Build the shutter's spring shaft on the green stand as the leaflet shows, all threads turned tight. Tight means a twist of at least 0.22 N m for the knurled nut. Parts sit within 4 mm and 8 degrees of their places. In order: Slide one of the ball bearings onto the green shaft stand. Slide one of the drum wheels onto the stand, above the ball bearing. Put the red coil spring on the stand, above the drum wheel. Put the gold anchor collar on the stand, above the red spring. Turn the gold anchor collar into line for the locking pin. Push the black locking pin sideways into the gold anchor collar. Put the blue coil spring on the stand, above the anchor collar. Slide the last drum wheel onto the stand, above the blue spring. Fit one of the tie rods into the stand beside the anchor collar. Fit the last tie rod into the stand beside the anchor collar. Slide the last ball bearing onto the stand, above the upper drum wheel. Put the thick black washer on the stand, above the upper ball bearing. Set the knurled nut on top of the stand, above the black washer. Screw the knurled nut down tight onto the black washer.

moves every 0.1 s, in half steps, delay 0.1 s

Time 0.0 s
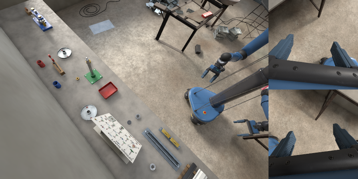C565 R686741392462576448408468521094e777721455 L732753288442582500507505600094e805723355

hold
R484498500496504499500
R458494498489510499500
R431492497484518496500
R408490497480522495487
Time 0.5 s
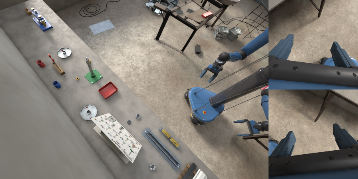C565 R680740392460574446409471528094e775720454 L732753288442581501507505600094e805723355

R398490498478526495500
R396490498476528496493
R398490498478528495500
R400488495478528495500
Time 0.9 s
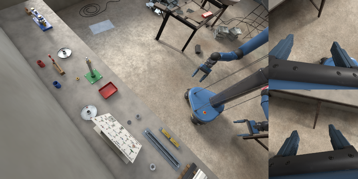C565 R658739391452567443415481549074e762716451 L732753288442582500507505600094e805723355

R400488495478528495500
R399490493478526493500
R413492492480524495500
R432492493484518496500
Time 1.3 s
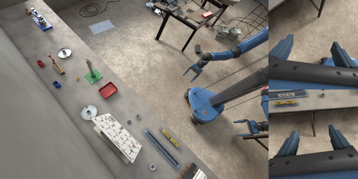C565 R636736389444560443426495567074e747708447 L732753288442581500507505600094e805723355

R460496496491512498500
R485496500
hold
R502498499
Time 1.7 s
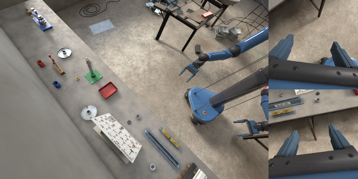C565 R628736388441557444431500573074e740703445 L732753287442582501507505600094e805723355

hold
hold
hold
B502499502
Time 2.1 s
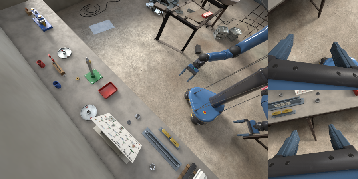C565 R628736388440557444431500573074e740703445 L732753288442582501507505600094e805723355

B504498504
B507497506
B509496507
B511495509
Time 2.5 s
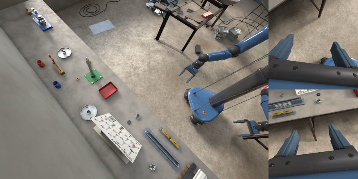C565 R627735386441557443430499572074e738703445 L732753287442581500506505600094e804723356

B512494511
B514493513
B516492515
B518491517
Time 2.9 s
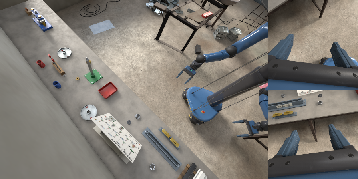C565 R622736382443557441428500569074e731703444 L730753286442581498502505600094e800723357

B520491518
B522490519
B523489521
B525488523
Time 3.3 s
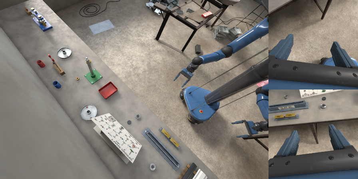C565 R614736374447557438424500565074e720703442 L728753285442581494497505600094e794723359

B527488524
B528487525
B529486527
B531485529
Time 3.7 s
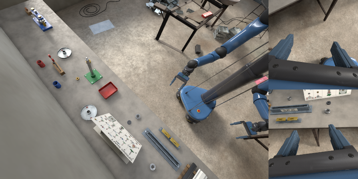C565 R605736362452557434419500559074e706703439 L725753282443581490489505599094e785723361

B532485529
B533485530
B534485531
B536484532
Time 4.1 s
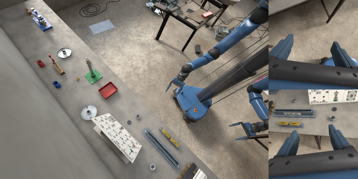C565 R595736348458557430414500551074e689703434 L722753279444581485480505598094e775723364

B536483533
B537483533
B538483534
B538483535
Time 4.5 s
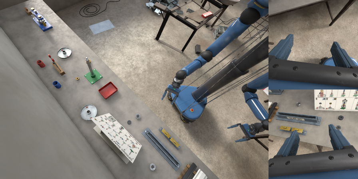C565 R586736331465557426409500542074e671703426 L719753275446581479470505595094e763723365

B538482535
B539482535
B539482535
B539482536
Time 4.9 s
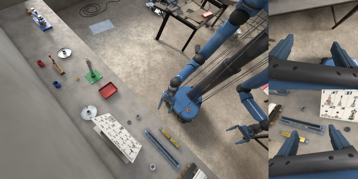C565 R578736312473557423405500532074e652703415 L716753271448581473460505592094e751723365

B540482536
B540482535
B539482535
B538483535
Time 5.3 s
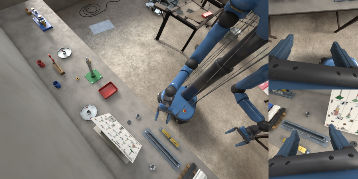C565 R572736292482557420402500522074e634703403 L714753266452581468450505587094e738723363

B538483534
B538483534
B537483534
B536483533
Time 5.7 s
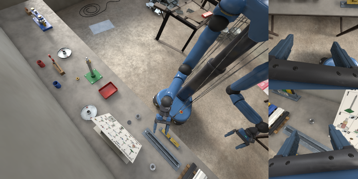C565 R568736271491557419401500511074e618703389 L712753261455581463441505581094e726723360

B535484531
B534484531
B533485530
B532485529
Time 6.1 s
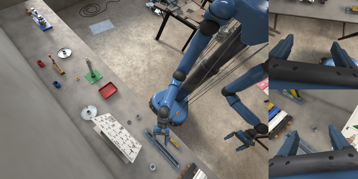C565 R567736253499557418400500501074e605703374 L711753257459582459434505575094e715723356

B531486528
B530486527
B528487526
B527487524
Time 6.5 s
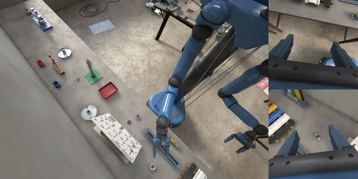C565 R567736236506557418400500493074e594703360 L710753253463582456428505569094e705723352

B525488523
B523489521
B521490520
B520491518
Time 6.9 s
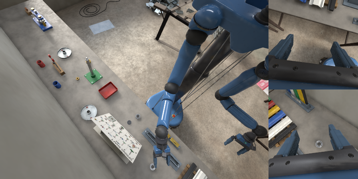C565 R568736223511557419401500486074e587703348 L710753249466582453423505564094e698723348

B519491517
B517492515
B514493513
B512494511
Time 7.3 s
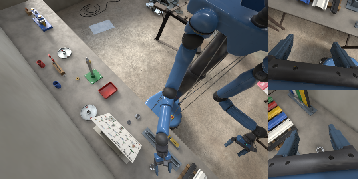C565 R570736214515557420402500481074e582703339 L710753247468582451420505560094e693723345

B510495509
B508496508
B506497506
B504498504
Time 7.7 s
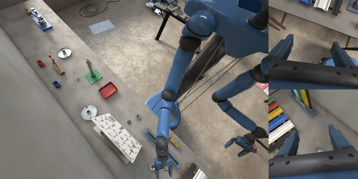C565 R571736209518557420402500478074e579703334 L710753246470582451418505558094e690723343

B502499502
hold
hold
hold
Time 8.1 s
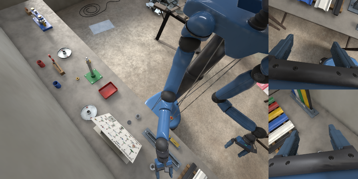C565 R571736208518557420402500478074e579703333 L710753245470582450418505557094e689723343

R500504500 L500504500
R500516500e500516500 L500516500e500516500
R500526500e500530500 L500526500e500530500
R500536500e500540500 L500536500e500538500
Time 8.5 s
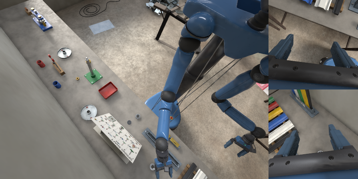C565 R571738208518557420402500478074e579704333 L710756246470582450418505557094e689724343

R500542500e500540500 L500542500e500540500
R500552500e500542500 L500552500e499542502
R500550500e500542500 L500550500e499542502
R500542500e500542500 L500542500e500542500
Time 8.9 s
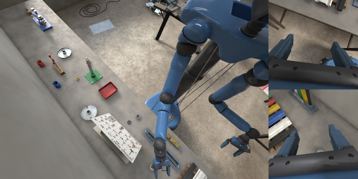C565 R571749208518557420402500478074e579713333 L710766246470581450418505557094e689733343

R500538500e500542500 L500538500e500542500
R500540500e500542500 L500540500e500542500
R501542502e500542500 L501542502e500542500
R501542502e500542500 L501542502e500542500
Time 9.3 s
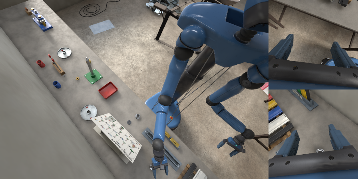C565 R571758208518557420402500478074e578722332 L710775245470581450418505557094e689742343

R500538500e500542500 L500538500e500542500
R500542500e500542500 L500542500e500542500
R500540500e500542500 L500540500e500542500
R500542500e500542500 L500540500e500542500
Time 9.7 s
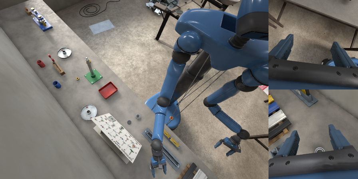C565 R571767208518557420402500478074e579732333 L710785246470582450418505557094e689751343

R500540500e500542500 L500540500e500542500
R501540502e500542500 L500542500e500542500
R501538502e500542500 L500540500e500540500
R500540500e500540500 L501538502e500540500
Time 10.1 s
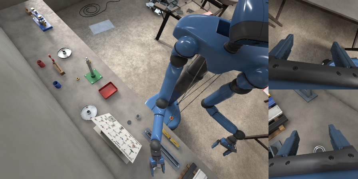C565 R571776208518557420402500478074e579741333 L710794246470582450418505557094e689761343

R500540500e500540500 L501538502e500540500
R500536500e500540500 L500536500e500540500
R500530500e500540500 L500530500e501540498
R500520500e500532500 L500520500e501532498
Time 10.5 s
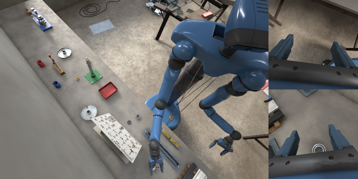C565 R571785208518557420402500478074e579750333 L710802246470582450418505557094e689770343

R500508500 L500508500
hold
hold
hold
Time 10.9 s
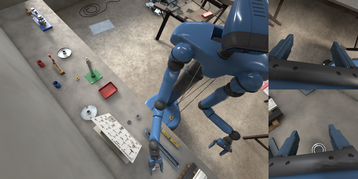C565 R571787208518557420402500478074e579754332 L710803246470581450418505557094e689774342

R493524514500502500500
R489548528
R489562528500502500500
R492566519
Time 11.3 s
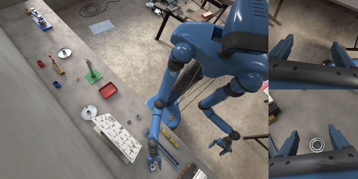C565 R569793211517557420402500479074e579756335 L710804246470582450418505557094e689774343

R497562511500502500500
R499548504
R500526500
hold
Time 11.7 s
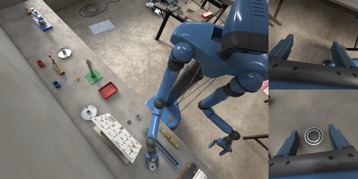C565 R569805213516557420402500480074e578757337 L710804246470582450418505557094e689774343

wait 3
R500500500500500500460
R500500500500500500460
R500500500500500500460
hold
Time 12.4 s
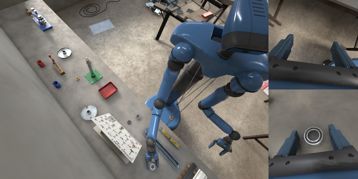C565 R569806213516557420402500480074e578757336 L710804246470582450418505557094e689774343

R501498502500500500460
R501498502500500500460
R500500500500500500490
R502500499500500500490
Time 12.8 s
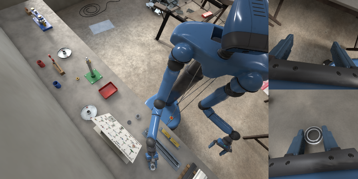C565 R569806213516558420402500480043e578757337 L710804246470582450418505557094e689774343

R500500500500500500490
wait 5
R500472500
R499444504
R488434532500506500500
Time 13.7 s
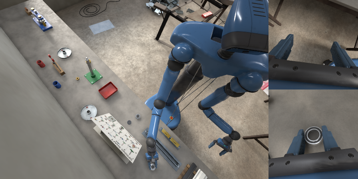C565 R569804213516558420402500480043e578757337 L710804246470582450418505557094e689774343

R473440565498512501500
R463448582498516501500
R459454589498518501500
R460460591498518501500
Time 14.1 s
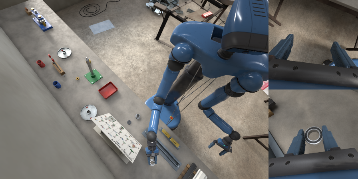C565 R564790225510557419401499488043e580764349 L710804246470582450418505557094e689774343

R460462591498518501500
R460462591500518500500
R458464592500518500500
R456466592498518501500
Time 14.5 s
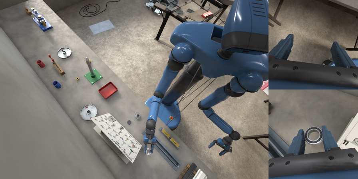C565 R555782245498557418400499501043e583770365 L710804246470582450418505557094e689774343

R454466593498516501500
R453466591500516500500
R451468591500516500500
R449472592500516500500
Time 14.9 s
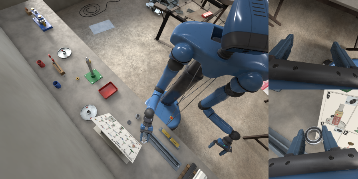C565 R545774265488556418401499514043e586773378 L710804246470581450418505557094e689774343

R449472592500514500500
R449472590499514502500
R447472590499514502500
R445474591500514500500
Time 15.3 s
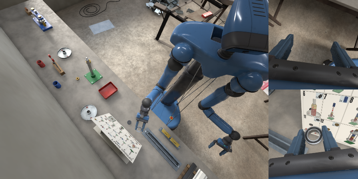C565 R534768285479556420403499525043e591774387 L710804246470581450418505557094e689774343

R445474589500514500500 L500500500
R443476589500514500500
R443476589500514500500
R443476589500512500500
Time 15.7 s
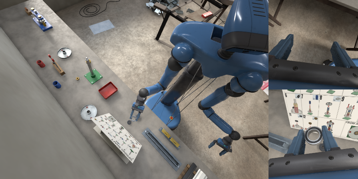C565 R522762305471555422406499535043e594774389 L710804246470581450418505557094e689774343

R441476590500512500500
R441478590500512500500
R441476590501512502500
R438476588501514502500
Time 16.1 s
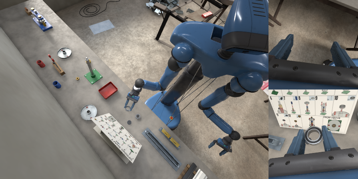C565 R509757325464555425410500543043e591774387 L710804246470581450418505557094e689774343

R438476588500514500500
R439476590502514499500
R439474590502516499500
R440472588500516500500
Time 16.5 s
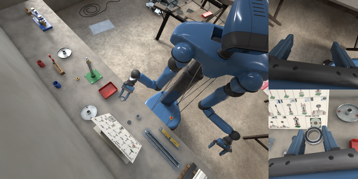C565 R496752344456556429415499552043e581773387 L710804246470581450418505557094e689774343

R440472588500516500500
R440472588500518500500
R440470588500518500500
R440470588500518500500
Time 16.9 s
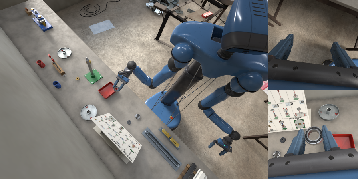C565 R483746363448556435422500562043e568770392 L710804246470581450418505557094e689774343

R440470588500520500500
R440470586500522500500
R440468586502522499500
R440466586502522499500
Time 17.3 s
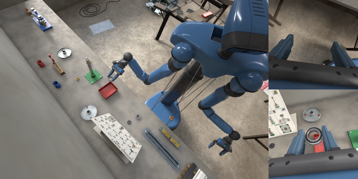C565 R470739383439556443432500573043e556766399 L710804246470581450418505557094e689774343

R440466586500524500500
R440466586500524500500
R440466586502524499500
R439466584502524499500
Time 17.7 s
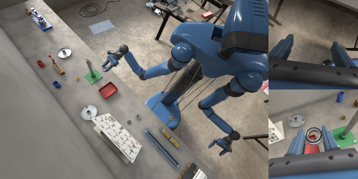C565 R456732402431557455445500584043e545758407 L710804246470581450418505557094e689774343

R437466585500524500500
R437468585500524500500
R441474582500524500500
R449490559501518502500
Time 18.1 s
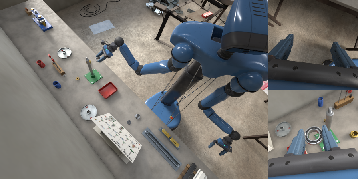C565 R442725420425558468461500592043e536749415 L710804246470581450418505557094e689774343

R461504531502512501500
R478506510
hold
R501500498
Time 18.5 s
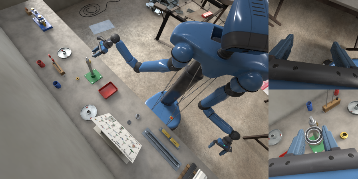C565 R433724429422558476470500595043e532745417 L710804246470581450418505557094e689774343

hold
hold
hold
R475500490
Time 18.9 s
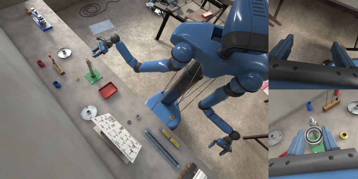C565 R434725429422558476470499595043e532745417 L710804246470581450418505557094e689774343

R445500479
R426504472
R426512472
R452526482
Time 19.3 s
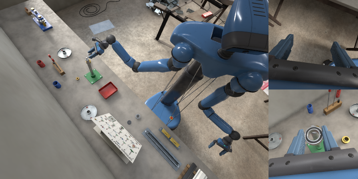C565 R423725425422558475469500595043e527741415 L710804246470581450418505557094e689774343

R484540496
R500546500
R502548501
R502564499
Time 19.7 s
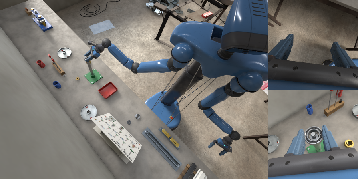C565 R417733423422558476470500595043e527741413 L710804246470582450418505557094e689774343

R500584500
R500596500
R502596499
R500596500
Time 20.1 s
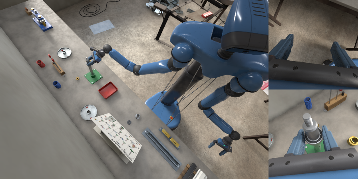C565 R417751423422558475470500595043e532747411 L710804246470582450418505557094e689774343

R500596500
R500596500
R502596499
R502592499
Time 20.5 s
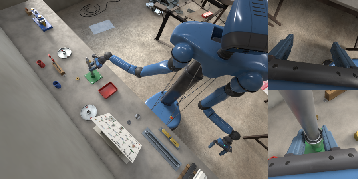C565 R417773423422558475470500595043e536752409 L710804246470581450418505557094e689774343

R502586499
R500564500
R500542500
R500518500
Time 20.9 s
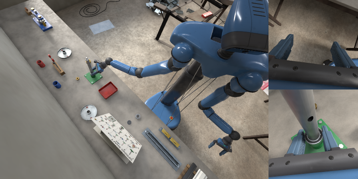C565 R417791423422557476470499595043e538753408 L710804246470582450418505557094e689774343

hold
hold
hold
R502502499500500500524
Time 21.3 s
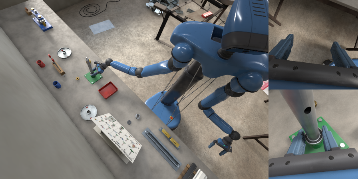C565 R417793423422557476470500595043e537753408 L710804246470581450418505557094e689774343

hold
hold
hold
R498498501
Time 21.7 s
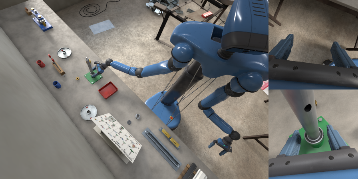C565 R417794423422557476470500595067e538753408 L710804246470582450418505557094e689774343

hold
R500498500
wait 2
R525488508
R549474512
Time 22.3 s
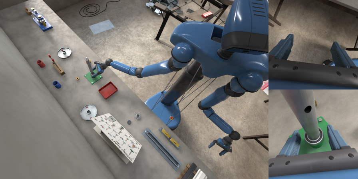C565 R417793423422557476470500595067e538753408 L710804246470582450418505557094e689774343

R564470494500498500500
R566472468
R551484435499496498500
R531496405499494498500
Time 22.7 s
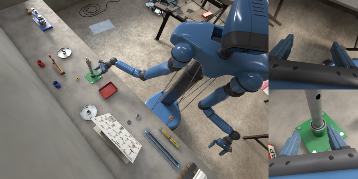C565 R430788421422558475469499595067e549761405 L710804246470581450418505557094e689774343

R514500393500490500500
R505500391500488500500
R499496391499486498500
R493494392499484498500
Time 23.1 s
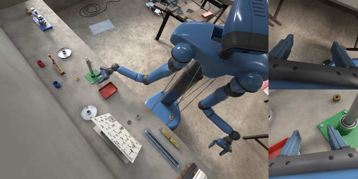C565 R434787399424558470463499593067e555766397 L710804246470582450418505557094e689774343

R489494393500482500500
R484494392500482500500
R481492393500482500500
R481492393498482501500
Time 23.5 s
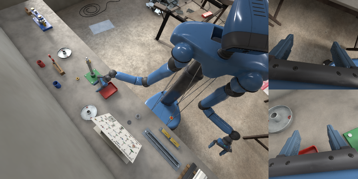C565 R432786375429559461452500588067e552765391 L710804246470582450418505557094e689774343

R481492393498484501500
R479492394500486500500
R477490396500486500500
R477492396498488501500
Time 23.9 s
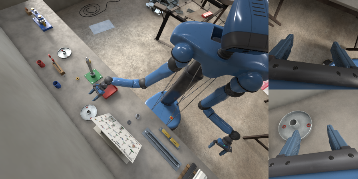C565 R428784352434559453441500581067e545761385 L710804246470582450418505557094e689774343

R475494397498490501500
R477500405498490501500
R484516432499494502500
R490528463499496502500
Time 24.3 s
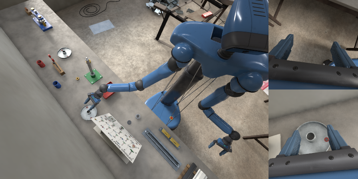C565 R423783329439558447435501576067e537755376 L710804246470582450418505557094e689774343

R497522488
hold
hold
hold
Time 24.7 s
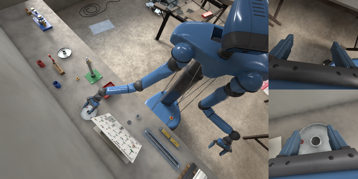C565 R421788324439557445433500575067e535753375 L710804246470582450418505557094e689774343

R499522498
R499544496502502499500
R499554496
R499556498500500500500
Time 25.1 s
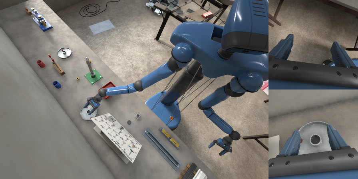C565 R421792324439557446434500575067e535753374 L710804246470582450418505557094e689774343

R501552502
R501540502
R501520502
hold
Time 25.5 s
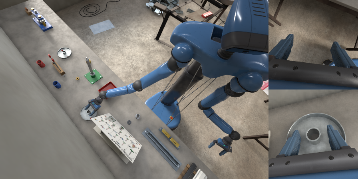C565 R421803324439557446434500575067e533751374 L710804246470582450418505557094e689774343

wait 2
R500500500500500500460
R500500500500500500460
R500500500500500500460
hold
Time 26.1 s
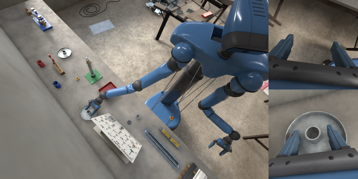C565 R421804324439557446434500575067e533751374 L710804246470582450418505557094e689774343

R500498500500500500460
R500498500500500500462
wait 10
R499496498
hold
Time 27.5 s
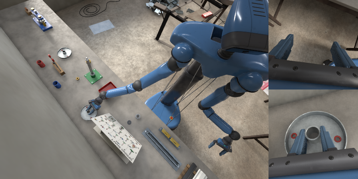C565 R421804324439557446434500575035e533751374 L710804246470582450418505557094e689774343

hold
hold
R501472502
R502444501
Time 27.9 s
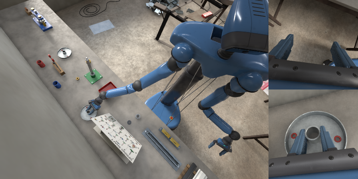C565 R421804323439558446434500575035e532751373 L710804246470582450418505557094e689774343

R508414506499498502500
R520398511499494502500
R529396517499490502500
R535398516497488503500
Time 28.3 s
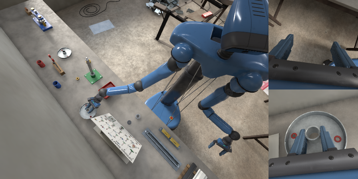C565 R423789325440558445432500574035e536754375 L710804246470582450418505557094e689774343

R537402515497490503500
R538402513499490502500
R543404507499490502500
R547404504498492501500
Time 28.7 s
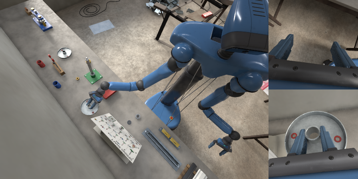C565 R431769328444557440427500568035e540757378 L710804246470582450418505557094e689774343

R548404502498492501500
R548404496500492500500
R551406489500492500500
R551406483499490502500
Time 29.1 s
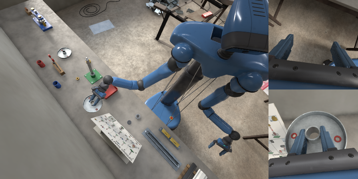C565 R441749329448558437423500564035e539757378 L710804246470582450418505557094e689774343

R552408476499488502500
R553410472500488500500
R552412470500488500500
R550416470498488501500
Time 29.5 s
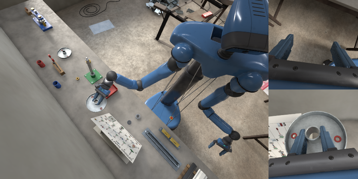C565 R452730324453558433418500558035e535753375 L710804246470582450418505557094e689774343

R541430475498490501500
R530446482
R516468492501496502500
hold
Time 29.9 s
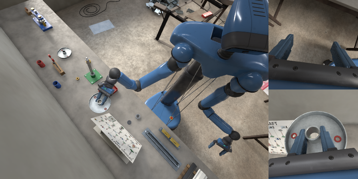C565 R461716319457558431415500553035e530748371 L710804246470582450418505557094e689774343

hold
R502496501498500501500
hold
B498498500
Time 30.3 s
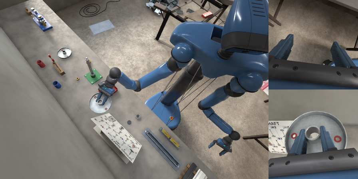C565 R461715319458558430414500552035e529747371 L710804246470582450418505557094e689774343

B495494500
R501494502498500501500 B491490500
R500494506 B487486500
B483482500
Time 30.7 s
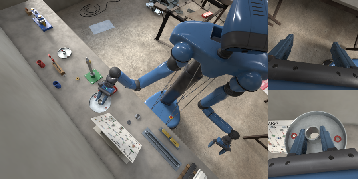C565 R460715320458558430414500552035e528747374 L709804248470582451418504557094e688774345

B480478500
B478475499
B475473499
B473470500
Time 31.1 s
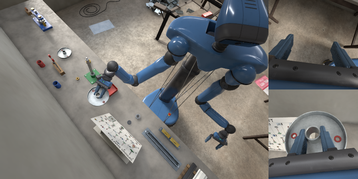C565 R455715333458558430414500552035e523747386 L704804260470582451418505557094e683774357

B471467500
B469465499
B466464499
B465463500
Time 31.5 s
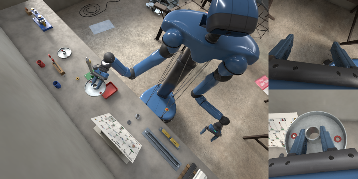C565 R448715351458558430415500552035e516747403 L696804277470582451418505557094e675774374

B465462500
B465461499
B465461499
B466462500
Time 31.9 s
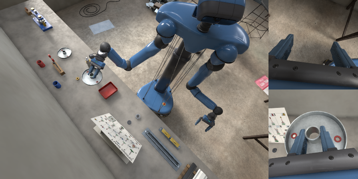C565 R439715372458558430415500552035e507747425 L687804298470582451418505557094e667774396

B467463500
B467464499
B469466499
B471469500
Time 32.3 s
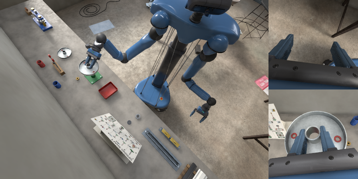C565 R430715393458558430415500552035e498747446 L678804319470582451418505558094e658774416

B474471500
R503496497 B476474500
B479477500
B482481500
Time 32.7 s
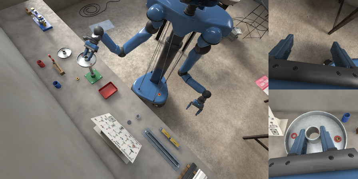C565 R423715410458558430415500552035e492747462 L671804335470581450418505558094e651774432

B486484499
B489488499
B493492500
B496496500
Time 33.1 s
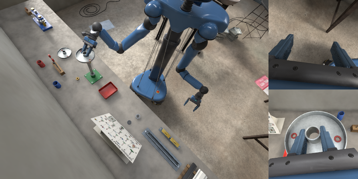C565 R419715419457558430415500552035e488747471 L667803344470581451418505558094e647774441

hold
hold
hold
hold
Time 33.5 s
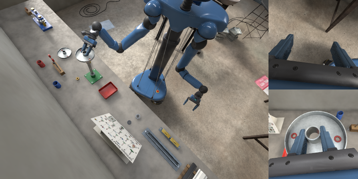C565 R419715420457558430415500552035e487747473 L667804345470582451418505558094e647774443

hold
R501498504
R498514507498502501500
R494530510
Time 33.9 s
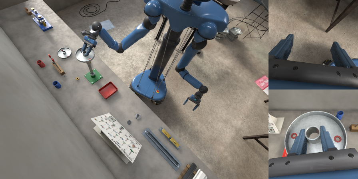C565 R419715420457558430415500552035e487747473 L667804345470582451419505558094e647774443

R496540507
R501544504501502502500
R503542503
R502532501
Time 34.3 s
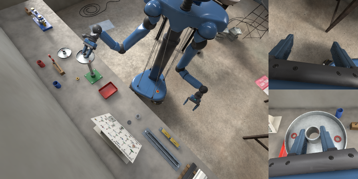C565 R417725422456557431416500553035e493752475 L667804345470582451419505558094e647774443

R502514501
R502502501
hold
hold
hold
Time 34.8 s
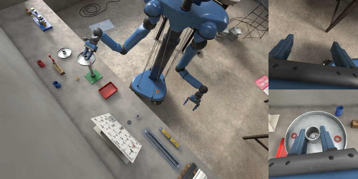C565 R418730422456558431416500554035e496755475 L667804345470582451419505558094e647774443

hold
R504494501
hold
R505494503
hold
R502494501
hold
R502504501
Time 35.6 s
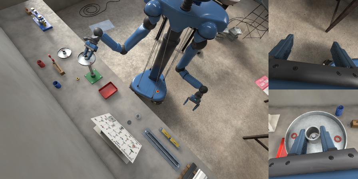C565 R418730422456558431416500554035e496755475 L667804345470582451419505558094e647774443

R502522501
R502540501
R502554501
R502560501
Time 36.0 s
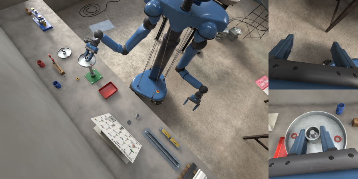C565 R418736422456557431416500554035e499757476 L667804345470582451419505558094e647774443

R502560501
R503560503
R503560503
R502560501
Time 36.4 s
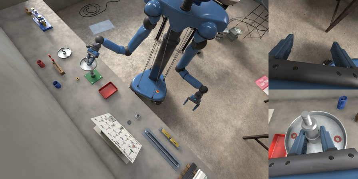C565 R418751422456557431416500554035e507762478 L667804345470582451419505558094e647774443

R502560501
R502560501
R503560503
R503560503
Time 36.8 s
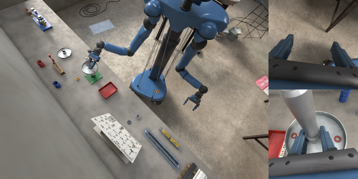C565 R418766422456557431416500554035e513766480 L667804345470582451419505558094e647774443

R502560501
R502560501
R502560501
R502552501
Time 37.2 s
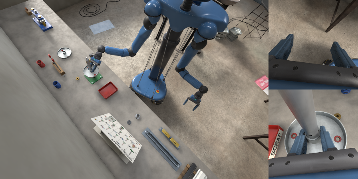C565 R418780422456557431416500554035e518768481 L667804345470582451419505558094e647774443

R503540503
R502522501
hold
R502496501
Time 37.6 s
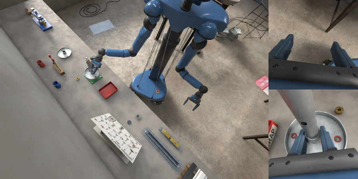C565 R418788422456557431416500554035e521769481 L667804345470582451419505558094e647774443

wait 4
R501498502
hold
hold
hold
R500498500500500500525
hold
hold
hold
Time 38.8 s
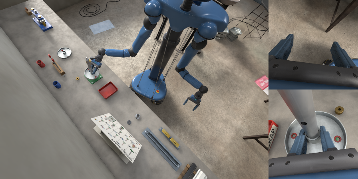C565 R418788422456557431416500554035e520769481 L667804346470582451418505558094e647774443

hold
hold
hold
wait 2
R513488519
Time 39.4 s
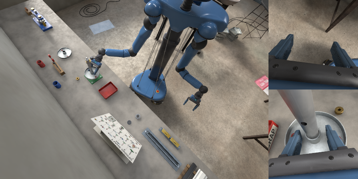C565 R418788422456557431416500554060e520769481 L667804346470582451419505558094e647774443

R527476539
R542468549
R558462547499498498509
R575466528501494498500
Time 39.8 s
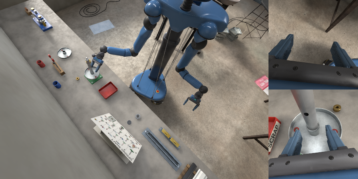C565 R423784429456557431416500554060e525770484 L667804345470582451419505558094e647774443

R590476505503492497518
R596488496503490495500
R595496498501492496500
R579498500499494498500
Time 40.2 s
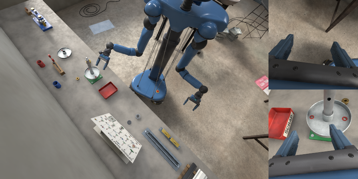C565 R442778433461559430413501550078e538773486 L667804346470582451418505558094e647774443

R556498500499494498500
R529500499
hold
hold
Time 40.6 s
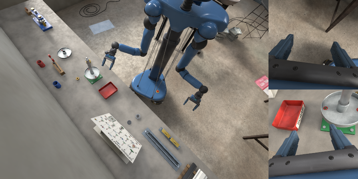C565 R455778433464560429412502547078e548774488 L667804346470581451418505558094e647774443

hold
hold
hold
hold
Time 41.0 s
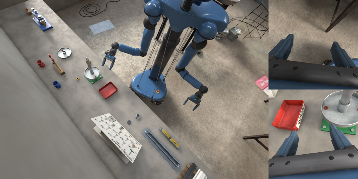C565 R454778433464560428411502546078e548774488 L667804346470582451418505558094e647774443

B500497500
B499493500
B498489500
B497485500
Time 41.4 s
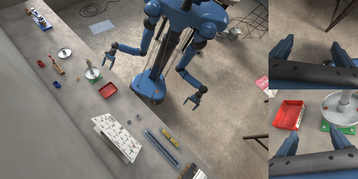C565 R454778433464560429411502546078e547774489 L666804346469582451418504558094e646774443

B496481500
B496478500
B496475500
B495471500
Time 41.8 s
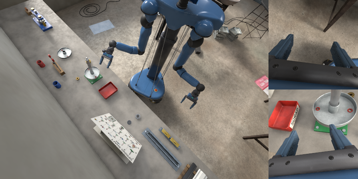C565 R447778438464560428411502546078e540774494 L660804351470581451419505558094e639774448

B494468500
R499500502 B494465500
B493463500
B492460499
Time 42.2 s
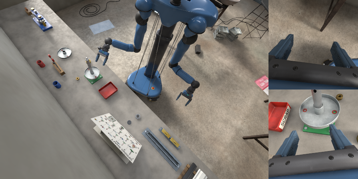C565 R435778446464560429411502546078e529774502 L648804359470582451419505558094e628774456

B492457499
B492454500
B492452500
B491450500
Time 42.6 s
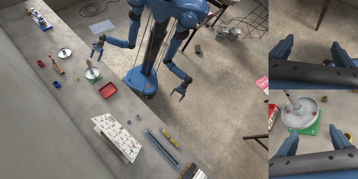C565 R420778458464560429411502546078e513774513 L632804370469581451419504558094e612774467

B491448500
B490447500
B490446500
B490445500
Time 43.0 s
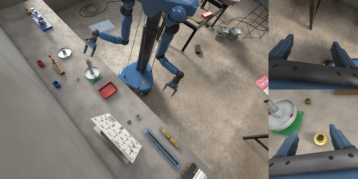C565 R401778471464560429411502546078e495774526 L613804383470582451419505558094e593774481

B490444499
B489443499
B489442500
B490442500
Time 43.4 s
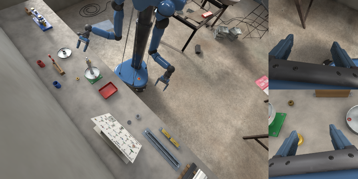C565 R380778486464560429412502547078e474774541 L593804398469582451419505558094e573774495

B490442500
B490443500
B490444500
B490444499
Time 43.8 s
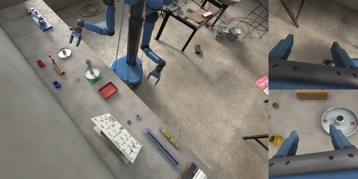C565 R359778501464560429412502547078e453774556 L571804413470582451419505558094e551774511

B490445499
B490447500
B490448500
B491450500
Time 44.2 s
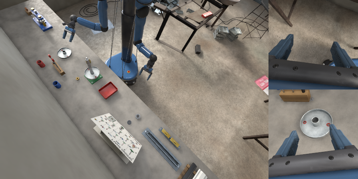C565 R339778516464560429412502547078e433774571 L551804428469581451419505558094e531774525

B491452500
B492454500
B492456500
B493458500
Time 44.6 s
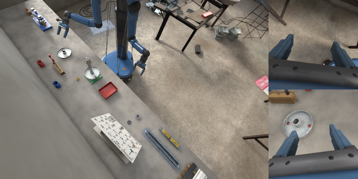C565 R321778529464560429412502547078e415774584 L533804441469582451419505558094e514774538

B493461499
B493464499
B494468500
B495470500
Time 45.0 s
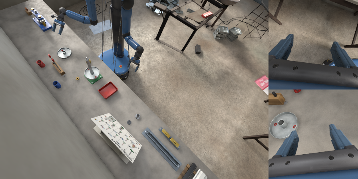C565 R306778539464560429412502547078e401774594 L518804451469582451419505558094e499774548

B495474500
B496477500
B496481500
B497484500
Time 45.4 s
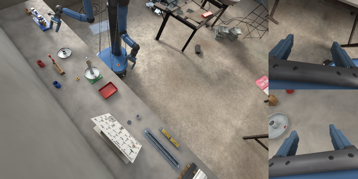C565 R297778546464560429412502547078e391774601 L509804458469582451419505558094e489774555

B498488500
B499491500
B499495500
hold
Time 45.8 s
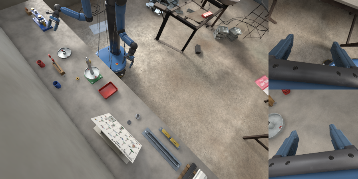C565 R292778550464560429412502547078e386774605 L504804461469581451419505558094e485774558

hold
R499498471
R495498439500498500500
R489498416
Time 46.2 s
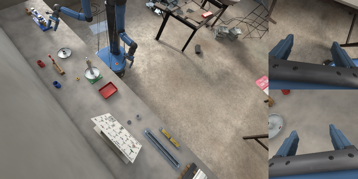C565 R292778548464560429412502547078e385774605 L504804461469581451419505558094e484774559

R487496402498496501500
R489496395
R489496393499496502500
R489494393
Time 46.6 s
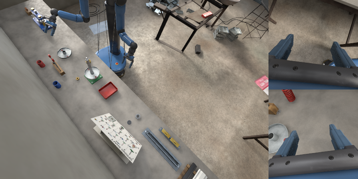C565 R289778527465560428411502545078e377773600 L504804461469582451419505558094e484774559

R491496393498496501500
R491498395500496500500
R491498395500496500500
R491498393501496502500
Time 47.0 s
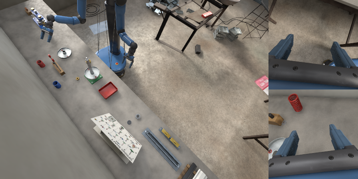C565 R287777503467559426409502542078e367770591 L504804461469582451419505558094e484774559

R491498395501496502500
R491496395500494500500
R491496395500494500500
R491496395501496502500
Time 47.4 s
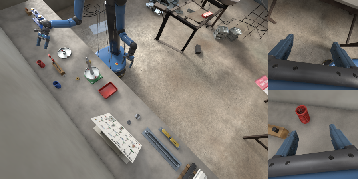C565 R286777480470559425408501538078e358764577 L504804461469582451419505558094e484774559

R491496395501496502500
R491496395502494499500
R491500401502494499500
R493516432
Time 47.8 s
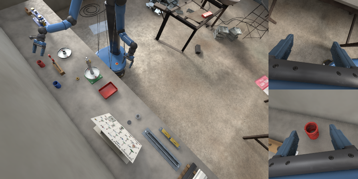C565 R284776456472560425406500535078e351753561 L504804461469582451419505558094e484774559

R495530464500498500500
R497522488
R498506499
hold
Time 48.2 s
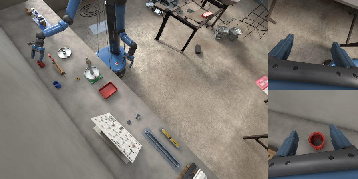C565 R283781445474560425405500533078e347746553 L504804461469582451419505558094e484774559

hold
hold
hold
R498500501
R496500501
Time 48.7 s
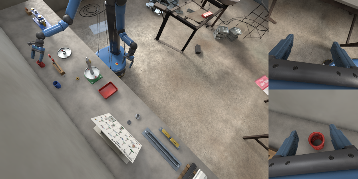C565 R283781446474560425406500533078e347746553 L504804461469582451419505558094e484774559

hold
hold
hold
R500520500
R499540498
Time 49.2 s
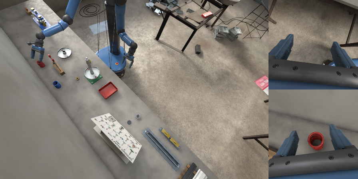C565 R283781446474560425406500533078e347746553 L504804461469582451419505558094e484774559

R499552498501498502500
R500552500
R501548502500500500500
R500536500
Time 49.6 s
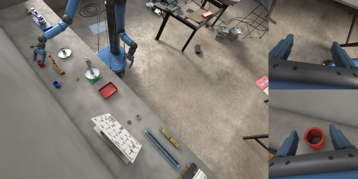C565 R283791445474560424405499532078e346745552 L504804461469582451419505558094e484774559

R500520500
hold
hold
hold
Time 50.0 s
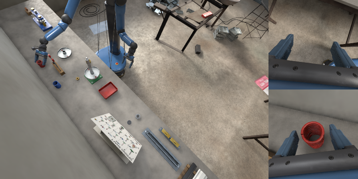C565 R283796445474560424405500532078e346743552 L504804461469582451419505558094e484774559

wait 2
R500500500500500500460
R500500500500500500460
R500498500500500500460
hold
R501500502500500500460
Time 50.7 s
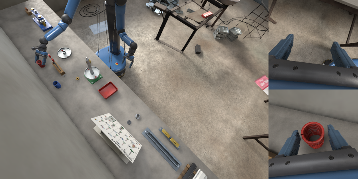C565 R283796445474560424405500532062e346743551 L504804461469582451419505558094e484774559

R501500502500500500460
R501502502500500500490
R500502500500500500490
R500502500502500499490
hold
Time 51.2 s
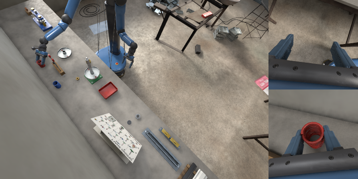C565 R283796445474560424405500532050e346743552 L504804461469581451419505558094e484774559

hold
hold
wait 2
R500474500
R503444497501498502500
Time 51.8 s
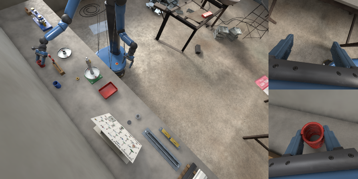C565 R283796445474560424405500532050e346743552 L504804462469581451419505558094e484774559

R517414485496494501500
R533404477494488500500
R543400468494484500500
R550404460494482500500
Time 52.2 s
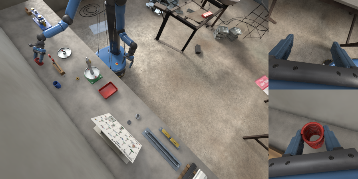C565 R286781443478559423404500528050e347745552 L504804461469582451419505558094e484774559

R553408459492480500500
R554412461492480500500
R559414464494480500500
R566416466496480499500
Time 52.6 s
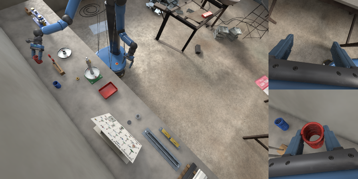C565 R298761434490555417401502514050e348742548 L504804461469582451419505558094e484774559

R571420471496480499500
R578426474498480499500
R583434478498480501500
R589438483501480502500
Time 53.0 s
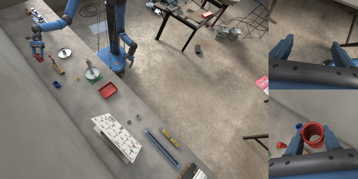C565 R313744428503554416400503498050e350738543 L504804461469582451419505558094e484774559

R593444486502480501500
R596448489502480501500
R599456493502482501500
R602460494505482503500
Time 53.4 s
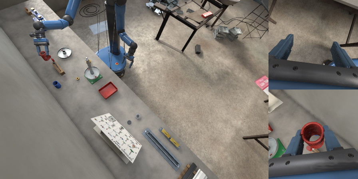C565 R334732424515555418401501483050e355735538 L504804461469582451419505558094e484774559

R602462496505482503500
R602462496502482501500
R603464498502484501500
R603466498504484501500
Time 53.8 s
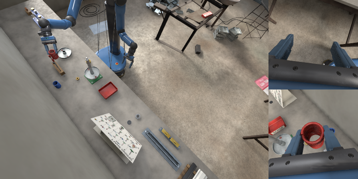C565 R356724423524558422405500470050e363733533 L504804461469582451419505558094e484774559

R602466496502484501500
R602468496502484501500
R604472496502484501500
R604472496500484500500
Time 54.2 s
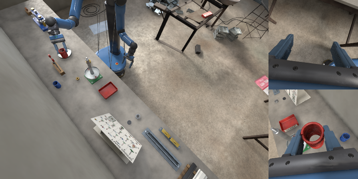C565 R379718422533560427409500459050e372729528 L504804461469582451419505558094e484774559

R604474496500486500500
R604476496500486500500
R606478495500486500500
R602484494499488498500
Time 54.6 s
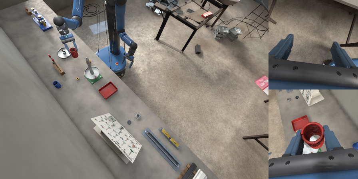C565 R402712421540561432414500449050e382725525 L504804461469582451419505558094e484774559

R578506496498490499500
R549534500
R523548500500496500500
R504550501
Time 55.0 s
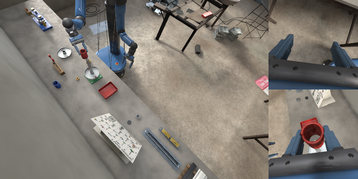C565 R420714420545561435418500443050e390724524 L504804461469582451419505558094e484774559

R499546502
R499540502
R499522502
hold
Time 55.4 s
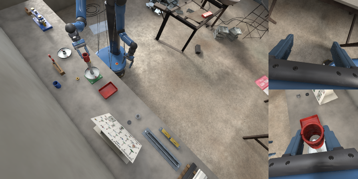C565 R420724420546561436419500442050e390729527 L504804461469582451419505558094e484774559

hold
R500496500
R501498502
R500506506
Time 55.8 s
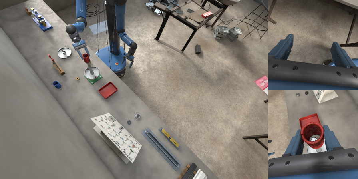C565 R420726420546561436418500442050e390730528 L504804461469582451419505558094e484774559

R499520511496500499500
R498542509
R499562504
R501578502
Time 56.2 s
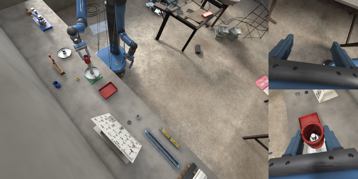C565 R420733422546560434418499442050e390735530 L504804461469582451419505558094e484774559

R501586502
R501588502
R500588500
R499588502
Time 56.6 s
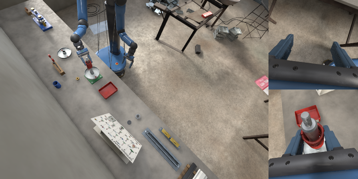C565 R420753422546560434418499442050e390741536 L504804461469582451419505558094e484774559

R499588502
R501584502
R501576502
R501556502
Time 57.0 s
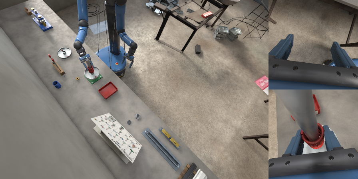C565 R420772421546559434418499442050e390746540 L504804461469582451419505558094e484774559

R499556504
R499560504
hold
hold
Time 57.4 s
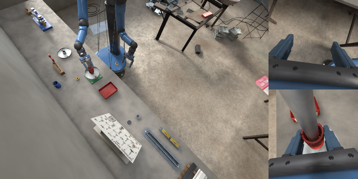C565 R420772421547556432418499442050e389745540 L504803463469581450419505558094e484773559

R499560504
R500556506
R500542506510500508500
R499526504
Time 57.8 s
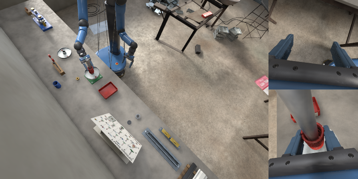C565 R420772421548555432418500442050e389746540 L504803462469581450419505558094e484774559

R500508506
R500494506
R500490506
hold
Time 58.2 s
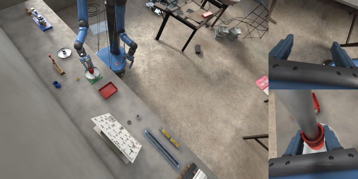C565 R420772422546560434418500442050e390746540 L504804461469582451419505558094e484774559

hold
hold
hold
hold
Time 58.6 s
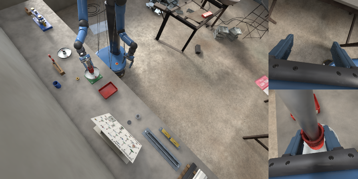C565 R420771422546560434418500442050e390746540 L504804461469582451419505558094e484774559

hold
R500496500
hold
hold
hold
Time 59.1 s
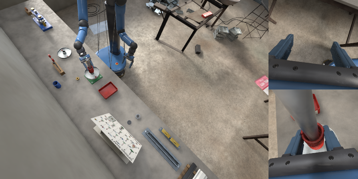C565 R420771422546560434418500442050e390745539 L504804461469582451419505558094e484774559

R501498502498500499500
R501500504494500500500
R501502504494500500500
R501506504496500499500
R501508502
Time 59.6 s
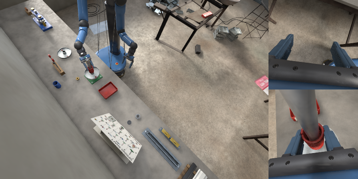C565 R421771422546558433418498442050e390747541 L504804461469582451419505558094e484774559

R501510502
R500510500
R500510500
R498508501
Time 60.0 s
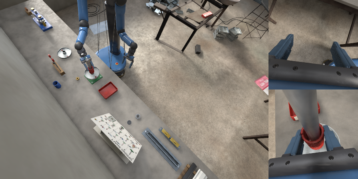C565 R421774422546557432418498442050e390748541 L504804461469582451419505558094e484774559

R499508502
R501508502
R501508502
R501508502
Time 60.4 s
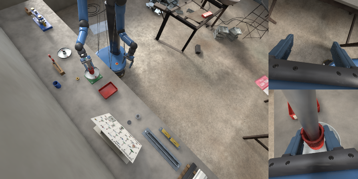C565 R421776422546557432418498442050e390748542 L504804461469582451419505558094e484774559

R500508500
R500508500
R501508502
R501506502
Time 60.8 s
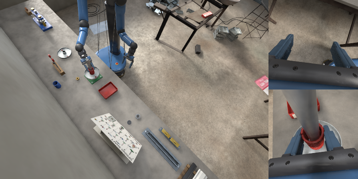C565 R421778422546557432418498442050e390748542 L504804461469582451419505558094e484774559

hold
hold
R498500501500500500523
hold
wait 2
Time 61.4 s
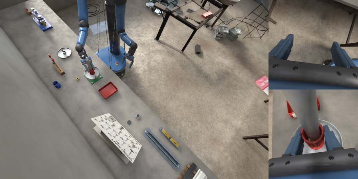C565 R421779422547557432418498442050e390748542 L504804461469582451419505558094e484774559

hold
R501500502
hold
hold
hold
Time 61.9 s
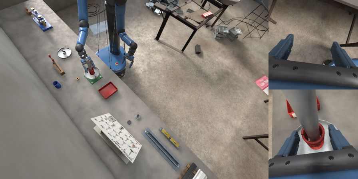C565 R421779422546557432418498442073e390748542 L504804461469582451419505558094e484774559

R487488520 L471494499499502502500
R470476543 L440488499497504503500
R452472562500502500500 L416482501497504503500
R441474573500504500500 L399480501495504505500
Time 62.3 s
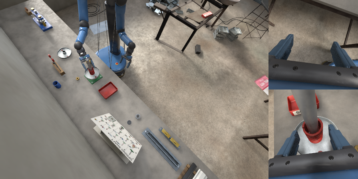C565 R416776428546557432418498443073e388752546 L495802461467580450420504560094e483774561

R431486578502506499500 L392478499495506505500
R429498576502508499500 L392478499496506507500
R426504573502510499500 L394478499496506507500
R424506573502510499500 L393480503496508507496
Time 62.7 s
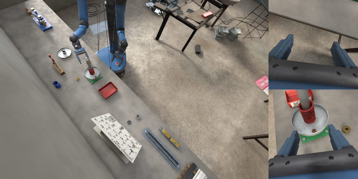C565 R401774445542558430415498447073e384762560 L472798461462577449422503563094e483773567

R425506575502510499500 L392478505494508508500
R425506577502510499500 L392478507494508508492
R425504577504512501500 L393478509494508508500
R425504575504512501500 L393478511494510508488
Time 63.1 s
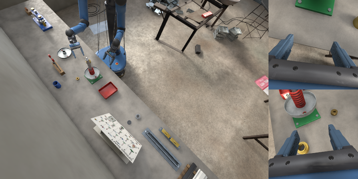C565 R384775461537558428411499454073e380768575 L448793462456573448426502567090e485773568

R425506575504512501500 L391480512494510508500
R425506575504512501500 L391480512494510508500
R425506575504512501500 L392478514492512510500
R423506576504512501500 L392476514493514512500
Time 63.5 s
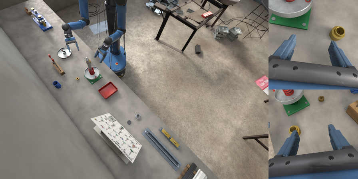C565 R368775478529561426407499463073e380771587 L424789465448568449431501572082e487773565

R425504575504510501500 L392476514491516515500
R425504575502510499500 L396482513489518515497
R423504576502510499500 L426504509492514510500
R423504576502510501500 L460524504496508507500
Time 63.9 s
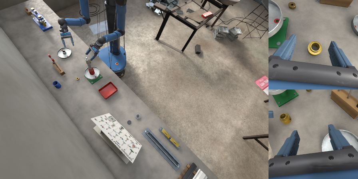C565 R351776494523562425405500470073e381773596 L402785467436559451440500580082e484774559

R425504575502512501500 L484520502499504504497
R425504575502512501500
R425504575502510501500
R425504571502510499500
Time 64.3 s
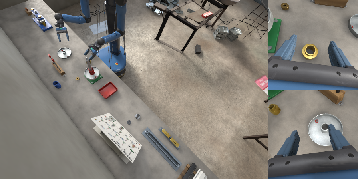C565 R335777511517563424402500478073e381773600 L398788468433557452442499581079e484774558

R437504560502508499500
R453502543502506501500
R475500523
hold
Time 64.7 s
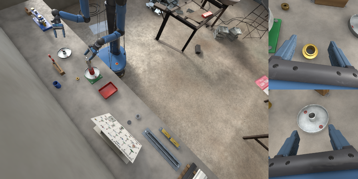C565 R322777522512564424401499484073e380773601 L398788468433557452442499581079e484774558

hold
R500500500
L500500500
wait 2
R500500500
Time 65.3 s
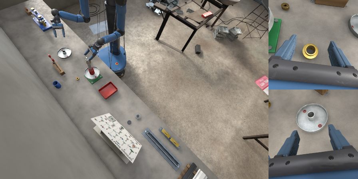C565 R322778523512565425401499484073e379773601 L398788468433557452442499581079e484774558

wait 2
L497522497498498499500
L495546495
L495558497
R500500500 L496558499
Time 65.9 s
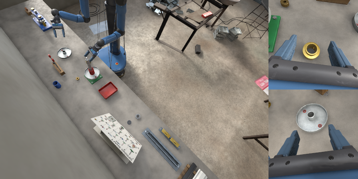C565 R322778523512565425401499484073e379773601 L398795467434557451441501581079e484774558

L498552501
L500540500
L500522500
hold
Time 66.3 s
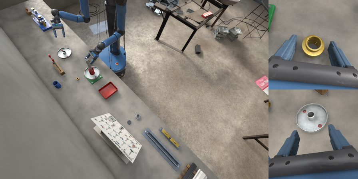C565 R322778523512565425401499484073e379773601 L397805467434557451441501581079e485774559

L501500502
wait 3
L500500500500500500460
L500500500500500500460
L500500500500500500460
hold
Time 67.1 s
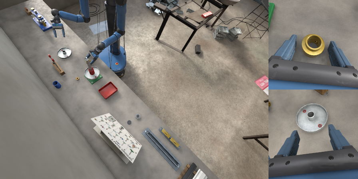C565 R322778523512565425401499484073e379773601 L397805467434557451441501581079e485774559

L500498500500500500460
L500498500500500500460
L500498500500500500490
L500498500500500500490
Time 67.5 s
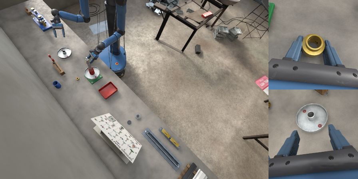C565 R322778523512565425401499484073e379773601 L397805467434557451441501581051e485774559

L500498500500500500490
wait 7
L500496500
hold
hold
hold
L501472502
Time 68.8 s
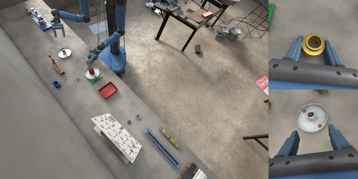C565 R322778523512565425401499484073e379773601 L397805467434558451441501581051e485774559

L499446502500502500500
L490430509502512499500
L481426515502522499500
L474432519503528497500
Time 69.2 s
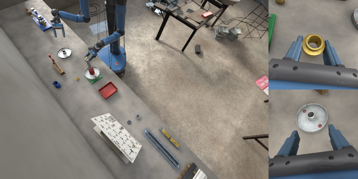C565 R322778523512565425401499484073e379773601 L396794468432558456446500584051e484774558

L471442522503532497500
L467446523503534497500
L465444524505534497500
L463440526505534497500
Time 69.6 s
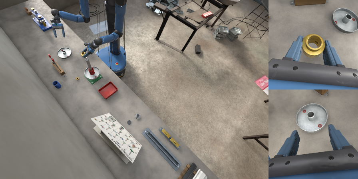C565 R322778523512565425401499484073e379773601 L389781473425561475467499594051e478773550

L463436526503534497500
L461434525503534495500
L458434523505534495500
L458432521505534495500
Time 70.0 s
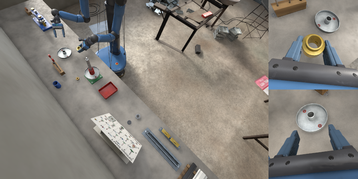C565 R322778523512565425401499484073e379773601 L380768478424564496492496600051e469770538

L459432519505532497500
L467442517503526497500
L478458512501520498500
L489476507
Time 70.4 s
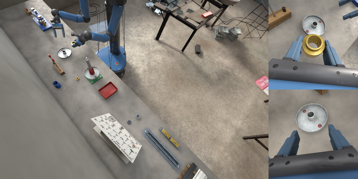C565 R322778522512565425401499484073e379773601 L372755482427567515514493599051e457763525

hold
hold
hold
hold
hold
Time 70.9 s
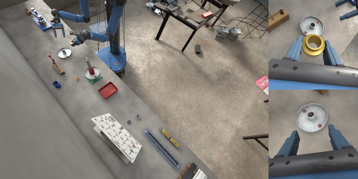C565 R322778523512565425401499484073e379773601 L371753483428567517517493598051e455761523

L500500500
hold
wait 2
B500502500
B501510500
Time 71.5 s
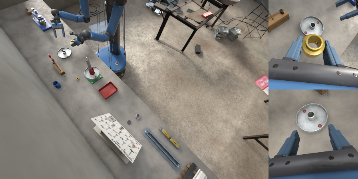C565 R322778523512565425401499484073e379773601 L371753483428567517517493598051e455761523

B502521500
R506498498500500500500 B503532500
B504541500
B506550500
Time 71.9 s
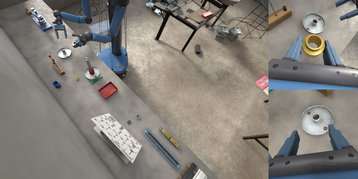C565 R330778518513564424401500484073e386773597 L379753478428567517517493598051e462761519

B506557500
B506561500
B507564500
B507565499
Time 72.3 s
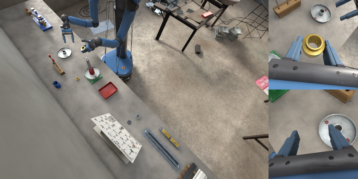C565 R353778504513564425401500484073e407773584 L402753464428567517517493598051e483761506

B507565499
B506562500
B506558500
B506552500
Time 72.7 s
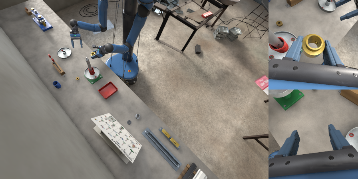C565 R377778489512565425401500484073e431773569 L427753449428567517517493598051e507761491

B505545500
B504536500
B502527500
B501516500
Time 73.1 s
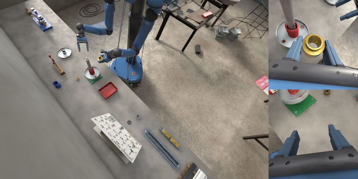C565 R393778479512565425401499484073e449773558 L443753439428567517517493598051e525761480

B501506500
hold
hold
hold
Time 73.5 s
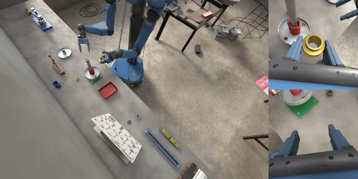C565 R395778478512564424401500484073e453773556 L444753438428567517517493598051e528761478

hold
R504496499
hold
hold
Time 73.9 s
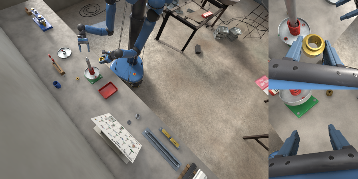C565 R395778478512564425401500484073e452773556 L445753437428567517517493598051e528761478

hold
L490476503501508504500
L480450503502516506500
L469430502500522508500
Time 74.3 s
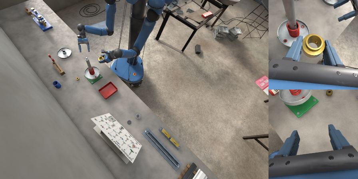C565 R395778478512564424401500484073e452773556 L443750438427566520521493598051e527760477

L463418501501528512500
L457414493501530512500
L456418482503530512500
L454426473503530512500
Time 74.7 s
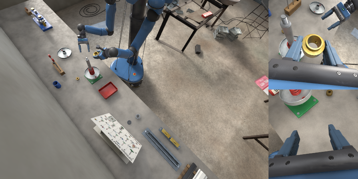C565 R395778478512564425401500484073e452773556 L434733437429560536542495591051e518749466

L454434466501530510500
L454448466498532507500
L453464469495532503500
L456484474494528502500
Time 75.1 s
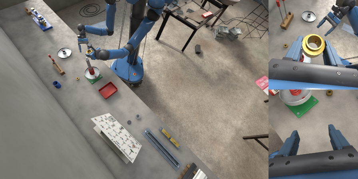C565 R395778478512564425401500484073e452773556 L424720429436556553563497578051e507729453

L463500479494524502500
L478524487494516502500
L495544495
L501550498
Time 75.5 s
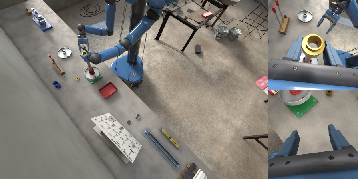C565 R395778478512564424401500484073e452773556 L417723426445557561574501567051e500710448

L502542499
L502524499
L501508502
hold
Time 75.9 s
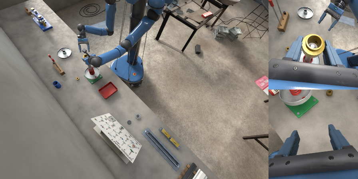C565 R395778478512564425401500484073e452773556 L417731425445557560574501567051e501714449

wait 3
L502496499
hold
L502496501
hold
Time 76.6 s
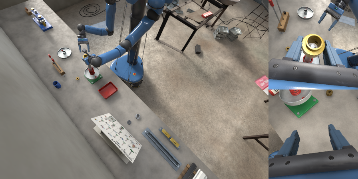C565 R395778478512564425401500484073e452773556 L417731425445558560574501567051e501714449

hold
hold
L501498498500490500500
L501502496500482500500
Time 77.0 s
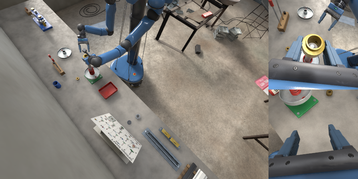C565 R395778478512564425401500484073e452773556 L417730426444558560573501568051e501714449

L501514498502486499500
L500524500502492499500
L500544500500496500500
L500562500
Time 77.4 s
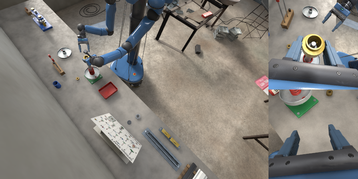C565 R395778478512564425401500484073e452773556 L417735425439558554567500575051e503721451

L500570500
L502572501
L502572501
L502572499
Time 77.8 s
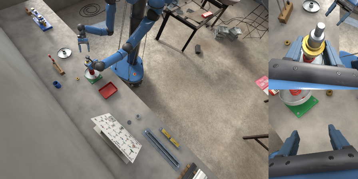C565 R395778478512564425401500484073e452773556 L417751425439558554567500575051e505726453

L502570499
L502568499
L500554500
L500538500
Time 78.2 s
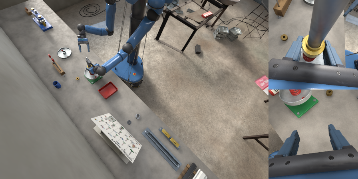C565 R395778478512564425401500484073e452773556 L417767425439558554567500575051e506727453

L501518502
hold
hold
hold
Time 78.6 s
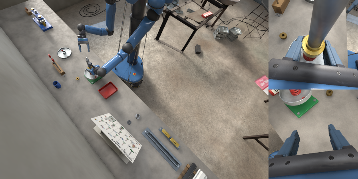C565 R395778478512564424401500484073e452773556 L417770425439557554566500575051e505726453

L502502499
L500502500500500500523
hold
hold
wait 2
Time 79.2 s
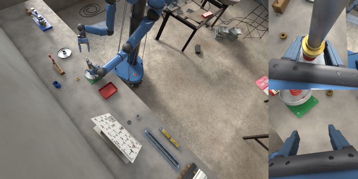C565 R395778478512564424401500484073e452773556 L417770425439558554566500575062e505726453

hold
hold
hold
L500498500500490500500
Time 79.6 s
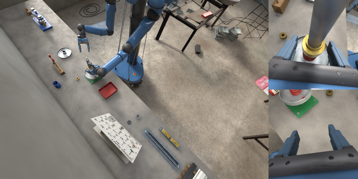C565 R395778478512564424401500484073e452773556 L417770425439557554566500575074e505726453

L499498498500478500500
L499500498500470500500
L500498500500466500500
L500498500500464500500
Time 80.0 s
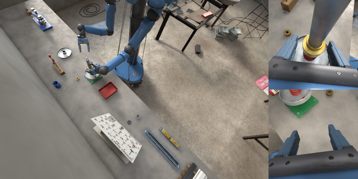C565 R395778478512564425401500484073e452773556 L417770424430558543552500585074e510737458

L498500499500462500500
L498500499500462500500
L499500498500462500500
L499500498499464502500
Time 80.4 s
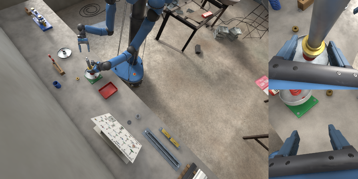C565 R395778478512564424401500484073e452773556 L417770424421558521526500597074e516750468

L499500498499464502500
L501498498500462500500
L499498498500462500500
L499500498500464500500
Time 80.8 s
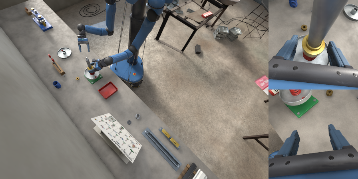C565 R395778478512564424401500484073e452773556 L417770424418558498498501600074e520757477

L499500498500464500500
L501500498500470500500
L501500498500478500500
L499500498500488500500
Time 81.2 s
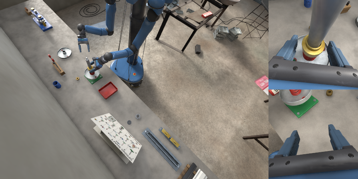C565 R395778478512564424401500484073e452773556 L417770423421558478474501596074e522761484

hold
hold
L502500499500500500460
L502500499500500500460
L500500500500500500460
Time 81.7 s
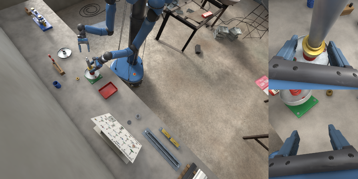C565 R395778478512564424401500484073e452773556 L417770423422558475470501595074e522761485

hold
L501498502500500500460
L500498500500500500460
L500498500500500500490
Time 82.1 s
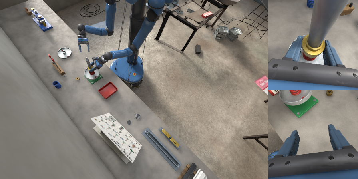C565 R395778478512564425401500484073e452773556 L417770423422558475470500595052e522761485

L500498500500500500490
L501498502500500500490
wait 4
L500498500500510500500
L501498502500522500500
L501498502500530500500
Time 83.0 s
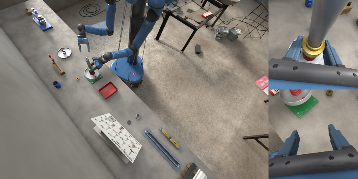C565 R395778478512564424401500484073e452773556 L417770423421558480475501597052e522761484

L501498502500534500500
L501496502500536500500
L501496504500538500500
L501496504500538500500
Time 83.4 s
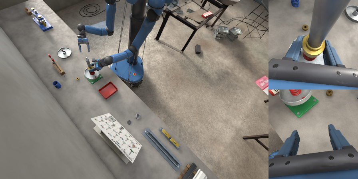C565 R395778478512564425401500484073e452773556 L417770423418558501501500600052e520758478

L501498502500536500500
L501498504500536500500
L503496503500538500500
L503496503501538502500
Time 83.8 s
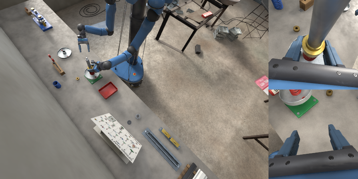C565 R395778478512564424401500484073e452773556 L417770424422558524530500595052e517751469

L502498501501536502500
L502498501500536500500
L501498502500536500500
L501498502498530501500
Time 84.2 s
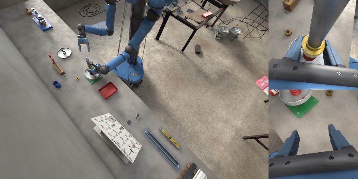C565 R395778478512564424401500484073e452773556 L417770425432557545556500583052e511739460

L502500501498522501500
hold
hold
L502500501500500500500
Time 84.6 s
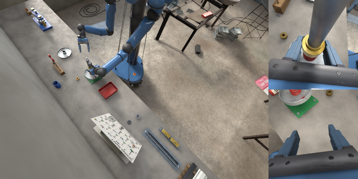C565 R395778478512564424401500484073e452773556 L417770425438558554566501575052e505727453

hold
hold
hold
L500500500
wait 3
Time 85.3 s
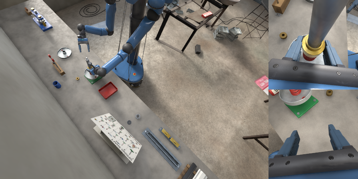C565 R395778478512564424401500484073e452773556 L417770425438558554566501575052e505727453

L500498500500500500522
hold
hold
hold
hold
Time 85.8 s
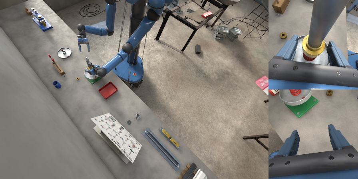C565 R395778478512564424401500484073e452773556 L417770425438558554566501575074e505727453

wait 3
R472500497502508499500 L519488485
R442500490504516499500 L541476467
R418502486506524498500 L566472458499494498500
R403502484506530498500 L583478462501488498500
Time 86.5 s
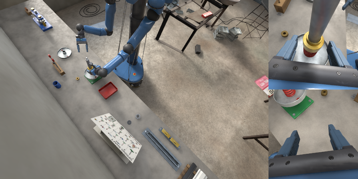C565 R389778477508565425401500489073e449773554 L421767421438558554566501575074e508728452

R397502485506532500500 L595490475501480498500
R397502485508530500497 L598500489501474498500
R397500485506530500500 L601506499501470498500
R395500484506530500490 L603508498501468498500
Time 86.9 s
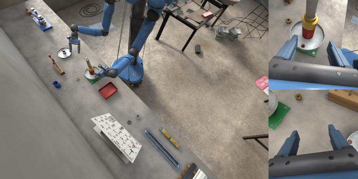C565 R367779473493569428401502512073e437770548 L441765415432559544554500584074e522744456

R394502482504528501500 L603510498501468498500
R395502478502526501490 L605512498501468498500
R396502475502522501500 L605512498501466498500
R398500473501520502491 L605510498499466498500
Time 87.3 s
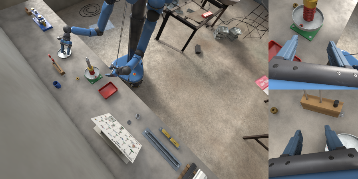C565 R344779469478571433405501532053e424764542 L464767415425560527532499595074e538759468

R404496465501520502500 L603508500500466500500
R410494455502518501500 L605510500500464500500
R428490436504516499500 L605510500500464500500
R449490422506512498500 L607510497500464500500
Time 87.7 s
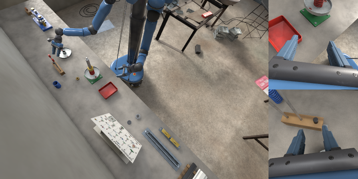C565 R323779461469572438411501545044e410754534 L487769415421560505506499600074e550768482

R473506437 L607512497500464500500
R489524466502504499497 L607512499500466500500
R497522488502502499497 L608510501500466500500
R499506496 L608508501500464500500
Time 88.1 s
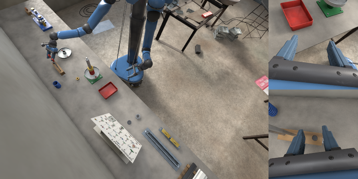C565 R315781448467574442413500550044e402743524 L511771414422560484479499598074e557772495

R502500499 L610510500499464498500
R502500499500500500497 L610512500499466498500
L610512500501466498500
L610512500503466495500
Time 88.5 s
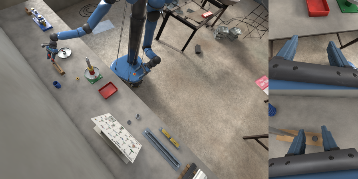C565 R315782448467575442413500550041e402743524 L535773415429560464454499589074e559773506

L612512502501466496500
L612512502501466498500
L612512502501466498500
L610512502503466495500
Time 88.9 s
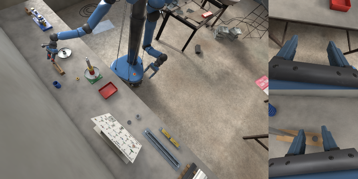C565 R315782448467575442413500550041e402743524 L559775415442562448433499574074e559773510

L594510503503470497500
L568508501501478498500
L539506500499488498500
hold
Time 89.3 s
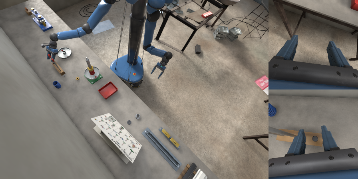C565 R315782448467575442413500550041e402743524 L579777416455564438419500558074e560773510

hold
hold
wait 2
R502498499
hold
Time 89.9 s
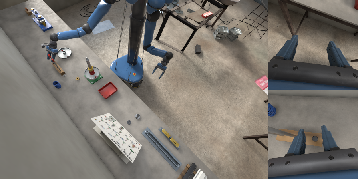C565 R315782448467575442413500550041e402743524 L580778416457564437418500557074e560773510

hold
hold
R502516501498500501500
R502532501
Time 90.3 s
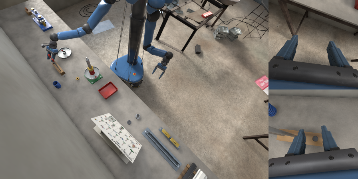C565 R315782448466574442413500550041e403743524 L580778416457564437418500557074e560773510

R502544501
R501546502
R501542502
R500530500
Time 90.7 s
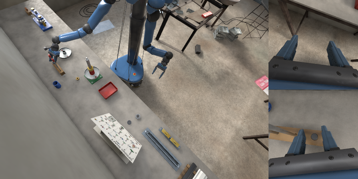C565 R316792448467574442413500550041e403744524 L580778416457564437418500557074e560773510

R500516500
hold
hold
hold
R500498500500502500460
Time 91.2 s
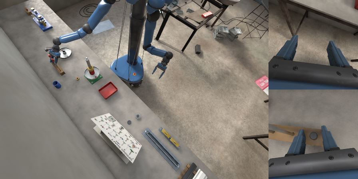C565 R316795448466574442413500550041e403744524 L580778416457564437418500557074e560773510

hold
hold
R502500501
hold
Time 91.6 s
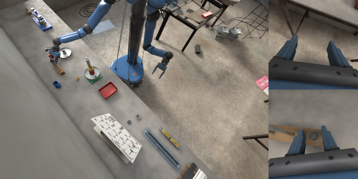C565 R316794448466574442414500551041e403744524 L580778416457564437418500557074e560773510

R500500500
hold
hold
hold
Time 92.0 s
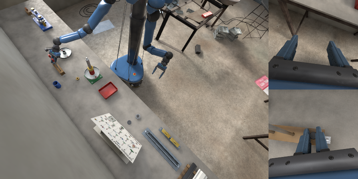C565 R316795448466574442414500551016e403744524 L580778416457564437418500557074e560773510

hold
R500474500
R501446502501498502500
R509424510504492507500
R518420520509484512500
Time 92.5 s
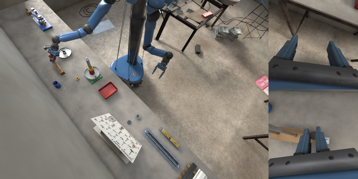C565 R316787448466574442413499550016e404744525 L580778416457564437418500557074e560773510

R530440536518474520500
R541464547524462529500
R552478549527456534500
R559482543528456536500
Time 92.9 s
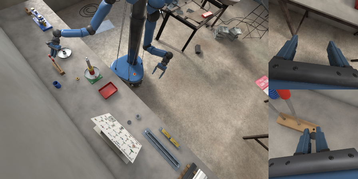C565 R323775457465576445407477527016e409751528 L580778416457564437418500557074e560773510

R570484531527456534500
R582484520529456534500
R590482512529456534500
R594482504527456534500
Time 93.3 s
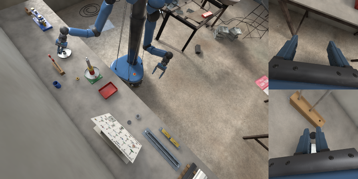C565 R339772463462577449414450490016e420759533 L580778416457564437418500557074e560773510

R598482497527456532500
R600484495526458530500
R599484491526458530500
R600484488527458532500
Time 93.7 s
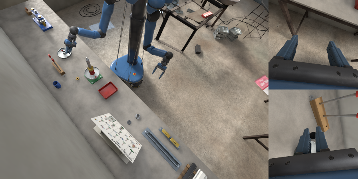C565 R361768463459577452437438454016e433766536 L580778416457564437418500557074e560773510

R600482488527456532500
R600482486527456532500
R597484485527456534500
R595486486527456534500
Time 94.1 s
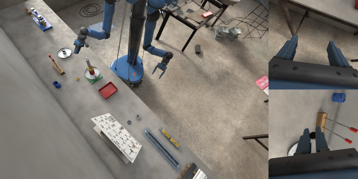C565 R383764460455576453473438426016e444769538 L580778416457564437418500557074e560773510

R591486485527456534500
R587486484527456532500
R584486482527456532500
R584486482526456535500
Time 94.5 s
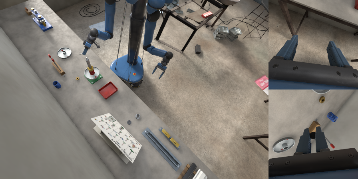C565 R402761457451573453515454413016e452771540 L580778416457564437418500557074e560773510

R582488483526458535500
R580488481527458534500
R579490479527456532500
R575494478525460531500
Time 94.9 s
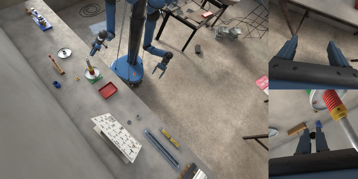C565 R421758453447569451553481417016e458771541 L580778416457564437418500557074e560773510

R551506481519470524500
R525516483512482513500
R508514492503492505500
hold
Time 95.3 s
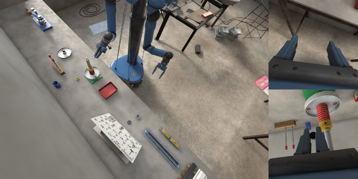C565 R430760449447567449569500428016e461771541 L581778416457564437418500557074e560773510

hold
R500498500500500500500
R499500498
R503512487
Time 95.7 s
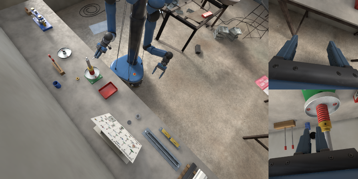C565 R430760449447567448570500428016e461772541 L580778416457564437418500557074e560773510

R508528475
R513542463
R513550455
R508542459
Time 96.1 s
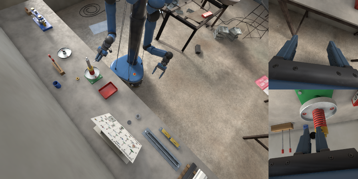C565 R432767443447567448569500428016e461771540 L580778416457564437418500557074e560773510

R500528467
R494514477
R490504486
R492500494
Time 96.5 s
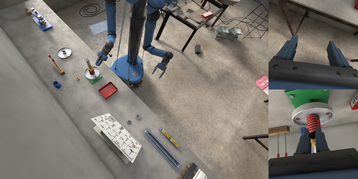C565 R432773436447567448570500428016e461771537 L580778416457564437418500557074e560773510

hold
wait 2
R499498498
R495498495
R492500494
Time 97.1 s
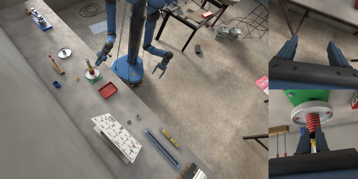C565 R431773435447567448570500428016e461770537 L580778416457564437418500557074e560773510

R492500494
R494498493
R494498493
R492500492
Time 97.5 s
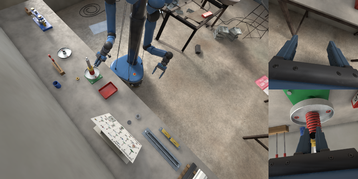C565 R429773434447567448570500428016e460770535 L580778416457564437418500557074e560773510

R492500492
R492500494
R492500494
R492500494
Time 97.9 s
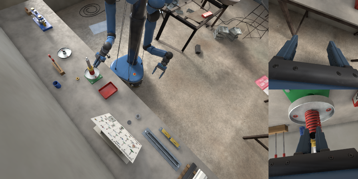C565 R428773432447567448570500428016e460770534 L580778416457564437418500557074e560773510

R494500493
R492500494
R492500492
R492500492
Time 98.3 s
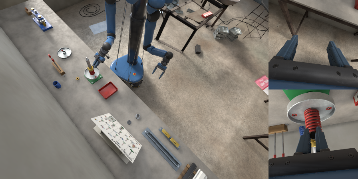C565 R426773431447567448570500428016e460769533 L581778416457564437418500557074e560773510

R492500494
R492500494
R492500494500500500500
R498502499500500500500
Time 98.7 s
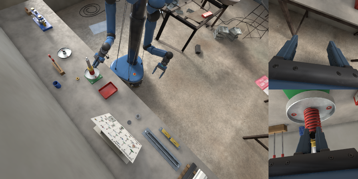C565 R426773430447568449570500428016e459769531 L581778417456564437418500557074e560773510

R498500499
hold
hold
hold
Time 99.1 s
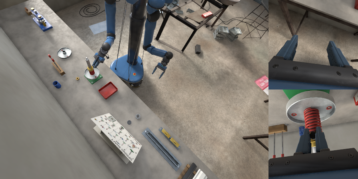C565 R426773430447568448570500428016e459769531 L581778416457564437418500557074e560773510

hold
R498500499
R499500498498500501518
hold
R499500498500500500500
hold
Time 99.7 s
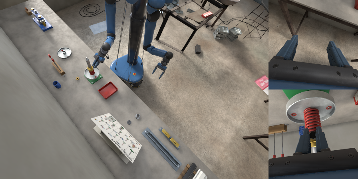C565 R426773430447567448570500428025e459769532 L580778416457564437418500557074e560773510

hold
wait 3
R501500502
hold
hold
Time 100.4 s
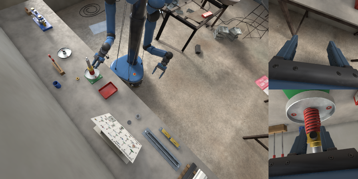C565 R426773430447567448570500428034e459769532 L580778416457564437418500557074e560773510

hold
R520492520 L479486499502498499500
R537484540499502496500 L456472497502496501503
R532488545494514479500 L437460498503496503500
R517498541492528461500 L425452497505494503504
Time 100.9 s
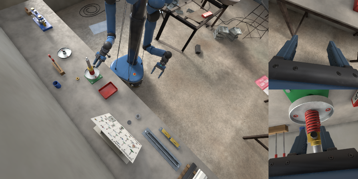C565 R430771434448568448569499428034e460770534 L576775416457565437417499555074e559773511

R503504534491534451500 L418450494505494503500
R494508526490536447500 L420452494505494503500
R493510522490536447500 L435460496505494503500
R493508522490536447500 L454470498
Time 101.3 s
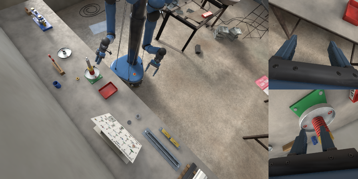C565 R431772442462580454545473415034e459770534 L559764415459566437414496551078e559773511

R494508524490538447500 L477484498
R492508525491538449500 L494494500501500502500
R492506527491538449500
R492506527490538447500
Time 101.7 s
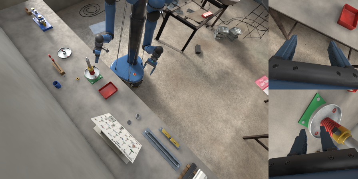C565 R430774447483588456505456410034e454770535 L552760414459567437413494550078e559773509

R490506525490538447500
R489506528491538449500
R489506530491538449500
R487506530491538449500
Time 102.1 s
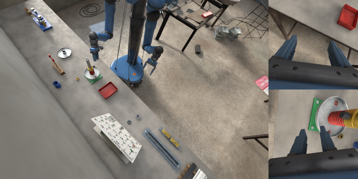C565 R428775453506587451461457418034e451771540 L552760414459567438413494550078e559773509

R482506534491538449500
R478506535491538449500
R477506537491538449500
R477506537491536451500
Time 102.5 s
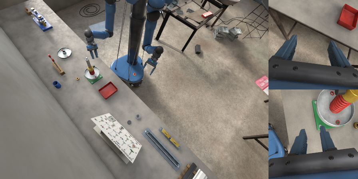C565 R424776460523577441426475438034e452772549 L552760414459567438413494550078e559773509

R479504532491530459500
R485502522494524470500
R492502510498512484500
hold
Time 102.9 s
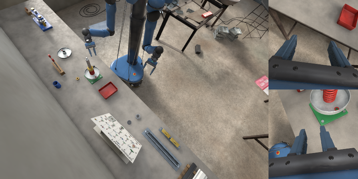C565 R419777467530565430409498459034e455773556 L552760414459567438413494550078e559773509

R500502500500500500500
hold
hold
B502494496
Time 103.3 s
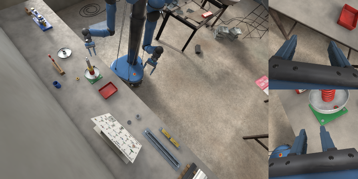C565 R419778467531564430408500460034e456773556 L552760414459567438413494550078e559773509

R500498500 B505483488
L496500501 B508471479
B511460472
B513451466
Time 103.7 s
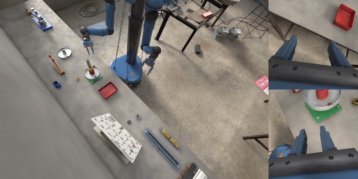C565 R411777472528565429407499463034e449773559 L543761414457566439415493553078e551773509

B515444461
B515440457
B515439456
B515440456
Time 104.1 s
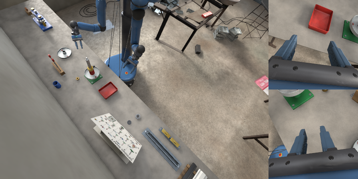C565 R376777490520564426403500474034e426773572 L500761417450567444422494562078e521773510

B515443458
B514447462
B512454467
B510464474
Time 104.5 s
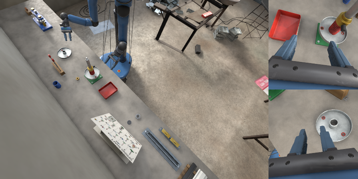C565 R343778515511564424401500487034e403773590 L457760427444567451431494572078e489773516

B507475482
B504486490
hold
hold
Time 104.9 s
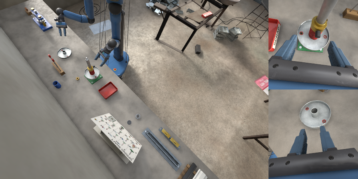C565 R328778528506564423400501492034e393773599 L436760434441567454435494576078e475773520

hold
hold
hold
hold
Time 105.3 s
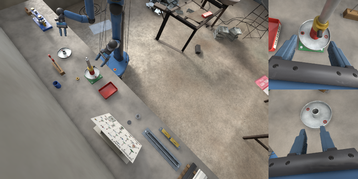C565 R330777527506564424400500492034e393773599 L438761433441567455435493576078e475773520

hold
hold
hold
hold
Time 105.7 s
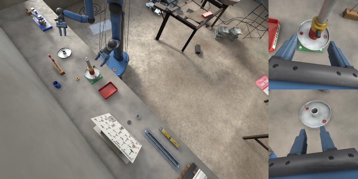C565 R329777528506564424400500493034e393773599 L437760433441567455435494576078e475773520

L486476495499506502500
L470450489495512505500
L458428482492516508500
L451416480492520508500
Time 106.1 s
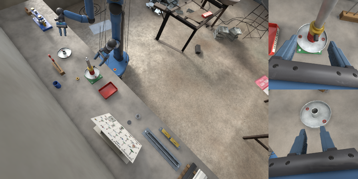C565 R329777528506564424400500493034e393773599 L434755432438565456438494579078e474773515

L449410478492522508500
L447408479490522511500
L445410479490520511500
L443414478492518508500
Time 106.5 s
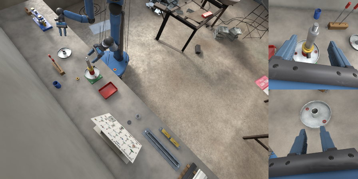C565 R329777527506564424400500493034e393773599 L423736427427557463452496588078e471768494

L434428470495514505500
L424444462498510501500
L417466458499504496500
L412486455502498493500
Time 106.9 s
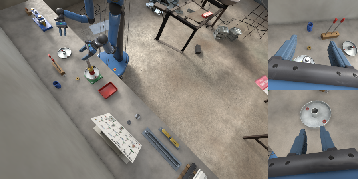C565 R329777528506564424400500493034e393773599 L409720420421554469462498593078e463759476

L411504453504492491500
L413516452505488488500
L417526451507486486500
L418536453507484486500
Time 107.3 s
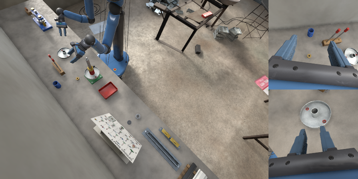C565 R329777528506564424400500493034e393773599 L389720410427560468458497591078e450751470

L421546457504486491500
L421554459502488493500
L426560463502488493500
L430566469501490496500
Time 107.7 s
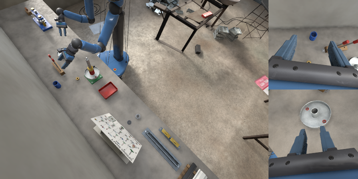C565 R329777528506564424400500493034e393773599 L371729400435567464450497586078e440745469

L433574472498492499500
L438582475496492501500
L443586480495494503500
L447588485493496506500
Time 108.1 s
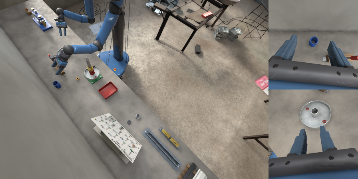C565 R329777528506564424400500493034e393773599 L355744394438568460444498583078e434744472

L451592486493498506500
L451592488493498506500
L453592487493496506500
L458590488493498506500
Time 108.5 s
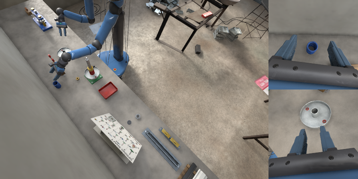C565 R329777528506564424400500493034e393773599 L343763391436564457443499582078e431745475

L473578492
L489560497499498502500
L498534499
hold
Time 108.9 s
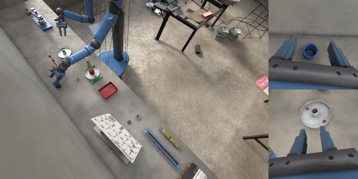C565 R329777528506564424400500493034e393773599 L336779389435561454442500582078e429743475

hold
L502522499
L499542498498500501500
L498554499
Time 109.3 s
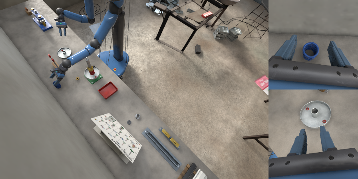C565 R329777528506564424400500493034e393773599 L336782389435560454442500581078e429742475

L498554501
L500548500
L500536500
L502520499
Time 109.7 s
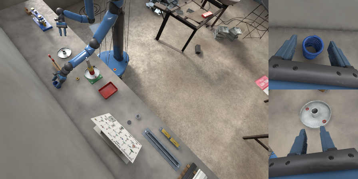C565 R329777528506564424400500493034e393773599 L336794388435560453442500581078e427740473

hold
hold
L501500502
L501500502500500500460
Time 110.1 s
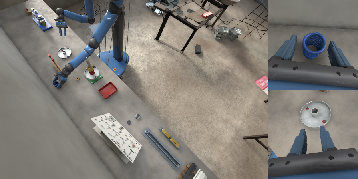C565 R329777528506564424400500493034e393773599 L336796388435560453442500581078e426738472

L500500500500500500460
L500498500500500500460
L500498500500500500460
L500500500500500500460
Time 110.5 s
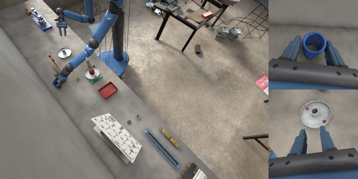C565 R329777528506564424400500493034e393773599 L336796388435560453442500581054e426738472

L500500500500500500490
L500500500500500500490
L500500500500500500490
hold
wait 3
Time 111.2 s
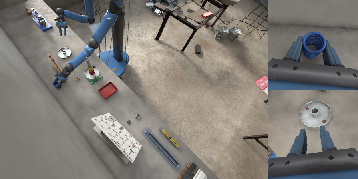C565 R329777528506564424400500493034e393773599 L336797388435560453442500581050e426738472

hold
hold
L498500501
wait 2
L498500501
hold
L498496501
L500480500
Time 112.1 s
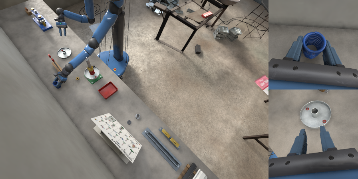C565 R329777528506564424400500492034e393773599 L336797388435560453442500581050e426738472

L501460502
L508442508
L520436520
L536444534
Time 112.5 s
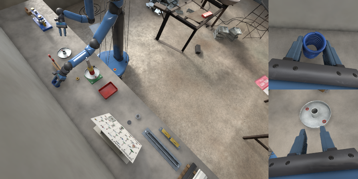C565 R329777527506564424400500493034e393773599 L336790389435560454442500581050e428743475

L546460544
L541474539
L528480528
L514488513
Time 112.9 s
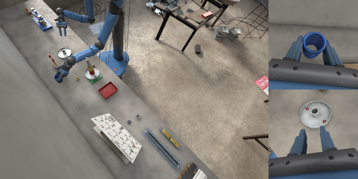C565 R329777528506564424400500492034e393773599 L345781397435560453442500581050e437754483

hold
hold
hold
R501492502e500492500 L502490501e500492500
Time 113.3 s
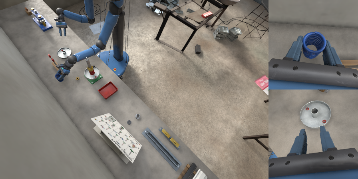C565 R329777527506564424400500493034e393773599 L346779399435560453442500581050e438755485

R501478502e500480500 L502476501e500480500
R501464502e500466500 L501462502e500466500
R502454501e498460499 L501452502e500458500
R502446499e496458499 L501446502e499456498
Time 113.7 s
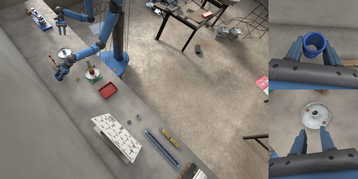C565 R329773528506564424400500492034e393769599 L346775399435560453442500581050e438751485

R500450500e496458499 L501448502e499458498
R500456500e500458500 L500454500e500458500
R500458500e500458500 L500456500e500458500
R501458502e500458500 L502458501e500460500
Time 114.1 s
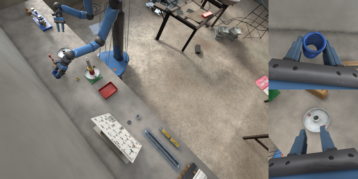C565 R329762527506564424400500493034e392760599 L346764399435560453442500581050e438742485

R501458502e500460500 L502456501e500460500
R501460502e500460500 L501458502e500460500
R500460500e502460499 L500458500e500460500
R500462500e502460501 L500460500e500460500
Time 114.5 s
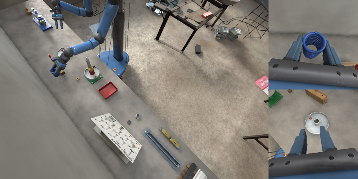C565 R329753528506564424400500492034e392751599 L346755399435560453442500581050e438733485

R502468499e504460501 L502466501e502460499
R502480501e507470502 L502478501e502470501
hold
R501500502
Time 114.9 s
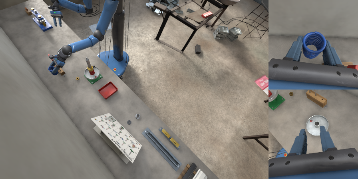C565 R329746527506564424400500492034e393742599 L346748399435560453442500581050e438725485

hold
hold
hold
L523482510
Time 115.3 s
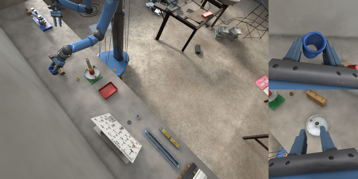C565 R329747527506564424400500493034e393742599 L346749399435560453442500581050e438725485

L550466518500502500500
L573454525
L586446529498502501500
L591444532
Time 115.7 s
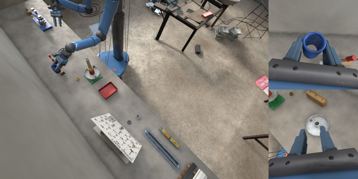C565 R329747527506564424400500492034e393742599 L355743402435560454442500582050e444729488

L591444530501502502500
L591444530501504502500
L591444530500504500500
L589444531499504498500
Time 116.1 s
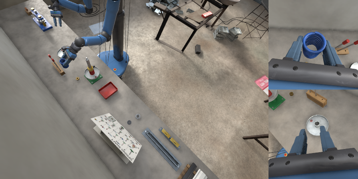C565 R329746528506564424400500492034e393742599 L376731409433559455444500583050e454735494

L591444530499506498500
L592446530502506499500
L592448528500506500500
L592448528500506500500
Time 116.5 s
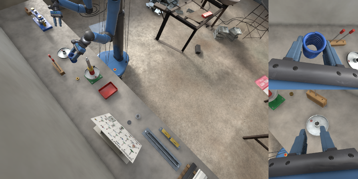C565 R329746528506564424400500492034e393742599 L395720416432560458447500585050e461737495

L590456528501506502500
L574486522
L553520515500504500500
L529540509
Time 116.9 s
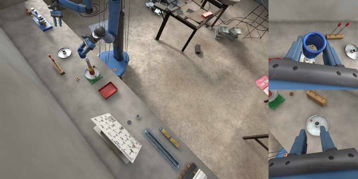C565 R329746527506564424400500492034e393742599 L414712421430560460450500587050e468738496

L509550504
L500550500
L498542501
L501524502
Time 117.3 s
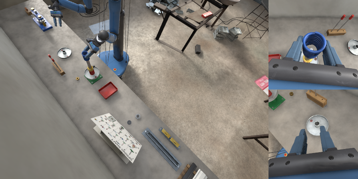C565 R329746528506564424400500493034e393742599 L417723422430560461451500587050e471740504

hold
hold
hold
hold
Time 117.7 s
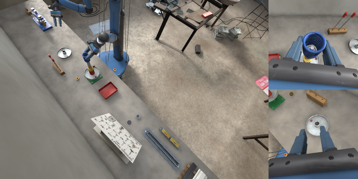C565 R329746528506564424400500492034e393742599 L417726422430560461451500587050e471741507

hold
hold
L501496502
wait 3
L500518500
L500544500
L501570502
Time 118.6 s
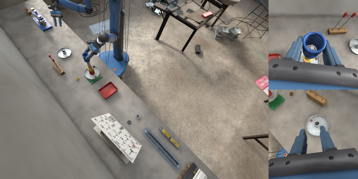C565 R329746528506564424400500493034e393742599 L417727422430560461451500587050e471741507

L502582501
L502580501
L501568502
L501548502
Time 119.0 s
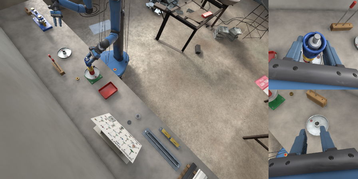C565 R329746528506564424400500492034e393742599 L417744422430560461451500587050e473742517

L501530502
L501522502
L501518502
L501510502
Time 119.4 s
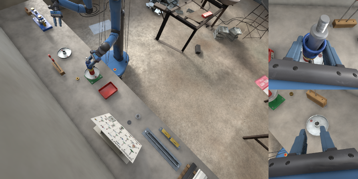C565 R329746527506564424400500493034e393742599 L417753422430560461451500587050e474742520

hold
hold
L500498500500500500523
hold
hold
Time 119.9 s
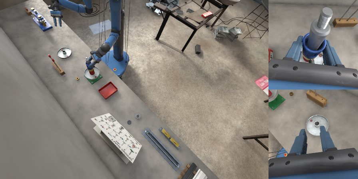C565 R329746528506564424400500493034e393742599 L417755422430560461451500587050e474743520

hold
hold
hold
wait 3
R501518481500496500500 L524486512
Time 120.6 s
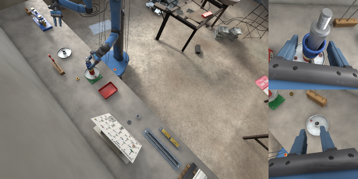C565 R329746528506564424400500493034e393742599 L417754422430560461451500587073e474743520

R500536461500490500500 L550474524
R500552446498488501500 L573464525499496502500
R502562435498484501516 L586458515497494505500
R503568431500482500500 L596460496496490507500
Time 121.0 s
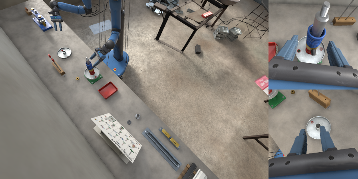C565 R329756518512564424401500485034e391742598 L429748427430559459449500586073e475743525

R501570432500482500530 L599464474494488508500
R501572432500482500500 L599466466494486508500
R500572430501482502509 L600466464494486510500
R501570432501482502500 L601466466494486510500
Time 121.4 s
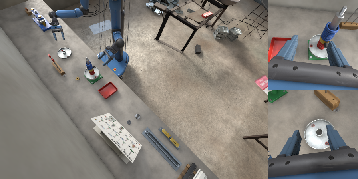C565 R330771503523564426404501471066e384741592 L451740422431552450442500581073e475743523

R503568439501482502500 L599464468494486508500
R502560460500488500500 L582470474493490506500
R501550481500494500500 L560480482495492505500
R499528496 L531488492
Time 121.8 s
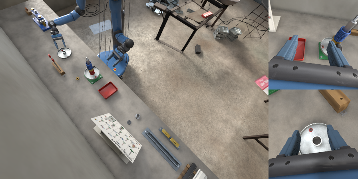C565 R331786492531564430408500460066e375738583 L470734416432546442435500576073e479742516

R498508501 L510494497
hold
hold
hold
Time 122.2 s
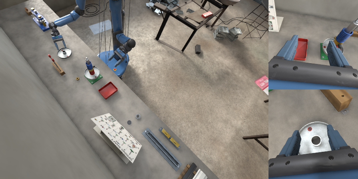C565 R330788492531564430408500460066e374737582 L473733415433545441434500575073e480742514

hold
L500502500
R498498501
L500500500
hold
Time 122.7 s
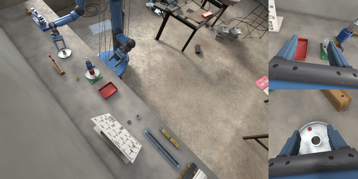C565 R330788492531564430408500460066e374737582 L473733415433545441434500575073e480742514

R500500500
hold
R500512500
R500532500
R500548500
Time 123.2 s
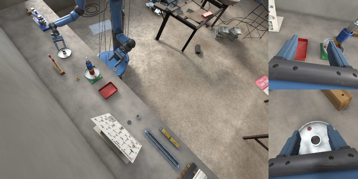C565 R330790492531564430408500460066e374737582 L473733415433545441434500575073e480742514

R500554500
R500552500
R501546502
R500530500
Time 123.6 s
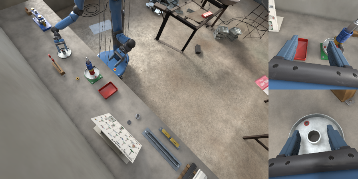C565 R330802492531564430408500460066e371736579 L473733415433545441434500575073e480742514

R500512500
hold
R501500502
hold
R500500500500502500460
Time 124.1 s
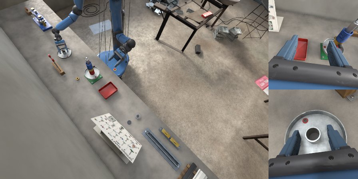C565 R330804492531564430408500460066e370735578 L473733415433545441434500575073e480742514

R500500500500502500460
R502500499500500500460
hold
hold
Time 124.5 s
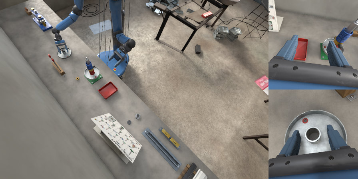C565 R330805491530564429408500461059e370735579 L473733415433545441434500575073e480742514

R501498502500500500460
R499498502500500500462
hold
hold
R500498500
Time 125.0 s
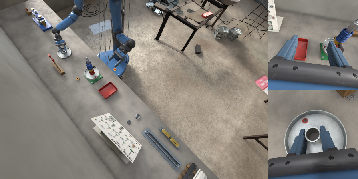C565 R330805492530564429408500461035e370735579 L473733415433545441434500575073e480742514

hold
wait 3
R500470500
R503442497
R518420483
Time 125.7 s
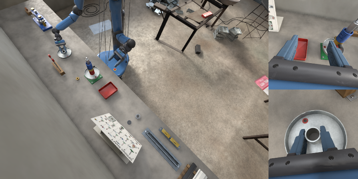C565 R330803492530565430408500461035e371736579 L473733415433545441434500575073e480742514

R539412469
R553412457
R560420451500500500500
R561424449
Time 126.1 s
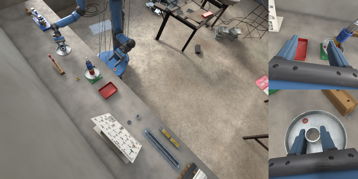C565 R338785486530565430408500461035e378738581 L473733415433545441434500575073e480742514

R561424449
R561424449
R562424451
R562424451498500499500
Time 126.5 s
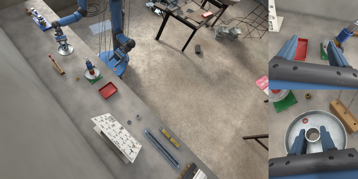C565 R351770474530565430408500461035e382738579 L473733415433545441434500575073e480742514

R562424451
R562426451
R562424451496500501500
R562426451496500499500
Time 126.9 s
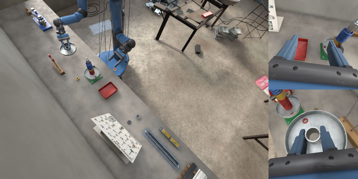C565 R365754463530565430408500461035e384737573 L473733415433545441434500575073e480742514

R562424453
R564426452
R566428450
R567432447498500499500
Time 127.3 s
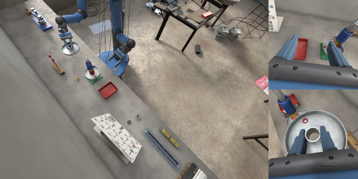C565 R379738452530564429408500461035e385733563 L473733415433545441434500575073e480742514

R569436447
R571442446
R574448444498498501500
R578458443
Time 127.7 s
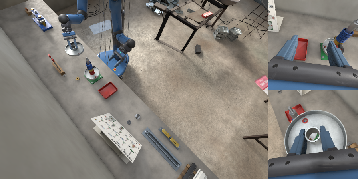C565 R394725440530563429408500461035e389727551 L473733415433545441434500575073e480742514

R582468442500500500500
R583478439502500499500
R578488443502498501500
R551518464
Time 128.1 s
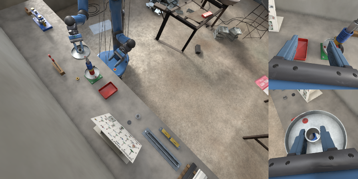C565 R412719426530564429408500461035e397718539 L473733415433545441434500575073e480742514

R519546487
R501552502
R495542505
R495524505
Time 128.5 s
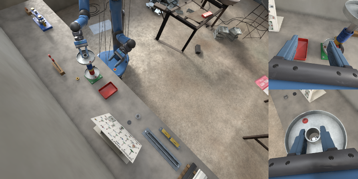C565 R420726421530565430408500460035e400716537 L473733415433545441434500575073e480742514

hold
R501496502
hold
hold
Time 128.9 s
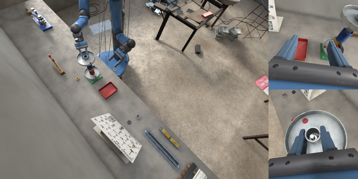C565 R419730421530565430408500460035e400717538 L473733415433545441434500575073e480742514

hold
hold
R499494504
hold
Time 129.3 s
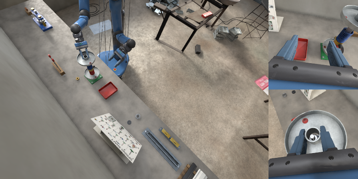C565 R419730421530565430408500460035e400717538 L473733415433545441434500575073e480742514

hold
hold
R503504503498500499500
R507512504
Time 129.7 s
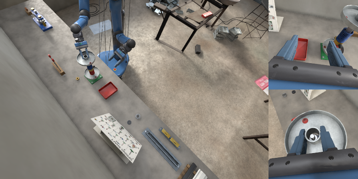C565 R419730421530565430408500460035e400717538 L473733415433545441434500575073e480742514

R507522504498502501500
R503526503
R501536502
R499540502
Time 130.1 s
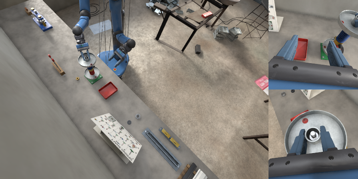C565 R420736422530564429408499461035e401719540 L473733415433545441434500575073e480742514

R499536502
R499524502
R501508502
hold
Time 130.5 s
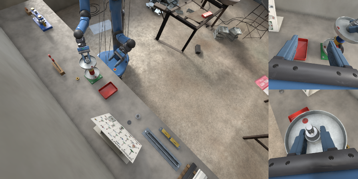C565 R420744421530564429408500461035e400721542 L473733415433545441434500575073e480742514

R501496504
hold
R501500502500500500525
hold
hold
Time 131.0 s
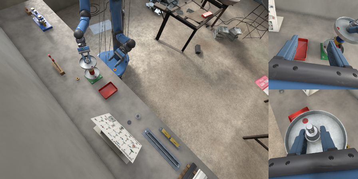C565 R420744422530564429408500461035e400721542 L473733415433545441434500575073e480742514

hold
hold
hold
R500500500
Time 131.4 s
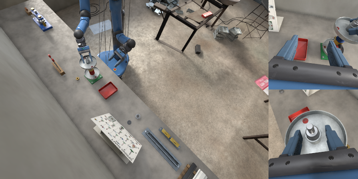C565 R420744422530564429408500461060e400721542 L473733415433545441434500575073e480742514

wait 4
R500500500
hold
hold
R491486523
R479472547
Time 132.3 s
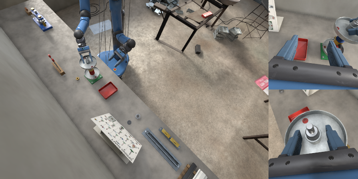C565 R420744422530564429408500461060e400721542 L473733415433545441434500575073e480742514

R463458557
R448446553500500500497
R427444536500502500500
R411454517498506499495
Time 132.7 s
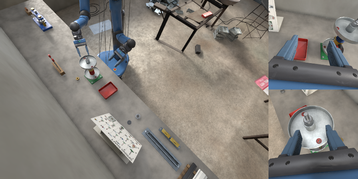C565 R411734433529564429408499461060e397726549 L473733415433545441434500575073e480742514

R400474514498512499500
R395494519500518500496
R393506526500520500500
R394512530498520501497
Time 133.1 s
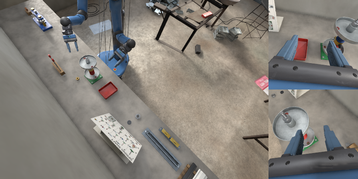C565 R388729437522563425404499471051e390727551 L473733415433545441434500575073e480742514

R396514531498520501500
R396516531498522499500
R396516529498522499500
R396518529498520501500
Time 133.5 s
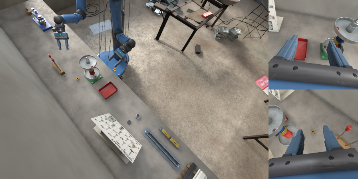C565 R365733444511561422401500487048e384730557 L473733415433545441434500575073e480742514

R396516531498520501500
R396516531498522501497
R396518529496522501500
R401520524496518501500
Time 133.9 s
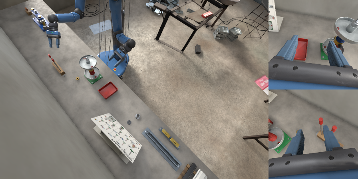C565 R342736450498560420400500502048e379731562 L473733415433545441434500575073e480742514

R429524506498514501500
R460526488
R482518488500504500500
hold
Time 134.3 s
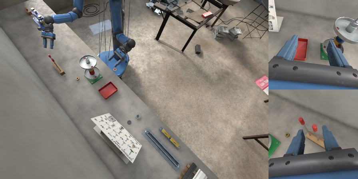C565 R328742450492559420401500511045e374730563 L473733415433545441434500575073e480742514

hold
hold
hold
hold
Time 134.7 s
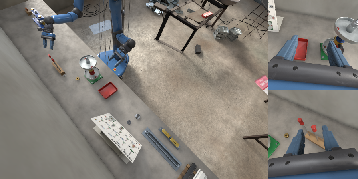C565 R328742450491559420401500511045e374730562 L473733415433545441434500575073e480742514

R500512484
R500526469
R498532461
R498534461
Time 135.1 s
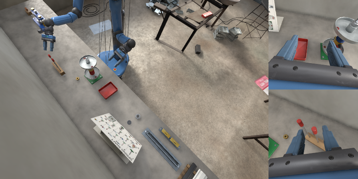C565 R328746446491559420401500511045e374729560 L473733415433545441434500575073e480742514

R497530466
R497524474
R498512486
hold
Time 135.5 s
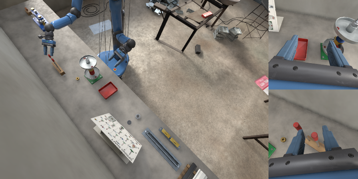C565 R328752439491559420401500511045e373726555 L473733415433545441434500575073e480742514

hold
R501500502
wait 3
R501500502
hold
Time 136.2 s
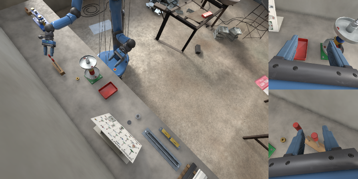C565 R328752439491559420401500511045e372725555 L473733415433545441434500575073e480742514

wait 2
R500500500500500500460
R500500500500500500460
R500498500500500500460
R500498500500500500463
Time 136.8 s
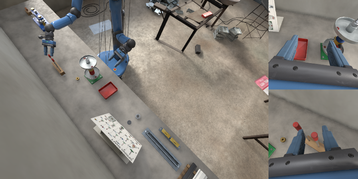C565 R328752439491559420401500511037e373726555 L473733415433545441434500575073e480742514

hold
hold
hold
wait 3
R500472500
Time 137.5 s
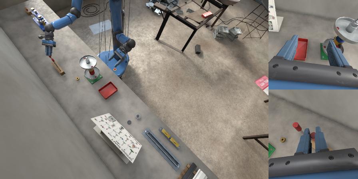C565 R328752439491559420401500511015e373726555 L473733415433545441434500575073e480742514

R500444500
R500416500
R509404502500498500500
R537408501501486502500
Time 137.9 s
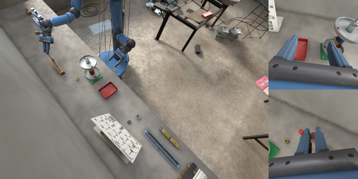C565 R328739439491559420401500511015e372724554 L473733415433545441434500575073e480742514

R565422497502474501500
R584436497504468501500
R594444496504466501500
R596446496502468501500
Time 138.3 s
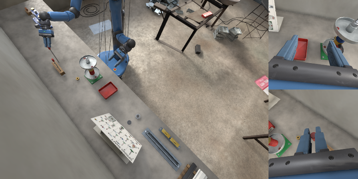C565 R342722439506561421400499492015e372722550 L473733415433545441434500575073e480742514

R596446494502472499500
R593444492500476500500
R591444493500478500500
R591442491499480498500
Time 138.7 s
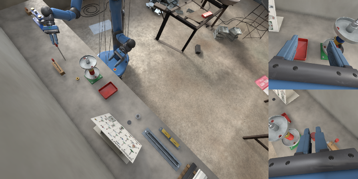C565 R363711438521562424404499473015e375719544 L473733415433545441434500575073e480742514

R590440489498482499500
R590440489498482499500
R588440489499482498500
R586438490499482498500
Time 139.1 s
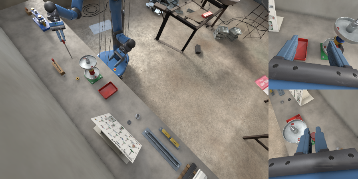C565 R383698435532561428409499459015e380714538 L473733415433545441434500575073e480742514

R587438492499482498500
R587440492500482500500
R582446491500482500500
R566476493500486500500
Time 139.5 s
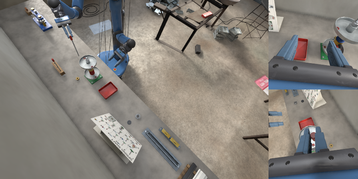C565 R402685433542561433415500447015e386706530 L473733415433545441434500575073e480742514

R545512497500490500500
R522534498
R506538500
R499524502
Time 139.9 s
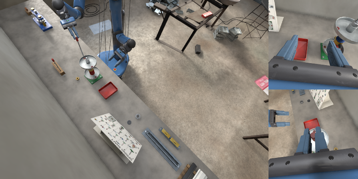C565 R411688432546561436419500442015e390705528 L473733415433545441434500575073e480742514

hold
hold
R500500500
hold
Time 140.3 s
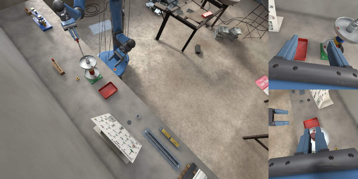C565 R410690432546561436418500442015e390707529 L473733415433545441434500575073e480742514

R499506502
R499514502
R501516502
R501512502
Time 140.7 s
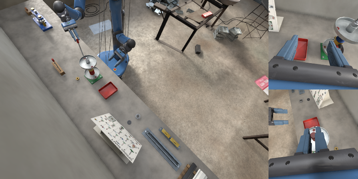C565 R410692433546561436418500442015e391708530 L473733415433545441434500575073e480742514

R501506502
hold
hold
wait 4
R500498500
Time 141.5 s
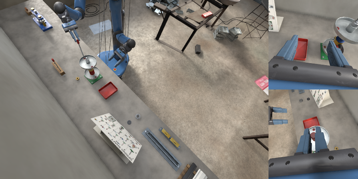C565 R410693433546561436418500442015e391709531 L473733415433545441434500575073e480742514

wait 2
R501522502
R501546502
R500558500
R498560501
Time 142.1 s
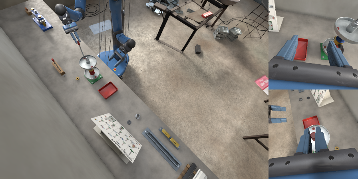C565 R410698433546561436418500442015e391712533 L473733415433545441434500575073e480742514

R499562502
R501562502
R501560502
R501560502
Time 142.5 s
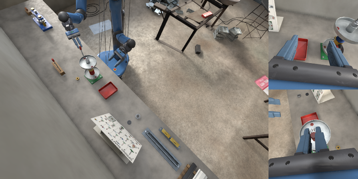C565 R410712433546561436418500442015e391717539 L473733415433545441434500575073e480742514

R501562502
R501560502
R500554500
R500546500
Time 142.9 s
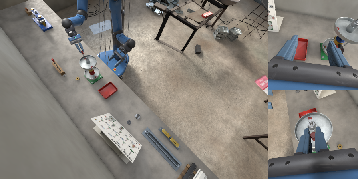C565 R410726433546561436418500442015e392722544 L473733415433545441434500575073e480742514

R499528502
hold
hold
hold
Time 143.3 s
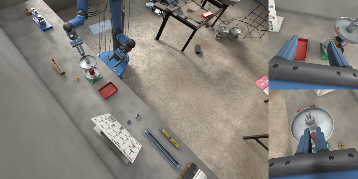C565 R410733433546561436418500442015e392723546 L473733415433545441434500575073e480742514

R502512499
R501524498
R500526500
R500518500
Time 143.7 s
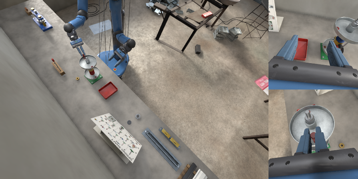C565 R410736433546561436418500442015e392724546 L473733415433545441434500575073e480742514

hold
R501500502
hold
hold
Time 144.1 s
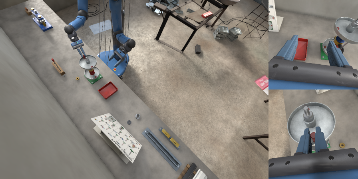C565 R410738433546561436418500442015e392724547 L473733415433545441434500575073e480742514

R498510501
R498518501
R498512501
hold
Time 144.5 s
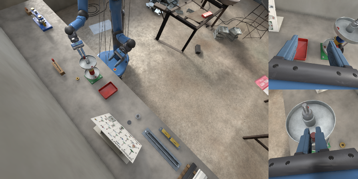C565 R410741433546561436418500442015e392725547 L473733415433545441434500575073e480742514

R501500502
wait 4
R502502499
hold
hold
R502502499500500500517
hold
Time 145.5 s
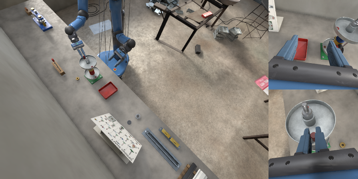C565 R410741433546561435418500442015e392725547 L473733415433545441434500575073e480742514

hold
R500500500
hold
hold
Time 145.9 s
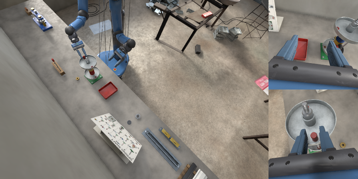C565 R411741433546561436418500442032e393725548 L473733415433545441434500575073e480742514

hold
hold
R498498501
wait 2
R500498500
hold
R499496502
R489480515
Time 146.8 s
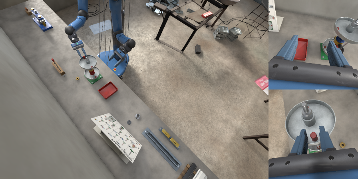C565 R410741433546561435418500442032e392725547 L473733415433545441434500575073e480742514

R476464529
R456456536498504501500
R435458537498510501500
R413480525500516500500
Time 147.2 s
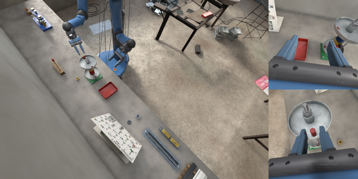C565 R405734438545561434418499443032e390727550 L473733415433545441434500575073e480742514

R399502510498522499506
R393512503498526499500
R393514503498530499512
R393514503498532501500
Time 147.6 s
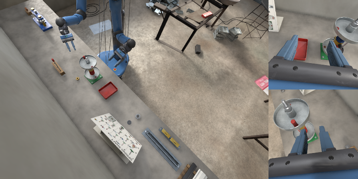C565 R384733441534560427410499457032e385728555 L473733415433545441434500575073e480742514

R394512505498532501514
R392510507498532501500
R392512507500532500500
R392514505500530500500
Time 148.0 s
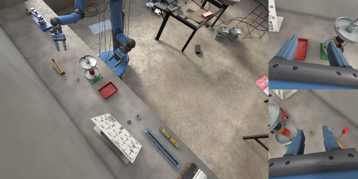C565 R360736442516558421402499480046e380729558 L473733415433545441434500575073e480742514

R399516501500528500500
R431522489500520500500
R465526478500510500500
R488516485
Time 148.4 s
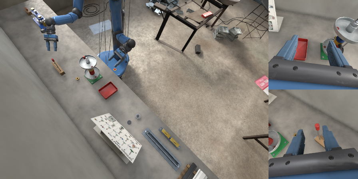C565 R340740442501559419400500499046e375728557 L473733415433545441434500575073e480742514

hold
R502500501
hold
hold
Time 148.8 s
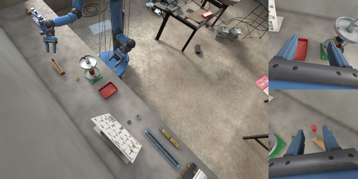C565 R338742440499559419400500501046e375727556 L473733415433545441434500575073e480742514

R500500500
R500508492
R500518477
R501528465
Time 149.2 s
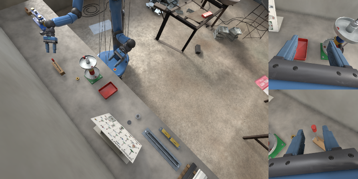C565 R338743439500559419400500501046e375726555 L473733415433545441434500575073e480742514

R502534458
R501534463
R500528469501502502500
R499518480
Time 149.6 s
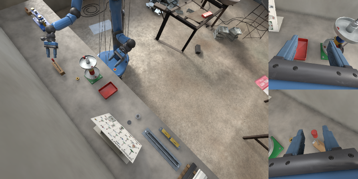C565 R338750431500559419400500500046e373722550 L473733415433545441434500575073e480742514

R500506492500500500500
hold
hold
R501498502500500500460
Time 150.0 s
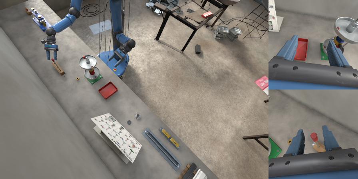C565 R338752428499559419400500501046e373720547 L473733415433545441434500575073e480742514

R500500500500500500460
R500500500500500500460
hold
R500498500500500500464
hold
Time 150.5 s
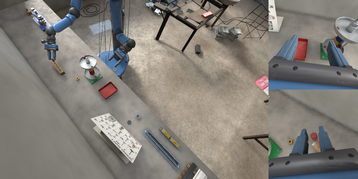C565 R338752428499559419400500501021e373720548 L473733415433545441434500575073e480742514

hold
hold
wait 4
R501472502
R501442502
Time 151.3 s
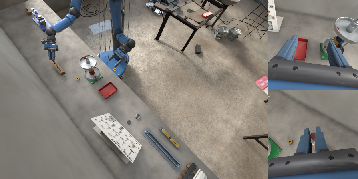C565 R338752428499559419400500501015e373720547 L473733415433545441434500575073e480742514

R502416499
R508402498
R531406492502496499500
R554416484502492501500
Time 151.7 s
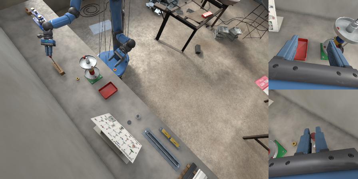C565 R339736428499559419400500501015e373719546 L473733415433545441434500575073e480742514

R569424478502490501500
R578430476502488501500
R580434475502488501500
R581436477502488501500
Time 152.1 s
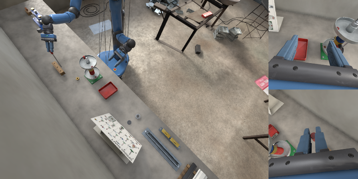C565 R353719424504561421400499494015e376714539 L473733415433545441434500575073e480742514

R581436479502486499500
R583436478499484498500
R585436478498482499500
R586438480498480499500
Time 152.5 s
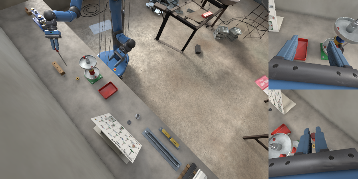C565 R371705419512562423401499483015e381707532 L473733415433545441434500575073e480742514

R586440482498480499500
R591442483496478499500
R593446486496476499500
R596450489498474499500
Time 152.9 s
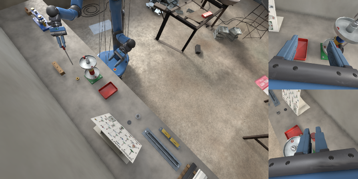C565 R390692414525560424405499468015e386700525 L473733415433545441434500575073e480742514

R599458491499474498500
R604464494500472500500
R604472496502468501500
R601480499502468501500
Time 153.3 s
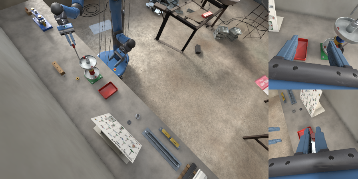C565 R412683412540560431414499450015e393691520 L473733415433545441434500575073e480742514

R579506500500476500500
R552534501500486500500
R523544500500492500500
R504540501
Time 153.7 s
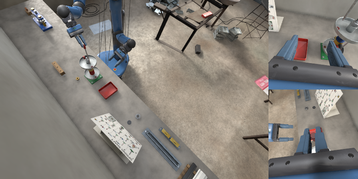C565 R430684412551561440424499435015e399687517 L473733415433545441434500575073e480742514

R496524501
R498506501
hold
hold
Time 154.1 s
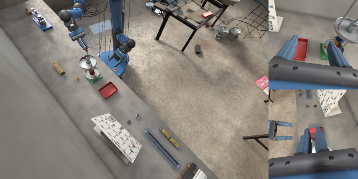C565 R431690412552561440425499434015e399689518 L473733415433545441434500575073e480742514

R501498502
hold
R499504502502500499500
R498512501
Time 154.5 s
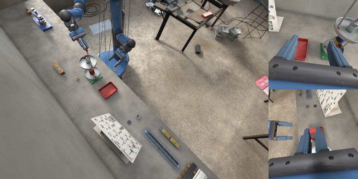C565 R431690412552561440425499434015e399689518 L473733415433545441434500575073e480742514

R498516501502500499500
R498516501
R500510500
R501504502
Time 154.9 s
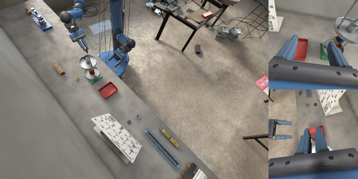C565 R430693412552562441425500434015e399690519 L473733415433545441434500575073e480742514

hold
hold
hold
R500522500
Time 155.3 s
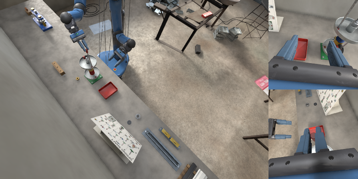C565 R430694412552562441425500434015e399691519 L473733415433545441434500575073e480742514

R500546500
R500558500
R500560500
R501560502
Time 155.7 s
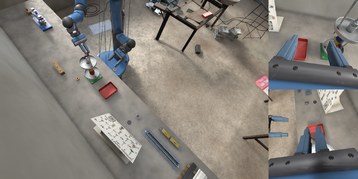C565 R431704412552562441425501434015e399694521 L473733415433545441434500575073e480742514

R501562502
R500560500
R498560501
R499560502
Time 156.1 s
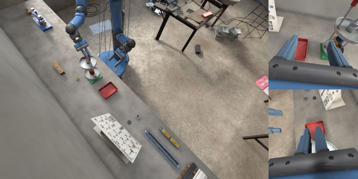C565 R431717412553562441425501434015e399699524 L473733415433545441434500575073e480742514

R501560502
R500556500
R500546500
R501528502
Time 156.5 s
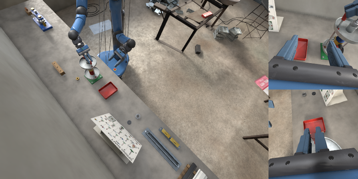C565 R430730411553562441425501434015e399702525 L473733415433545441434500575073e480742514

R501508502
hold
hold
hold
R498512501
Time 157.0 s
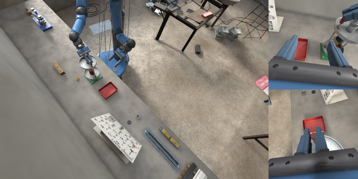C565 R431733412552562441425500434015e399703526 L473733415433545441434500575073e480742514

R498524501
R498524501
R500516500
R501508502
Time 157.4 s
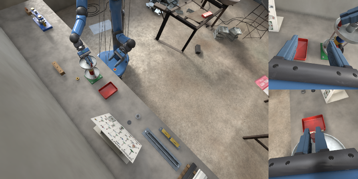C565 R430737412553562441425501434015e399703526 L473733415433545441434500575073e480742514

R501502502
hold
hold
R500508500
R500518500
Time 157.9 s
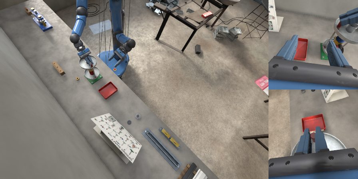C565 R430738412552562441425501434015e399703526 L473733415433545441434500575073e480742514

R499516502
hold
hold
hold
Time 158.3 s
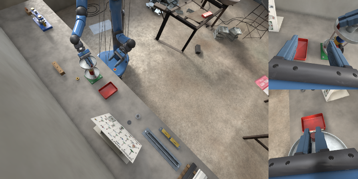C565 R430740411553562442425501433015e399703526 L473733415433545441434500575073e480742514

R501500502500502500517
hold
hold
hold
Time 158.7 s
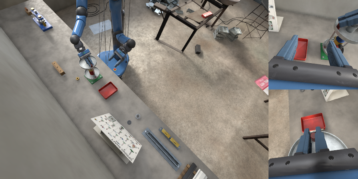C565 R430741411552562441425501434015e399703526 L473733415433545441434500575073e480742514

hold
R501500502498500501500
hold
hold
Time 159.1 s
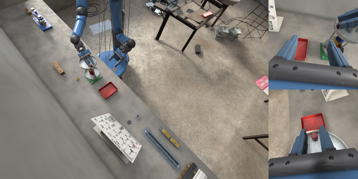C565 R430741412552562441425500434032e399703526 L473733415433545441434500575073e480742514

hold
hold
R489478513 L502524485503494497500
R478456526 L506550466505488497500
R475436525500502500500 L506570453507484494500
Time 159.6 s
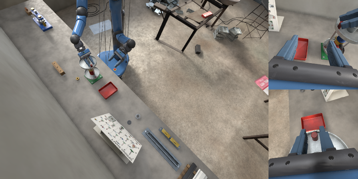C565 R429739413552562441425500434032e399705527 L473735414434546440433500574073e480742514

R480424520499504498500 L508584444509480494500
R477436523499506498500 L509590440509478494500
R473460530500508500500 L511592437510476491500
R459494550500508500500 L511592437510474491500
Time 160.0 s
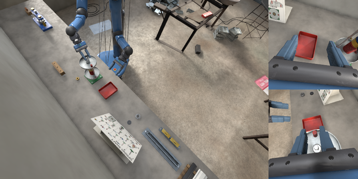C565 R424725418551561439423500436032e397709531 L474752402445552435423498564073e480742513

R448520569500504500500 L511590439510476491500
R442536577502502499500 L510590442510476491500
R442538577502502501500 L510584444508478492500
R442542577502502501500 L508572452507482494500
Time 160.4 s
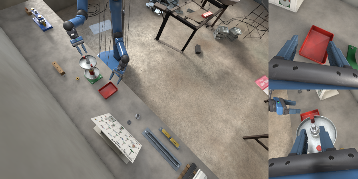C565 R413727431548561437420500440032e393721542 L477773388460561431413498549073e480741506

R443542575502502499500 L507552465505486495500
R443544575500502500500 L503528481
R441544575501502502500
R441544575502502501500
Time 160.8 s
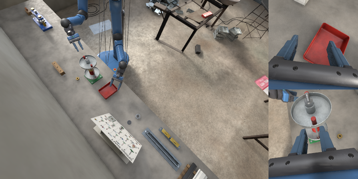C565 R400736448546562437419500442032e389731557 L478785380469564430409500541073e480739500

R443544575502502499500 L501498502
R442546573500502500500
R441548569501502502500
R441548569
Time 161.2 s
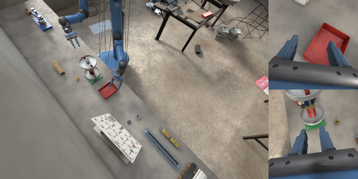C565 R387746464544563436418500443032e388737572 L478785380469564430409500540073e480739500

R444546570502502499500
R442548571
R441548569500502500500
R441548569501502502500
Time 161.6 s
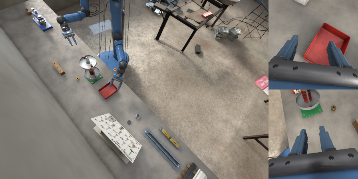C565 R374756480544563436417500444032e388740584 L478785380469564430409500540073e480739500

R441548569502502501500
R442548571
R444548570502502499500
R443548568501504502500
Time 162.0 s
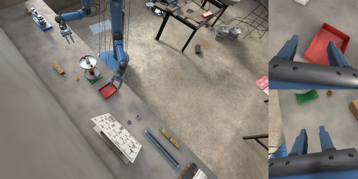C565 R361767495542564436416500445032e390742591 L478785380469564430409500540073e480739500

R441548569
R442548571
R445546566502502499500
R454536553
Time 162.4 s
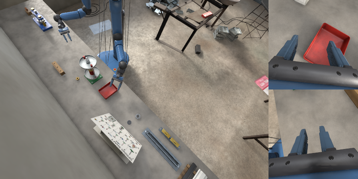C565 R348778511541564435415500447032e390742595 L478785380469564430409500540073e480739500

R465526540
R483514521
R495504505
hold
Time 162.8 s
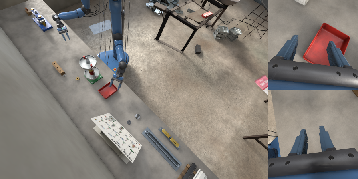C565 R341784520541564435415501447032e387742595 L478785380469564430409500540073e480739500

hold
hold
hold
B500502500
B500507500
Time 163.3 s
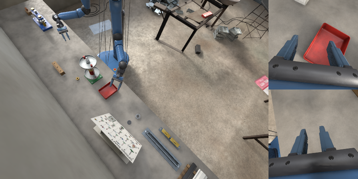C565 R341784519541564435415500447032e387742595 L478785380469564430409500540073e480739500

B500514500
B500522500
B500530500
B501537500
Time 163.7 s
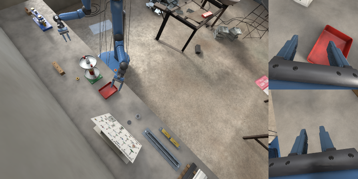C565 R344784516541564435415501447032e391742591 L481784377469564430409501540073e484739496

B501542500
B501546501
B500550501
B500553500
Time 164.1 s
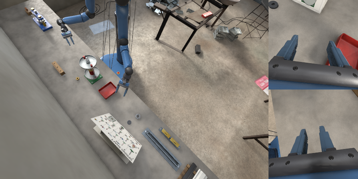C565 R357784502541564435415500447032e404742578 L495785363469564430408500540073e497739483

B500555500
B501555500
B501556501
B501555500
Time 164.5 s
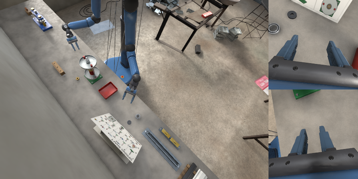C565 R374784485541564435415500447032e421742561 L512785346469564430408500540073e514739465

B500552500
B500548500
B500544501
B500539500
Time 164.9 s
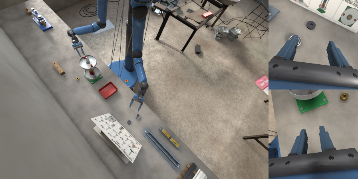C565 R391784468541564435415500447032e437742544 L528785329469565430408500540073e530739449

B500533500
B501527500
B501520501
B500512500
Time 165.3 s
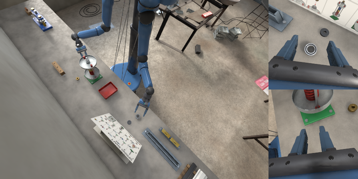C565 R402784457541564435415500447032e448742533 L539785319469564430408500540073e541739438

hold
hold
hold
hold
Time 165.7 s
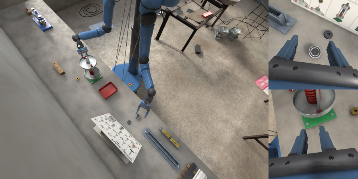C565 R404784455541564435415500447032e450742531 L541785317469564430408500540073e543739436

hold
hold
hold
hold
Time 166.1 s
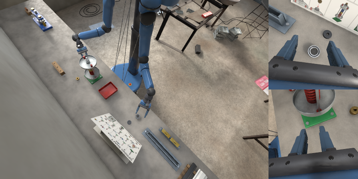C565 R403784455541564435415500447032e450742531 L541785317469564430408500540073e543739436

hold
hold
L488526501
L479554499500502500500
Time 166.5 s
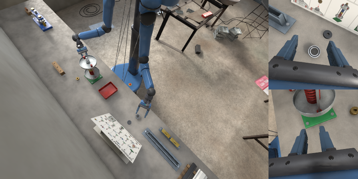C565 R403784455541564435415500447032e450742531 L541785317469564430408500540073e543739436

L477570500
L484574500500502500500
L490566503
L499548502
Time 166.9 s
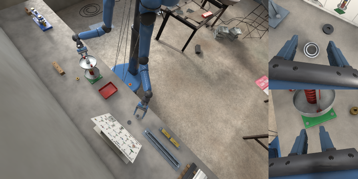C565 R403784455541564435415500447032e450742531 L537799317468564430409500541073e542738433

L501526502
hold
L500500500
hold
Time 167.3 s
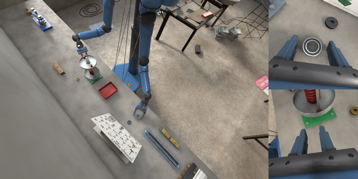C565 R403784455541564435415500447032e450742531 L536806317468564430409500541073e543737431

L500500500500500500460
L500498500500500500460
L500498500500500500460
hold
L501500502500500500460
L501500502500500500460
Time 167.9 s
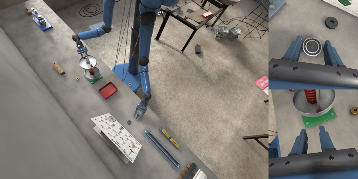C565 R403784455541564435415500447032e450742531 L536806317468564430409500541048e543737431

L500500500500500500490
L500500500500500500490
L500500500500500500490
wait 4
L500472500
L497444503
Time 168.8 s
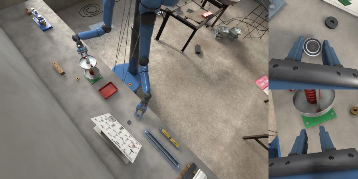C565 R403784455541564435415500447032e450742531 L536805317468565430409500542046e543737431

L474432521500506500500
L451434542500514500500
L435440554498518501500
L427446560498520501500
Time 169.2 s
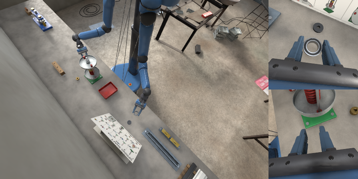C565 R403784455541564435415500447032e450742531 L529791323464565433412500547046e541740439

L425452563500520500500
L425452563501522502500
L425452563501522502500
L425452563500520500500
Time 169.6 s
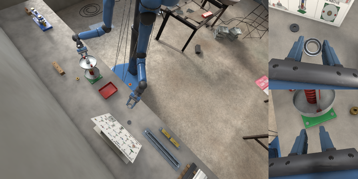C565 R403784455541564435415500447032e450742531 L513780337454565439420501560046e538742452

L425452563500520500500
L426452565501522502500
L426452565501522502500
L425452563499522502500
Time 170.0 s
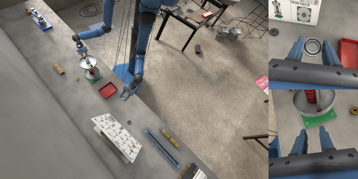C565 R403784455541564435415500447032e450742531 L497770351446565447430500572046e537743460

L428452564499522502500
L428450564501522502500
L428450564501520502500
L428450564501520502500
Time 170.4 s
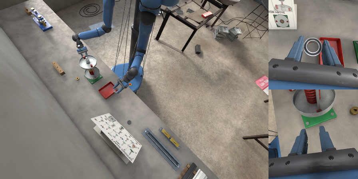C565 R403784455541564435415500447032e450742531 L481759365438564455442500582046e539743465

L428450564501522502500
L426450567501522502500
L428450566499522502500
L428450564499522502500
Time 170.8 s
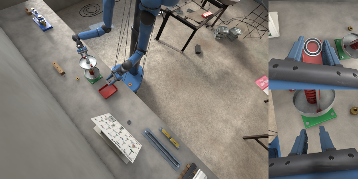C565 R403784455541564435415500447032e450742531 L465748379431564465455500589046e539743465

L426450565501524502500
L426450567500524500500
L428452566500524500500
L428452566501526502500
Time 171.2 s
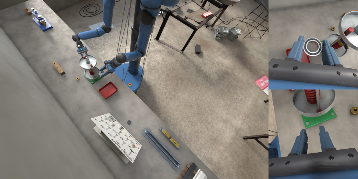C565 R403784455541564435415500447032e450742531 L449738394426564477471501596046e537743460

L428452566501526502500
L427452569500526500500
L427454569500528500500
L429456568500528500500
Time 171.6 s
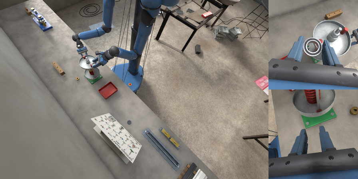C565 R403784455541564435415500447032e450742531 L433728409423564492490501599046e528742453

L429460570500528500500
L433470567500526500500
L455504543502518499500
L482538517
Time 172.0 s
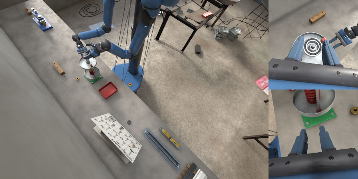C565 R403784455541564435415500447032e450742531 L418721423424564507510501600046e514739448

L499550504501502502500
L504544499
L504526499
L500508500
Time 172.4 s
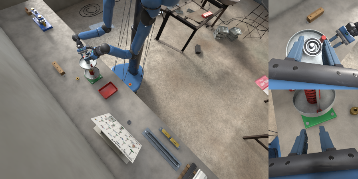C565 R403784455541564435415500447032e450742531 L418731424424564509512500599046e518740451

hold
hold
L496506499
L493510498499500498500
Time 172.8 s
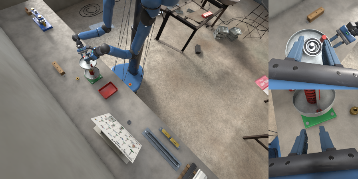C565 R403784455541564435415501447032e450742531 L417731424424564509511500599046e519740451

L495514497
L498514499
L500516500
L500518500
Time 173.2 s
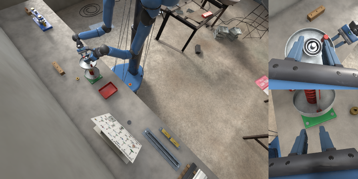C565 R403784455541564435415500447032e450742531 L416735424424565509512500599046e519740451

L500512500
hold
hold
L500502500500500500521
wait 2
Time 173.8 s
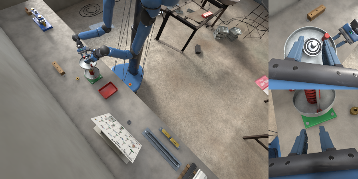C565 R403784455541564435415500447032e450742531 L416736424424565509512500599046e520740452

hold
hold
hold
hold
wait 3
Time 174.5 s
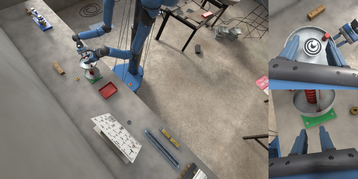C565 R403784455541564435415500447032e450742531 L416737424424565509512500599067e520741452

L502498499
hold
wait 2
L526488497
L554476492
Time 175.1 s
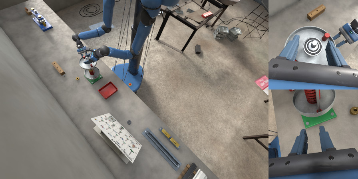C565 R403784455541564435415500447032e450742531 L417736424424565509512500599067e521741452

L572478475500494500500
L579492455500490500500
L576510435500484500500
L566526421500480500500
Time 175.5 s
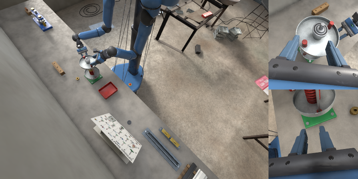C565 R403784455541564435415500447032e450742531 L433733416424564504506500600067e528742454

L560536414499478498500
L559540410499478498500
L560540412500476500500
L560540412500476500500
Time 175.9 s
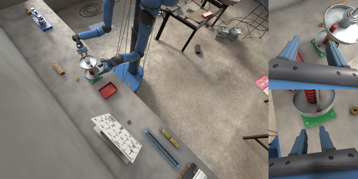C565 R403784455541564435415500447032e450742531 L447741397424565492490500599067e534742457

L560540412499476498500
L560542414499476498500
L560542414499476498500
L560542414500476500500
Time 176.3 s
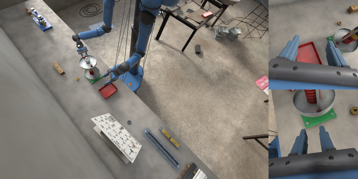C565 R403784455541564435415500447032e450742531 L460750379427565479472500596067e535743457

L560542414500474500500
L562542414499474498500
L562540414499474498500
L562540414499474498500
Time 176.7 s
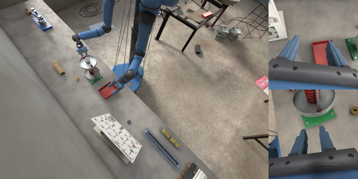C565 R403784455541564435415500447032e450742531 L474759360432565466455500589067e535742454

L562542414499474498500
L562542414499476498500
L562540414500476500500
L562540414500474500500
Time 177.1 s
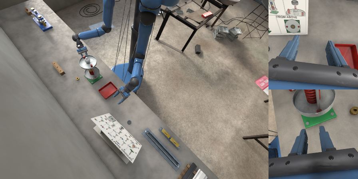C565 R403784455541564435415500447032e450742531 L487768341440566455440500580067e535742447

L560540414499474498500
L562538414499474498500
L564538413499474498500
L562538414501474498500
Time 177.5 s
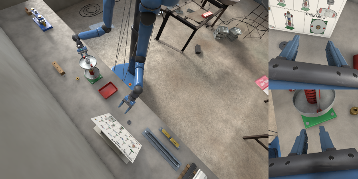C565 R403784455541564435415500447032e450742531 L501777322450566444426500567067e536739437

L561540416501476498500
L558544421499478498500
L541546444499482498500
L523544469
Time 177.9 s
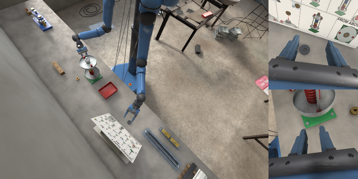C565 R403784455541564435415500447032e450742531 L514786305460567437415500553067e537734422

L507526488500496500500
hold
L498498501
hold
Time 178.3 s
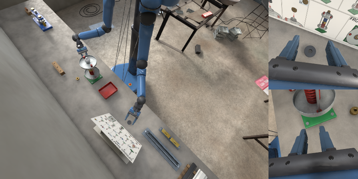C565 R403784455541564435415500447032e450742531 L516791303462567436414500551067e538731418

L500504500
L499520498
L499536498
L498548499
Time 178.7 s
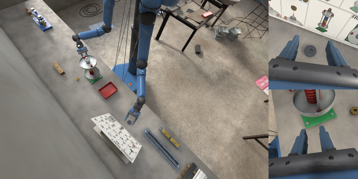C565 R403784455541564435415500447032e450742531 L516794302462567436414500551067e538731417

L500552500
L500546500
L502536501
L501520502
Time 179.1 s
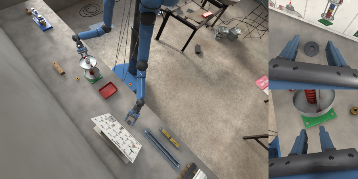C565 R403784455541564435415500447032e450742531 L516805302462567436414500551067e538727411

hold
hold
hold
L500502500500500500460
L500502500500500500460
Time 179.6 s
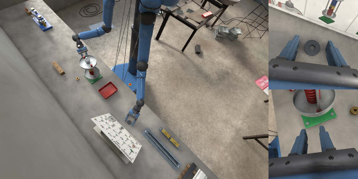C565 R403784455541564435415500447032e450742531 L516806302462567436414500551067e538726409

L500502500499500498460
hold
L502502499500500500460
L503502497500500500460
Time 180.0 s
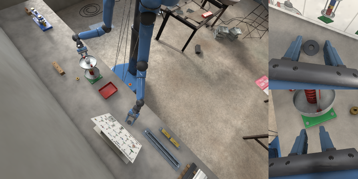C565 R403784456541564435415500447032e450742531 L515806303462567436414500551047e538726409

L501502498499500498490
L501502498499500498490
L500502500502500499490
hold
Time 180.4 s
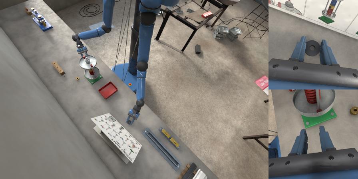C565 R403784455541564435415500447032e450742531 L516806302462567436414500551036e538726409

hold
hold
hold
L500474500
L497448503
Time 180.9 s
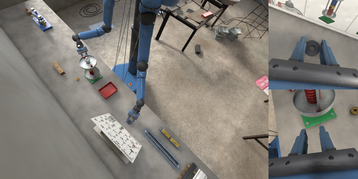C565 R403784455541564435415500447032e450742531 L516806302462567436414500551036e538726408

L481432523498506501500
L464432551498512501500
L452438568499516502500
L445444574499520502500
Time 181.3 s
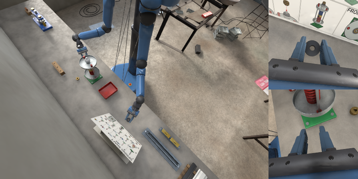C565 R403784455541564435415501447032e450742531 L512793308460567438416500555036e537734422

L443450575499522502500
L443454575499520502500
L442454577499520502500
L442452579501522502500
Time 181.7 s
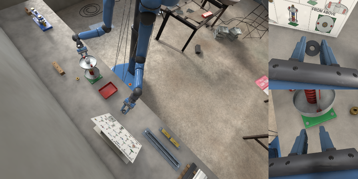C565 R403784455541564435415500447032e450742531 L500782324451566444425500566036e536739437

L442450579501522502500
L440450578499522502500
L442452577499522502500
L442452577501522502500
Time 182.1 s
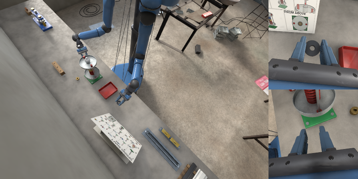C565 R403784455541564435415500447032e450742531 L488772341442566451436500577036e535742448

L442452577501524502500
L442452579500524500500
L442450579500522500500
L444450579500522500500
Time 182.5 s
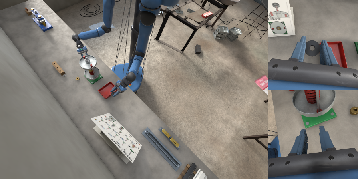C565 R403784455541564435415500447032e450742531 L475761358435566461449500586036e536742455

L444450579501524502500
L444450579501524502500
L444452579502524499500
L444452579502524499500
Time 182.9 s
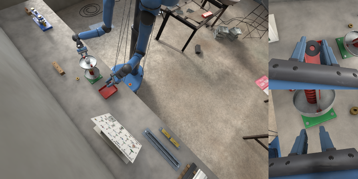C565 R403784455541564435415500447032e450742531 L463750375430566472463500593036e536743458

L444450579500524500500
L444450579500524500500
L444450581500524500500
L444450581500526500500
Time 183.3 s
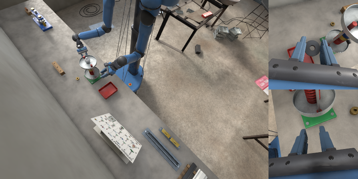C565 R403784455541564435415500447032e450742531 L451740392427567484479500598036e534742457

L444450581500526500500
L444450581501526502500
L446452578502526499500
L447460576502524499500
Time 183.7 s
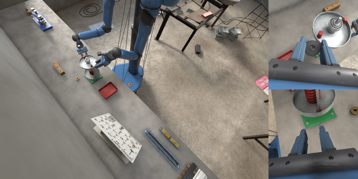C565 R403784455541564435415500447032e450742531 L440729409426567497497501600036e528742453

L453480558500518500500
L464500536500510500500
L481504515
L495502503501502502500
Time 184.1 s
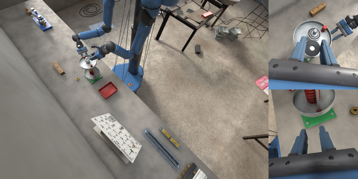C565 R403784455541564435415500447032e450742531 L429725422427568507510500599036e521740450

hold
L502500499
L498500501
L476498502
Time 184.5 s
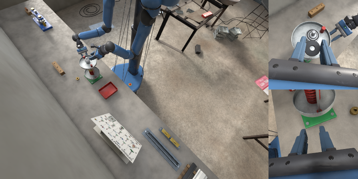C565 R403784455541564435415500447032e450742531 L429725422426567508511500599036e521740450

L454498506
L442500507
L444502506
L466506505
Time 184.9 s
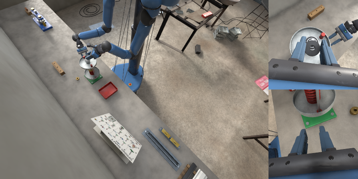C565 R403784455541564435415500447032e450742531 L420725423426567508512500599036e515739448

L488510503
L502512499
L504512499
L502508499
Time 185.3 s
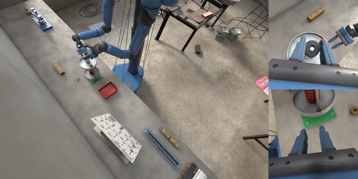C565 R403784455541564435415500447032e450742531 L416727424426567508511500599036e514739448

hold
hold
hold
L500508500
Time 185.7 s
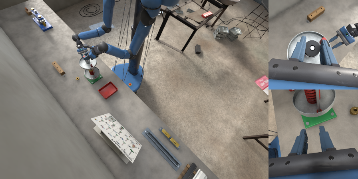C565 R403784455541564435415500447032e450742531 L416729424426567508511500599036e514739449

L500516500
L501518502
L501516502
L500510500
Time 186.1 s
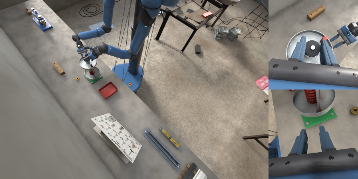C565 R403784455541564435415500447032e450742531 L416732424426567508511500599036e516739450

hold
hold
L500500500500500500524
hold
hold
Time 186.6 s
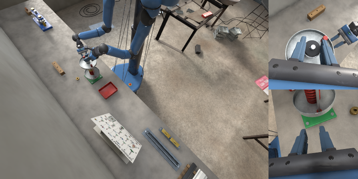C565 R403784455541564435415500447032e450742531 L415733424426567508511500599036e517739450

hold
hold
hold
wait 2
R485500483500510500500 L524488498
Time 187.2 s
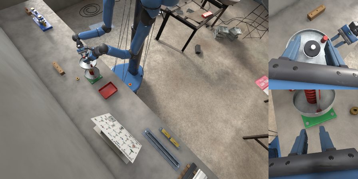C565 R403784455541564435415500447032e450742531 L415733424426567508511500599060e517739450

R466502463500520500503 L548478494
R453502446501528502500 L568474484500498500500
R446502434501534502519 L579480471500496500500
R444502420500536500500 L579498455501492502500
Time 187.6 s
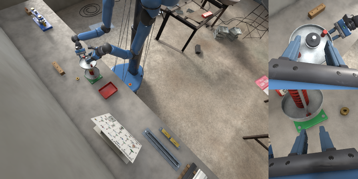C565 R397784448532564430409500459034e447741529 L425729422426567508511501599060e521740451

R446502411498536501513 L573514440501488502500
R453502407498538501500 L569524432501486502500
R461502407498538501500 L569526432501486502500
R470502409498538501500 L569528432501488502500
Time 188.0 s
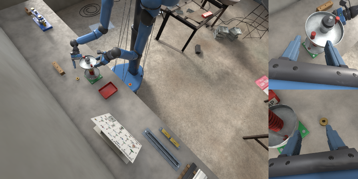C565 R386785429512564424401501485061e442739522 L441731410425566502503500600060e530742454

R476506417501536502500 L569528432498488501500
R487520443502526501500 L570528434498488501500
R494532470500514500500 L570530436500490500500
R497524490500506500500 L570528434500490500500
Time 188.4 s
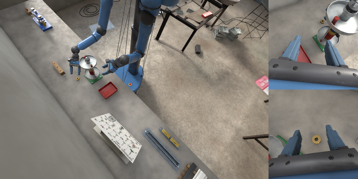C565 R381787412493564424400500509061e439737514 L457737395424565495494500600060e535742457

L568526435500490500500
L570526436500490500500
L569524439500492500500
L555520449500492500500
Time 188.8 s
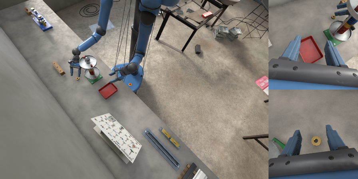C565 R380790411491564424401500512061e438736513 L473743381424564490486500599060e536742456

L540514463499494498500
L520506480
hold
hold
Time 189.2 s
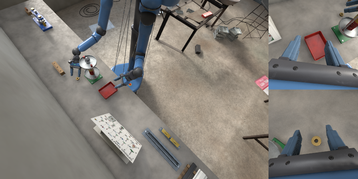C565 R380790411491564424401500512061e439736513 L482747372425564487483500599060e536742452

R500500500 L501500502
R500504500
R500518500
R500536500
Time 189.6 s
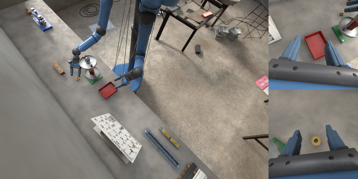C565 R380791411491564424401500511061e438736513 L482747373425565487483500598060e536742452

R500550500
R500554500
R498546501
R501536502
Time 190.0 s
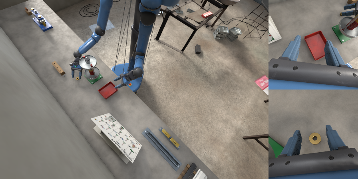C565 R380801411491564424401500511061e436735510 L482747373425565487483500598060e536742452

R501518502
hold
R500500500
hold
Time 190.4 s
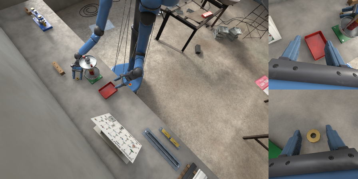C565 R380806411491564424401500512061e434734509 L482747373425565487483500598060e536742452

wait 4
R502500499
hold
hold
hold
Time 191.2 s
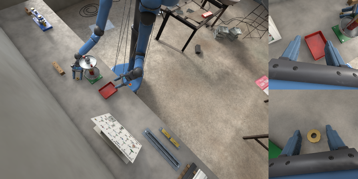C565 R380806411491564424401500512061e434734508 L482747373425565487483500598060e536742452

R500498500500500500460
R500498500500500500460
R500500500500500500460
hold
R500500500500500500460
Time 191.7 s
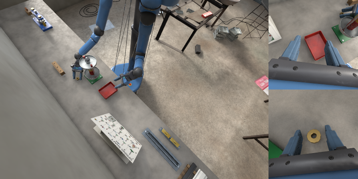C565 R380806411491564424401500512050e434734508 L482747373425565487483500598060e536742452

R500500500500500500460
R500498500500500500468
R500498500
hold
hold
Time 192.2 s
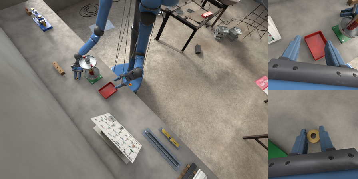C565 R380806411491564424401500512031e434734508 L482747373425565487483500598060e536742452

R501472502
R501442502
R500416500
R502404499
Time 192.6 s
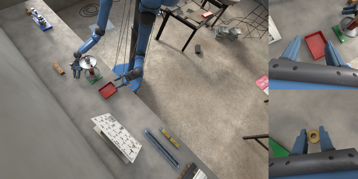C565 R380798411491565424401500512031e437735511 L482747373425565487483500598060e536742452

R502416499
R500440500
R498468499
hold
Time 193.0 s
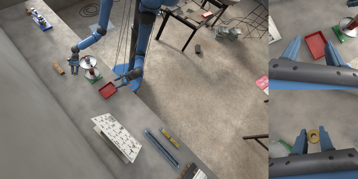C565 R380781411491564424401500512031e440737514 L482747373425565487483500598060e536742452

R500498500
hold
hold
B498496500
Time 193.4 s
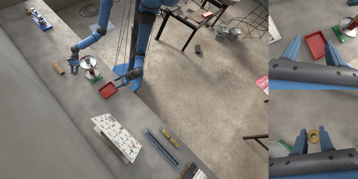C565 R380781411491564424401500512031e439737514 L482747373425565487483500598060e536742452

B495488500
B490479500
B487471500
B484464500
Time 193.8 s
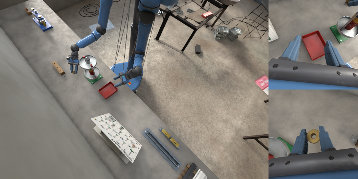C565 R378781416491565424401500512031e438737519 L480747378425565487483500599060e535742457

B482459499
B480456499
B480455500
B480455500
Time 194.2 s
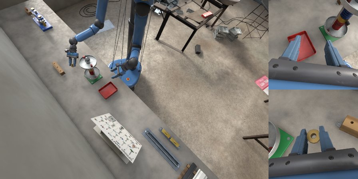C565 R370781436491564424401500512031e431737537 L472747398425565487483500599060e528742475

B481457500
B483461500
B485466500
B487472499
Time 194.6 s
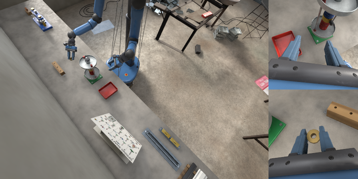C565 R363781455491564424401500512031e423737556 L465746417425565487483500599060e520742495

B490480499
B495488500
L503502495
hold
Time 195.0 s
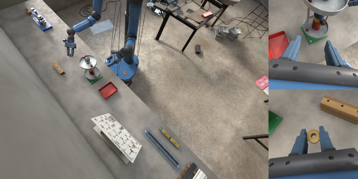C565 R360781464491564424401500512031e420737566 L461746426425565487483501599060e516742505

hold
hold
hold
hold
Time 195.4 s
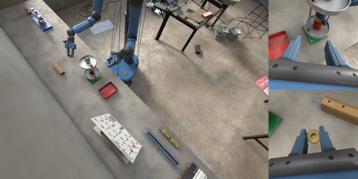C565 R360781462491565424401500512031e420737566 L462747424425565487483500599060e516742504

hold
hold
hold
hold
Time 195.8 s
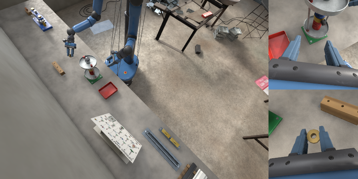C565 R360781463491564424401500512031e420737566 L461747425425565487483500599060e516742504

R516480492500496500500
R532460481498492501500
R544444472498490501500
R555434467498488499500
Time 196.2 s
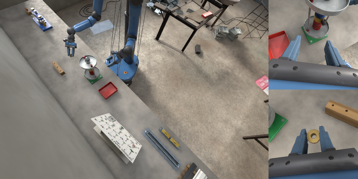C565 R365776460494564423400500508031e420737566 L461747425425565487483500599060e516742504

R558428462498486499500
R560428462498484501500
R561428464500484500500
R561428464500484500500
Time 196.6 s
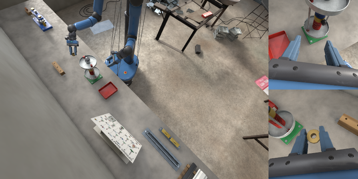C565 R378760452502563422400500497031e422736563 L462747425425565487483500599060e516742504

R561428465500482500500
R562428467500480500500
R562428467500480500500
R563428465502480499500
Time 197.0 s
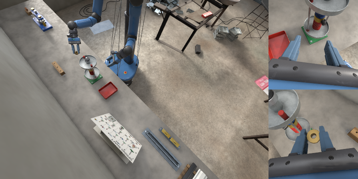C565 R391744445513563424401500484031e422734556 L461747425425565487483500599060e516742504

R563430465502480499500
R563430465500480500500
R564432467500480500500
R560440468500482500500
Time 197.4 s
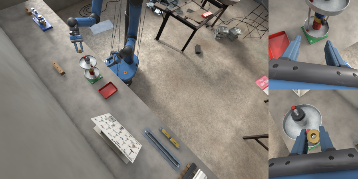C565 R405729437524564427405500469031e421729546 L461747425425565487483500599060e516742504

R545468476500486500500
R528498487500490500500
R511506495
R502502499
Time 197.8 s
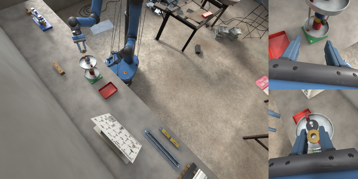C565 R414724432530564430408500460031e421725539 L462747425425565487483500599060e516742504

hold
hold
hold
hold
R510500483
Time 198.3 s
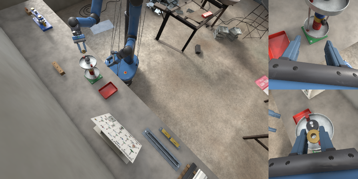C565 R414724432530564430408500460031e422725539 L462747425425565487483500599060e516742504

R518502466
R524500457
R524502457
R516506467
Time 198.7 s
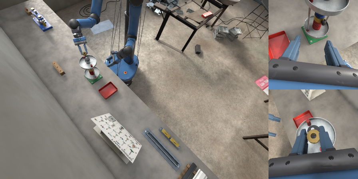C565 R417725426531564430408500460031e423722535 L461747425425565487483500599060e516742504

R510508483
R505508495
R500508500
R498510501
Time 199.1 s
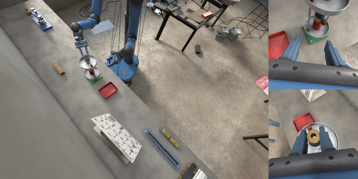C565 R420727421530564430408500460031e424720533 L462747425425565487483500599060e516742504

R500512500
R500510500
hold
hold
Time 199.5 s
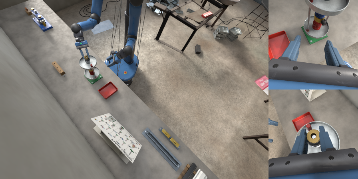C565 R420729421531564430408500460031e424721533 L462747425425565487483500599060e516742504

R500500500500500500517
hold
hold
hold
hold
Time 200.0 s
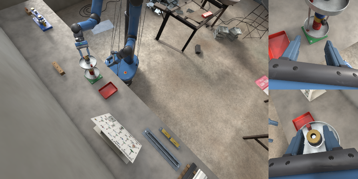C565 R420729421530564430408500460048e424721533 L462747425425565487483500599060e516742504

hold
R501500502505500503500
R499500502514500505500
R499498502523500509500
R501500502530500513500
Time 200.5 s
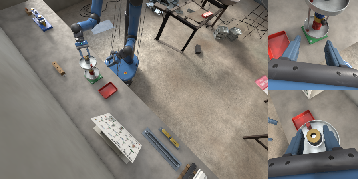C565 R420729421529568433408500460048e424720532 L462747425425565487483500599060e516742504

R501500502533500514500
R499500502535500514500
R499500504535500516500
R499502504533500516500
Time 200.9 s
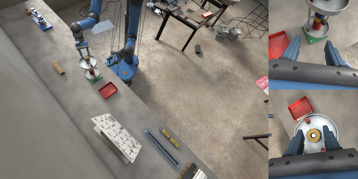C565 R420729422522585451408501460048e425710522 L462747425425565487483500599060e516742504

R499504504533500514500
R499504504535500514500
R497504505535500516500
R499504504535500516500
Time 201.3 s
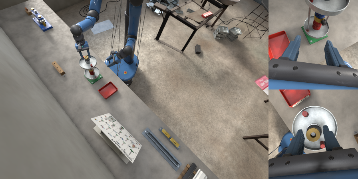C565 R419730423511596475408501460048e427698512 L462747425425565487483500599060e516742504

R499504504530500513500
R499502504523500510500
R499502504514500507500
R499500502
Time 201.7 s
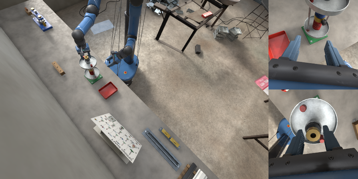C565 R419731424501600498408500460048e429680504 L462747425425565487483500599060e516742504

hold
R500500500500500500500
R500500500
hold
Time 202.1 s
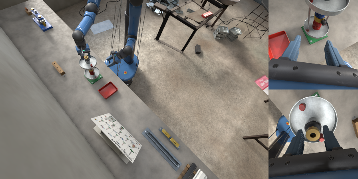C565 R419731424500600500408500460048e429677503 L461747425425565487483500599060e516742504

R502500499500500500497
R502500499500500500497
R502498499500476500500
R501498502500436500500
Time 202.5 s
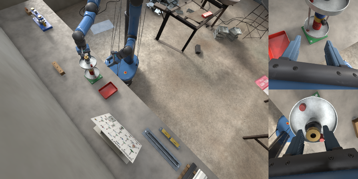C565 R419731424500600500408500460048e430676503 L462747425425565487483500599060e516742504

R501500502500406500500
R500500500500398500500
R500500500500398500500
R500500500500398500500
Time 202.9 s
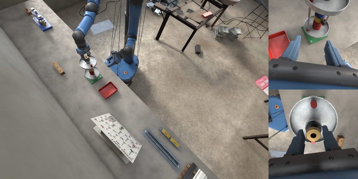C565 R419731424500600500448500414045e430676503 L462747425425565487483500599060e516742504

R501500502500396500500
R500498500500396500500
R500500500500396500500
R500498500500396500500
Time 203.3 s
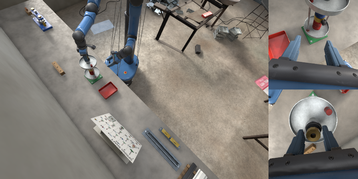C565 R419731424500600500524500403045e430677503 L462747425425565487483500599060e516742504

R501500502500398500500
R501500502500398500500
R501500502502396499500
R500498500500396500500
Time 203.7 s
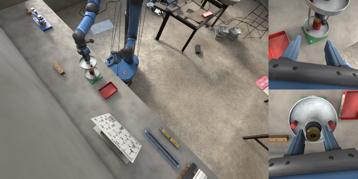C565 R419732424500600500585500448045e430677503 L462747425425565487483500599060e516742504

R500498500500398500500
R500500500500396500500
R500498500500396500500
R501500502500398500500
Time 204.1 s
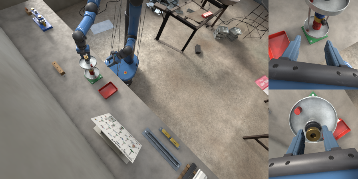C565 R419731424500600500597500524045e430676503 L462747425425565487483500599060e516742504

R501500502500398500500
R500500500500396500500
R500498500500396500500
R500498500500398500500
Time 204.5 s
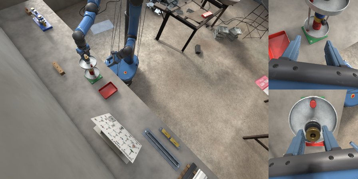C565 R419731424500600500552500586045e430677503 L462747425425565487483500599060e516742504

R500500500500398500500
R500500500500396500500
R500498500500420500500
R500498500500462500500
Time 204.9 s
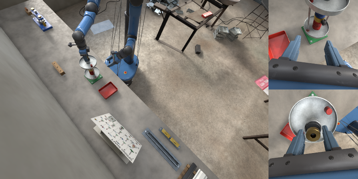C565 R419731424500600501476500597045e430676503 L462747425425565487483500599060e516742504

hold
hold
hold
hold
R501500502
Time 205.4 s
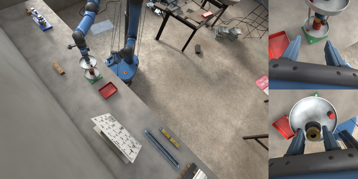C565 R419731424500600501460500592045e430676502 L462747425425565487483500599060e516742504

hold
R501500502
hold
hold
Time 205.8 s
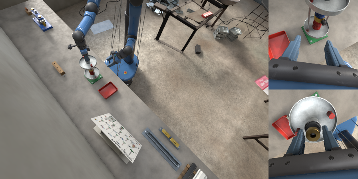C565 R419731424500600501460500592045e430676503 L462747425425565487483500599060e516742504

R501500502500500500493
hold
hold
R500498500500500500493
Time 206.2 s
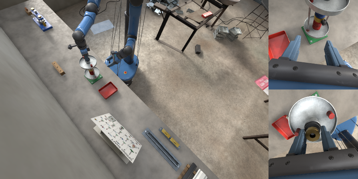C565 R419732424500600501460500592038e430677503 L462747425425565487483500599060e516742504

hold
R499498502500500500493
hold
hold
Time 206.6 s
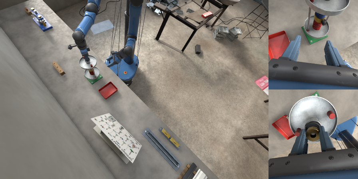C565 R419732424500600500460500592031e430677503 L462747425425565487483500599060e516742504

R499498502500524500500
R499498502500568500500
R499498502500600500500
R499498502500608500500
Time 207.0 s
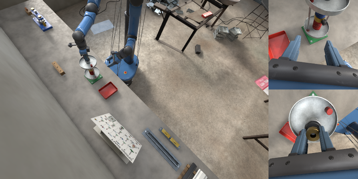C565 R419732424500600500492500600031e430677503 L462747424425565487483500599060e516742504

R499498502500610500500
R499498502501610502500
R499498502501610502500
R499498504500610500500
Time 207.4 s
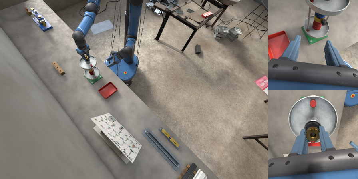C565 R419732424500600500568500573031e430677503 L462747424425565487483500599060e516742504

R499498504500610500500
R499498504501610502500
R499498504500610500500
R499498504500610500500
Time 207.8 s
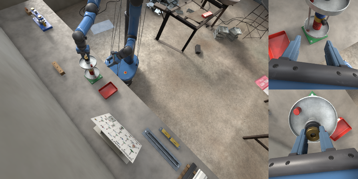C565 R419732423500600500600500500031e430677503 L462747424425565487483500599060e516742504

R499498504502610499500
R501498504500610500500
R501498504500612500500
R501498504502610499500
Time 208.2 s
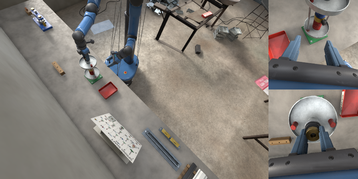C565 R419732423500600500567500426031e430677503 L461747424425565487483500599060e516742504

R501498504502592499500
R501498504500564500500
R501498504500544500500
R501498504502536499500
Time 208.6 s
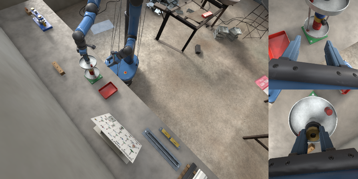C565 R419732424500600500513500401031e430677503 L461747425425565487483500599060e516742504

R501498504500536500500
R501498504500536500500
R501498504502552499500
R501498504500582500500
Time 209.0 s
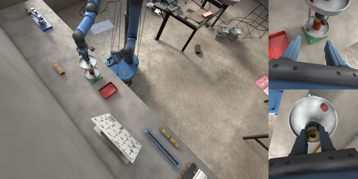C565 R419732424500600500484500401031e430678503 L461747424425565487483500599060e516742504

R501498502500602500500
R501498502502606499500
R501498502500592500500
R501498502500564500500
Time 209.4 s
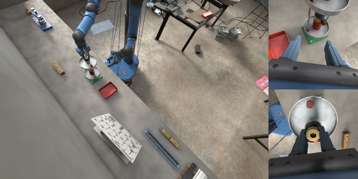C565 R419732424500600500422500438031e430677503 L462747425425565487483500599060e516742504

R501498502500544500500
R501498502500536500500
R501498502500536500500
R501498502500536500500
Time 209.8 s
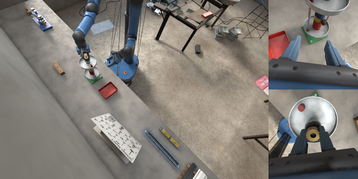C565 R419732424500600500405500468031e430677503 L462747425425565487483500599060e516742504

R501498502500526500500
R501498502500512500500
hold
hold
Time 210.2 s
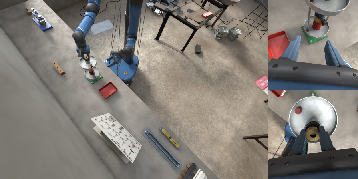C565 R419732424500600500401500484031e430677503 L462747425425565487483500599060e516742504

hold
hold
R501498502500500500515
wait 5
R500500500500476500500
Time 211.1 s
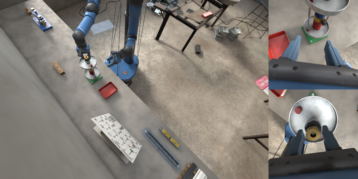C565 R419732424500600500401500484046e430678503 L462747425425565487483500599060e516742504

R500500500500434500500
R500500500500406500500
R500498500500400500500
R500498500500398500500
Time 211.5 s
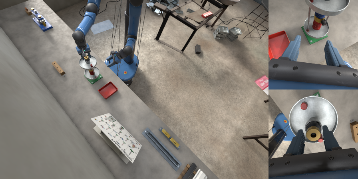C565 R419732424500600500417500445046e430678503 L462747425425565487483500599060e516742504

R500498500500396500500
R500500500500396500500
R500500500502396499500
R501500502502396499500
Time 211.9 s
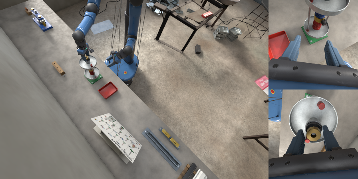C565 R419732424500600500480500402046e430678503 L462747425425565487483500599060e516742504

R501498502500398500500
R501500502500398500500
R500500500500396500500
R500500500500396500500
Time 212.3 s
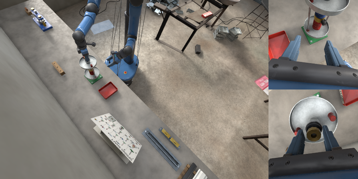C565 R419732424500600500555500417046e430677503 L462747425425565487483500599060e516742504

R500500500500398500500
R500498500500398500500
R500498500500396500500
R501500502500396500500
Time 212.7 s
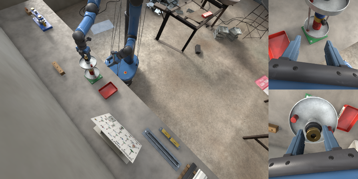C565 R419732424500600500598500480046e430678503 L462747425425565487483500599060e516742504

R501500502502398499500
R500498500502398499500
R500498500500396500500
R500500500500396500500
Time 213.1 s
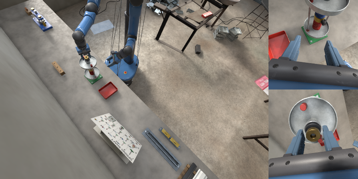C565 R419732424500600501584499555046e430676503 L462747425425565487483500599060e516742504

R500500500500398500500
R500498500500396500500
R501500502500396500500
R501500502500398500500
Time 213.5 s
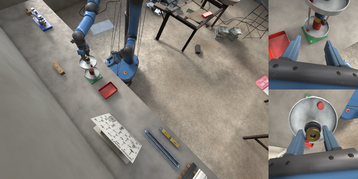C565 R419732424500600501520499598046e430676503 L462747425425565487483500599060e516742504

R500500500500398500500
R500500500500396500500
R500500500499396498500
R501500502499420498500
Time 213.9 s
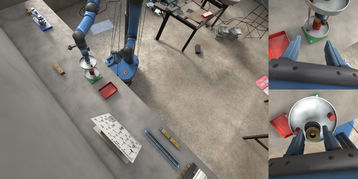C565 R419732424500600500445499583046e430677503 L462747425425565487483500599060e516742504

R500498500500462500500
hold
hold
hold
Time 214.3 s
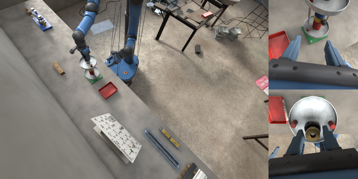C565 R419732424500600501418500558046e430677503 L462747425425565487483500599060e516742504

R500500500500500500493
hold
hold
R501498502
hold
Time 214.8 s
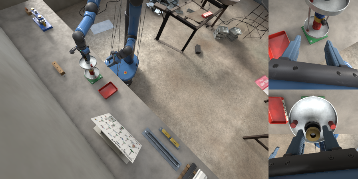C565 R419732424500600501418500558045e430676503 L462747425425565487483500599060e516742504

R500500500500500500493
R500500500
R500500500500500500493
hold
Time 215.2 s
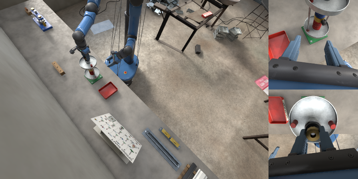C565 R419732424500600501418500558032e430676503 L462747425425565487483500599060e516742504

R499500502500500500493
R499500502500524500504
R499500502500566500500
R499500502500594500500
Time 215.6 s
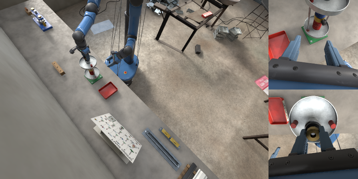C565 R419732424500600501423500563031e430677503 L462747425425565487483500599060e516742504

R499500502500602500500
R499500502500604500500
R499500502500604500500
R499500502501604502500
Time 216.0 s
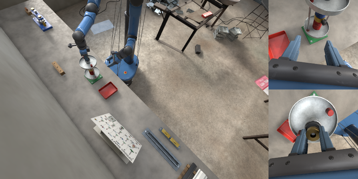C565 R419732424500600500486500599031e430677503 L462747424425565487483500599060e516742504

R499500502501604502500
R499500502500604500500
R499500502500604500500
R499500504500604500500
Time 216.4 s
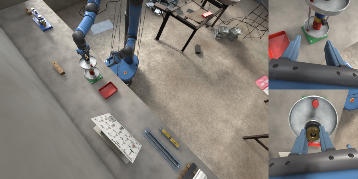C565 R419732424500600500560500580031e430677503 L462747425425565487483500599060e516742504

R499500504500604500500
R499500504500604500500
R499500504500604500500
R499500504502604499500
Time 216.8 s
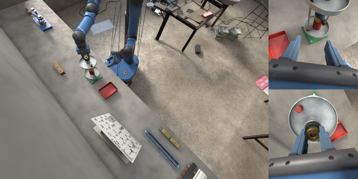C565 R419732423500600500599500514031e430678503 L462747424425565487483500599060e516742504

R499500504502604499500
R501500504500604500500
R501500504500604500500
R501500504502604499500
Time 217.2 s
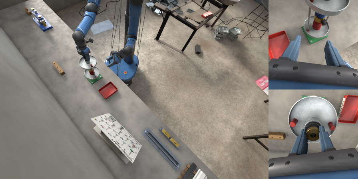C565 R419732423500600500580500440031e430677503 L462747425425565487483500599060e516742504

R501500504502604499500
R501500504500604500500
R501500504500604500500
R501500504500604500500
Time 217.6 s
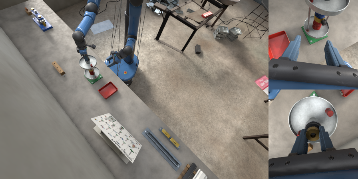C565 R419732424500600500513500401031e430677503 L461747425425565487483500599060e516742504

R501500504500604500500
R501500502500604500500
R501500502500604500500
R501500502500602500500
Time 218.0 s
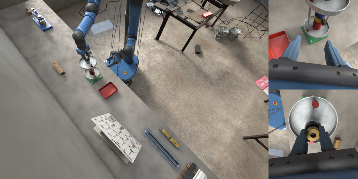C565 R419732424500600500439500421031e430677503 L462747425425565487483500599060e516742504

R501500502500602500500
R501500502500580500500
R501500502500540500500
hold
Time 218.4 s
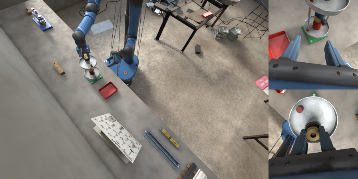C565 R419732424500600500402500480031e430677503 L462747425425565487483500599060e516742504

hold
R501500502500498500515
hold
R501500502500500500500
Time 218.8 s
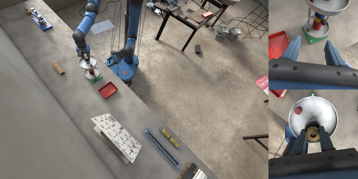C565 R419732424500600500401500484031e430677503 L462747425425565487483500599060e516742504

hold
R500498500
hold
R500498500500492500500
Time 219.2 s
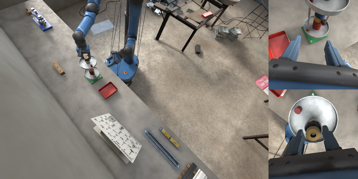C565 R419732424500600500401500484046e430678503 L462747425425565487483500599060e516742504

R500498500500456500500
R500498500500418500500
R500500500500400500500
R500500500500398500500
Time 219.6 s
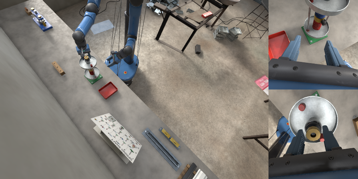C565 R419732424500600500411500454046e430677503 L462747425425565487483500599060e516742504

R500500500500398500500
R500498500500396500500
R501500502500396500500
R501500502500396500500
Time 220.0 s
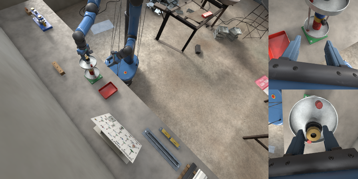C565 R419732424500600500470500405046e430677503 L462747425425565487483500599060e516742504

R500500500500396500500
R500498500502398499500
R500498500502398499500
R500498500500396500500
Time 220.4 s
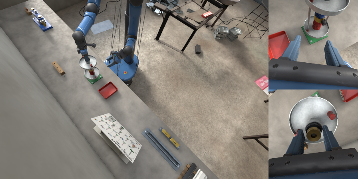C565 R419732424500600500546500411046e430677503 L462747425425565487483500599060e516742504

R501500502500396500500
R501500502500398500500
R500500500500396500500
R500500500500396500500
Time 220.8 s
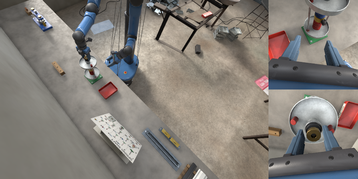C565 R419732424500600500595500470046e430677503 L462747425425565487483500599060e516742504

R500498500500396500500
R501500502500398500500
R501500502500398500500
R500500500500396500500
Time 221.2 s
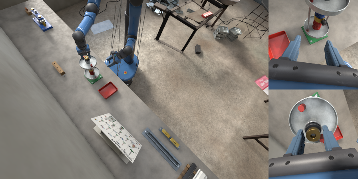C565 R419732424500600500589500546046e430678503 L462747425425565487483500599060e516742504

R500498500500396500500
R500498500500398500500
R500498500500398500500
R500498500500396500500
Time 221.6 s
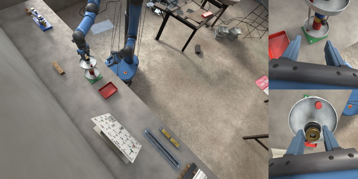C565 R419732424500600500530500595046e430678503 L462747425425565487483500599060e516742504

R500500500500396500500
R500500500500396500500
R501500502500398500500
R501500502500404500500
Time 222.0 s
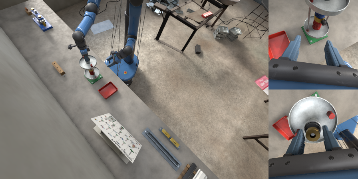C565 R419732424500600500454500589046e429677503 L462747425425565487483500599060e516742504

R500500500500440500500
R500498500500480500500
hold
hold
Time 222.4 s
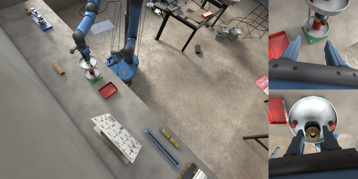C565 R419732424500600500419500559046e430677503 L462747425425565487483500599060e516742504

R500500500500500500493
hold
hold
hold
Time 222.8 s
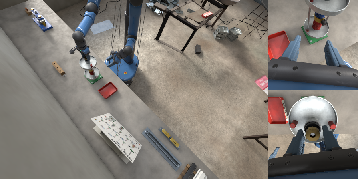C565 R419732424500600501419500558046e429677503 L462747425425565487483500599060e516742504

R500500500500500500493
hold
R501498502500500500493
hold
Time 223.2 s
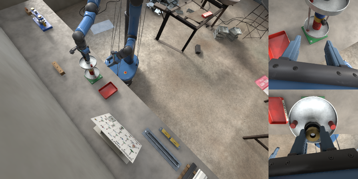C565 R419732424500600500419500558031e429677503 L462747425425565487483500599060e516742504

hold
hold
R501498502500508500493
R501498502500544500504
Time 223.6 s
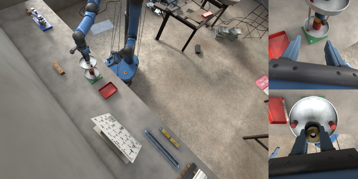C565 R419732424500600500419500559031e430677503 L462747425425565487483500599060e516742504

R501498502500582500500
R499498502500600500500
R499498502500604500500
R499498502501604502500
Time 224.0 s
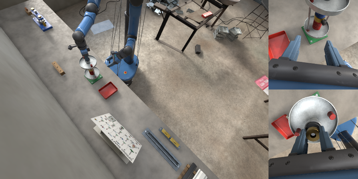C565 R419732424500600500468500595031e430677503 L462747424425565487483500599060e516742504

R499498502501604502500
R499498502500604500500
R499498502500604500500
R499498502500602500500
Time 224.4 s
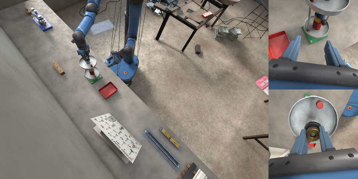C565 R419732424500600500544500590031e430677503 L462747425425565487483500599060e516742504

R499498504500602500500
R499498504500604500500
R499498504500604500500
R499498504500604500500
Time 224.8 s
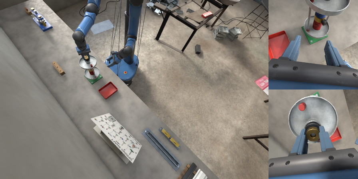C565 R419732424500600500595500532031e430678503 L462747424425565487483500599060e516742504

R499498504500604500500
R501498504502602499500
R501498504502602499500
R501498504500604500500
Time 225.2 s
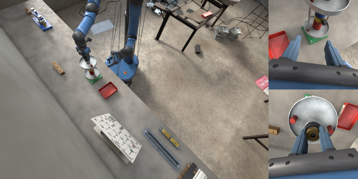C565 R419732424500600500590500456031e430677503 L462747424425565487483500599060e516742504

R501498504500604500500
R501498504500604500500
R501498504500604500500
R501498504500604500500
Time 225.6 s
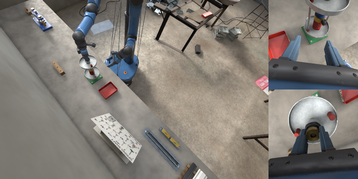C565 R419732424500600500532500405031e430678503 L461747424425565487483500599060e516742504

R501498504500602500500
R501498504500602500500
R501498502500604500500
R501498502500604500500
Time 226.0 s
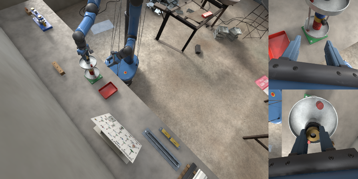C565 R419733424500600500456500410031e430678503 L461747424425565487483500599060e516742504

R501498502500602500500
R501498502500602500500
R501498502500596500500
R501498502500560500500
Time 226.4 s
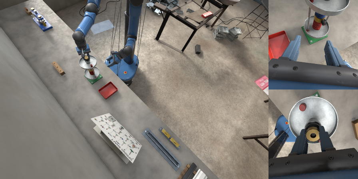C565 R419733424500600500406500467031e430677503 L462747425425565487483500599060e516742504

R501498502500522500500
hold
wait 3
R501498502500500500515
hold
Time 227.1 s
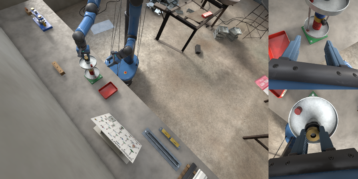C565 R419733424500600500401500484031e430677503 L462747425425565487483500599060e516742504

hold
hold
hold
hold
R500500500500476500500
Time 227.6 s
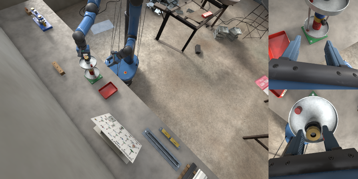C565 R419732424500600500401500484046e430677503 L462747425425565487483500599060e516742504

R500500500500434500500
R500500500500406500500
R500498500500398500500
R501498502500398500500
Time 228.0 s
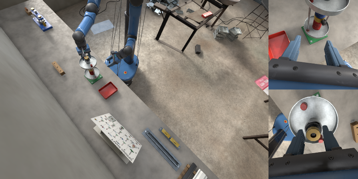C565 R419733424500600500416500445046e430677503 L462747425425565487483500599060e516742504

R501500502500398500500
R500500500500396500500
R500498500500396500500
R500498500500396500500
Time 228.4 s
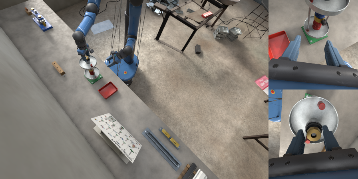C565 R419733424500600500480500402046e430678503 L462747425425565487483500599060e516742504

R500500500500398500500
R500500500500398500500
R501500502500396500500
R501500502500396500500
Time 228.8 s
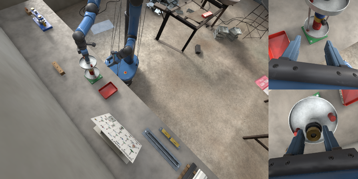C565 R419733424500600500555500416046e430678503 L462747425425565487483500599060e516742504

R500498500502396499500
R500498500502396499500
R500498500500398500500
R501502502500398500500
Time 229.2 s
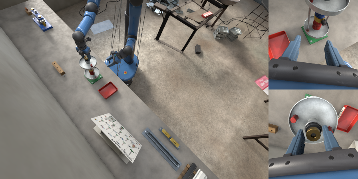C565 R419732424500600501598500480046e430676503 L462747425425565487483500599060e516742504

R501500502500398500500
R500500500500396500500
R500498500500396500500
R500498500500396500500
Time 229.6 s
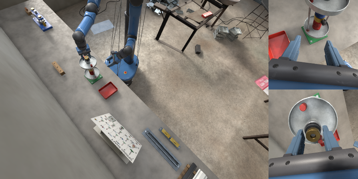C565 R419733424500600501584500555046e430677503 L462747425425565487483500599060e516742504

R501500502500396500500
R500500500500398500500
R500500500500398500500
R500498500500396500500
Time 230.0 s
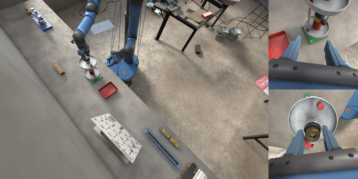C565 R419733424500600501520499598046e430677503 L462747425425565487483500599060e516742504

R501500502500396500500
R500498500499396498500
R500500500500396500500
R500498500500420500500
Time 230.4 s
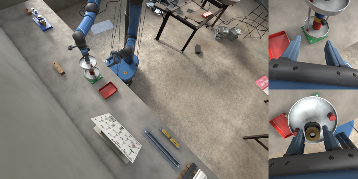C565 R419733424500600501445500583046e430677503 L462747425425565487483500599060e516742504

R501500502500462500500
R500498500
hold
hold
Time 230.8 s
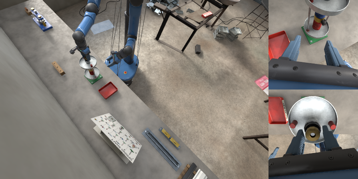C565 R419733424500600500419500558046e430677503 L462747425425565487483500599060e516742504

R500500500500500500493
hold
hold
hold
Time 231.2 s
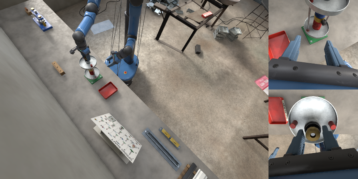C565 R419733424500600500419500558039e430677503 L462747425425565487483500599060e516742504

R501498502500500500493
hold
R500500500500500500493
hold
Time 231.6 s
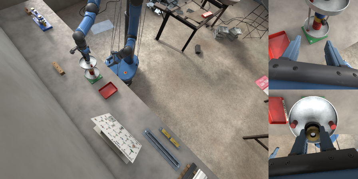C565 R419732424500600500419500558031e430677503 L462747425425565487483500599060e516742504

R498500501500500500493
R498500501500500500504
R498500501500524500500
R498500501500566500500
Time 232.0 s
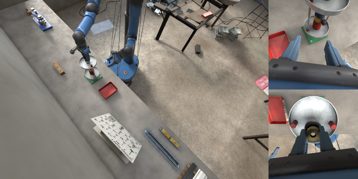C565 R419732424500600500420500560031e430677503 L462747425425565487483500599060e516742504

R498500501500594500500
R498500501500602500500
R499500502500604500500
R499500502500604500500
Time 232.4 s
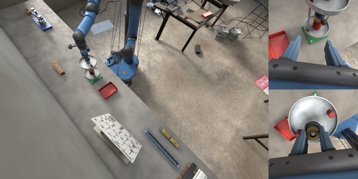C565 R419732424500600500477500597031e430677503 L462747425425565487483500599060e516742504

R499500502500604500500
R499500502500604500500
R499500502500604500500
R499500502500604500500
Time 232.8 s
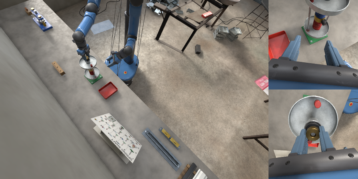C565 R419732424500600500553500585031e430677503 L462747424425565487483500599060e516742504

R499500504500604500500
R499500504500604500500
R499500504500602500500
R499500504500602500500
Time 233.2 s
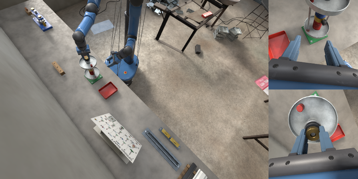C565 R419733423500600500597500523031e430677503 L462747424425565487483500599060e516742504

R499500504500604500500
R499500504500604500500
R501500504500604500500
R501500504500604500500
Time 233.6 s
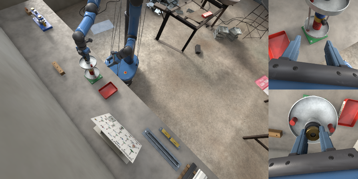C565 R419733423500600500585500447031e430677503 L462747424425565487483500599060e516742504

R501500504500604500500
R501500504500604500500
R501500504500604500500
R501500504500602500500
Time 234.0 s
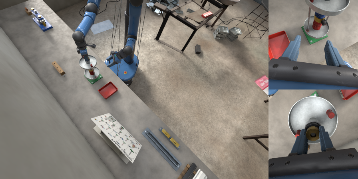C565 R419733424500600500522500403031e430677503 L461747425425565487483500599060e516742504

R501500504500602500500
R503500503500604500500
R502500501500604500500
R502500501500604500500
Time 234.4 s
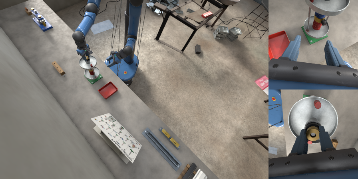C565 R419733424500600500447500415031e430678503 L461747425425565487483500599060e516742504

R501500502500602500500
R501500502500602500500
R501500502500580500500
R501500502500540500500
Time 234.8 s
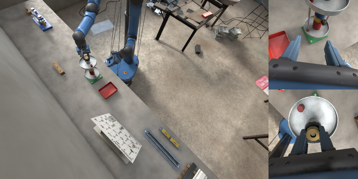C565 R419733424500600500403500475031e430678503 L462747425425565487483500599060e516742504

hold
hold
R500500500500500500515
hold
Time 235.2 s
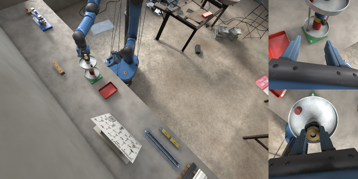C565 R419733424500600500401500485031e430678503 L462747425425565487483500599060e516742504

hold
hold
hold
hold
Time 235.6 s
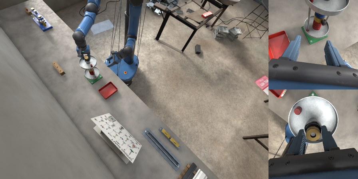C565 R419733424500600500401500485046e430677503 L462747425425565487483500599060e516742504

R501498502500492500500
R501498502500456500500
R500500500500418500500
R500500500500400500500
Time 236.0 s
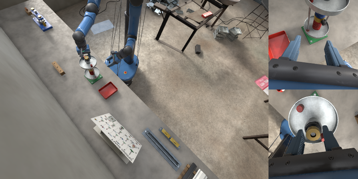C565 R419733424500600500407500462046e430678503 L462747425425565487483500599060e516742504

R500498500500396500500
R500500500500396500500
R500500500500396500500
R501498502500396500500
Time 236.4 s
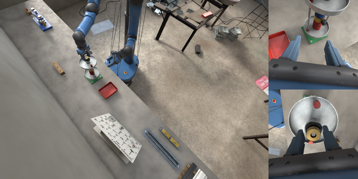C565 R419733424500600500461500408046e430678503 L462747425425565487483500599060e516742504

R501498502500398500500
R500500500500398500500
R500500500502396499500
R500498500502396499500
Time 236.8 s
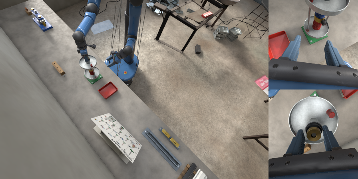C565 R419733424500600500537500407046e430678503 L462747425425565487483500599060e516742504

R500498500500396500500
R501500502500398500500
R501500502500398500500
R500500500500396500500
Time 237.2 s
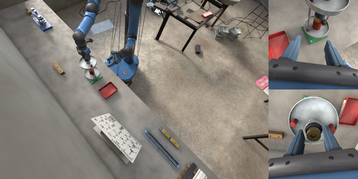C565 R419733424500600500592500461046e430677503 L462747425425565487483500599060e516742504

R500500500500396500500
R500498500500398500500
R500498500500398500500
R501500502500396500500
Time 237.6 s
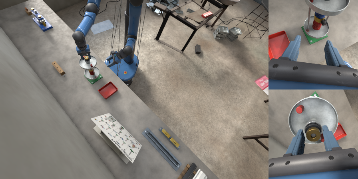C565 R419733424500600500593500537046e430677503 L462747425425565487483500599060e516742504

R501500502500396500500
R500500500500396500500
R500498500500398500500
R500498500500398500500
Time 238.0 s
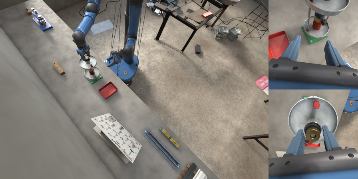C565 R419733424500600500539500592046e430678503 L462747425425565487483500599060e516742504

R500500500500396500500
R500500500500396500500
R500500500500396500500
R500498500500398500500
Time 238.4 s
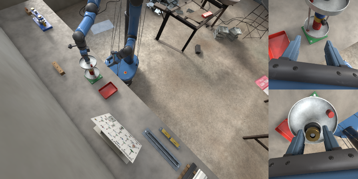C565 R419733424500600500462500593046e429677503 L462747425425565487483500599060e516742504

R501498502500404500500
R501500502500440500500
R502500499500480500500
hold
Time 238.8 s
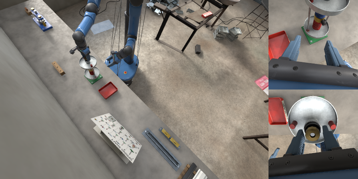C565 R419733424500600500419500559046e430677503 L462747425425565487483500599060e516742504

hold
R501500502500500500493
hold
hold
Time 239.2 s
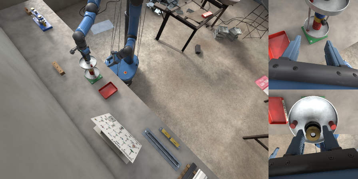C565 R419733424500600500419500558046e430677503 L462747425425565487483500599060e516742504

hold
hold
R500500500500500500493
hold
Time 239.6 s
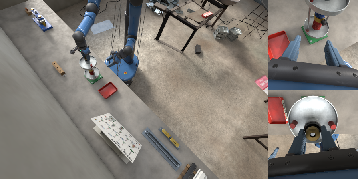C565 R419733424500600500419500559033e430677503 L462747425425565487483500599060e516742504

R498500501500500500493
hold
R498498501500500500493
R498498501500508500504
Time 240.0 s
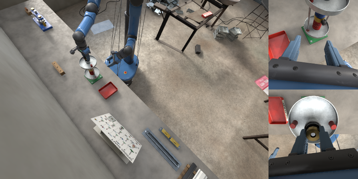C565 R419733424500600500419500558031e430677503 L462747425425565487483500599060e516742504

R498498501500544500500
R498498501500580500500
R498498501500598500500
R498498501500602500500
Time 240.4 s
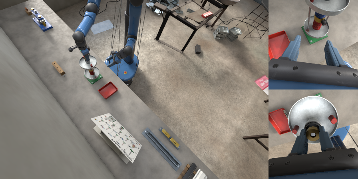C565 R419733424500600500449500586031e430677503 L462747425425565487483500599060e516742504

R499498502500602500500
R499498502500604500500
R499498502500604500500
R497498503500602500500
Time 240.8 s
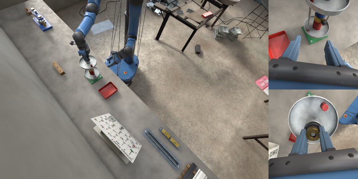C565 R419733424500600500523500597031e430678503 L462747424425565487483500599060e516742504

R497498503500602500500
R497498505500604500500
R499498504500604500500
R499498504500602500500
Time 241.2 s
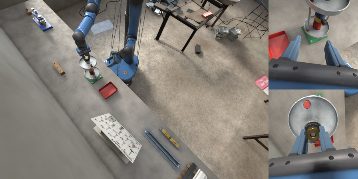C565 R419733423500600500584500554031e430677503 L462747424425565487483500599060e516742504

R499500504500602500500
R499500504500596500500
R500500506502560499500
R500498506502522499500
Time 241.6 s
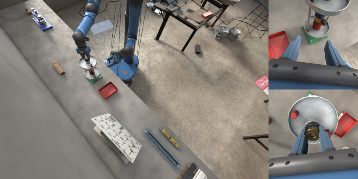C565 R419733423500600500599500486031e430677503 L462747424425565487483500599060e516742504

hold
hold
R500498506502518499500
R500498506502534499500
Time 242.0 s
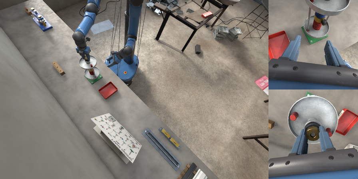C565 R419733423500600500598500480031e430677503 L462747424425565487483500599060e516742504

R502498506502538499500
R502498506502540499500
R502498506502540499500
R502498506502540499500
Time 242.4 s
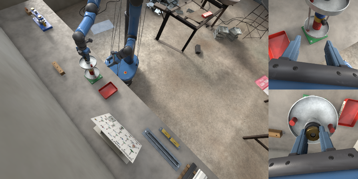C565 R419733423500600500588500453031e430677503 L461747424425565487483500599060e516742504

R502498506502540499500
R502498506502540499500
R502498506502540499500
R502498506500540500500
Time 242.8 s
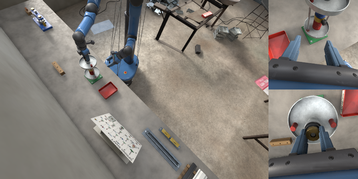C565 R419733423500600500570500429031e430677503 L461747424425565487483500599060e516742504

R502498506500540500500
R501498504502540499500
R501498504502540499500
R501498504500540500500
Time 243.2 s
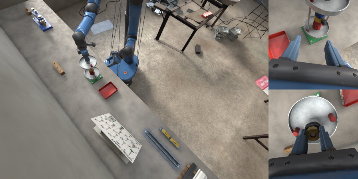C565 R419733423500600500546500411031e430677503 L461747425425565487483500599060e516742504

R503498503500540500500
R503498503500540500500
R501498502500492500500
R498498501500476500504
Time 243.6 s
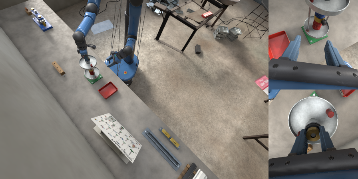C565 R419733424500600500525500403032e430678503 L462747425425565487483500599060e516742504

hold
R499498502500498500504
hold
R501498502500502500500
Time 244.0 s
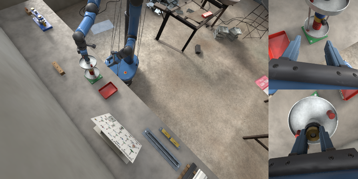C565 R419733424500600500533500406031e430677503 L462747425425565487483500599060e516742504

R501498502500510500500
R501498502500518500500
R498498501500516500500
R498498501500510500500
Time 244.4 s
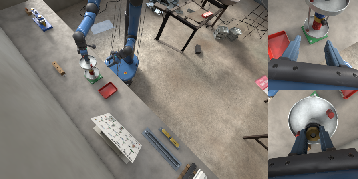C565 R419733424500600500527500404031e430677503 L462747425425565487483500599060e516742504

hold
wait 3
R498498501500504500515
hold
hold
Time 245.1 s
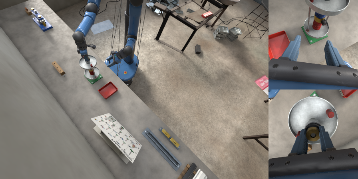C565 R419733424500600500526500403031e430677503 L462747425425565487483500599060e516742504

R501500502
hold
hold
hold
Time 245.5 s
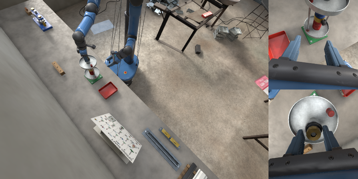C565 R419733424500600500524500403046e429677503 L461747425425565487483500599060e516742504

hold
R500494500
R500472500
R500446500499502498500
R504430501500508485500
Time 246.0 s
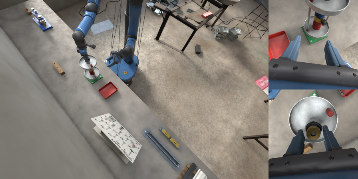C565 R419731424500600500524500403046e430677503 L462747425425565487483500599060e516742504

R509428502498516469503
R511440501499524455500
R513458501499530447519
R514460498498532445500
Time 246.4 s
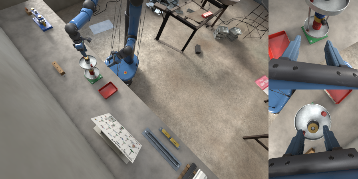C565 R421716424520598498512495401049e424671502 L462747425425564487483500599060e516742504

R514460498498532445506
R512456497498532445500
R509454496498532445500
R507460494499526455500
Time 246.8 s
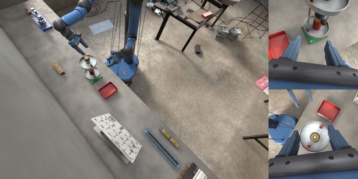C565 R423707423557581487485495401069e414674506 L461747425425565487483500599060e516742504

R503470495500518467500
R503484497499510482500
hold
hold
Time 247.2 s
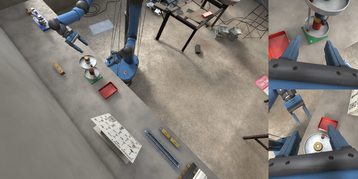C565 R424700422573565477470500405069e410679508 L461747425425565487483500599060e516742504

R501500502
hold
hold
hold
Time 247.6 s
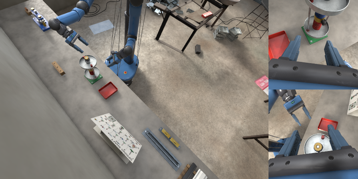C565 R424701422573564477470500405069e410679509 L462747425425565487483500599060e516742504

hold
hold
hold
hold
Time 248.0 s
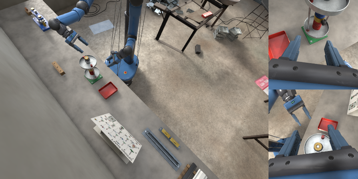C565 R424701422573564477470500405069e410679509 L461747425425565487483500599060e516742504

hold
hold
hold
hold
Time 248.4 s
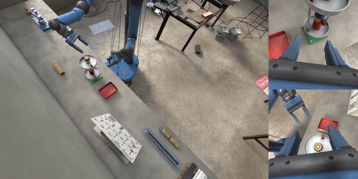C565 R424701422573565477470500405069e410679509 L462747425425565487483500599060e516742504

done
